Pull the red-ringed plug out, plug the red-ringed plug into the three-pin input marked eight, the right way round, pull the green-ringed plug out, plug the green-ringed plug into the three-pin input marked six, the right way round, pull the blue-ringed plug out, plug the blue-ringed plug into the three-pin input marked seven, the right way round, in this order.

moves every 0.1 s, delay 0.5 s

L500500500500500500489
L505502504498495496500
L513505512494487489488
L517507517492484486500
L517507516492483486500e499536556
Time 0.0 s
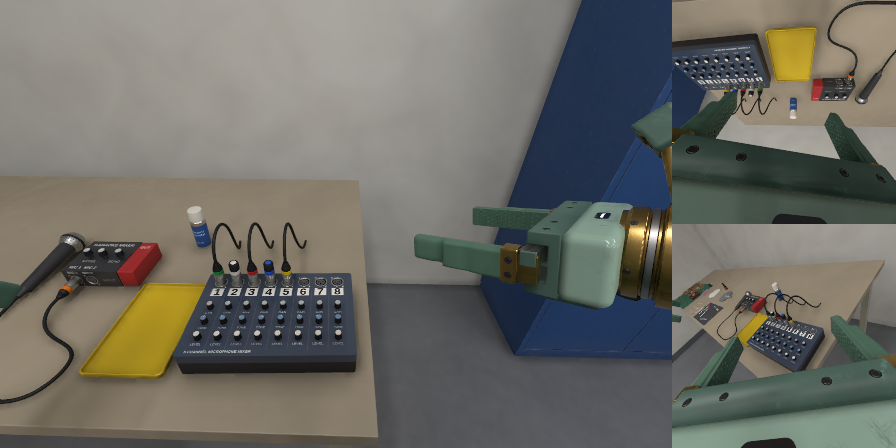C534 R530545314432532566572517567110e623568257 L414549301510584554405492530110e363529221

R500499499 L516507514493483487489
L518507517492482487500
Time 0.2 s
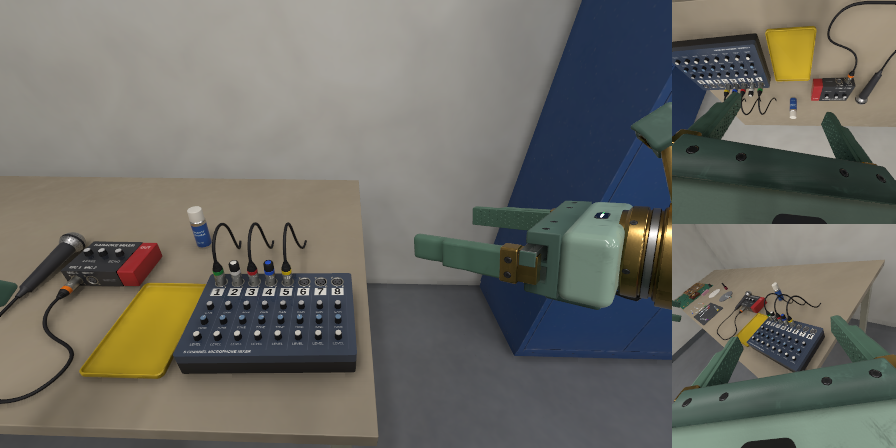C534 R530545314432532566572517567110e623568257 L414549301510584554405493529099e363529221

L521506519491481487490
L522506518490480488500
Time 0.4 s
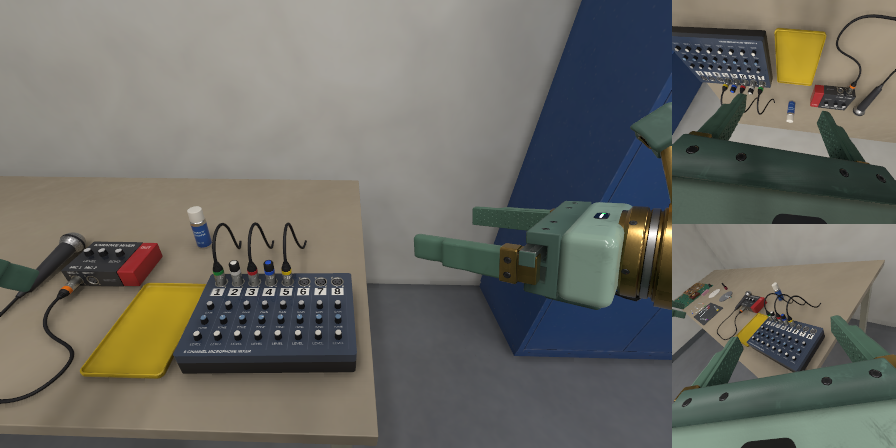C534 R530545314432532566572517567110e623568257 L418551304512586550402503518089e363529228

R500499499 L521507517490480488489
L520507518490480487500
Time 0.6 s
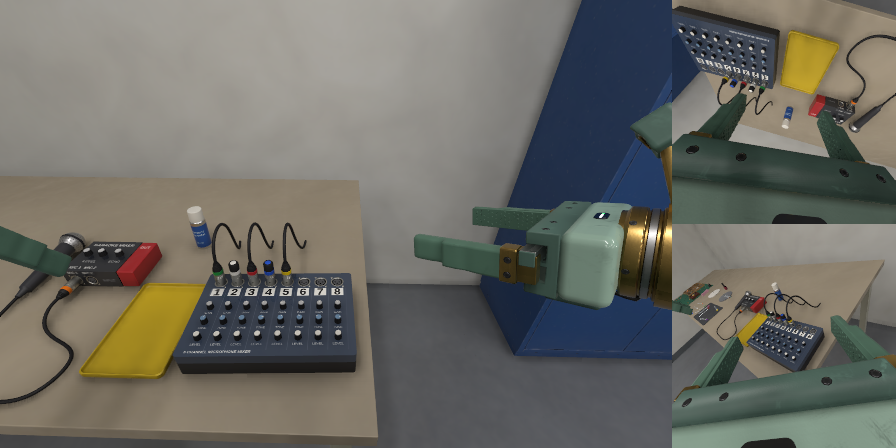C534 R530546314432532566572517567110e623568257 L421552308515587547401514505078e363536240

L519507519489479488489
L520507518489479489500
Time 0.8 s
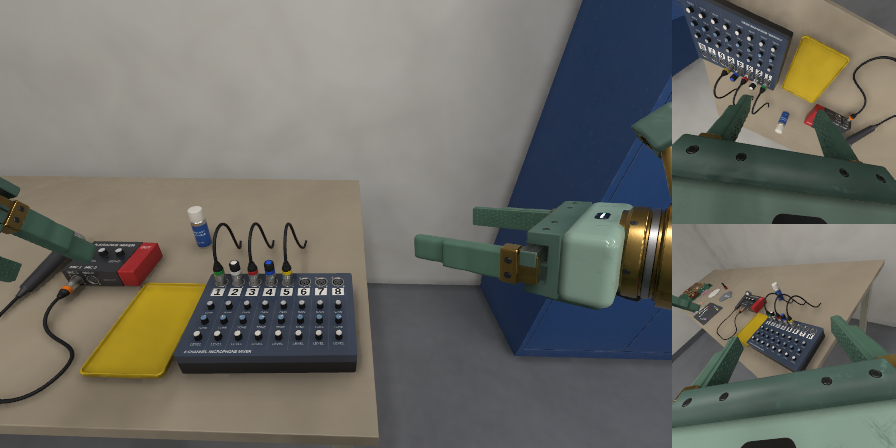C534 R530545314432532566573517567110e623568256 L426554312518588544404525490068e366547254

L520507518489479489490
L520506518489479489500
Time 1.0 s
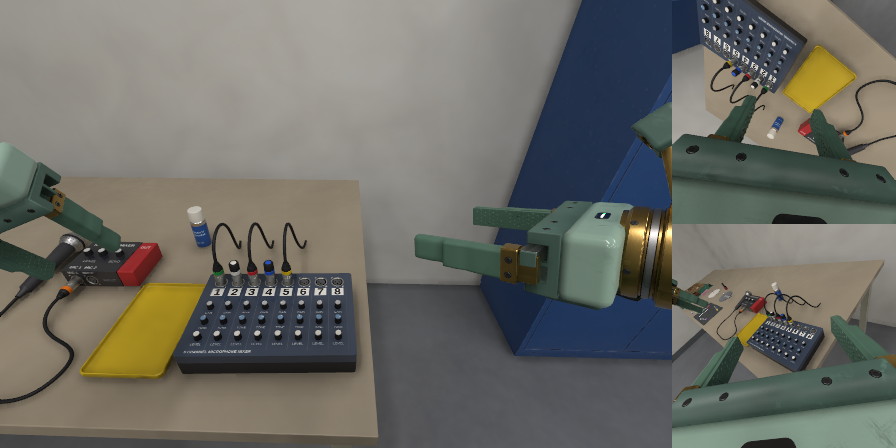C534 R530545314432532566573517567110e623568257 L430556316520590539409532473057e369549263

L519506518488479490500e516504520
L519507518488479490500
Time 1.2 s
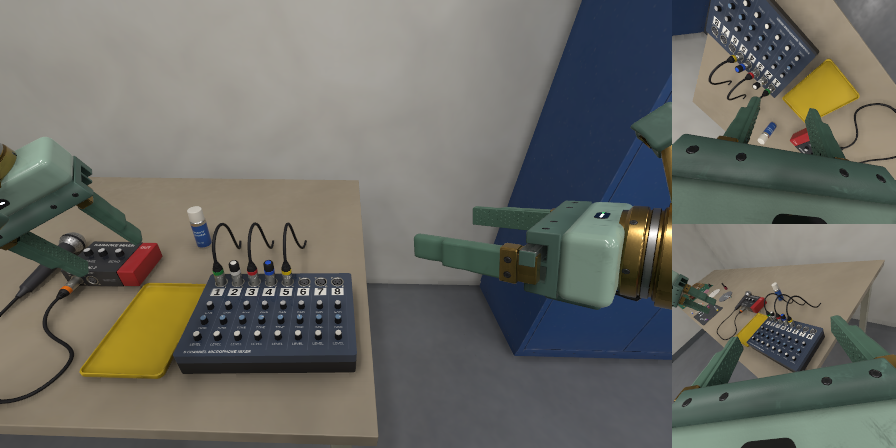C534 R530545314432532566573517567110e623568257 L435557320523591535419538456046e372550268

L519508518488479491500
L519509518487479492500
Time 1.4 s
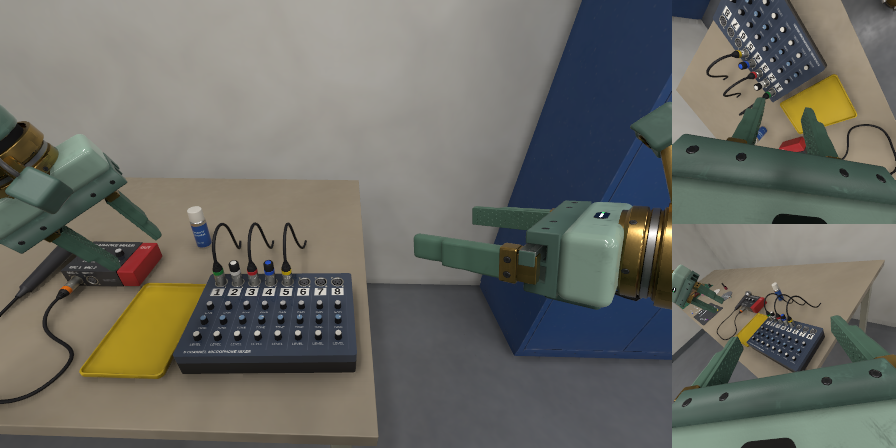C534 R530545314432532566573517567110e623568257 L439559324525592531430539440036e376550274

L518511518487479492497
L516513518487479493500
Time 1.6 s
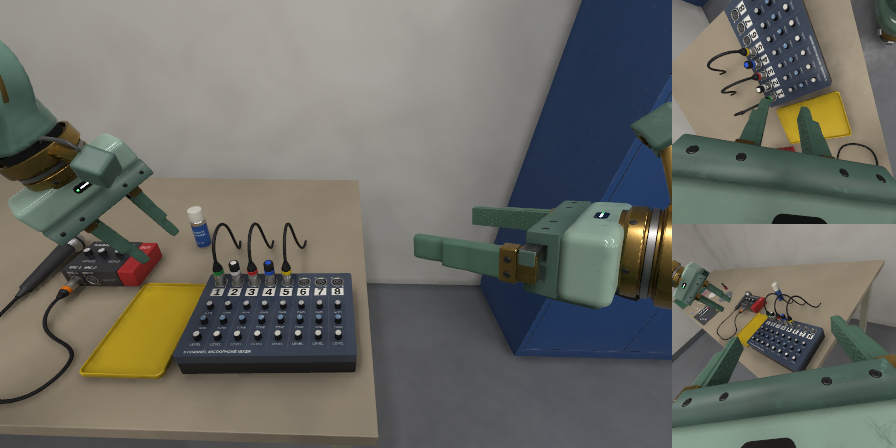C534 R530545314432532566573517567110e623568257 L443561329528592527445538426036e379550278

L514515517486479493500
L512517516486479494500
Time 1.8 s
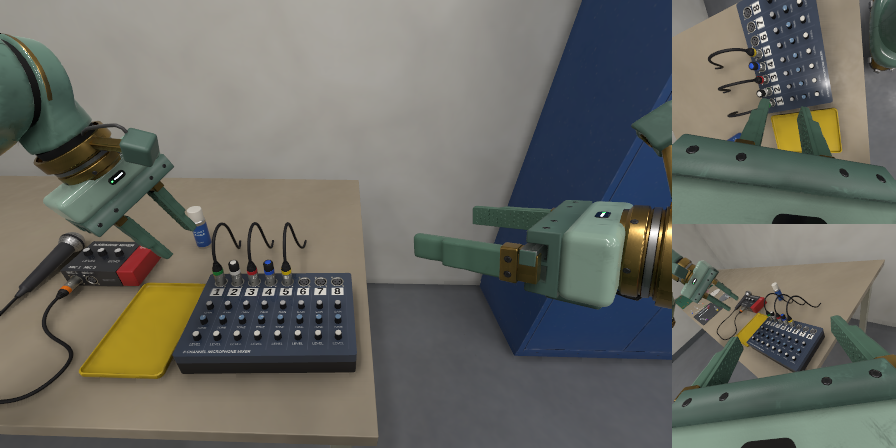C534 R529545314432532566572517567110e623568257 L448562333531593522460534415036e383551282

L510520514487481495500
L507521513492488497500
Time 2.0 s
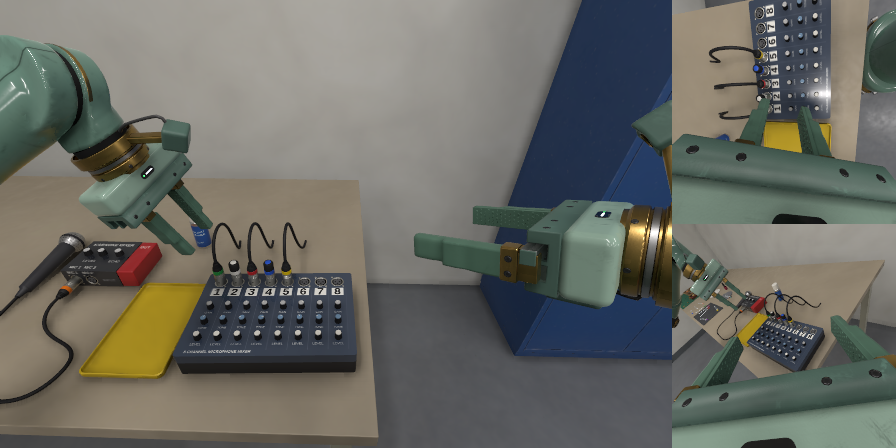C534 R530545314432532566572517567110e623568257 L452565337533593517477526406036e387551286

L503520511498495499500
L501512505
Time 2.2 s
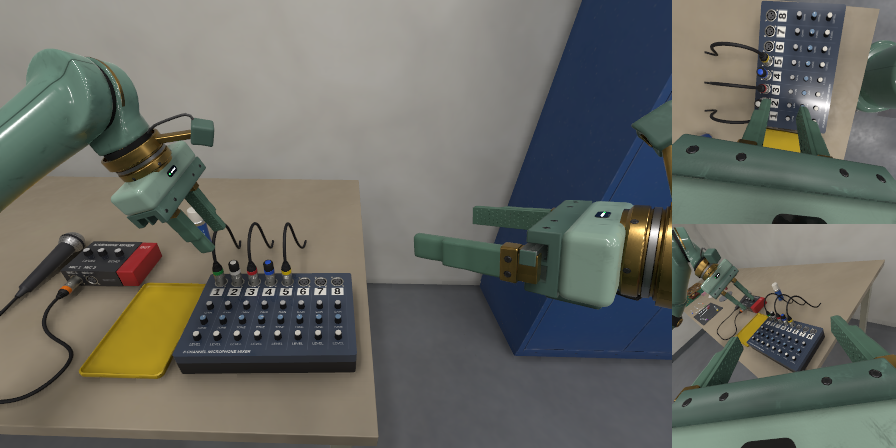C534 R530545314432532566572517567110e623568257 L455568341535593513494516402033e390552289

hold
hold
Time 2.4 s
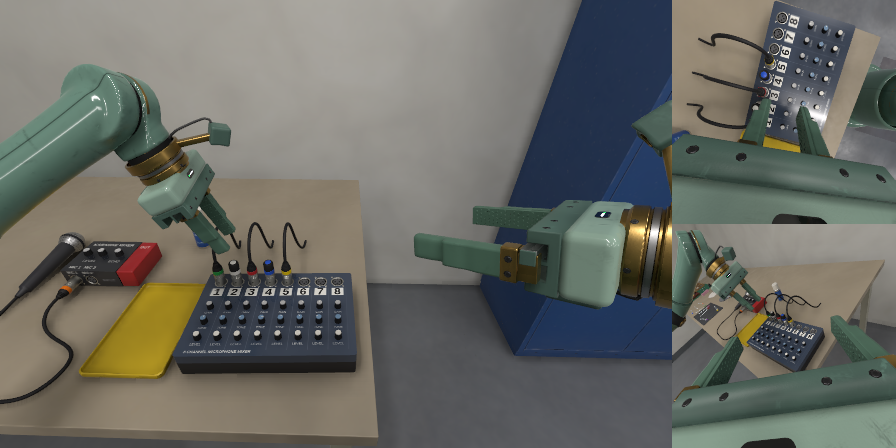C534 R530545314432532566572517567110e623568257 L458572345537592508510505401033e393552292

hold
hold
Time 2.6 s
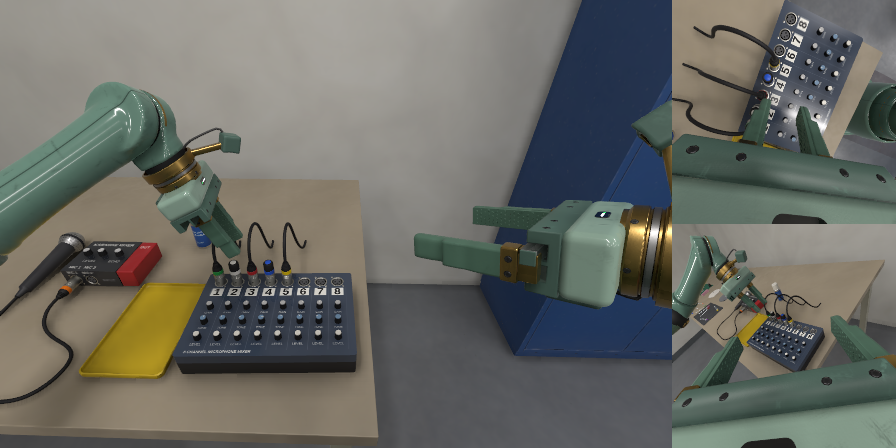C534 R530545314432532566572517567110e623568257 L459577348538592506517499401033e396554293

hold
hold
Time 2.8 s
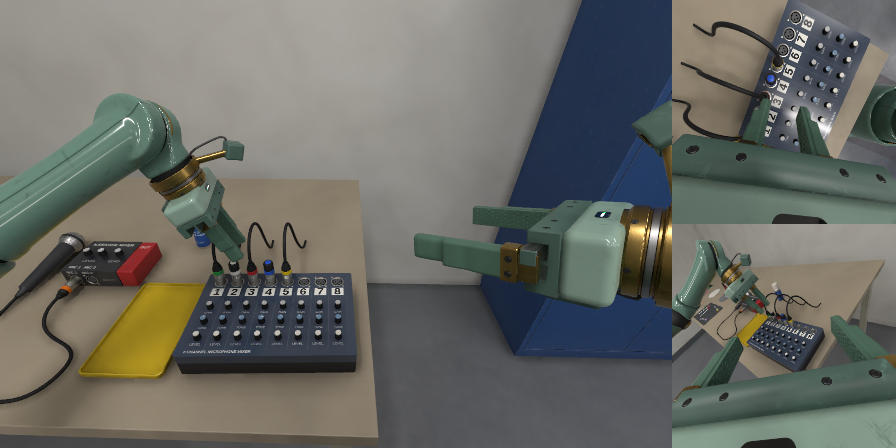C534 R530545314432532566572517567110e623568257 L459579349538592507518500402033e396556293

L499498500
hold
L500499499
hold
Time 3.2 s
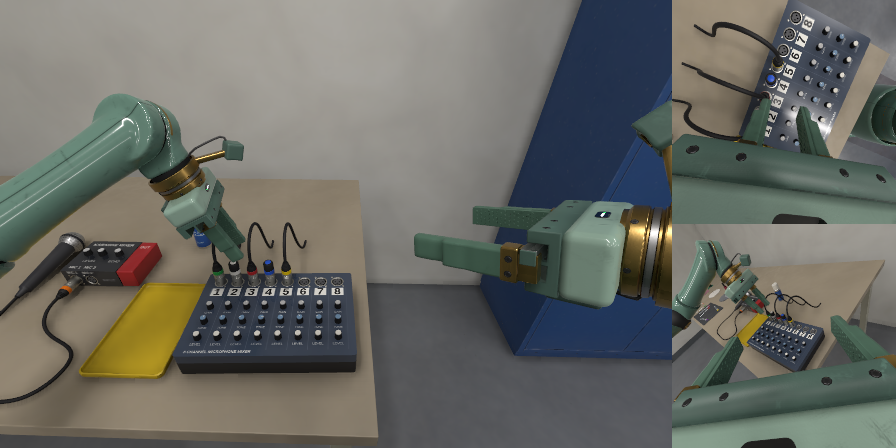C534 R530545314432532566572517567110e623568257 L459579349538592507518500402033e396556293

hold
L499504503
L498512507
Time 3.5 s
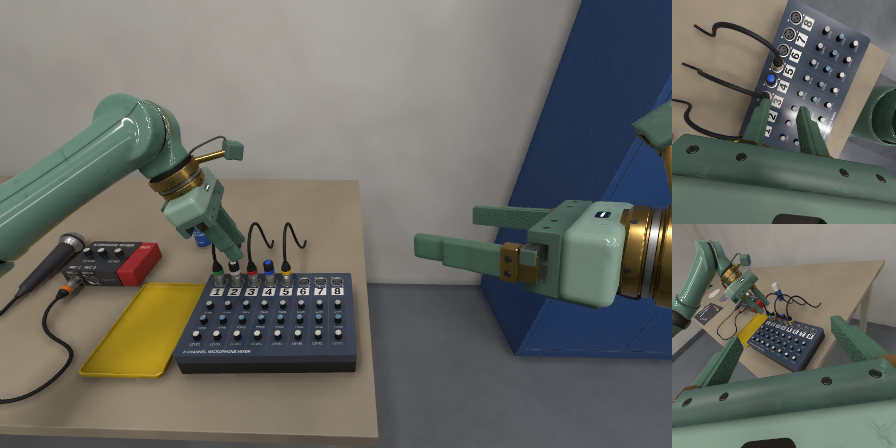C534 R530545314432532566572517567110e623568257 L459579349538592507518500402033e396556293

L498519510
L498523513
L500525512
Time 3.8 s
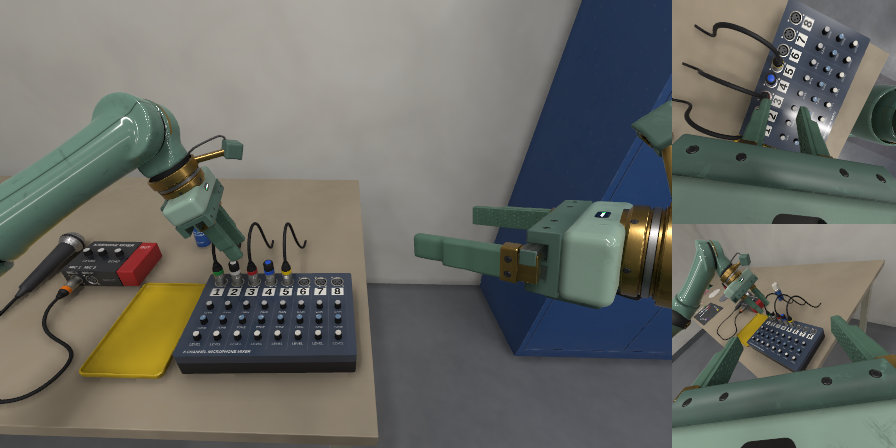C534 R530545314432532566572517567110e623568257 L459579349538592507518500402033e396556293

L503527509
L506525506e509517500
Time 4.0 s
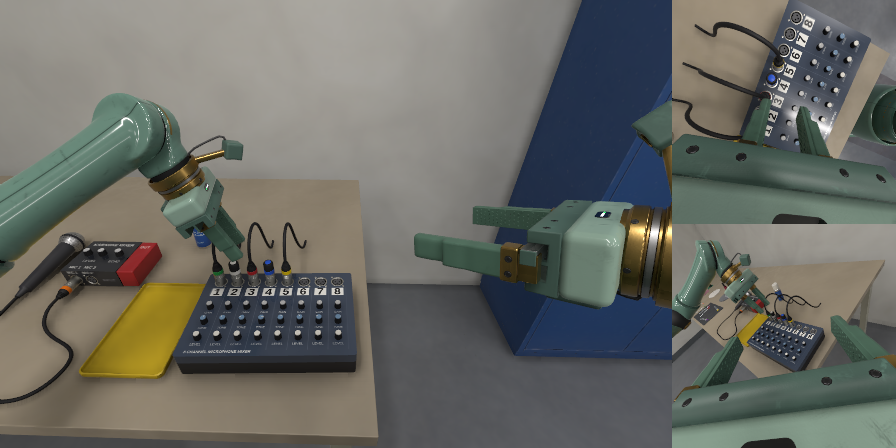C534 R530545314432532566572517567110e623568257 L459579349538592507518500402033e396556293

L507521503
L507517501
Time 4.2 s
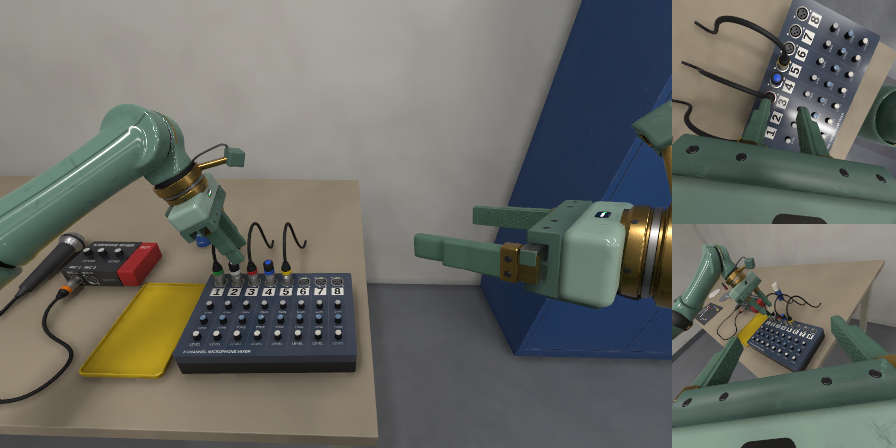C534 R530545314432532566572517567110e623568257 L459584351538592507517500402033e397559293

L506513500
L504508500
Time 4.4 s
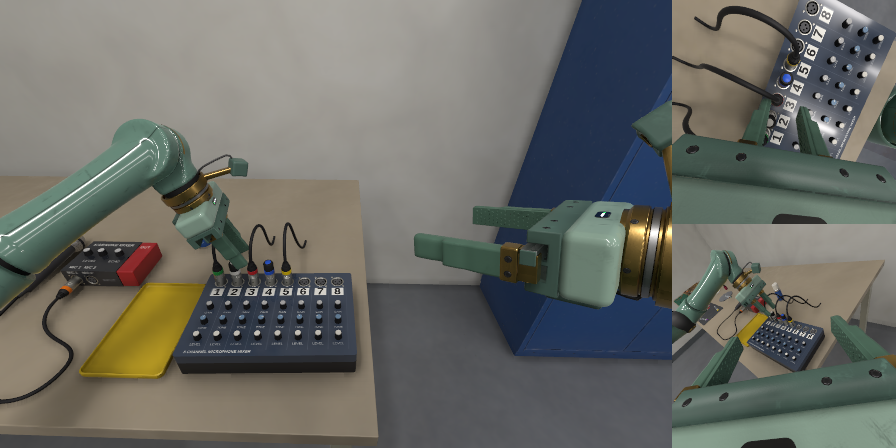C534 R530545314432532566572517567110e623568257 L458589354539592507517500402033e399561294

hold
hold
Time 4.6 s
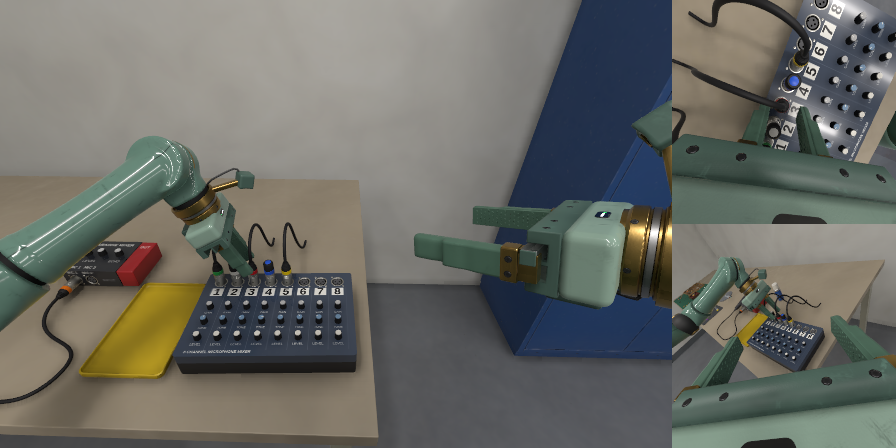C534 R530545314432532566572517567110e623568257 L460595356539592507517500402033e401565294

L499499499500500500493
L499499500
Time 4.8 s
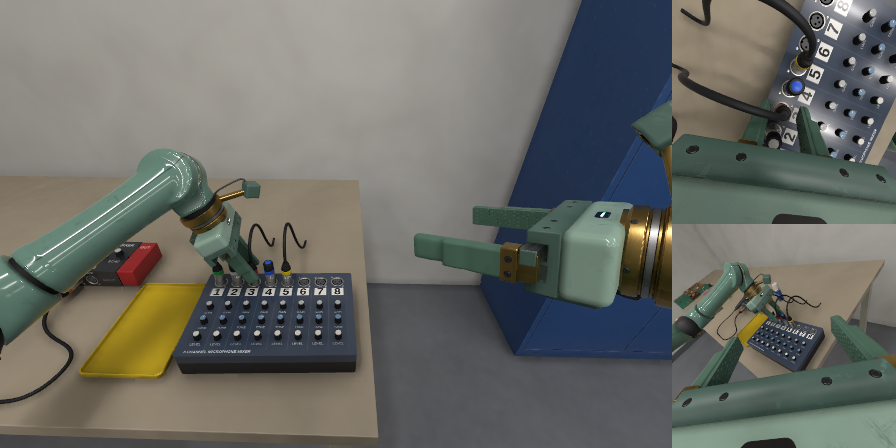C534 R530545314432532566572517567110e623568257 L461599357538592507517500402033e403568294

hold
L499499500
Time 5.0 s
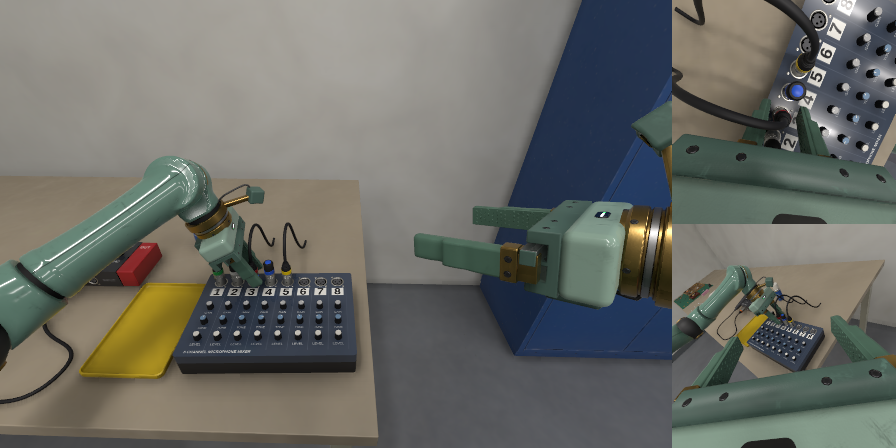C534 R530545314432532566572517567110e623568257 L462601357538592507517500402033e403569294

L499499500501499500474
hold
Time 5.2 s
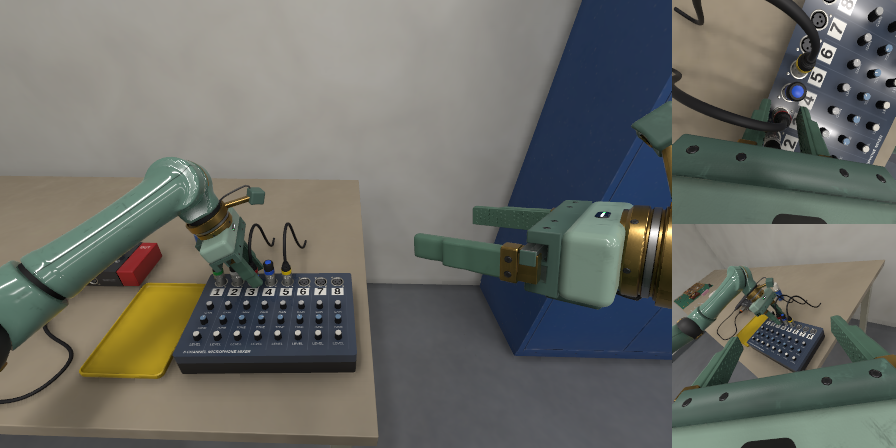C534 R530545314432532566572517567110e623568257 L462602357538592507518500402033e404569294

L500500500500500500500
hold
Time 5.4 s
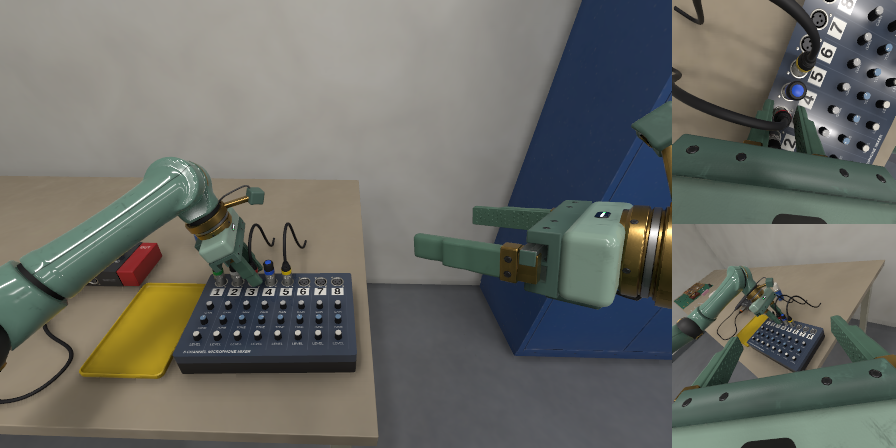C534 R530545314432532566572517567110e623568257 L462602357538592507518500402026e403569294

L500499500
L500497499
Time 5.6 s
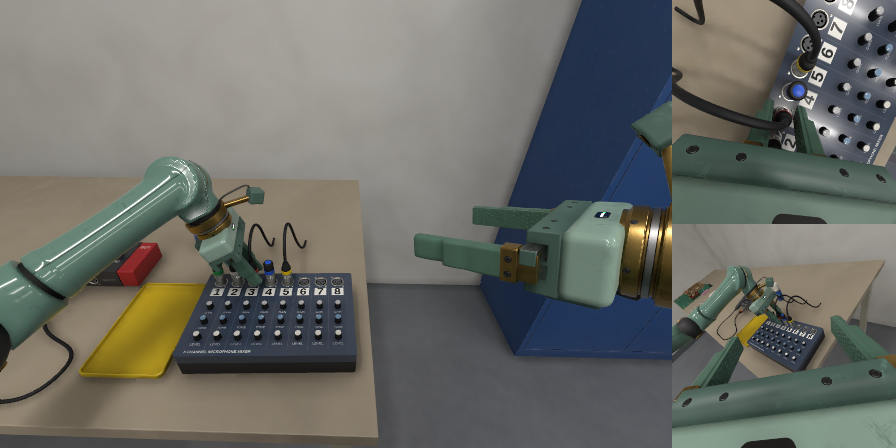C534 R530545314432532566572517567110e623568257 L462601357538592507517500402026e403569294

L500494499501500500500
L500491499503500500500
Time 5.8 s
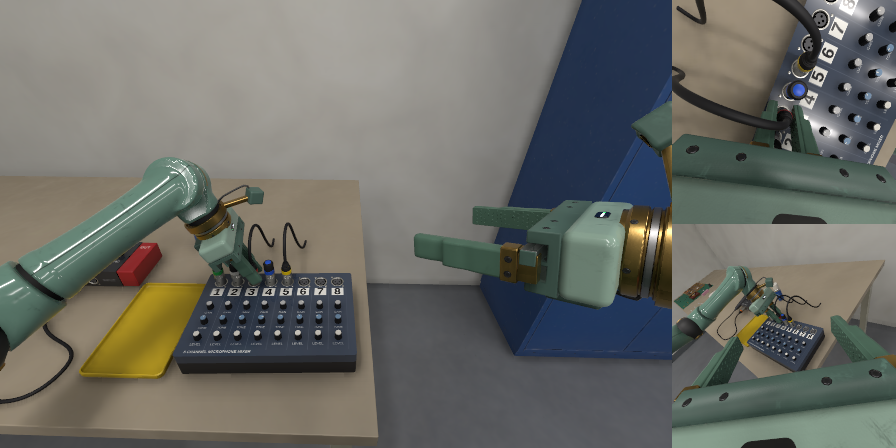C534 R530545314432532566572517567110e623568257 L462601357538592508518501402018e403569294

L500487499504500499500
L500482499503500499500
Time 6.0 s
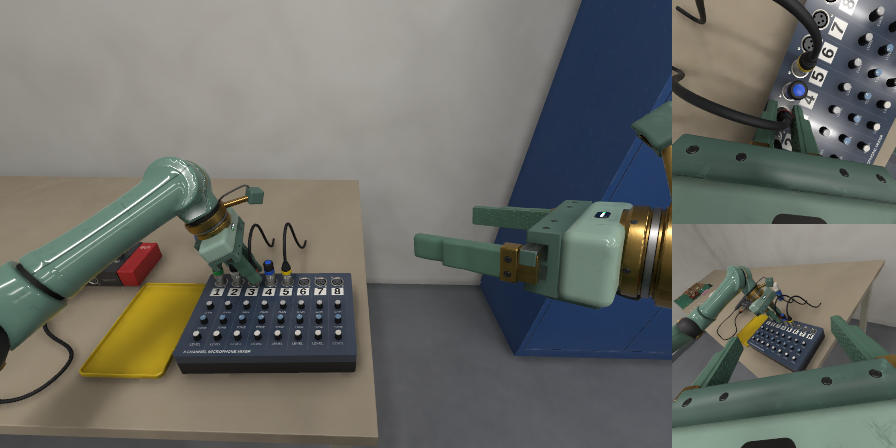C534 R530545314432532566572517567110e623568257 L462601357539592507518500402017e403569294

L500481498502500500500
L500490498
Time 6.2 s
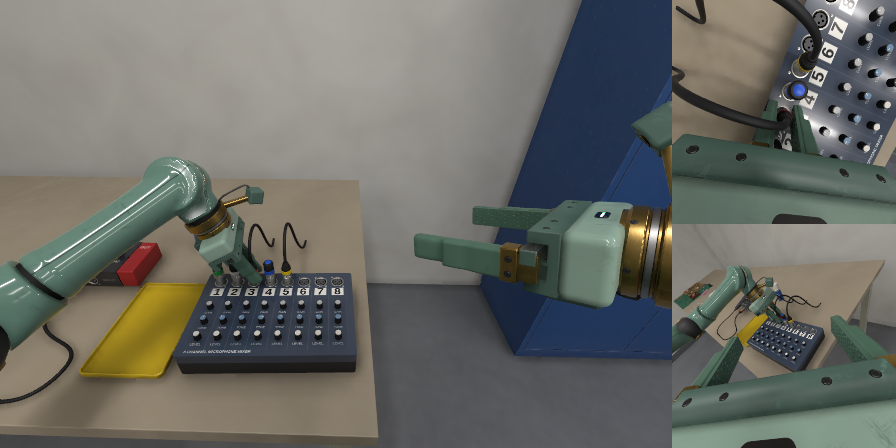C534 R530545314432532566572517567110e623568257 L462601357538592507518500402017e403569294

hold
hold
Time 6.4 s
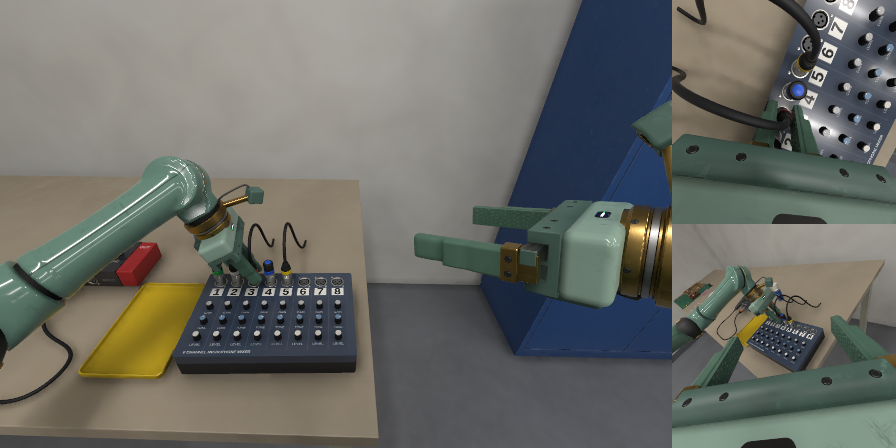C534 R530545314432532566572517567110e623568256 L462601356538592509518502402017e403568293

hold
hold
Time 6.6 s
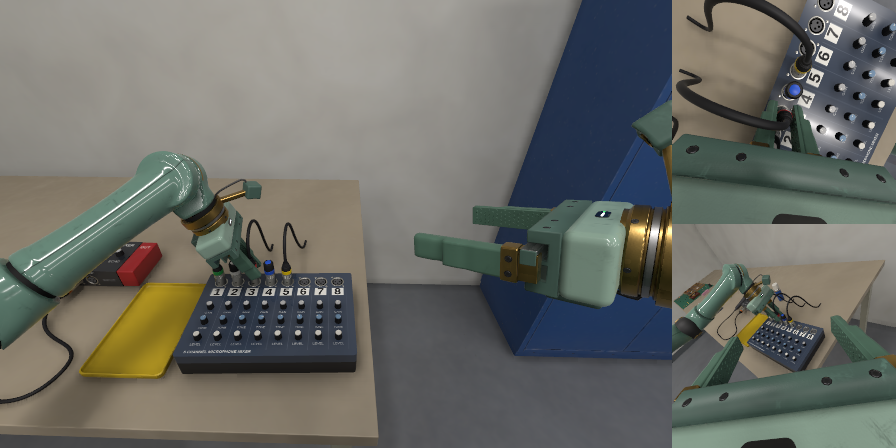C534 R530545314432532566572517567110e623568257 L462597357539591511518504402017e402567294

L500494493
L500487485
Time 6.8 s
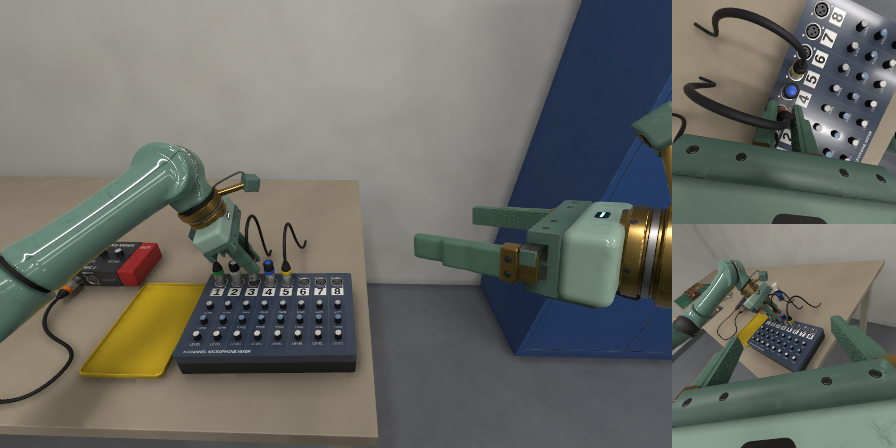C534 R530545314432532566572517567110e623568257 L462594356539591512518505402017e401566294

L504482479
L511481478
L526487486
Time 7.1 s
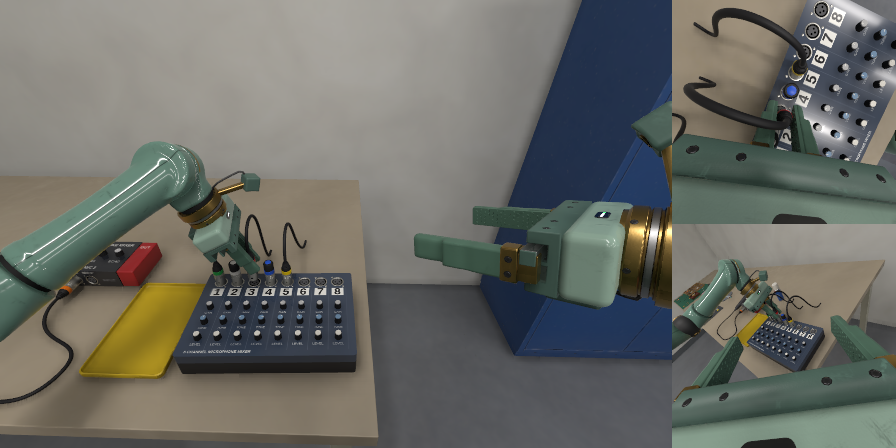C534 R530545314432532566572517567110e623568257 L462594356539591512518505402017e401566294

L538493494498501500500
L544497499
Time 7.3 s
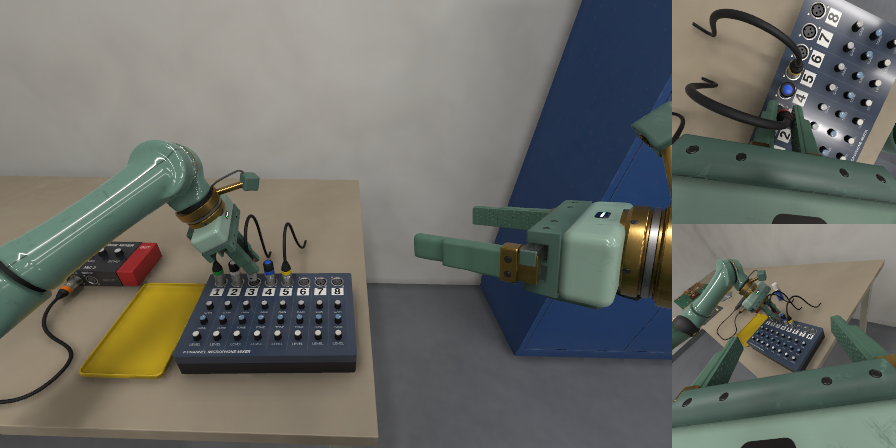C534 R530545314432532566572517567110e623568257 L462593354539591512518505402017e400566293

L544498500498500500500
L544498501
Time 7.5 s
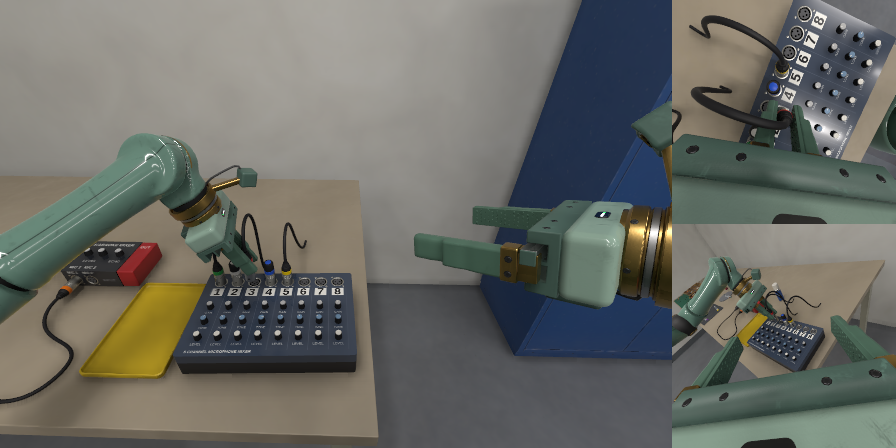C534 R530545314432532566572517567110e623568257 L464589350539591512518505402017e398564292

L543500503499500500500
L536505511
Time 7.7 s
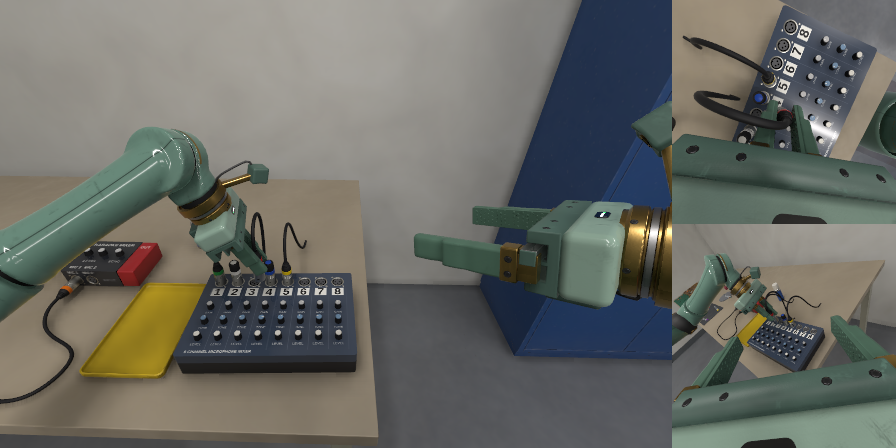C534 R530545314432532566572517567110e623568257 L470587347539592511518505402017e399562294

L528512519500500500500
L519516519
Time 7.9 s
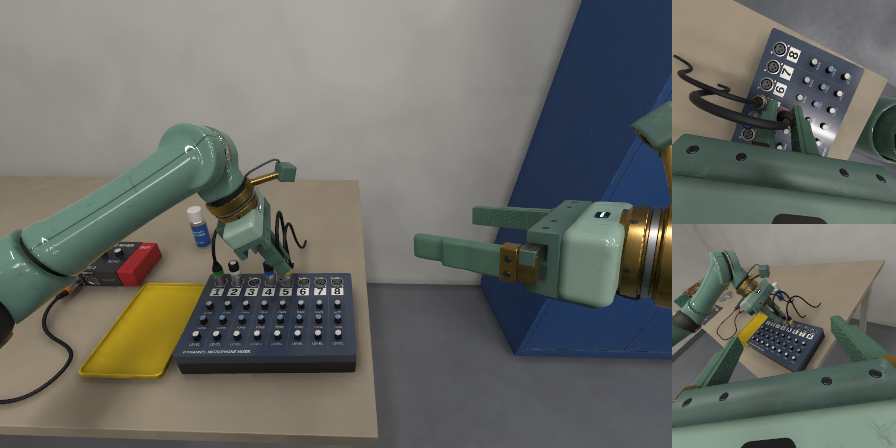C534 R529545314432532566572517567110e623568257 L480586347538592509517503402017e406562298

L511517515
L505515509
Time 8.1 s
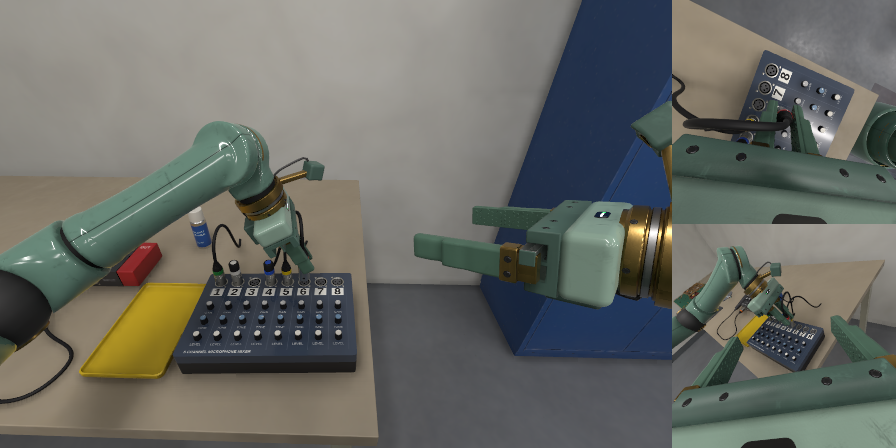C534 R529545314432532566572517567110e623568257 L490586348538592508518501402017e414561301

L502512504
L500507501
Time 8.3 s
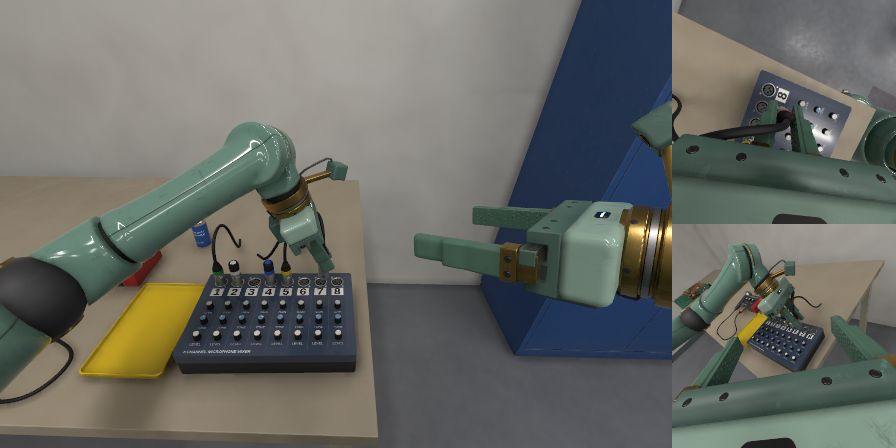C534 R529545314432532566573517567110e623568257 L497588351538592507517500402017e422560304

hold
hold
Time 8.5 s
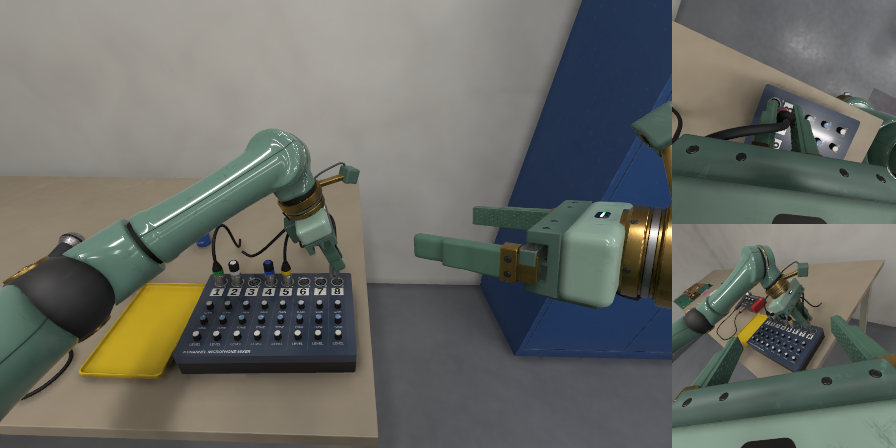C534 R530545314432532566573517567110e623568257 L501592355538592507517500402017e428561305

hold
hold
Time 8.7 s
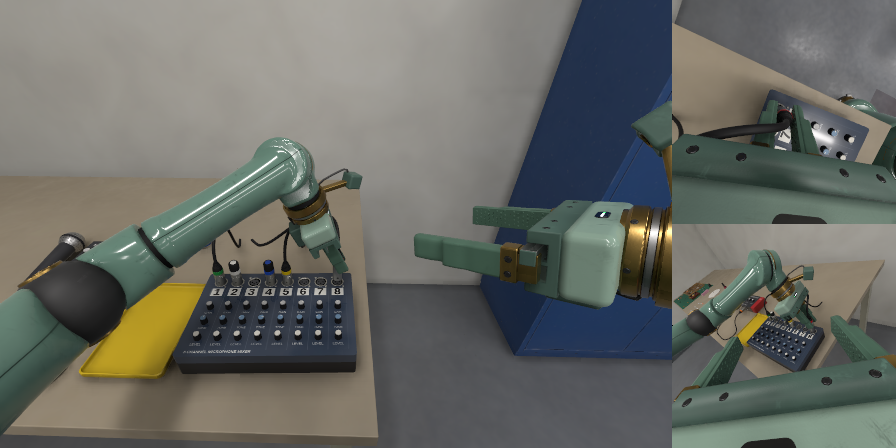C534 R530545314432532566572517567110e623568257 L502595357538592507517500402017e431563305

L499501501
L499503501
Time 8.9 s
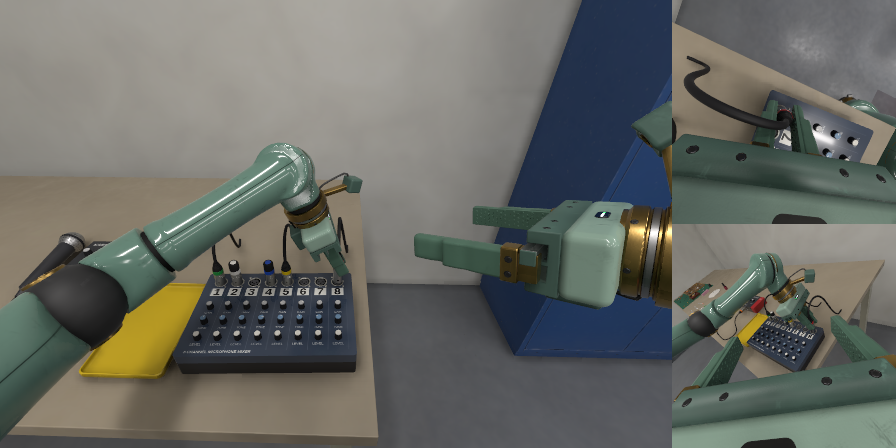C534 R530545314432532566572517567110e623568257 L502596357538592507518501402017e431564304

L500504500
L500504500
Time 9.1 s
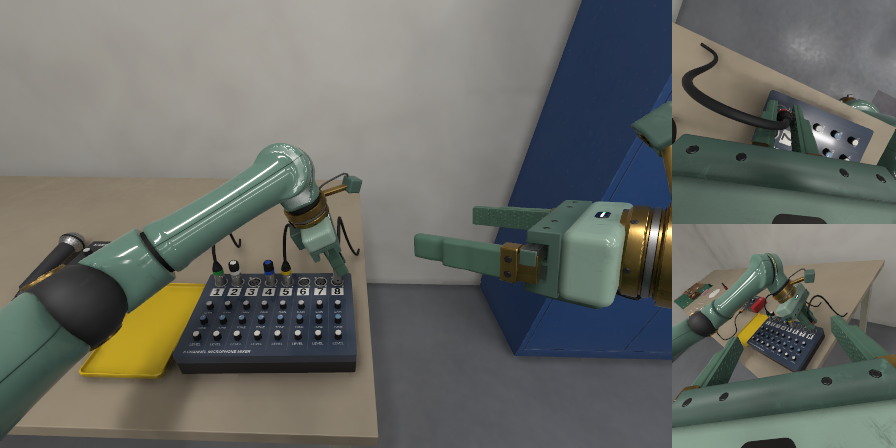C534 R530545314432532566572517567110e623568257 L502596357538592507518501402017e431564304

L500505500
L500505500
L500504500
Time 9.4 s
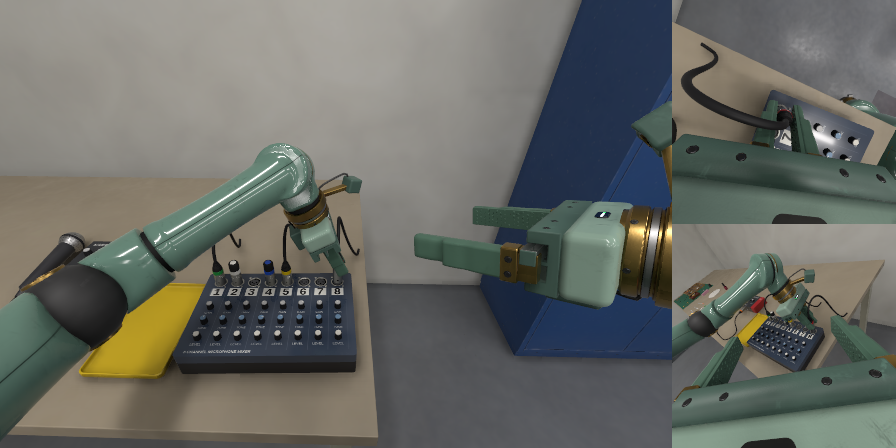C534 R530545314432532566572517567110e623568257 L502597357538592507518501402017e431564304

hold
hold
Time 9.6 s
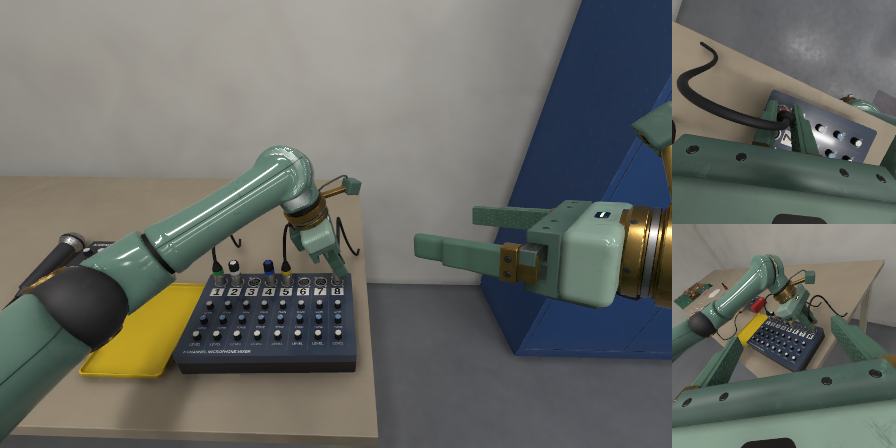C534 R530545314432532566572517567110e623568257 L502598357538592507518501402017e431564304

L500505500
L500508500
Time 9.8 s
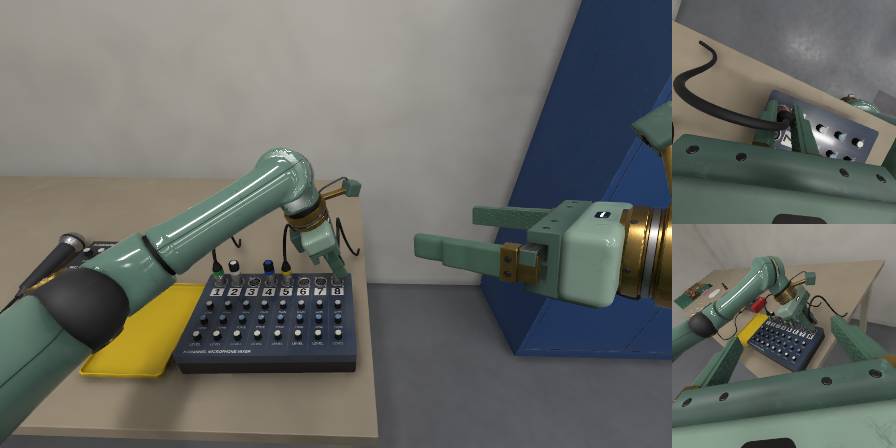C534 R530545314432532566572517567110e623568257 L502599358538592507518501402017e431565304

L500509500
L500511500
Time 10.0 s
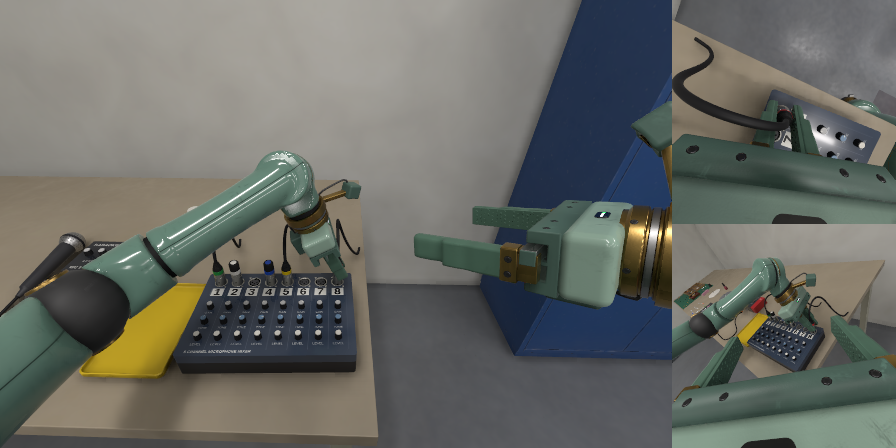C534 R530545314432532566572517567110e623568257 L502599358538592507518501402017e431565304

L500514500
L500515500
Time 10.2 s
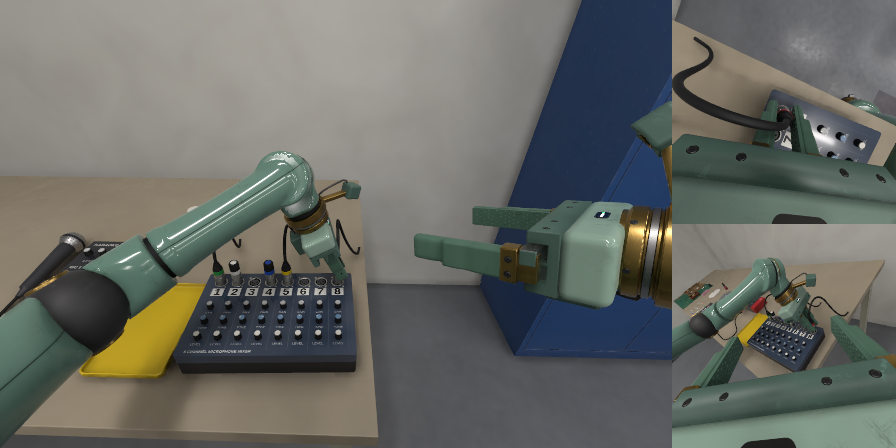C534 R530545314432532566572517567110e623568257 L502599358538592507518501402017e431566304

L500513500
L500512500
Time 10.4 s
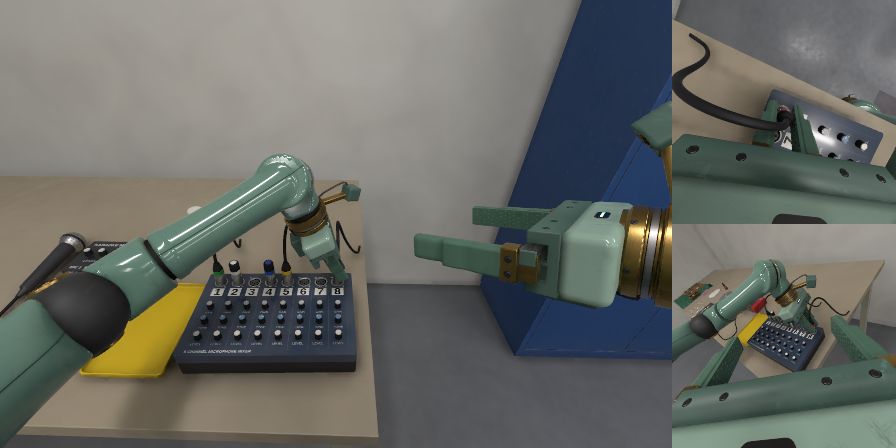C534 R530545314432532566572517567110e623568257 L502601358538592507518501402017e431566304

L500509500
L500504500
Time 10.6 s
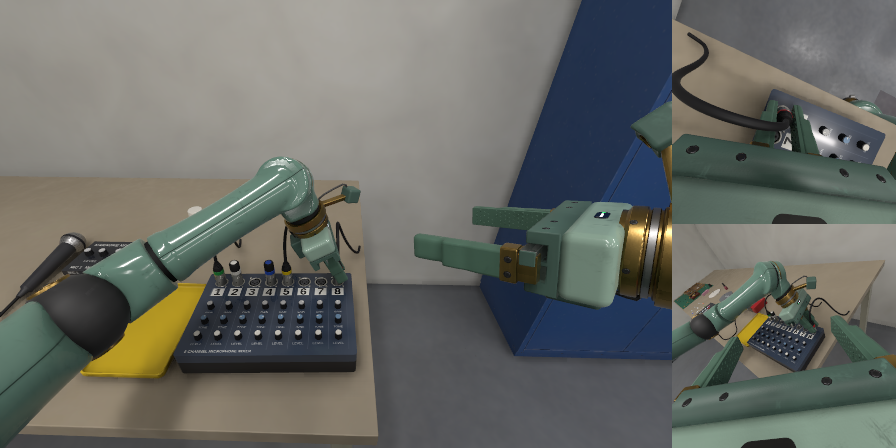C534 R530545314432532566572517567110e623568257 L502602358538592508518501402018e431567304

L500501500
L501499500
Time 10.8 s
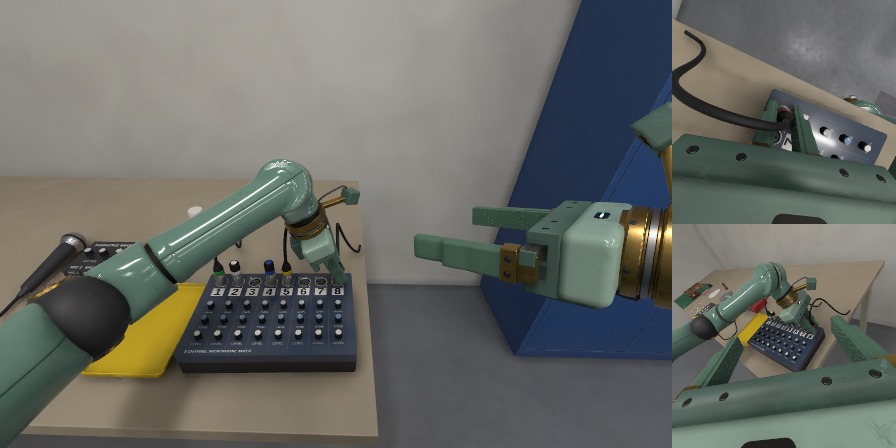C534 R530545314432532566572517567110e623568257 L502602358539592508518501402017e431567304

hold
hold
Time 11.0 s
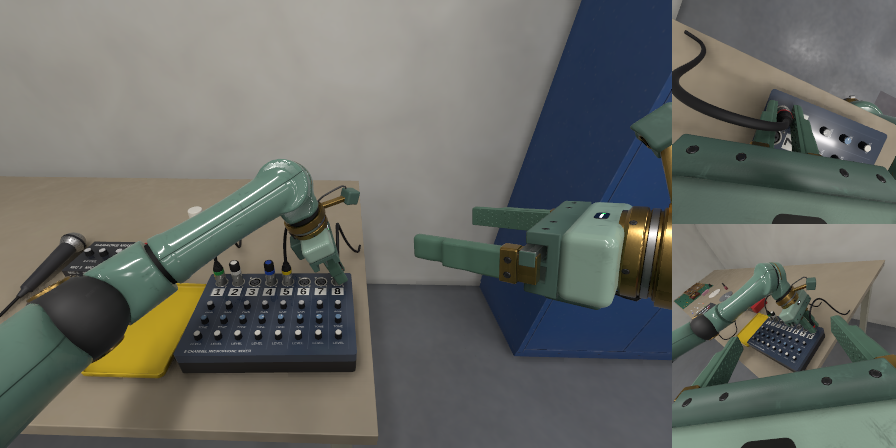C534 R530545314432532566572517567110e623568257 L502602358539592508518501402017e431567304

hold
L500499500500500500517
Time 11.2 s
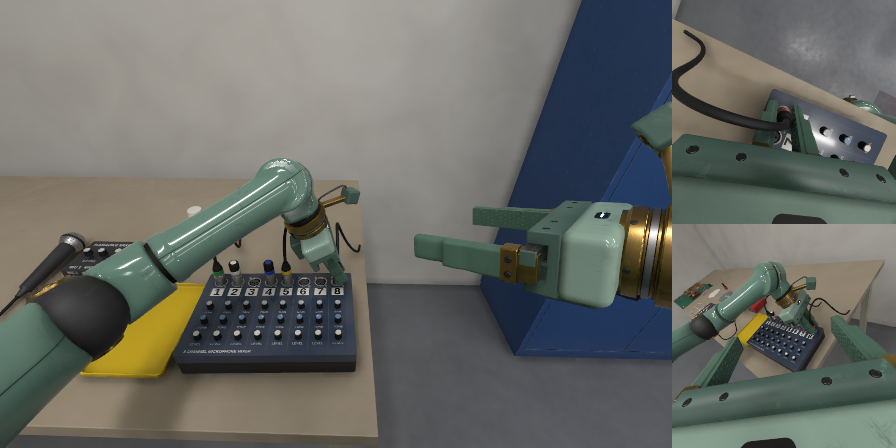C534 R530545314432532566572517567110e623568257 L502602358539592507518501402017e431567304

hold
hold
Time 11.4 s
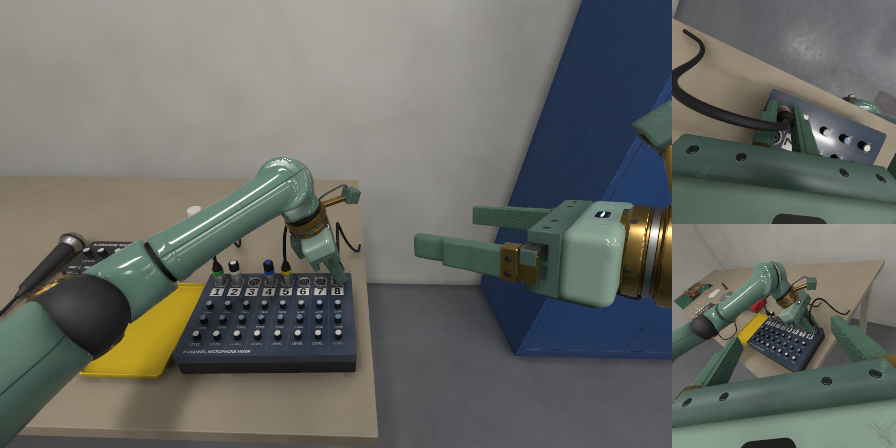C534 R530545314432532566572517567110e623568257 L502602357538592507518500402017e431567304

R500500499
L500500499
hold
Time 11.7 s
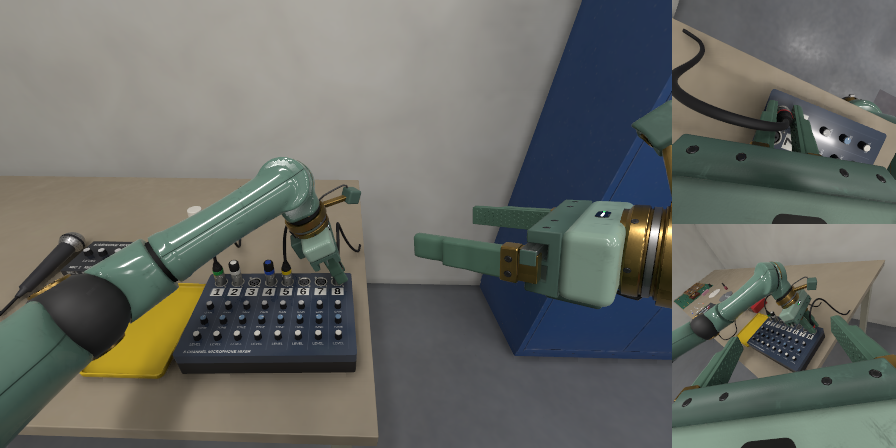C534 R529545314432532566572517567110e623568257 L502602358538592507518500402017e431567304

hold
hold
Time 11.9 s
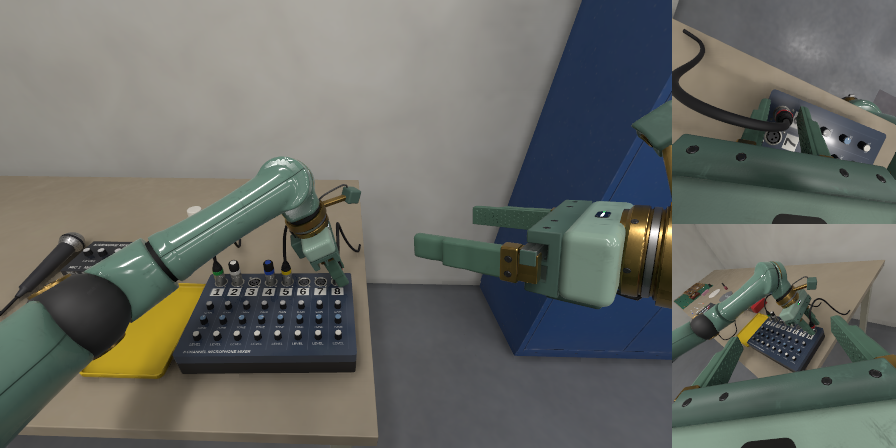C534 R530545314432532566572517567110e623568257 L502602358538592507517500402034e432567304

L495487499
L490474497
L489463492
L490459487
L489458483
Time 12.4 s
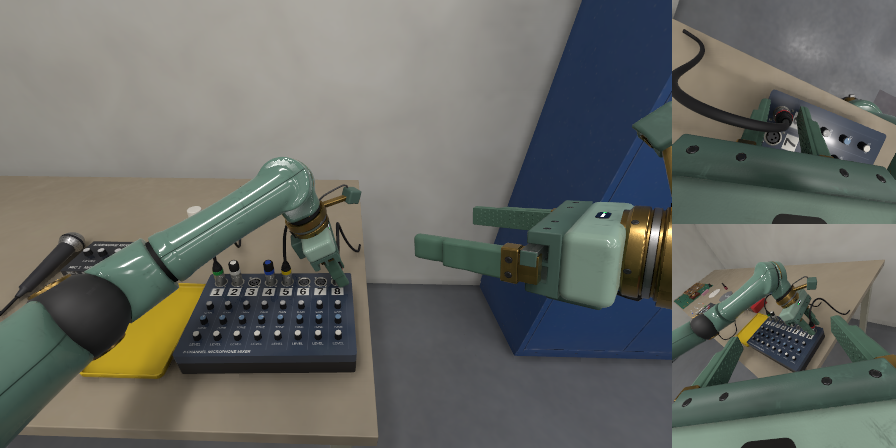C534 R530545314432532566572517567110e623568257 L502602358538592507518500402034e432567304

L484463481
L470477487e473492494
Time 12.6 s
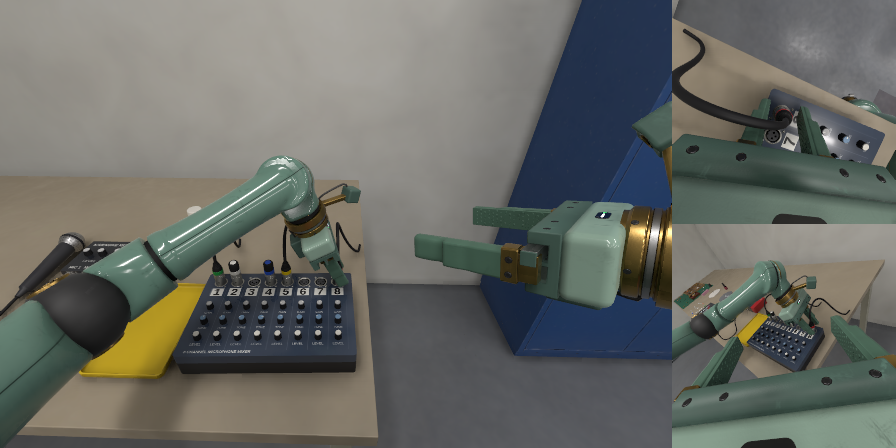C534 R530545314432532566572517567110e623568257 L501600357538592507518500402034e431566304

L457491495
L451498499
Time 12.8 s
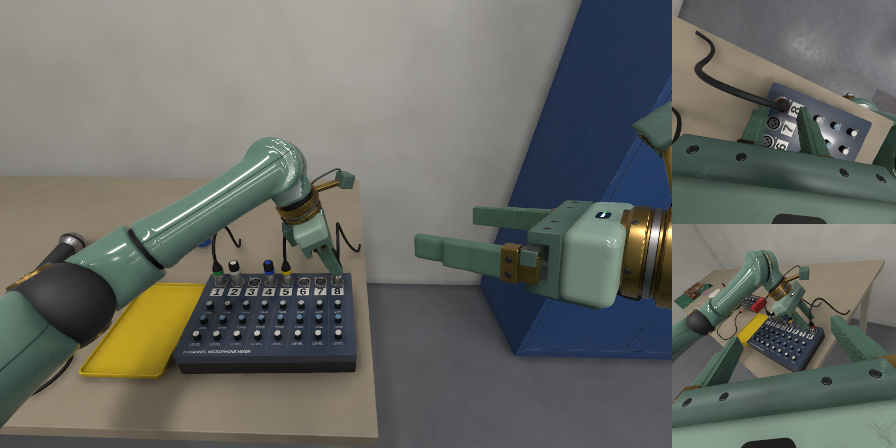C534 R530545314432532566572517567110e623568257 L499592356538592507518501402034e428562304

L450499499
L450500499
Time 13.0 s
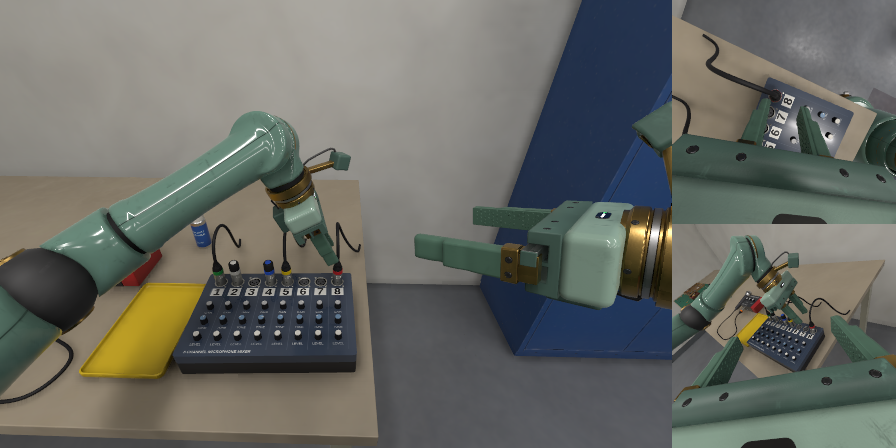C534 R530545314432532566572517567110e623568257 L496582352538592508518501402034e424557305

L450500500
L449500500
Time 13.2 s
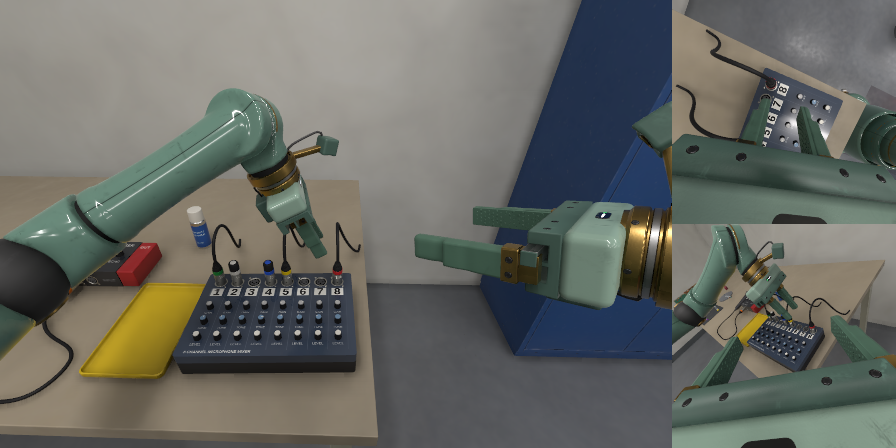C534 R530545314432532566572517567110e623568257 L490577349538592508518501402034e417555304

L450501500
L456506503
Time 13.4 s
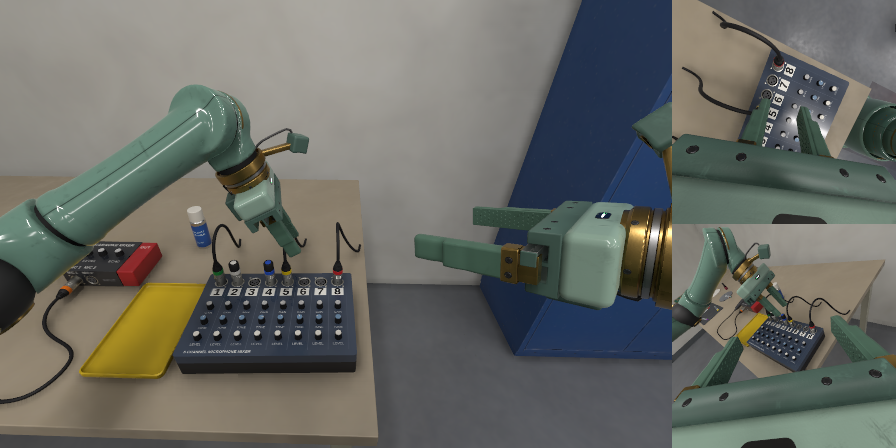C534 R530545314432532566572517567110e623568256 L480576349538592508518501402034e410555301

L463512507
L478518509
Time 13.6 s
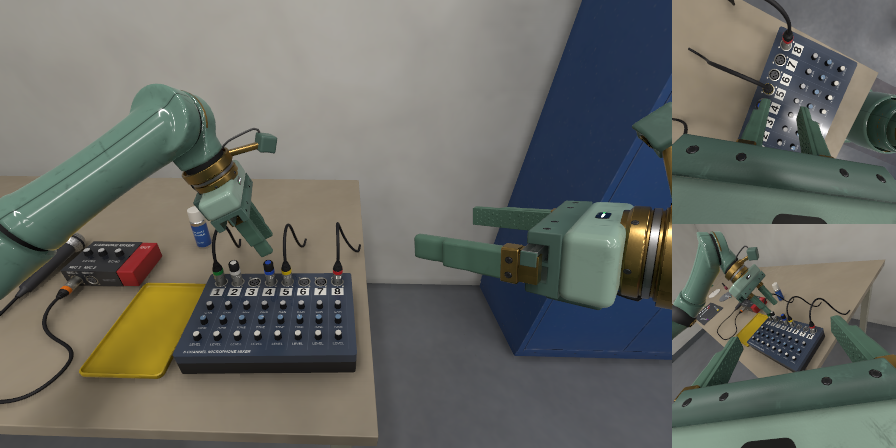C534 R530545314432532566572517567110e623568257 L469576349538592508518501402034e402555297

L492520510500499500500
L499513506
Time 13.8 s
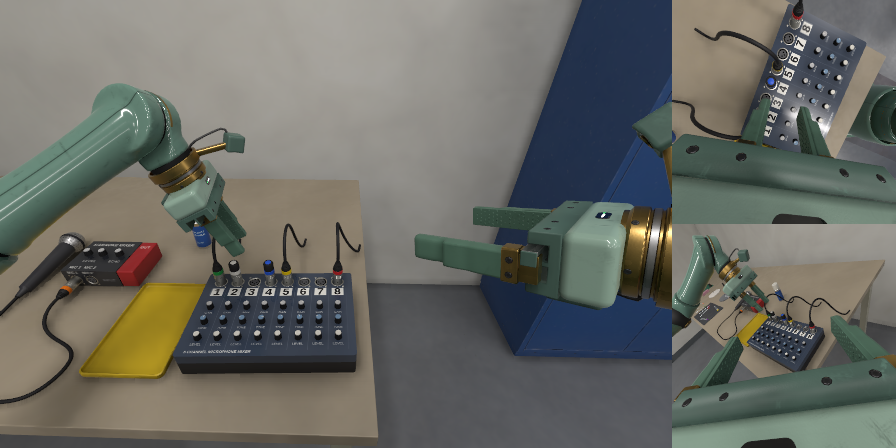C534 R530545314432532566572517567110e623568257 L457576349538592508518501402034e396555293

hold
hold
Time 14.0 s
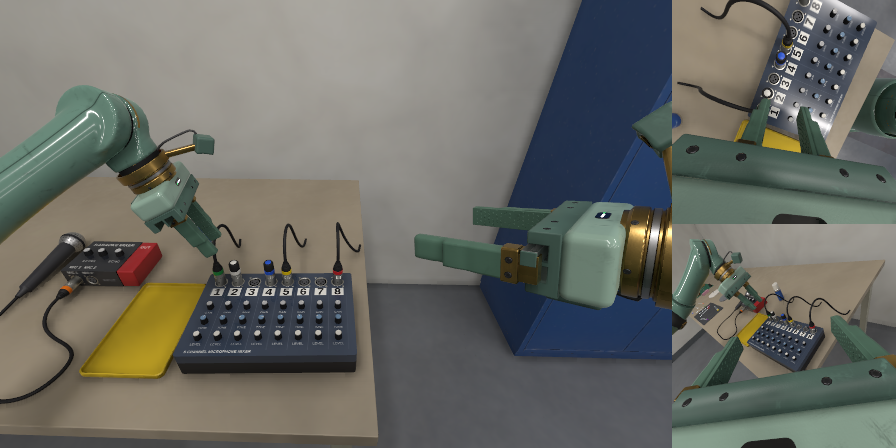C534 R530545314432532566572517567110e623568257 L447577349539592507517501402034e391555289

hold
L501508503
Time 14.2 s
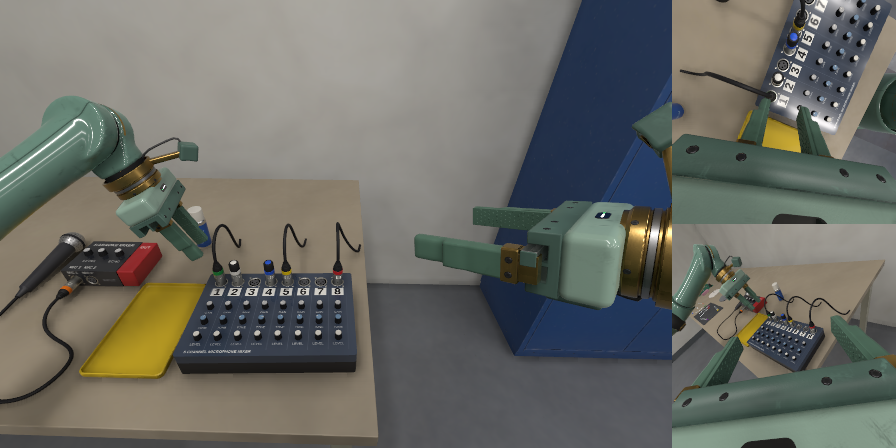C534 R530545314432532566572517567110e623568257 L442581351539592507517500402034e390557288

L502517506
L504522506e508515502
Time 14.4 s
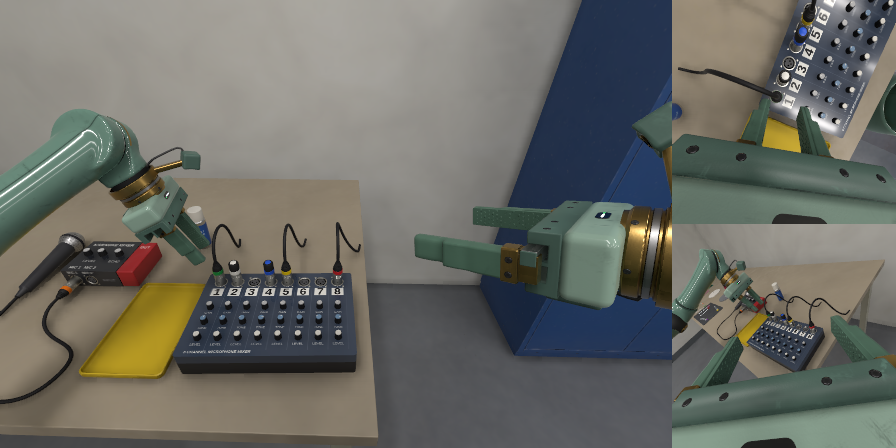C534 R530545314432532566572517567110e623568257 L441585353539592507518500402034e390559288

L506523505
L508521503
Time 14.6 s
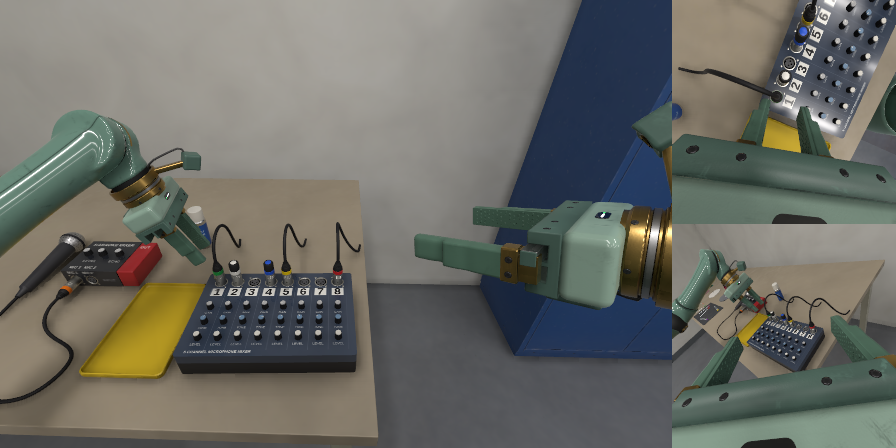C534 R530545314432532566572517567110e623568257 L441585353539592507518500402034e390559288

L508519501
L506515500
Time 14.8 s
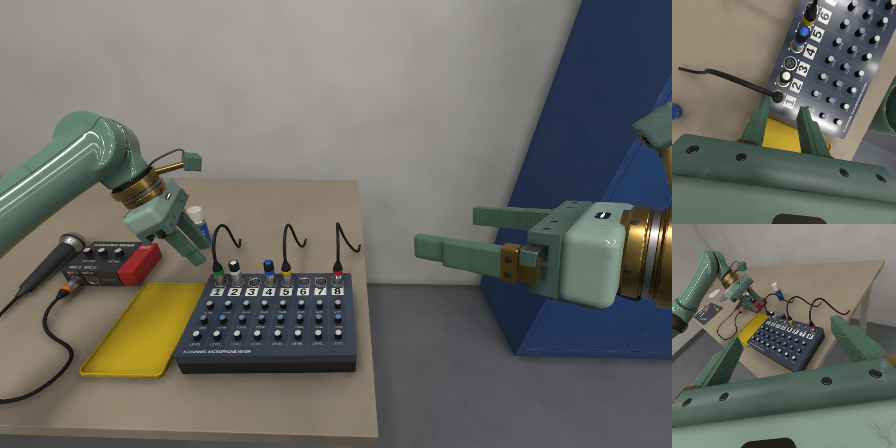C534 R530545314432532566572517567110e623568257 L441586354538592507518500402034e391559288

L504510500
L502505500
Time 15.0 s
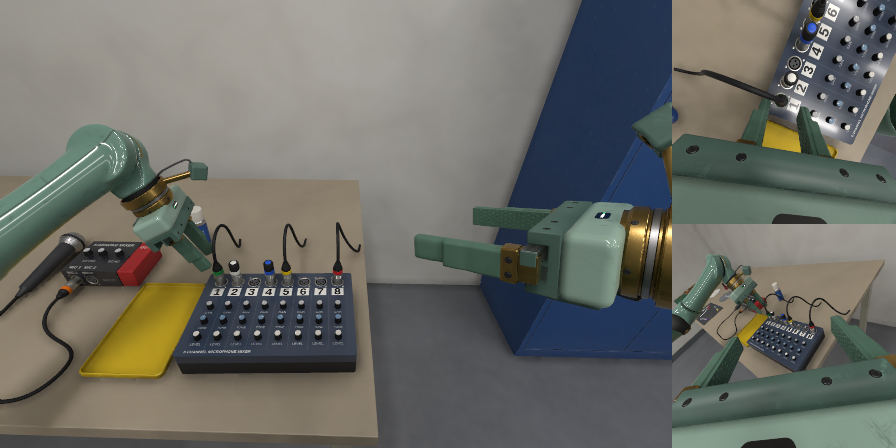C534 R530545314432532566572517567110e623568257 L442591355539592507518500402034e393563289

L501501500
hold
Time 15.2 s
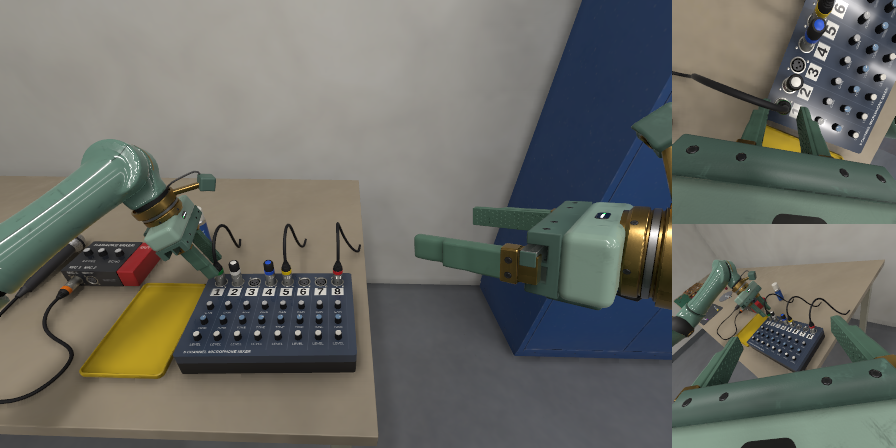C534 R530545314432532566572517567110e623568257 L444596356539592507518500402034e394565289

hold
L500499500500500500466
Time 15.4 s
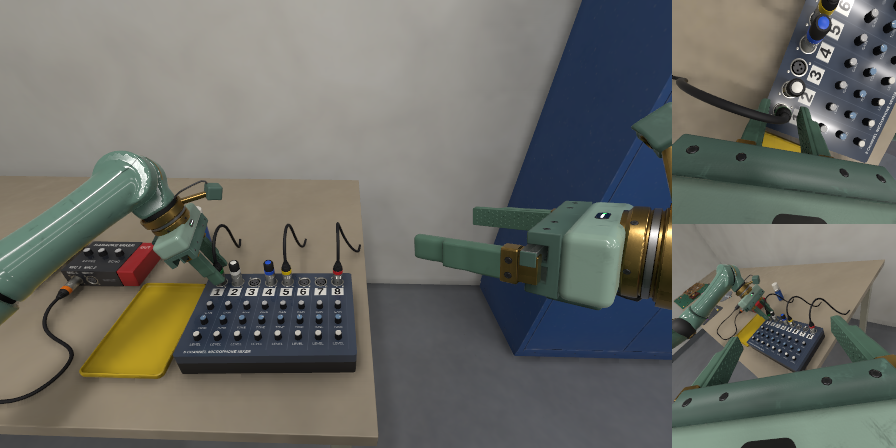C534 R530545314432532566572517567110e623568257 L445600356538592507518500402034e395567289

hold
L500500499
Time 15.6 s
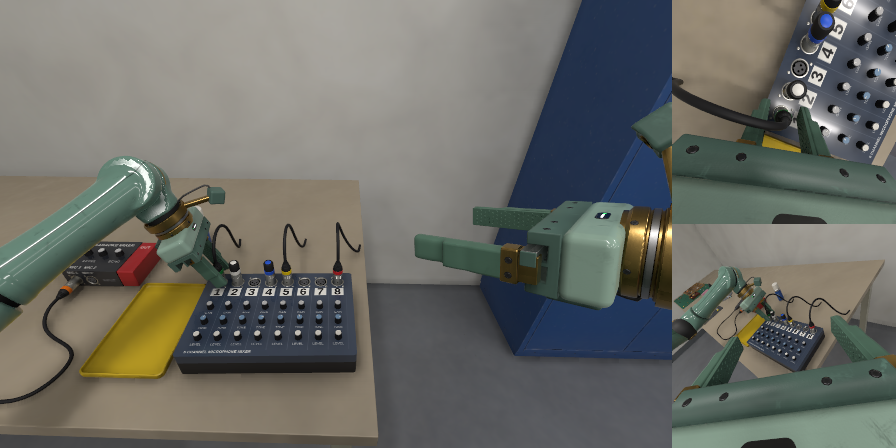C534 R530545314432532566572517567110e623568257 L446601356538592507518500402034e395568289

hold
L500499499
L500497499
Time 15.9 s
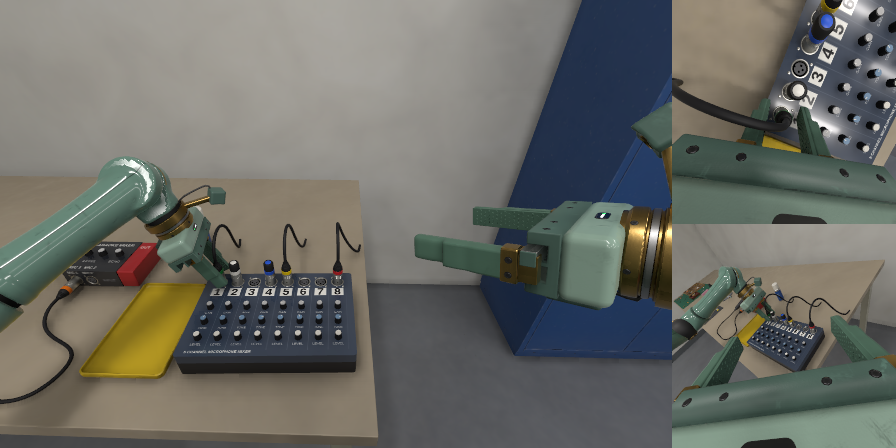C534 R530545314432532566572517567110e623568257 L446601357538592507518500402034e396568289

L500494499501500500500
L500491499502500501500
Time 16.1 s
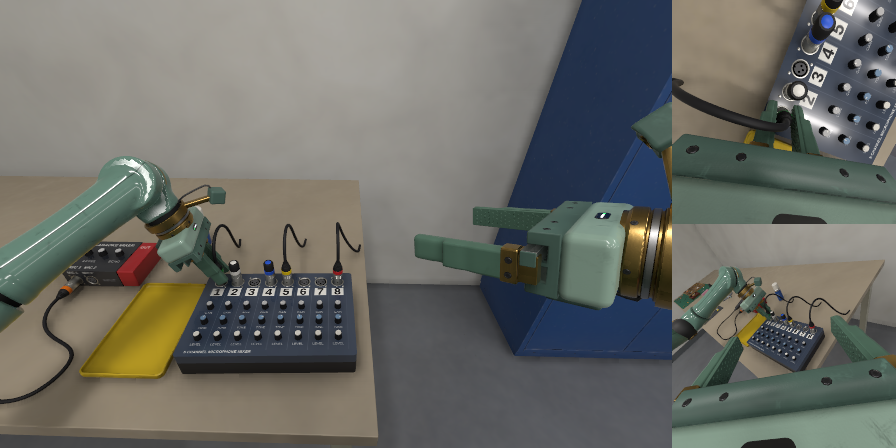C534 R530545314432532566572517567110e623568257 L446601357538592507518500402018e396568289

L501488499503500502500
L501482498502500502500
L501481498501500501500
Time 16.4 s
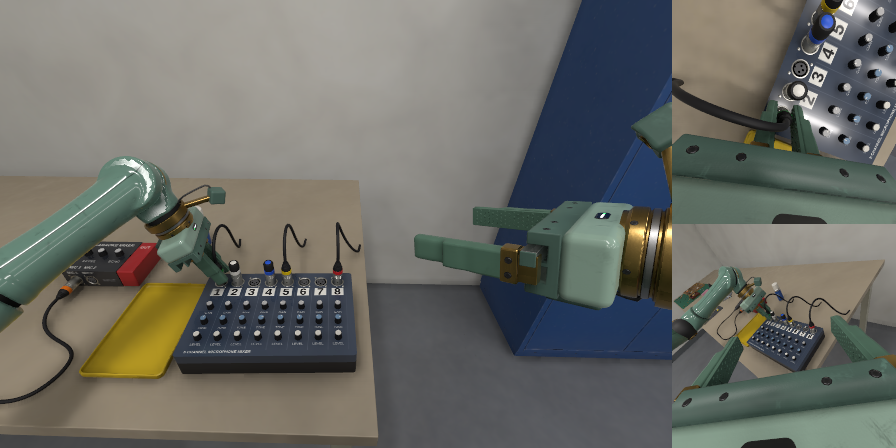C534 R530545314432532566572517567110e623568257 L446601357538592507518500402017e396568289

L500490499
hold
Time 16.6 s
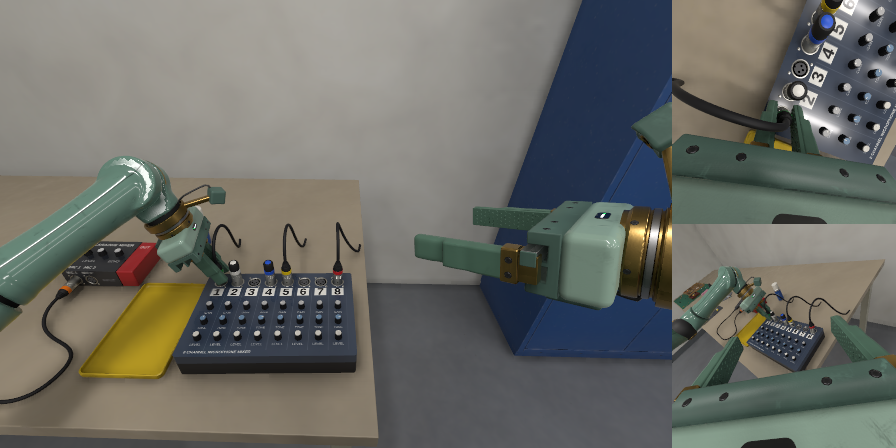C534 R530545314432532566572517567110e623568256 L446601356538592508518501402017e395568289

hold
hold
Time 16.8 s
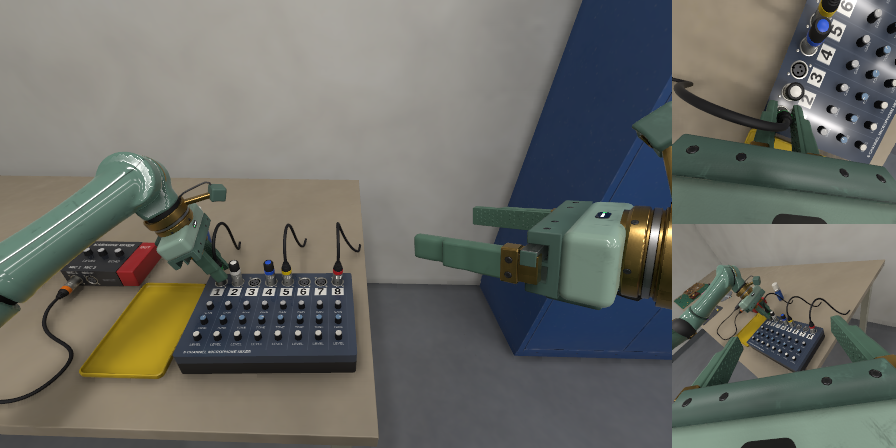C534 R530545314432532566572517567110e623568257 L446598356536593510518503402017e395567289

hold
hold
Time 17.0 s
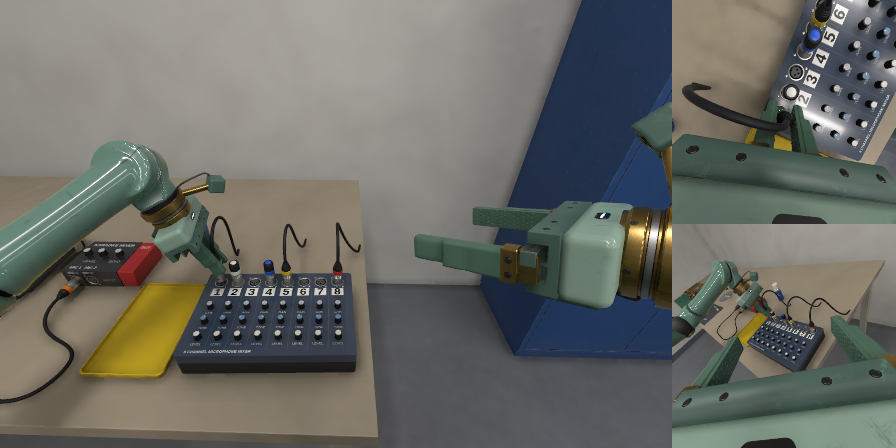C534 R530545314432532566572517567110e623568257 L446595356536593510518504402017e395565290

L500493492
L501486484
L506481479
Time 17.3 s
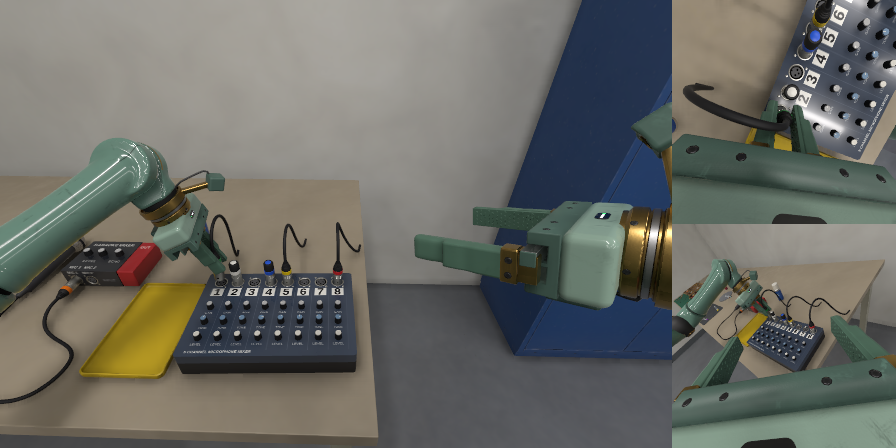C534 R530545314432532566572517567110e623568257 L446594356536593510518504402017e395565290

L514481478
L527487486
L540494495499501499500
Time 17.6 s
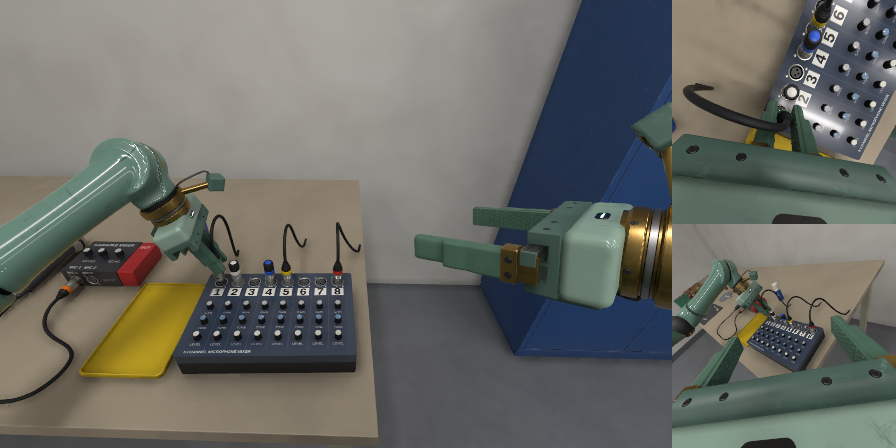C534 R530545314432532566572517567110e623568257 L446594356536593510518504402017e395565290

L546497499499500499500
L547498499499500499500
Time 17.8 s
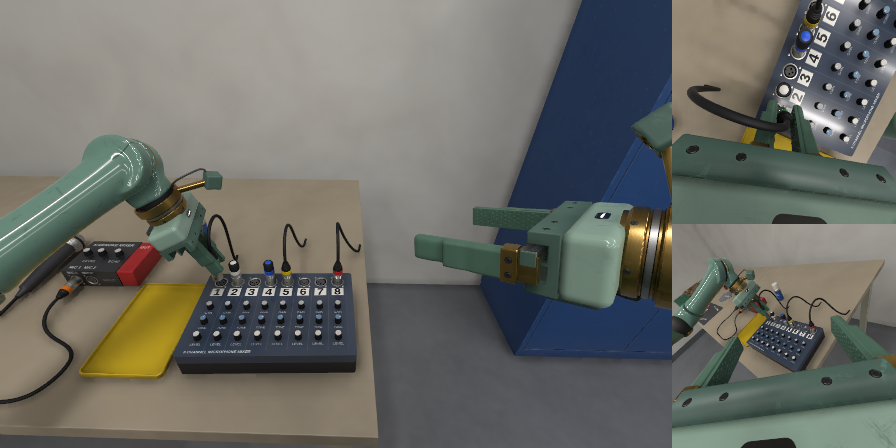C534 R530545314432532566572517567110e623568257 L447592353536593511518504402017e392564288

L546497500499500498500
L544498502
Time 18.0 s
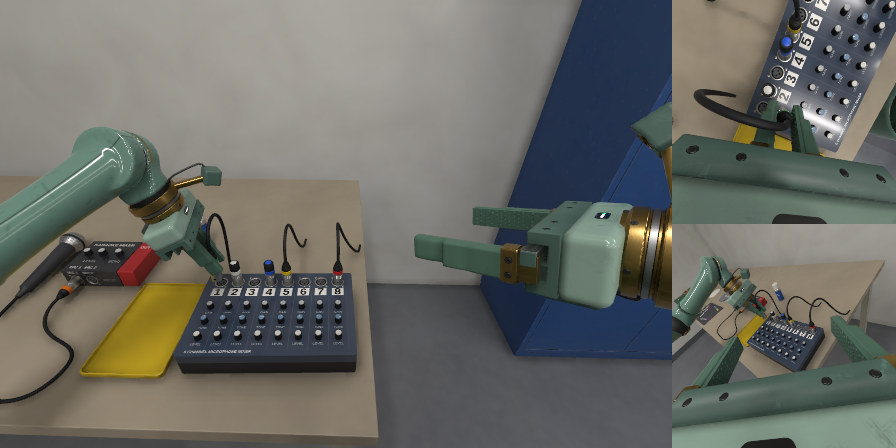C534 R530545314432532566572517567110e623568257 L450588348536593511518504402017e391562288

L537504509500500499500
L527510517500500499500
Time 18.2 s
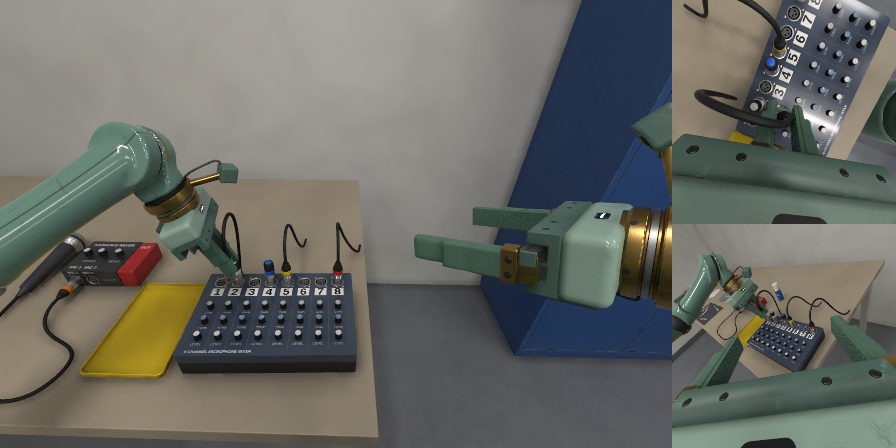C534 R530545314432532566572517567110e623568257 L458586347536593510518503402017e395561291

L514515520
L504518518e515513501
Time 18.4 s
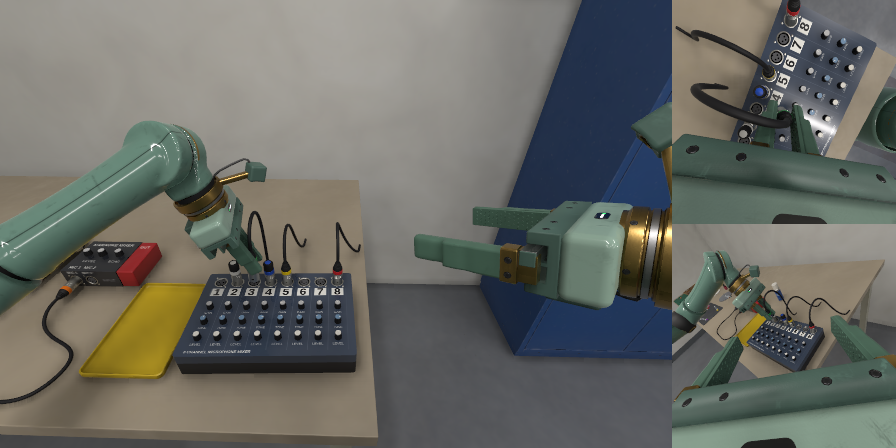C534 R530545314432532566572517567110e623568257 L469586347536593509518502402017e401561295

L499517511
L498514505
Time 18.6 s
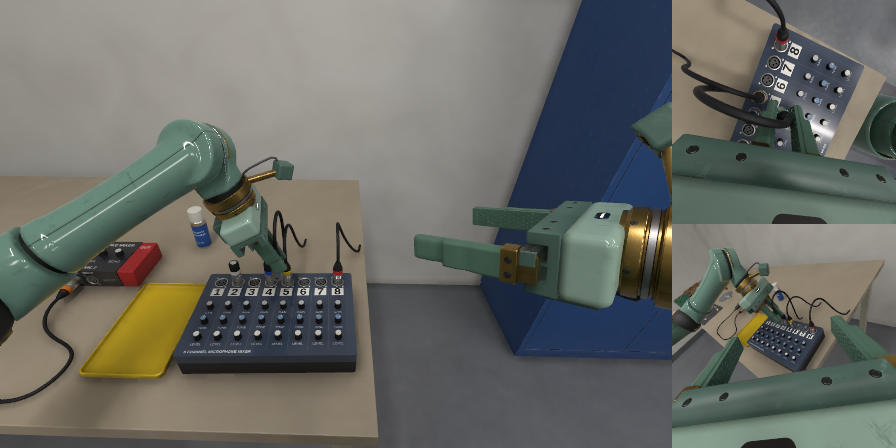C534 R530545314432532566572517567110e623568257 L479586348537592508518501402017e408561299

L499507501
hold
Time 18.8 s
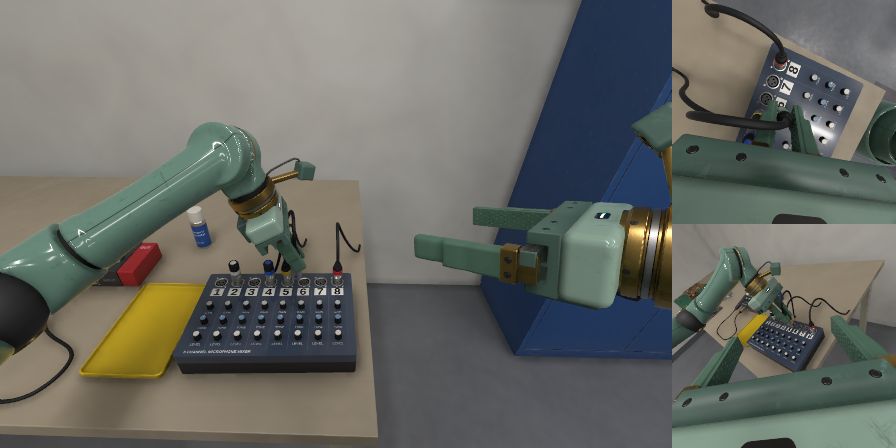C534 R530545314432532566573517567110e623568257 L485588351538592507518500402017e414562301

hold
hold
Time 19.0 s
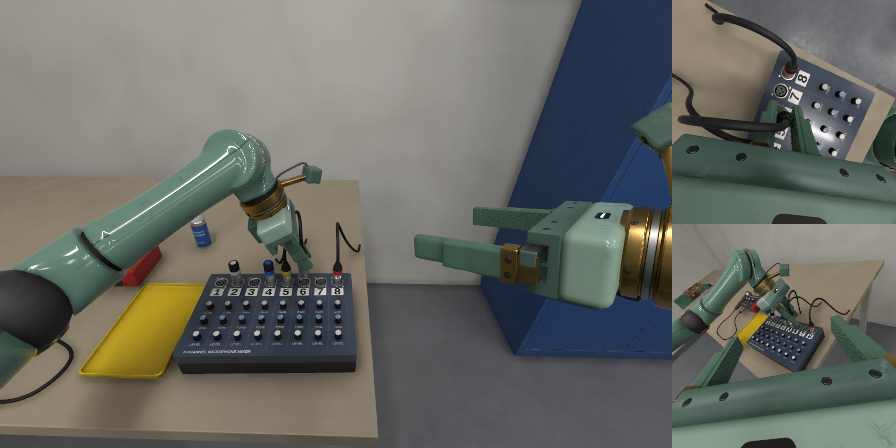C534 R530545314432532566572517567110e623568257 L486592355538592507518500402017e418564302

hold
L499502500
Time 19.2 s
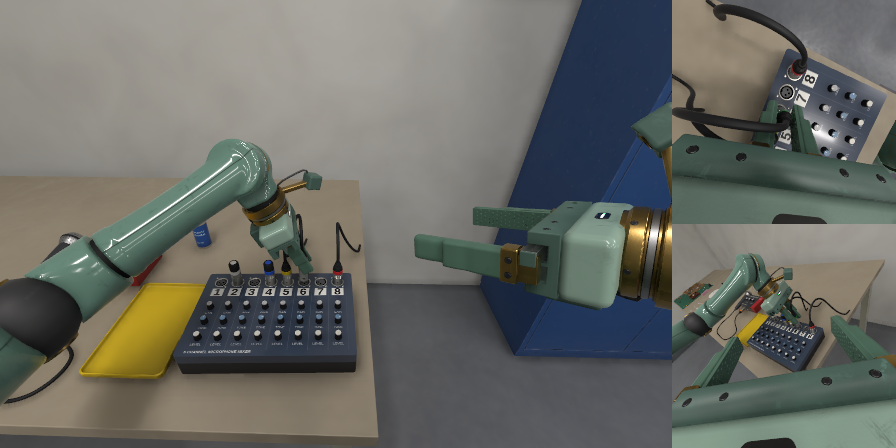C534 R530545314432532566572517567110e623568257 L486595357538592507518500402017e419566301

L499504501
L500504501
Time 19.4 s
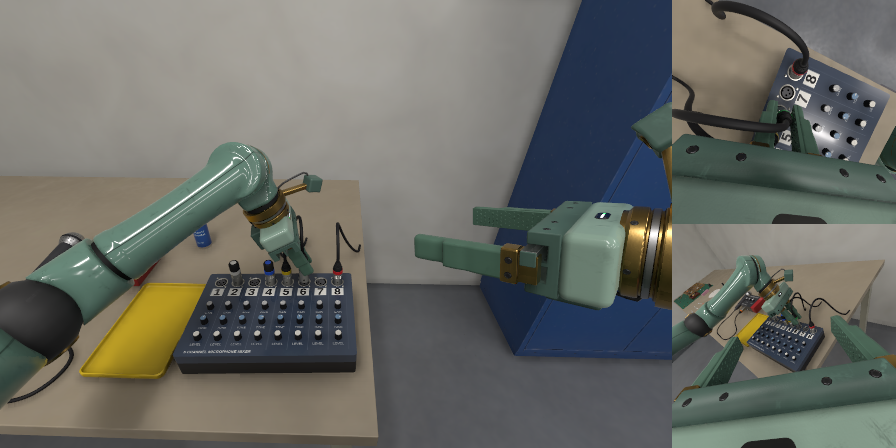C534 R530545314432532566572517567110e623568257 L486596357538592508518501402017e419566301

L500505500
L500506499
L500506499
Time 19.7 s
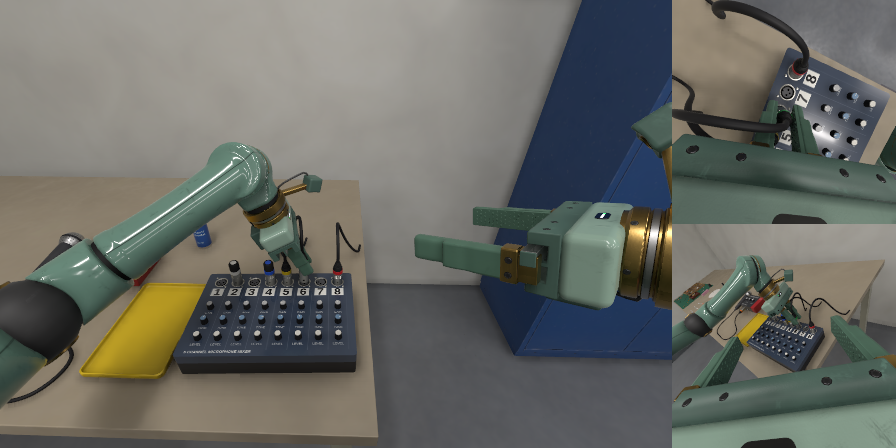C534 R530545314432532566572517567110e623568257 L486596357538592508518501402017e419566301

hold
L500502500
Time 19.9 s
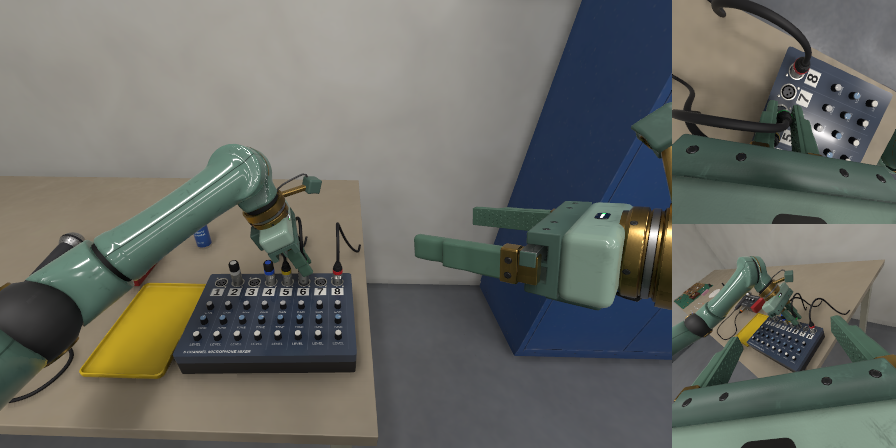C534 R530545314432532566572517567110e623568257 L486597357538592508518501402017e419567301

hold
hold
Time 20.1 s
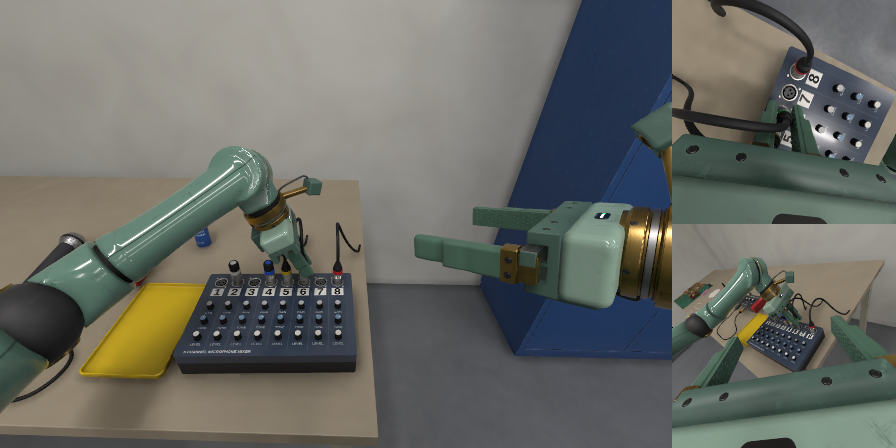C534 R530545314432532566572517567110e623568257 L486598357538592508518501402017e419567301

L500505500
L500508500
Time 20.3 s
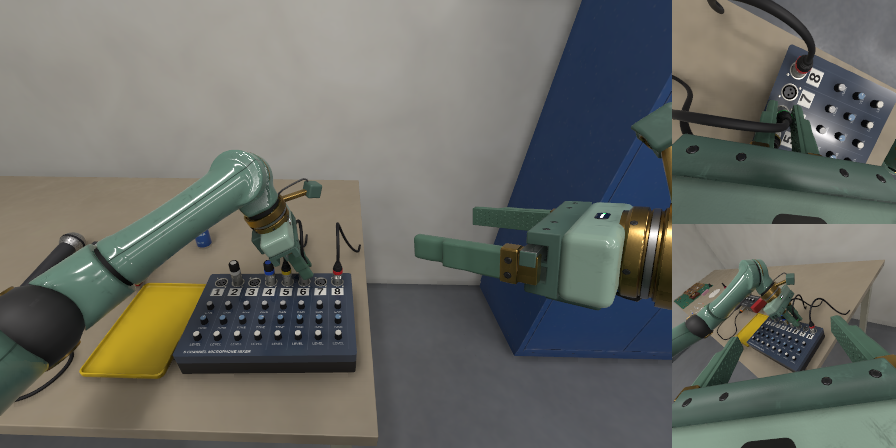C534 R530545314432532566572517567110e623568257 L486599357538592508518501402017e419568301

L500510500
L500511500
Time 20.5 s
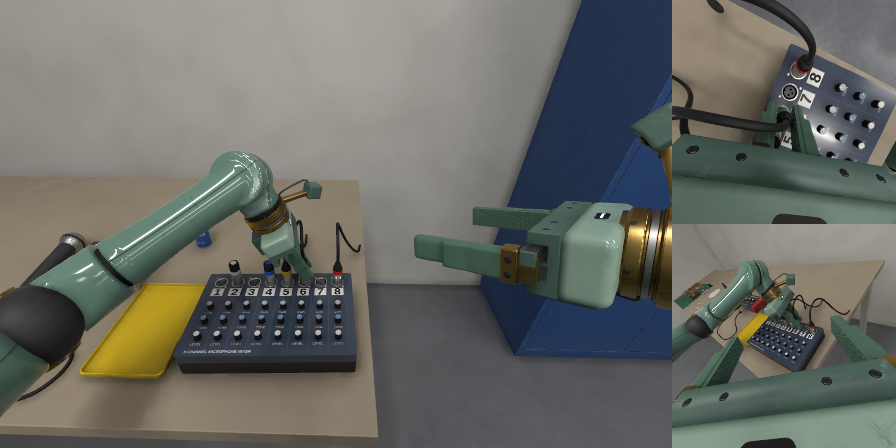C534 R530545314432532566572517567110e623568257 L486599357538592508518501402017e419568301

L500514500
L500516500
hold
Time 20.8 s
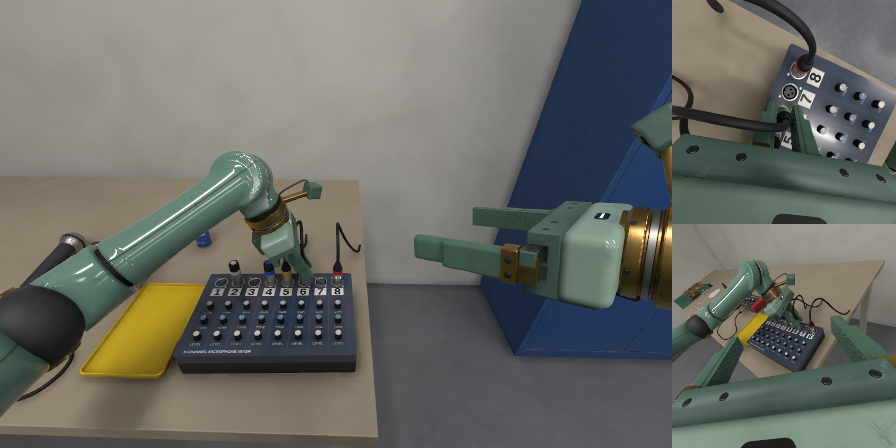C534 R530545314432532566572517567110e623568257 L486600357538592508518501402017e419568301

hold
L500508500
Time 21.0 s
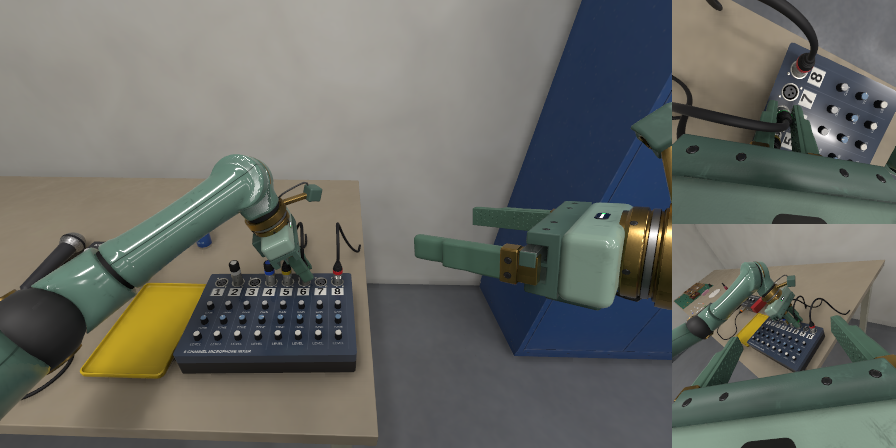C534 R530545314432532566572517567110e623568257 L486601358538592508518501402017e419569301

L500503500
L500500500
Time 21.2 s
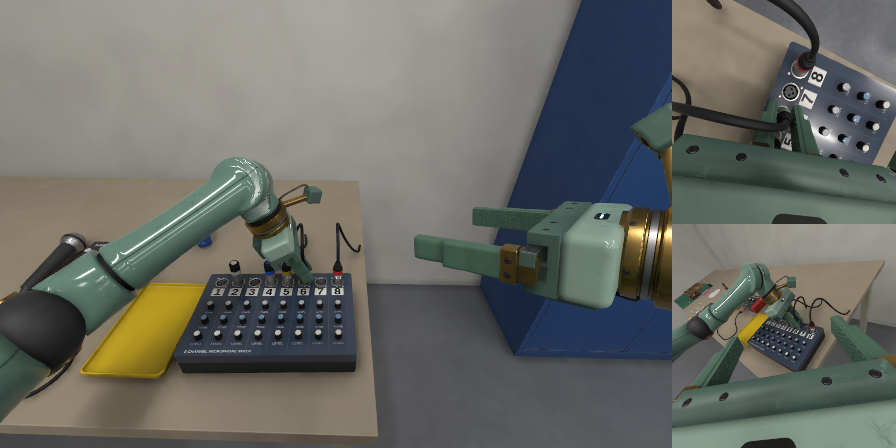C534 R530545314432532566572517567110e623568257 L486602358538592508518501402018e419570301

L500498500
hold
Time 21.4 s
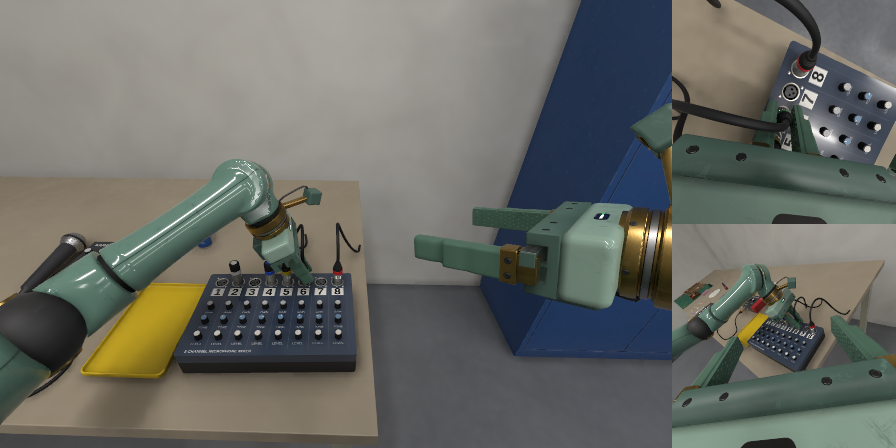C534 R530546314432532566572517567110e623569257 L486602358539592508518501402017e419570301

hold
L500499500500500499517
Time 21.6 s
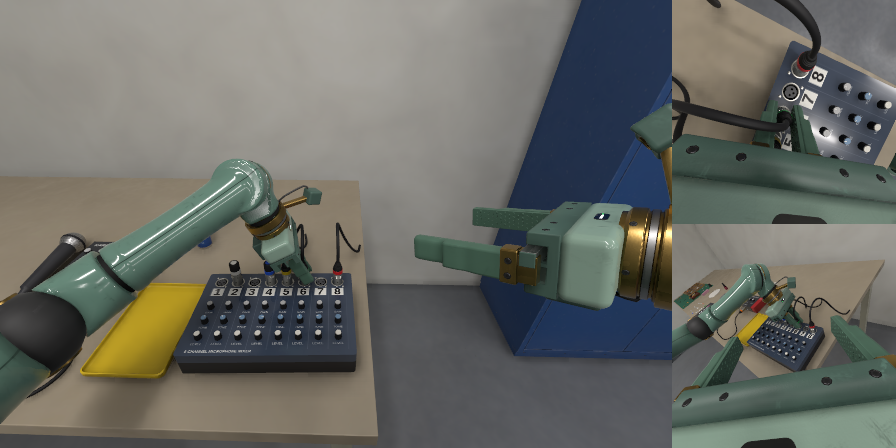C534 R530546314432532566572517567110e623568257 L486602358538592508518501402017e419570301

hold
hold
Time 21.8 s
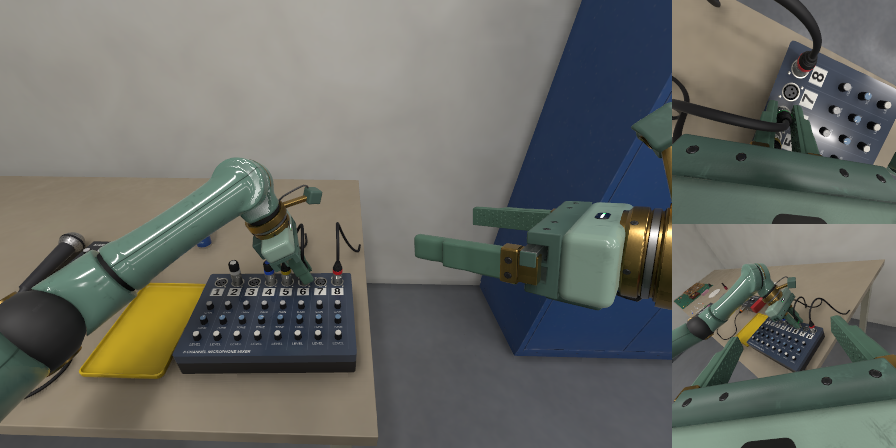C534 R530545314432532566572517567110e623568257 L486602357538592508518501402017e419569300

hold
hold
hold
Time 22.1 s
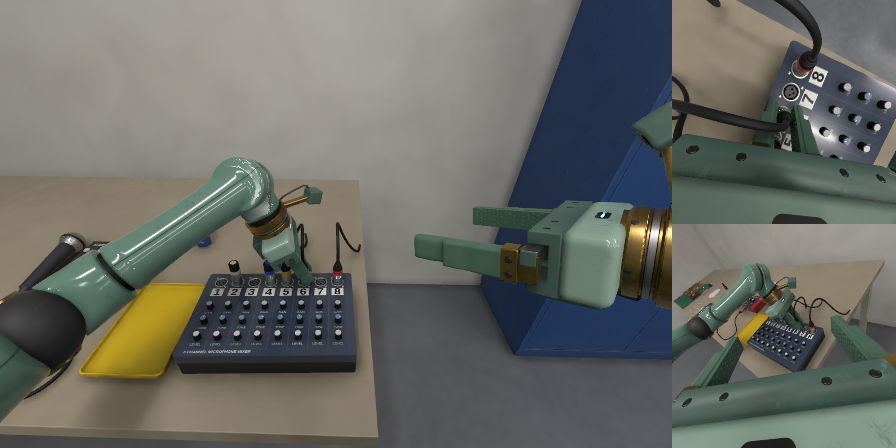C534 R530545314432532566572517567110e623568257 L486602357538592507518501402017e419569300

L494487498
L489472496
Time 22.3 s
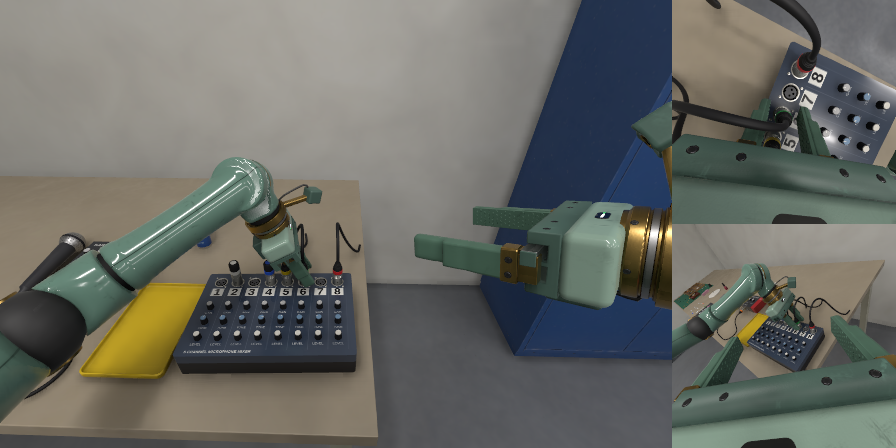C534 R530545314432532566572517567110e623568257 L486602357539592508518501402034e419569300

L489460490500500500500
L490455485
L485458482
L476467483
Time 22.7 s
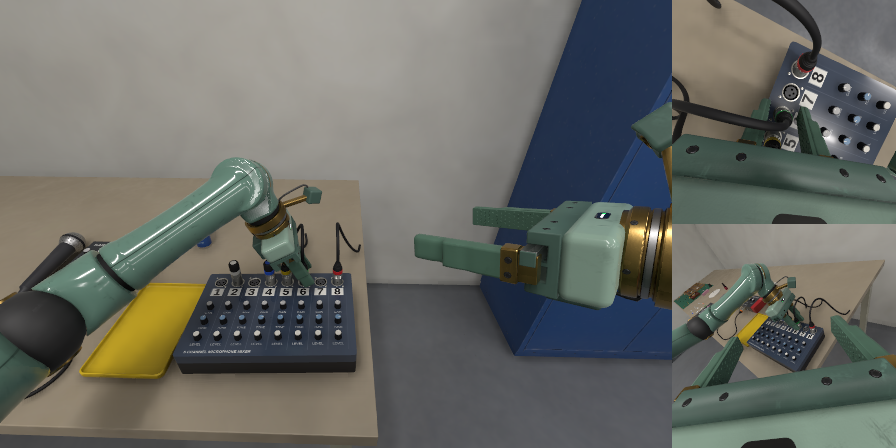C534 R530545314432532566572517567110e623568257 L486602357539592508518501402034e419570300

L466486492
L462504503
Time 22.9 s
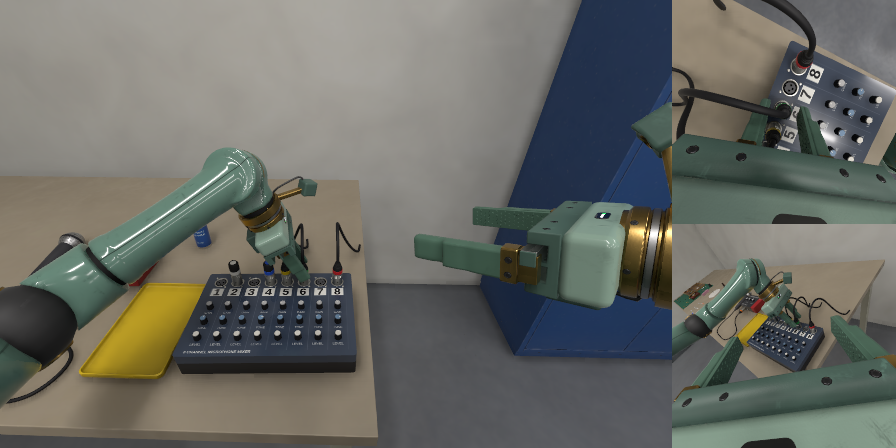C534 R530545314432532566572517567110e623568257 L484596356539592508518501402034e417567301

L475517509
L491521511
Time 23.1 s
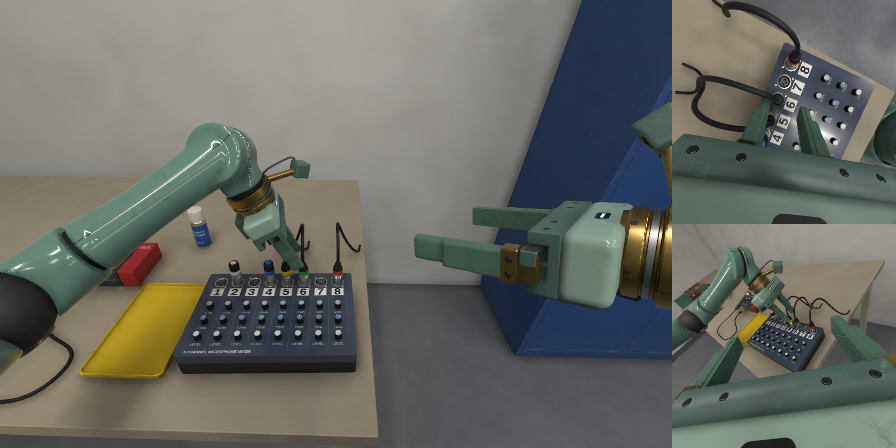C534 R530545314432532566572517567110e623568257 L481586353539592508518501402034e413561301

L498514507
L500504502500500500500
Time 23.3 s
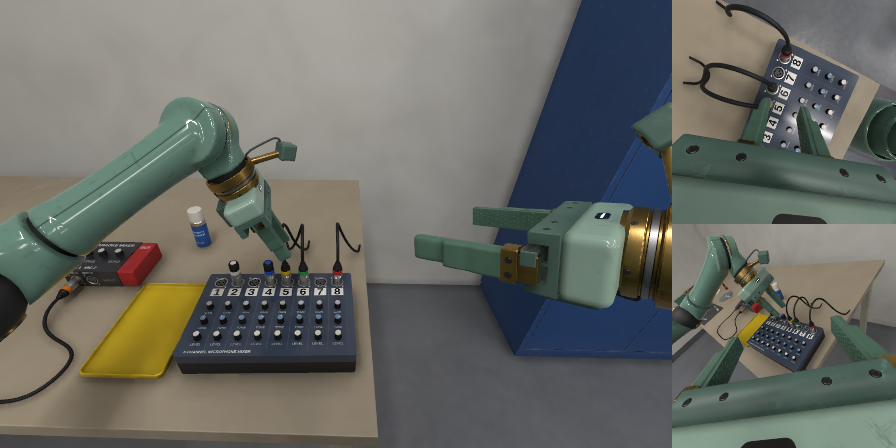C534 R530545314432532566572517567110e623568257 L476578350539592508518501402034e408557300

L500500499
hold
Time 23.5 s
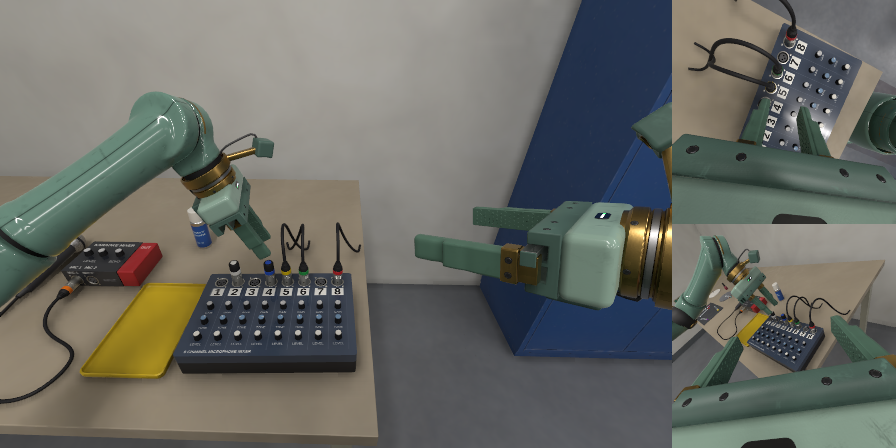C534 R530545314432532566572517567110e623568257 L468579350539592508518501402034e403557297

L500501500
L501507503
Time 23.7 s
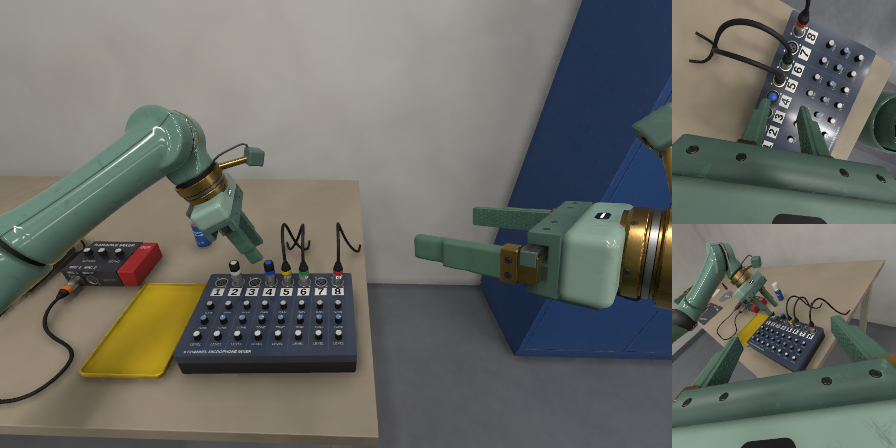C534 R530545314432532566572517567110e623568257 L466584353539592507518500402034e403560296

L501515506
L503521507
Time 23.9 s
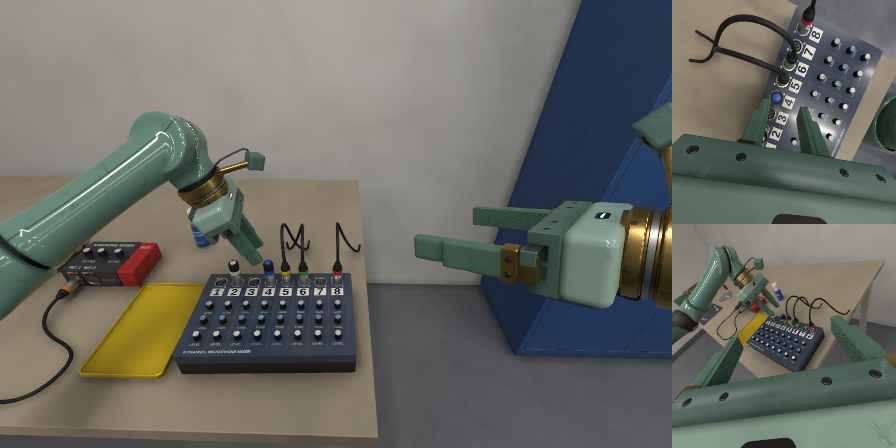C534 R530545314432532566572517567110e623568257 L465585353539592507518500402034e403561296

L506524505
L508522503
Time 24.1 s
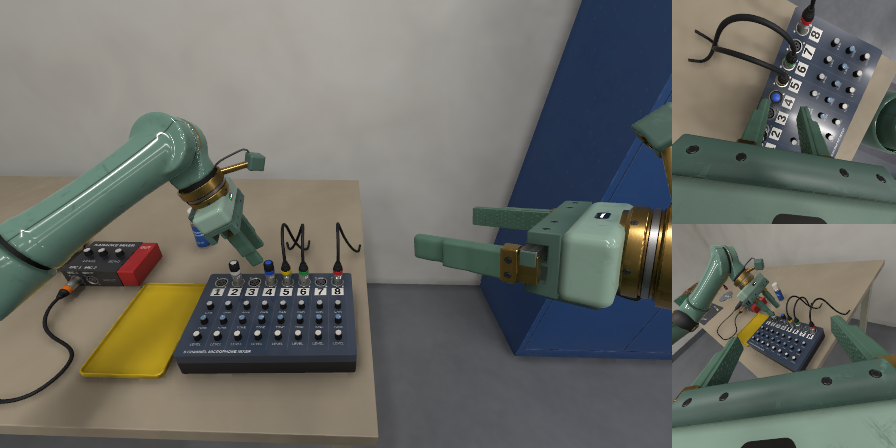C534 R530545314432532566572517567110e623568257 L465585353539592507518500402034e403561296

L508519501
L506514500
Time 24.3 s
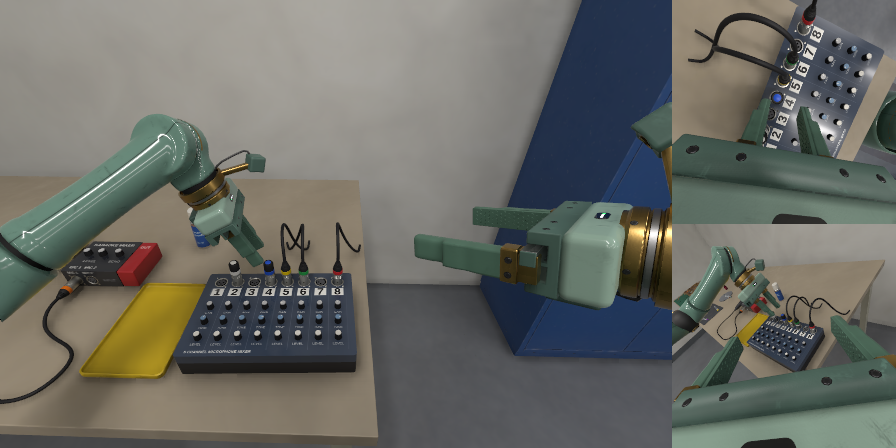C534 R530545314432532566572517567110e623568257 L466587354539592507518500402034e403561296

L504510500
L502505500
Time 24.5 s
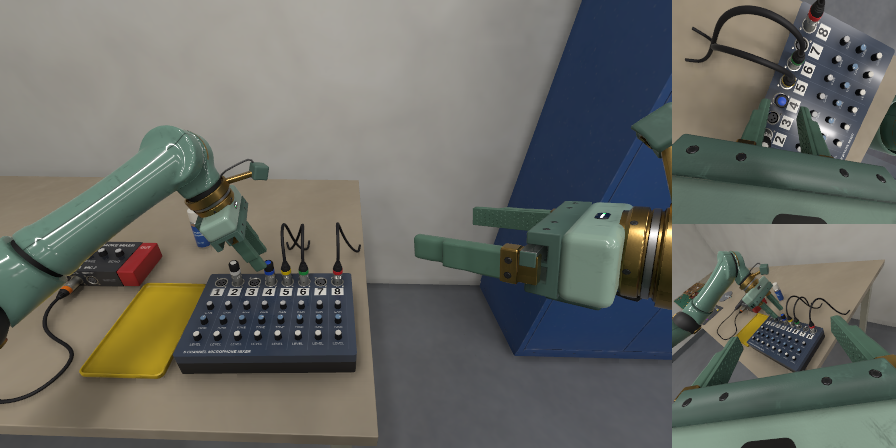C534 R530545314432532566572517567110e623568257 L466591356539592507518500402034e405564296

L501502500
hold
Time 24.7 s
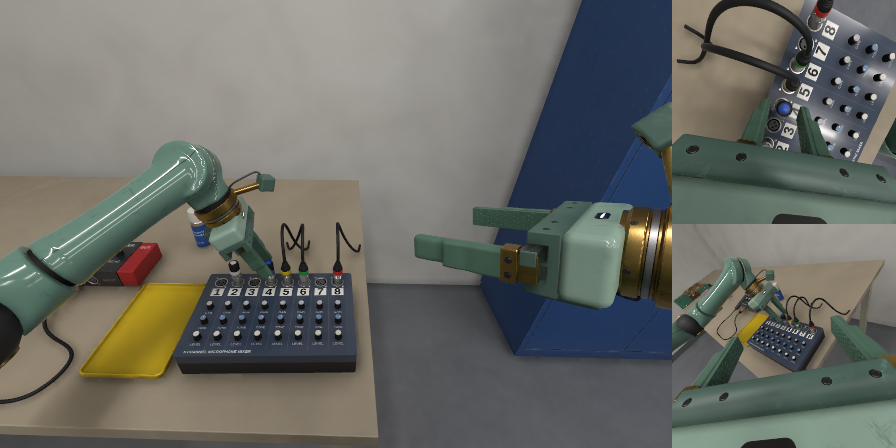C534 R530545314432532566572517567110e623568257 L468597357539592507518500402034e407567296

hold
L499499499500500500466
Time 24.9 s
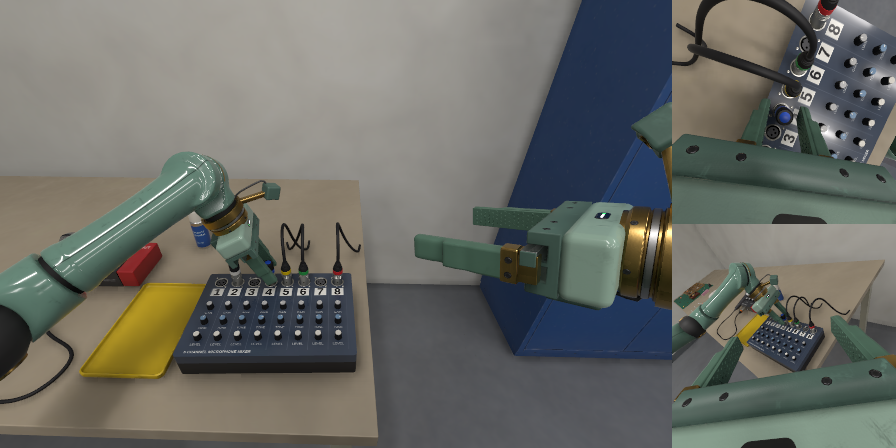C534 R530545314432532566572517567110e623568257 L469600357539592507518500402034e408568296

hold
L500499500
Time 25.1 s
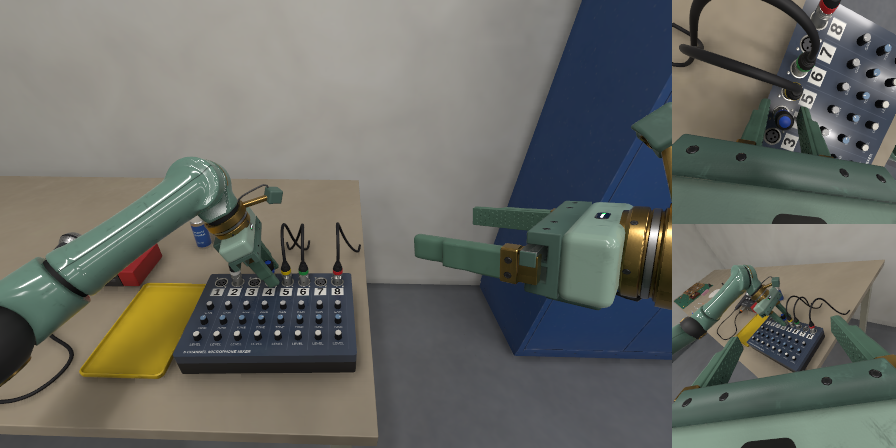C534 R530545314432532566572517567110e623568257 L470601357539592507518500402034e408569296

hold
hold
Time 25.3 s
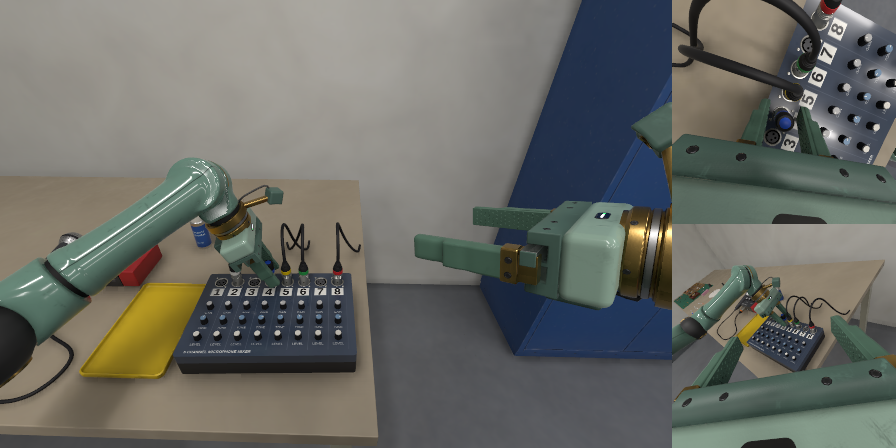C534 R530545314432532566572517567110e623568257 L470602357539592507518500402034e408569296

L500497499
L500494499501500500500
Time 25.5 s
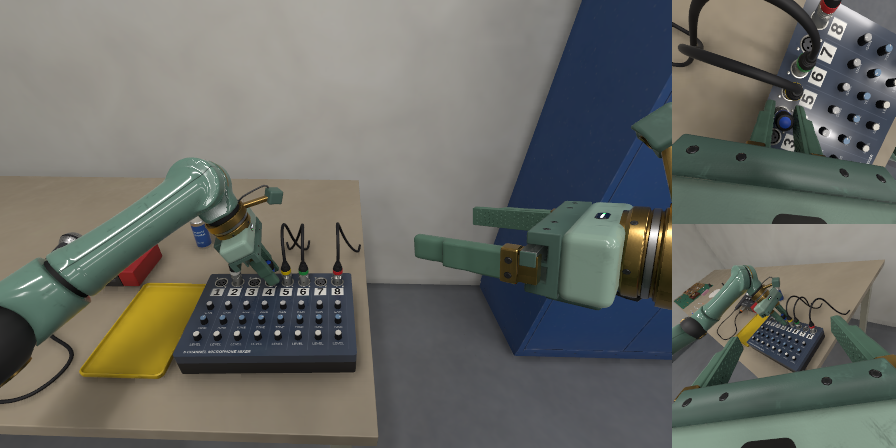C534 R530545314432532566572517567110e623568257 L470602357539592507518500402018e408569296

L500491499503500500500
L500487498504500499500
L500482498503500499500
L500482498
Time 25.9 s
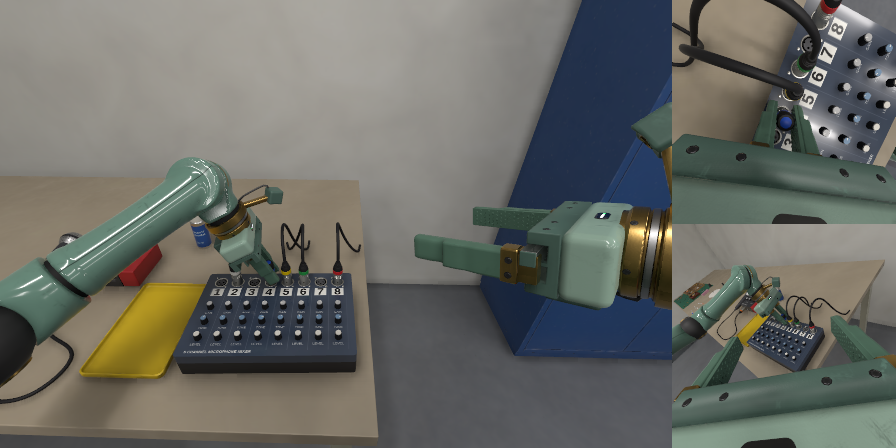C534 R530545314432532566572517567110e623568257 L470602357539592507518500402018e408569296

L500491499
L500497500
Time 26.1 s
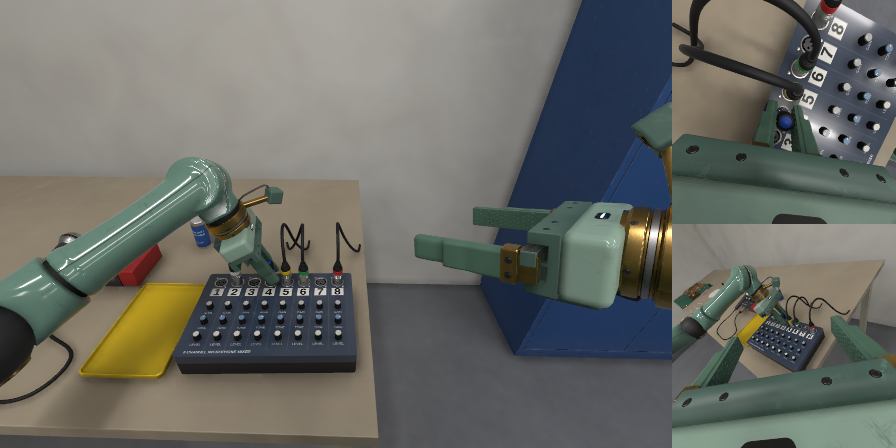C534 R530545314432532566572517567110e623568256 L470601357538592507518500402018e408569296

Le502504500
hold
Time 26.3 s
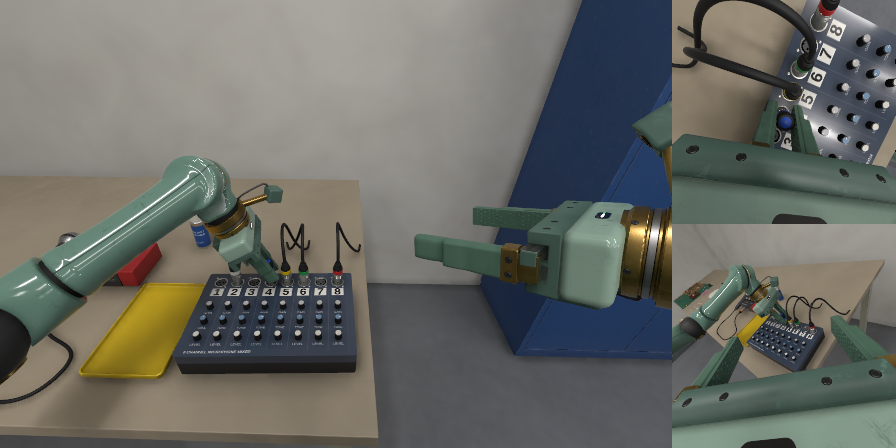C534 R530545314432532566572517567110e623568256 L470599357539592510518503402018e407569296

hold
L500493493
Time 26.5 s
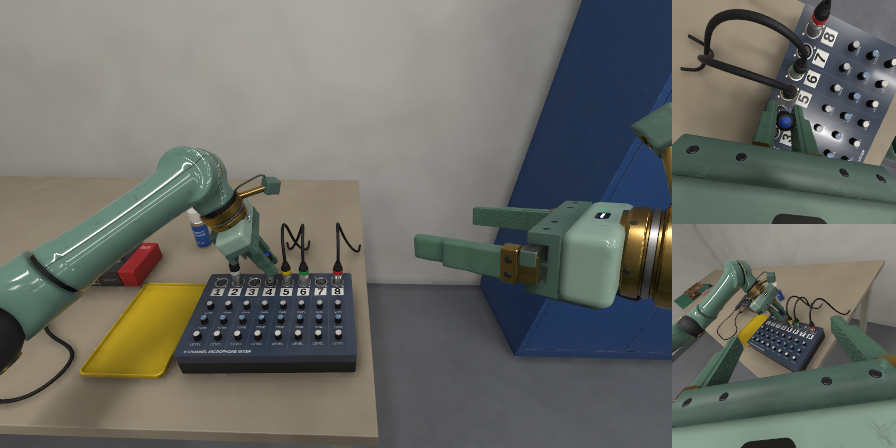C534 R530545314432532566572517567110e623568257 L470595357539591511518504402018e406567296

L500487485
L503483480
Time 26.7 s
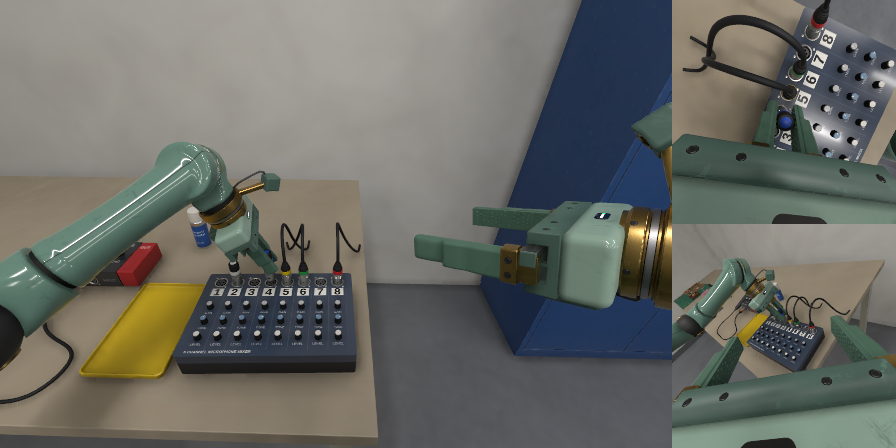C534 R530546314432532566572517567110e623568256 L470595356539591511518504402018e406566296

L509482479
L523486485
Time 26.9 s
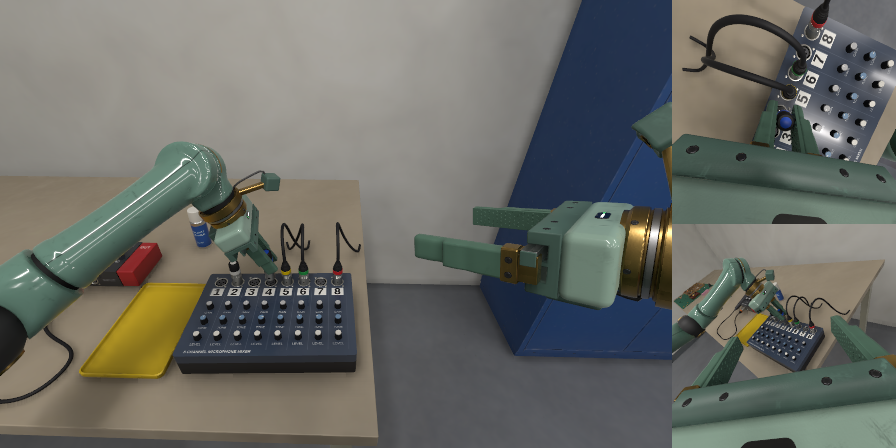C534 R530545314432532566572517567110e623568257 L470594356539591511518504402018e407567296

L536493493498500501500
L542497499497500501500
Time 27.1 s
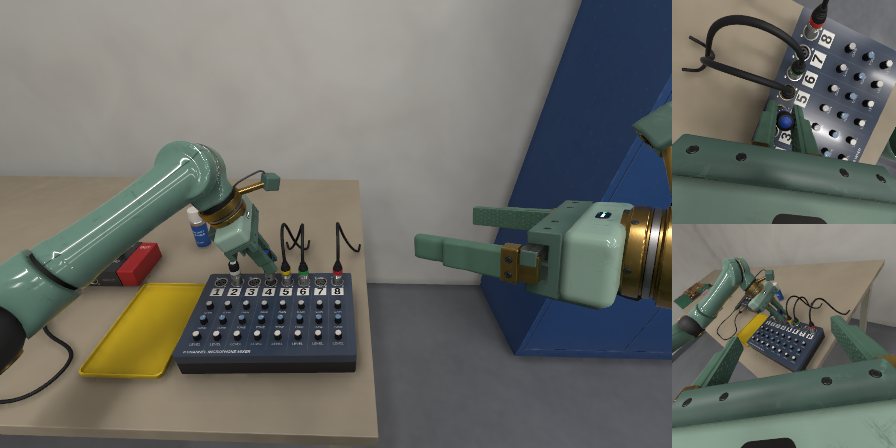C534 R530545314432532566572517567110e623568257 L470593355539591511518504402018e406567296

L540499503498500500500
L530505511499500500500
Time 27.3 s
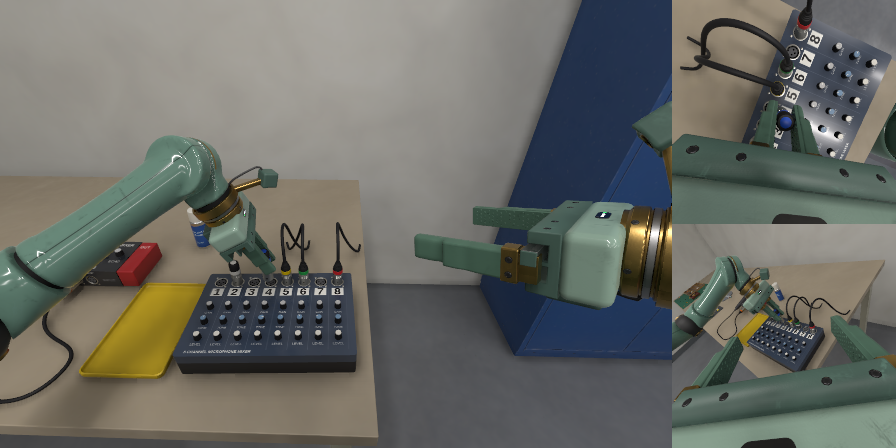C534 R530545314432532566572517567110e623568257 L471590351539591512518505402018e404565295

L519511520499500500500
L509516520
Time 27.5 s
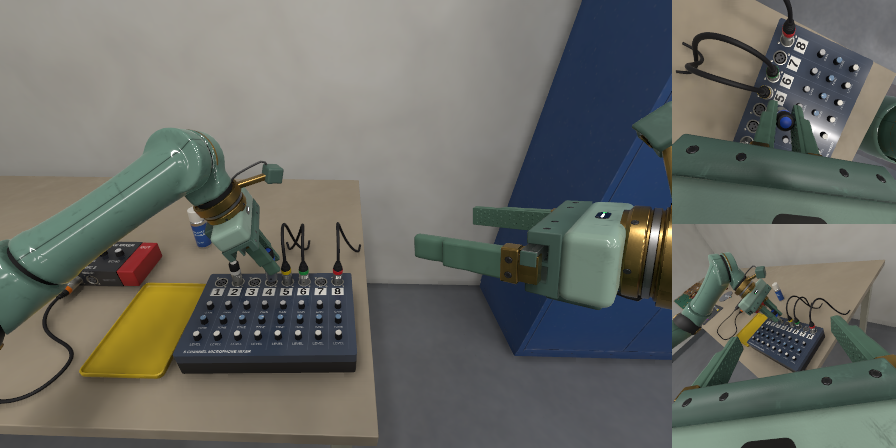C534 R530545314432532566572517567110e623568257 L475587348539591511518504402018e405564297

L502518516
L499515509
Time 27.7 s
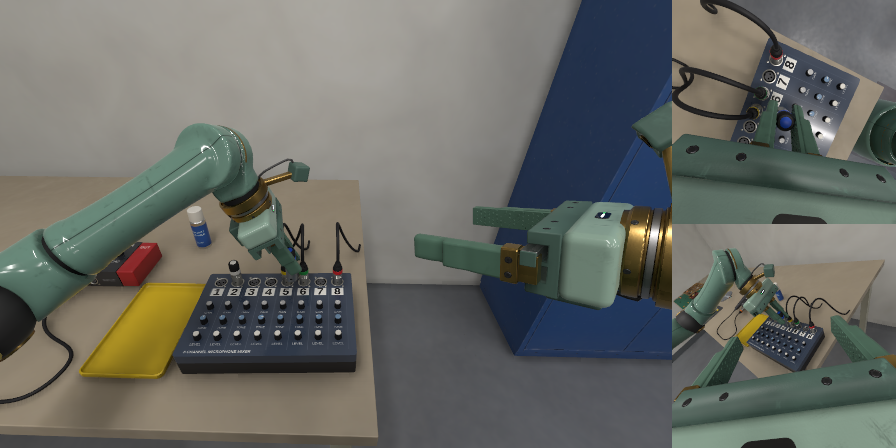C534 R530545314432532566572517567110e623568257 L485586347538592509518502402018e412562300

L499512503
L499507501
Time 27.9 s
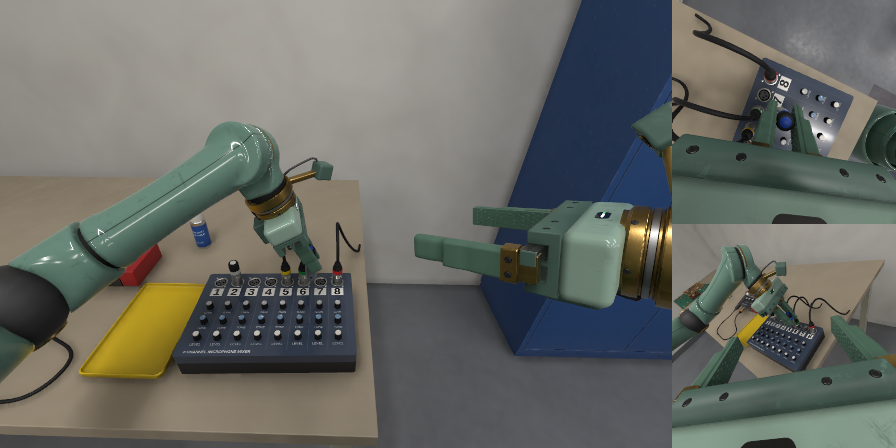C534 R530545314432532566572517567110e623568257 L492587350538592507518501402018e419562303

hold
hold
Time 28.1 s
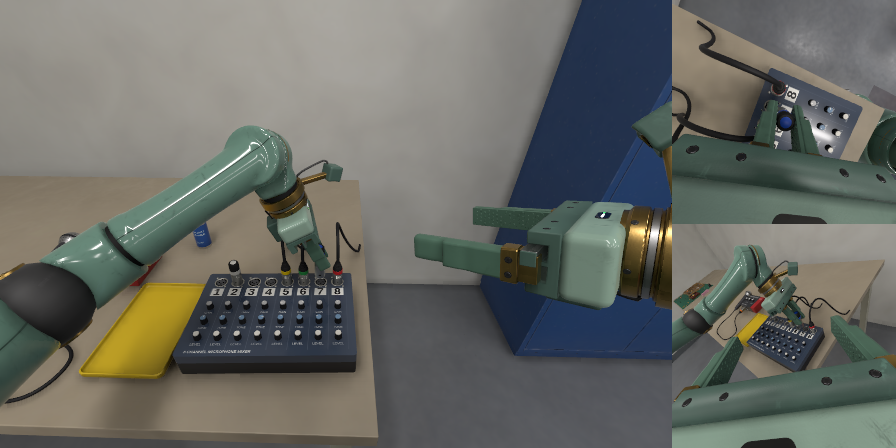C534 R530545314432532566572517567110e623568257 L494591354538592506518499402018e424563303

L500501500
L500503501
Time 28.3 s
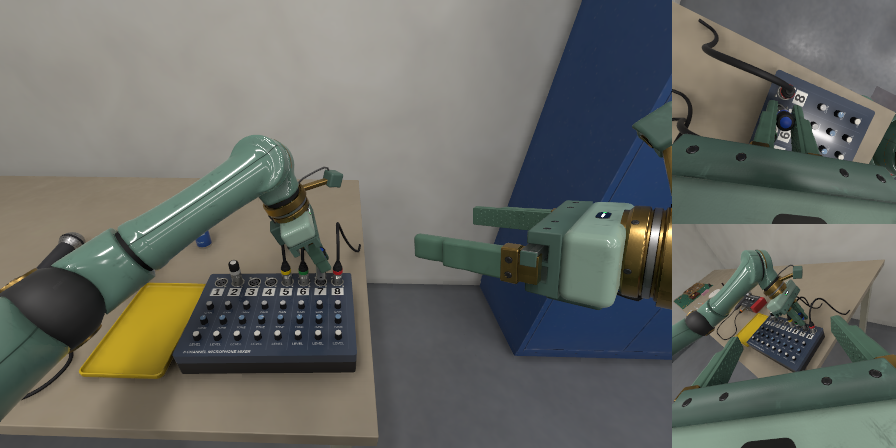C534 R530545314432532566572517567110e623568257 L494594357538592507518500402018e425564303

L500504501
L500505500
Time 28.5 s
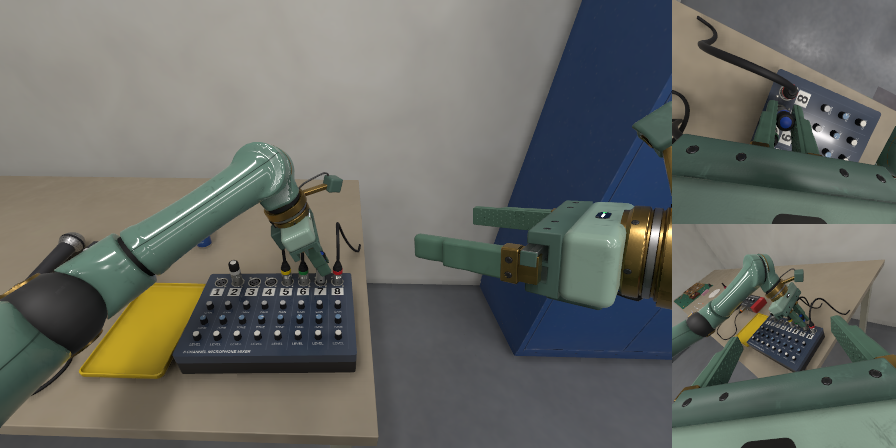C534 R530545314432532566572517567110e623568257 L494596357538592507518500402018e425565303

L500506499
L500507499
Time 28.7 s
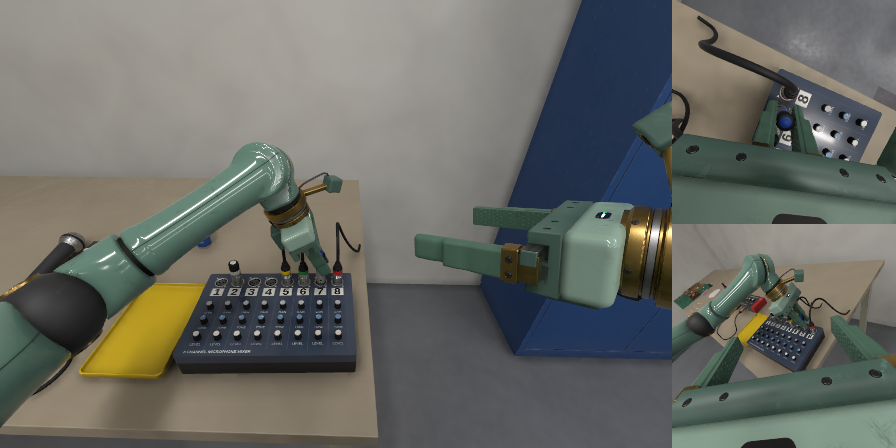C534 R530545314432532566572517567110e623568257 L494596357538592507518500402018e425566303

hold
hold
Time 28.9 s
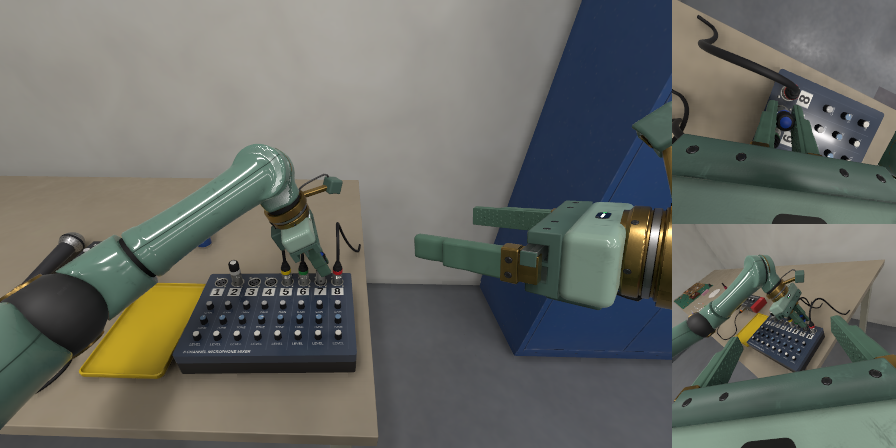C534 R530545314432532566572517567110e623568257 L494597357538592507518500402018e426566303

hold
L500506500
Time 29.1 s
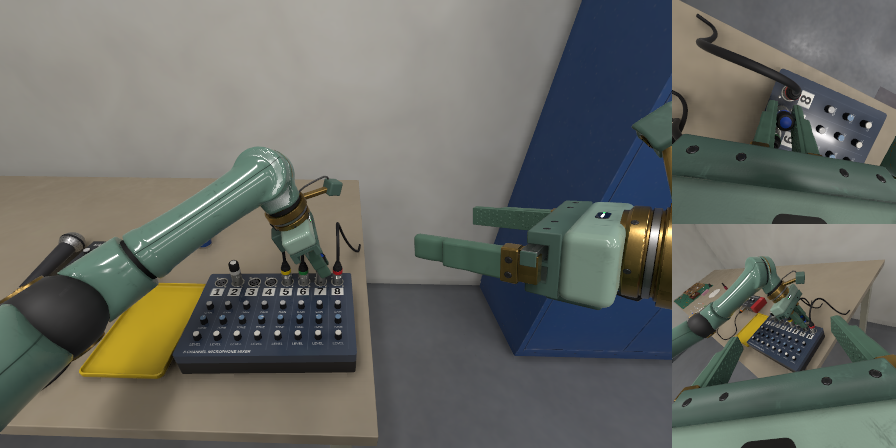C534 R530545314432532566572517567110e623568257 L494598358538592507518500402018e426566303

L500509500
L500511500
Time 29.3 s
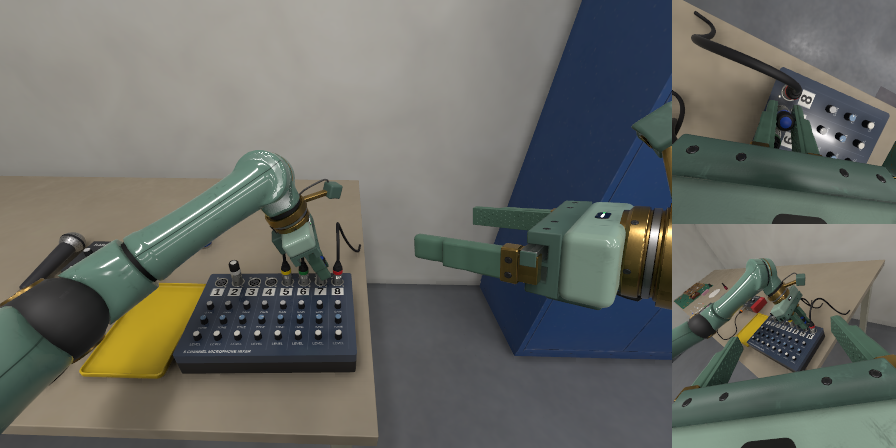C534 R530545314432532566572517567110e623568257 L494599357538592507518500402018e426567303

L500512500
L500515500
L500516500
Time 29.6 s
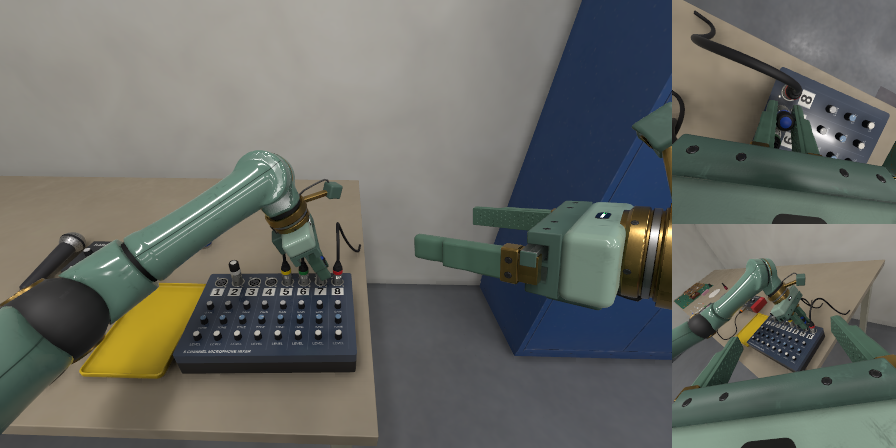C534 R530545314432532566572517567110e623568257 L494599358538592507518500402018e426567303

hold
hold
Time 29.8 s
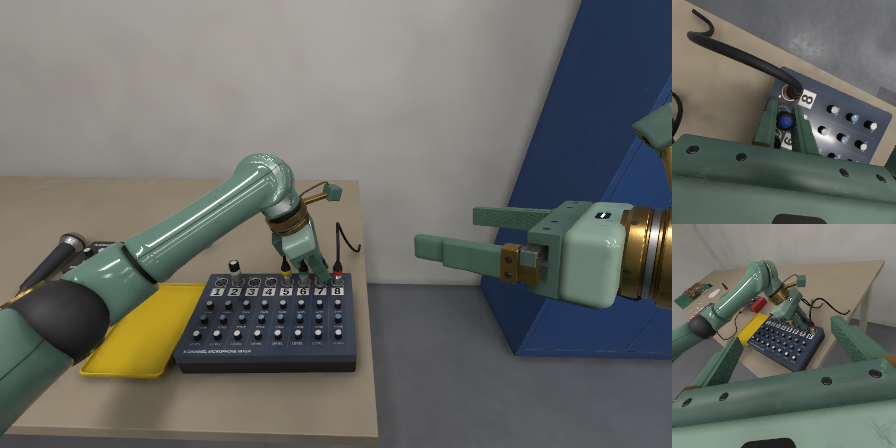C534 R530545314432532566572517567110e623568257 L494600358538592507518500402018e426568303

L500509500
L500504500
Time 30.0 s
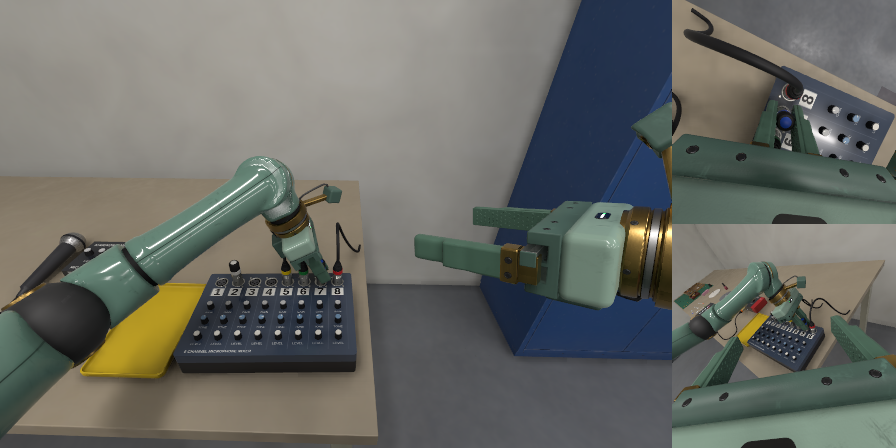C534 R530545314432532566572517567110e623568257 L494602358538592508518501402018e426568303

L501501500
L501499500
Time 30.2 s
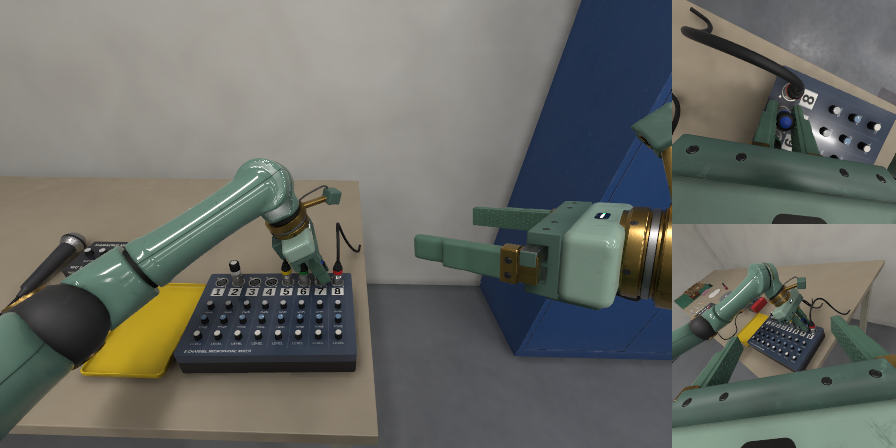C534 R530545314432532566572517567110e623568257 L494602358538592508518501402018e426569303

hold
hold
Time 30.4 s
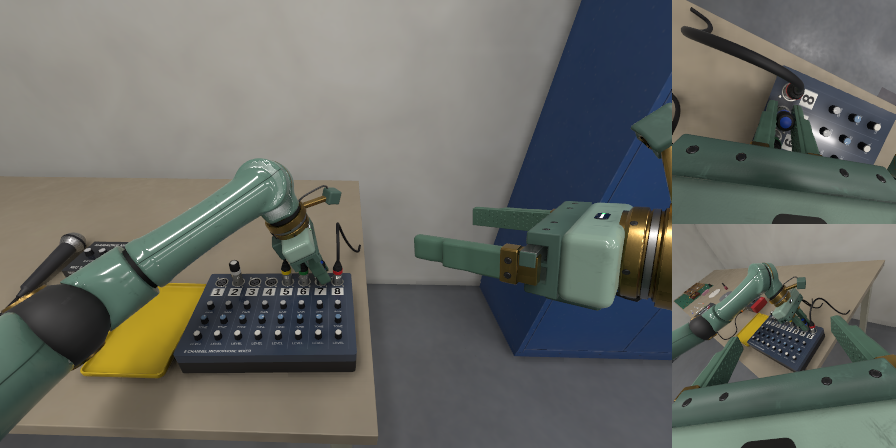C534 R530545314432532566572517567110e623568257 L494602358538592508518501402018e426569303

L500499500500500499516
hold
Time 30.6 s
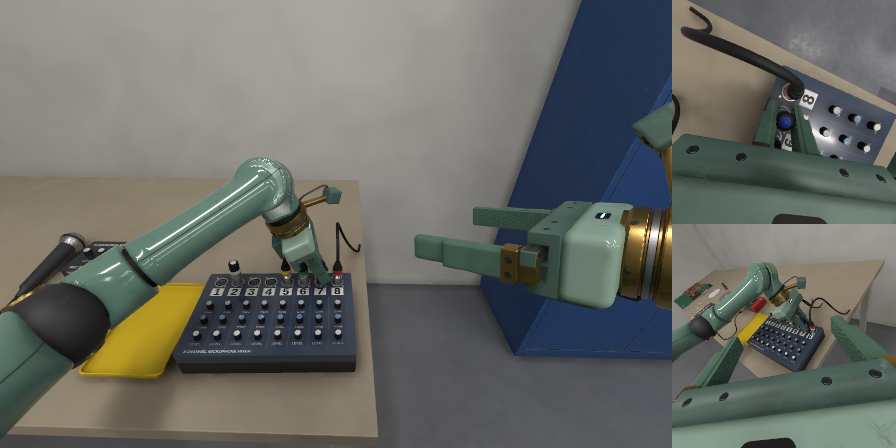C534 R530545314432532566572517567110e623568257 L494602357538592507518500402018e425569302

hold
hold
hold
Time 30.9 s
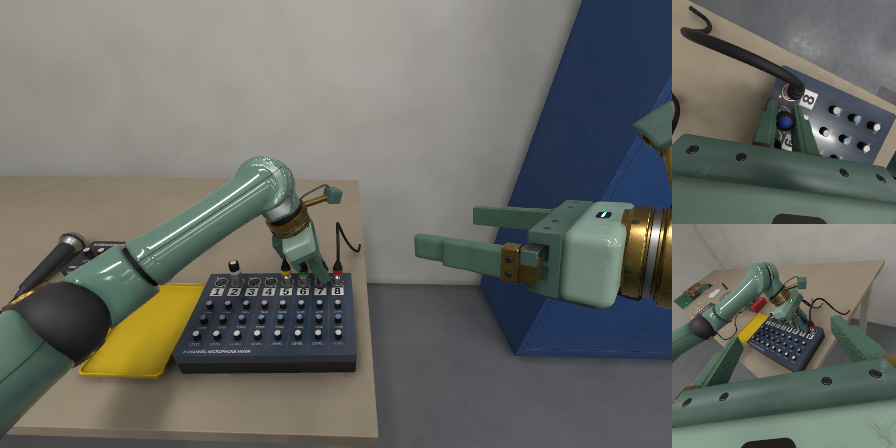C534 R530545314432532566572517567110e623568257 L494602357537592507518500402018e426568302

L500500499
L498495499
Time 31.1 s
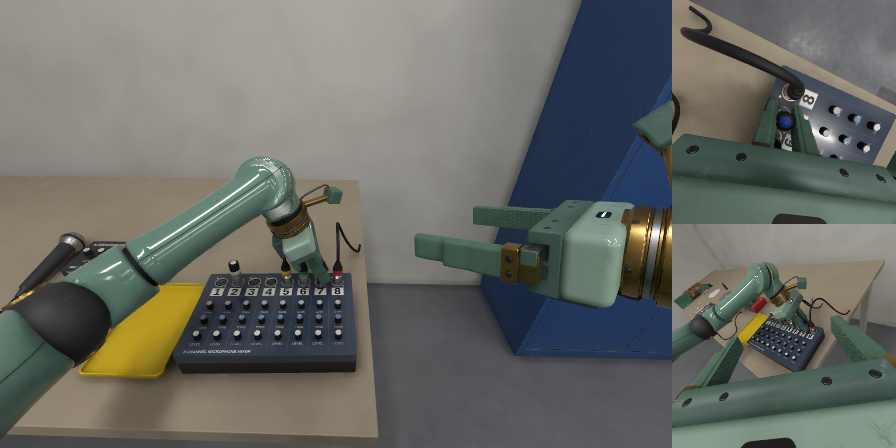C534 R530545314432532566572517567110e623568257 L494602357538592507518500402026e426568302

L494486499500500500500
L491476497
L489467493
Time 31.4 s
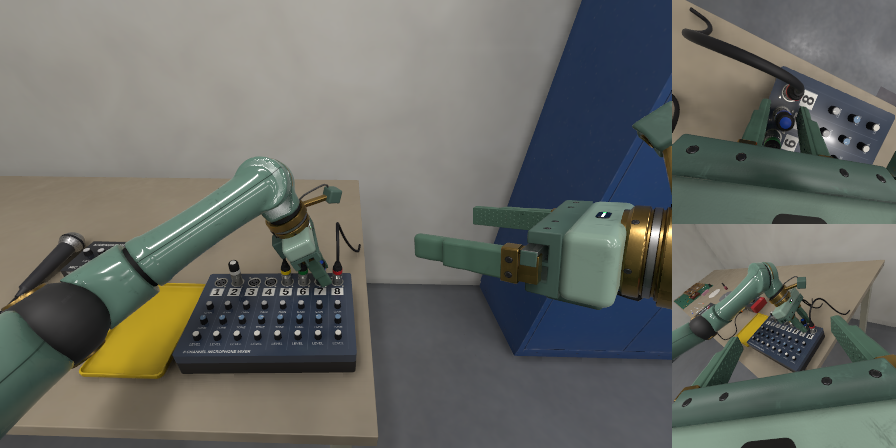C534 R530545314432532566572517567110e623568257 L494601357538592507518500402033e426568302

L492462488
L496460482
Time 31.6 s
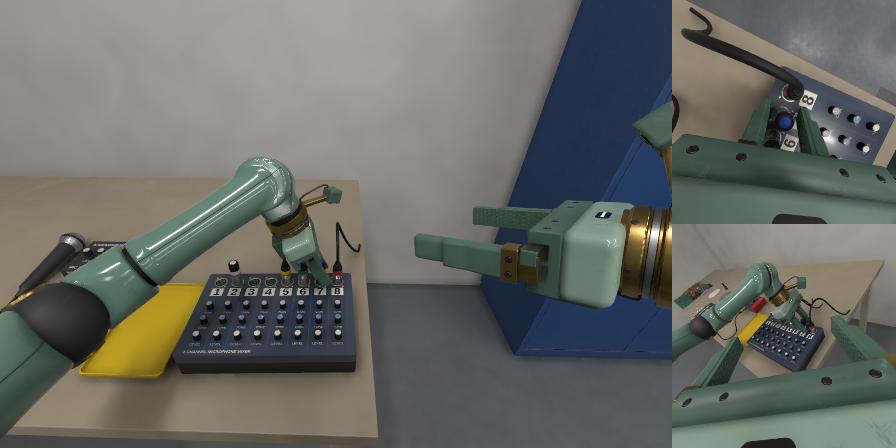C534 R530545314432532566572517567110e623568257 L494601357538592507518500402033e426568302

L499461476
L500464471
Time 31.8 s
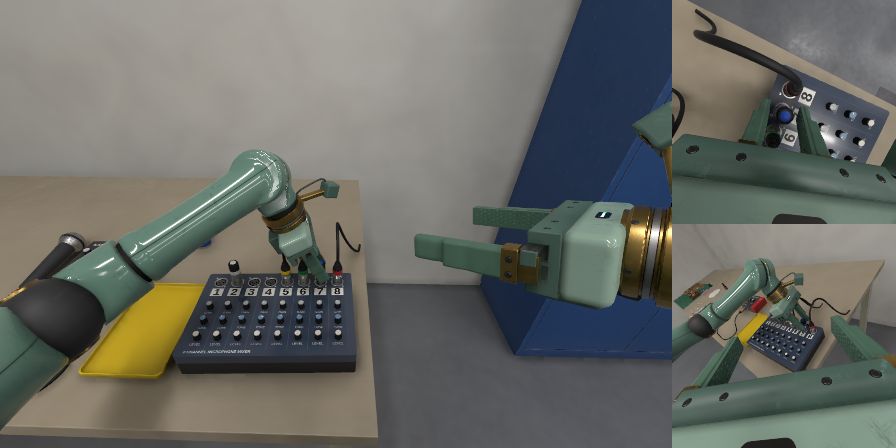C534 R530545314432532566572517567110e623568257 L492597357538592507518500402034e424567302

L500468468499500500517
L500471468e490484498
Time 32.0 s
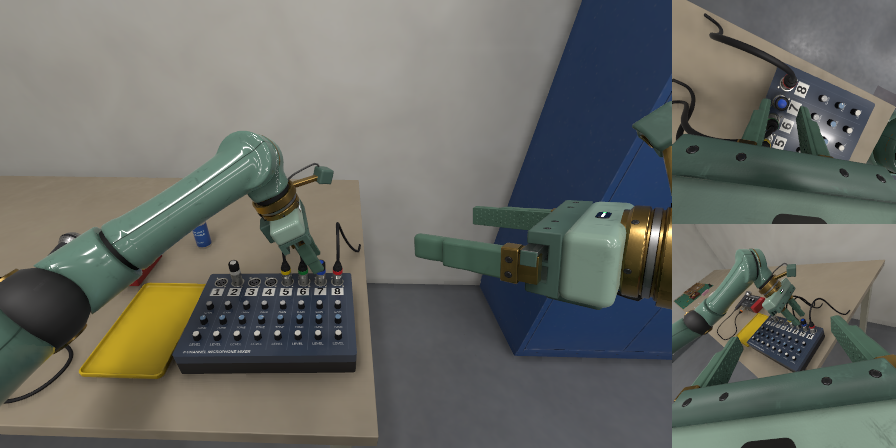C534 R530545314432532566572517567110e623568257 L490590355538592508518501402034e422563303

L500476471499501500536
L501481476
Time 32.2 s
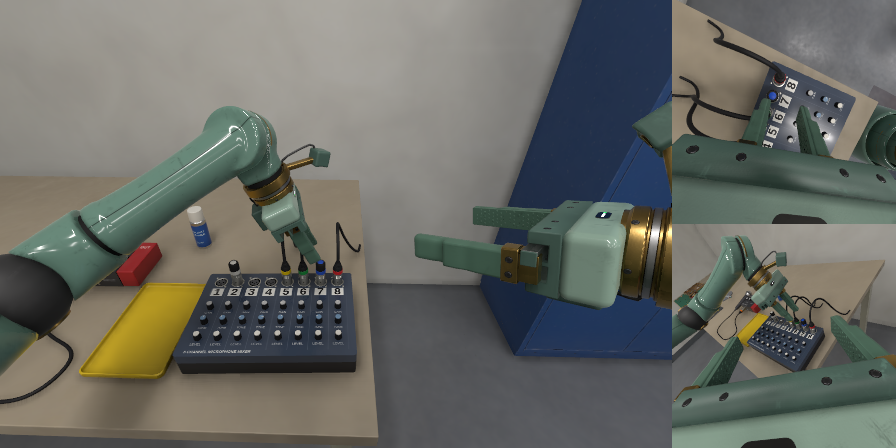C534 R530545314432532566572517567110e623568257 L490581351538592508518501402034e419559303

L501487484
hold
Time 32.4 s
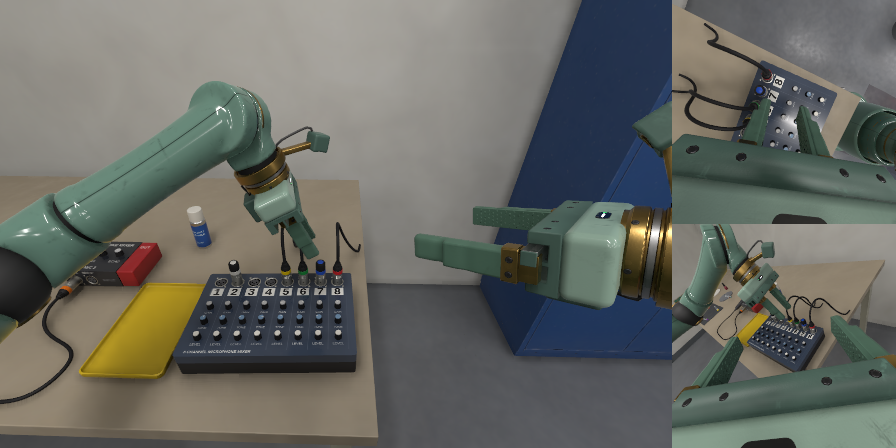C534 R530545314432532566572517567110e623568257 L490573344538592508518501402034e416554303

hold
hold
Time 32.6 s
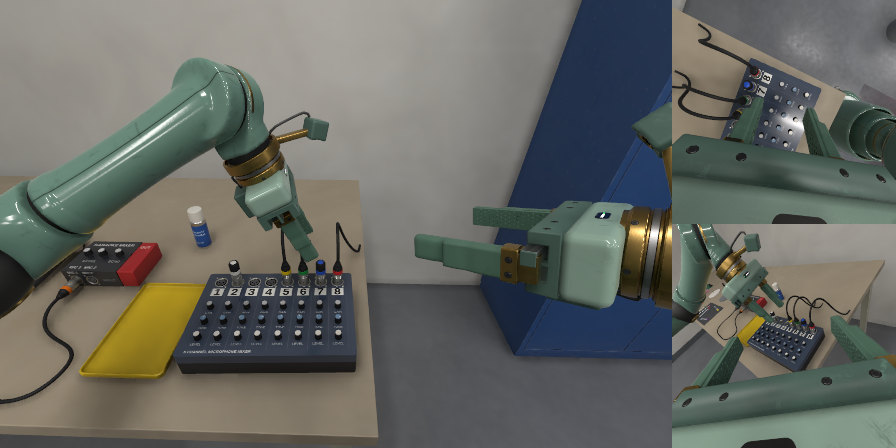C534 R530545314432532566572517567110e623568257 L490567338538592508519501402065e413551303

hold
hold
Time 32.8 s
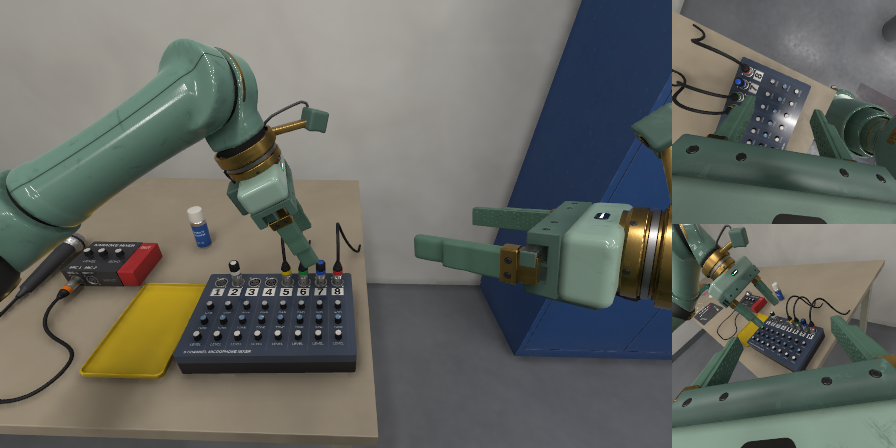C534 R530546314432532566572517567110e623568257 L490564333538592508518501402070e411548302

hold
hold
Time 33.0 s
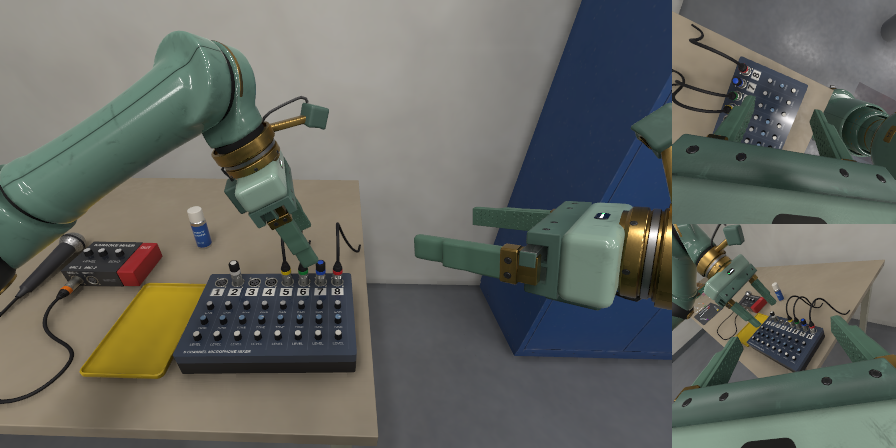C534 R530546314432532566572517567110e623568257 L490563332538592507518500402070e411546302

hold
hold
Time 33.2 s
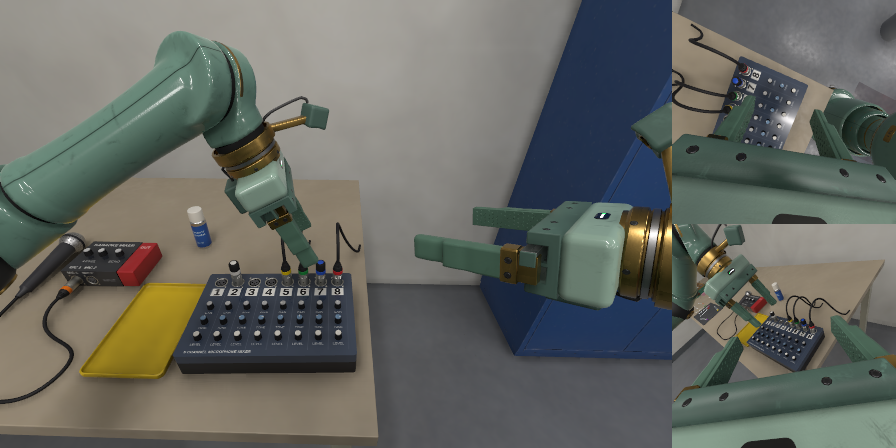C534 R530546314432532566572517567110e623568257 L490563332538592507518500402070e411547302

hold
hold
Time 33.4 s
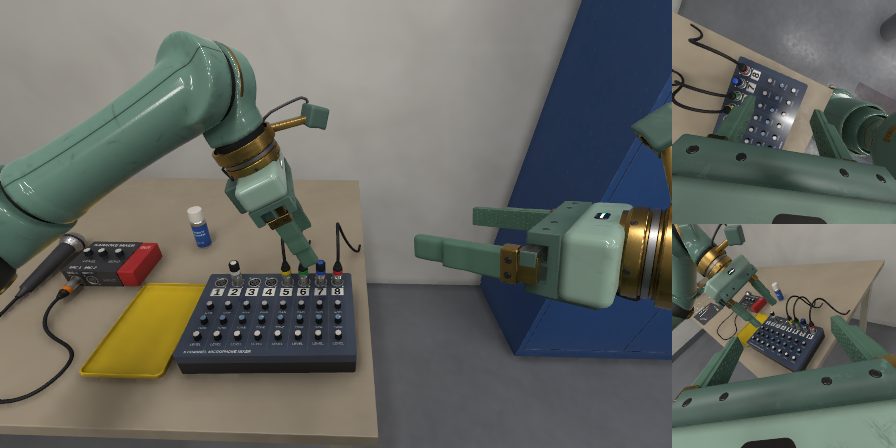C534 R530545314432532566572517567110e623568257 L490563332538592507518500402070e411547302

hold
hold
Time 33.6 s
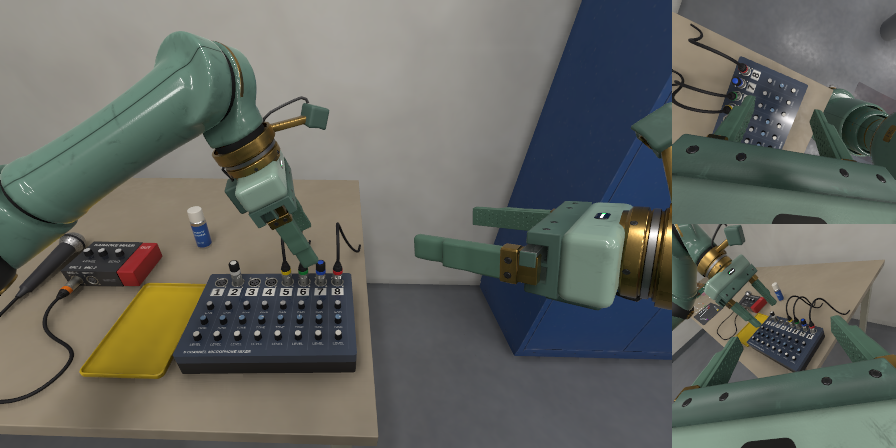C534 R530545314432532566572517567110e623568257 L490563332538592507518500402070e411547302

hold
hold
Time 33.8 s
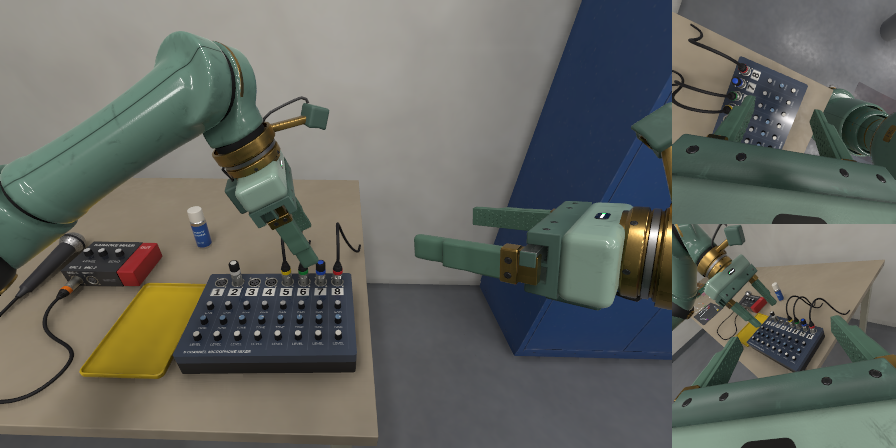C534 R530545314432532566572517567110e623568257 L490563332538592507518500402070e411547302

done
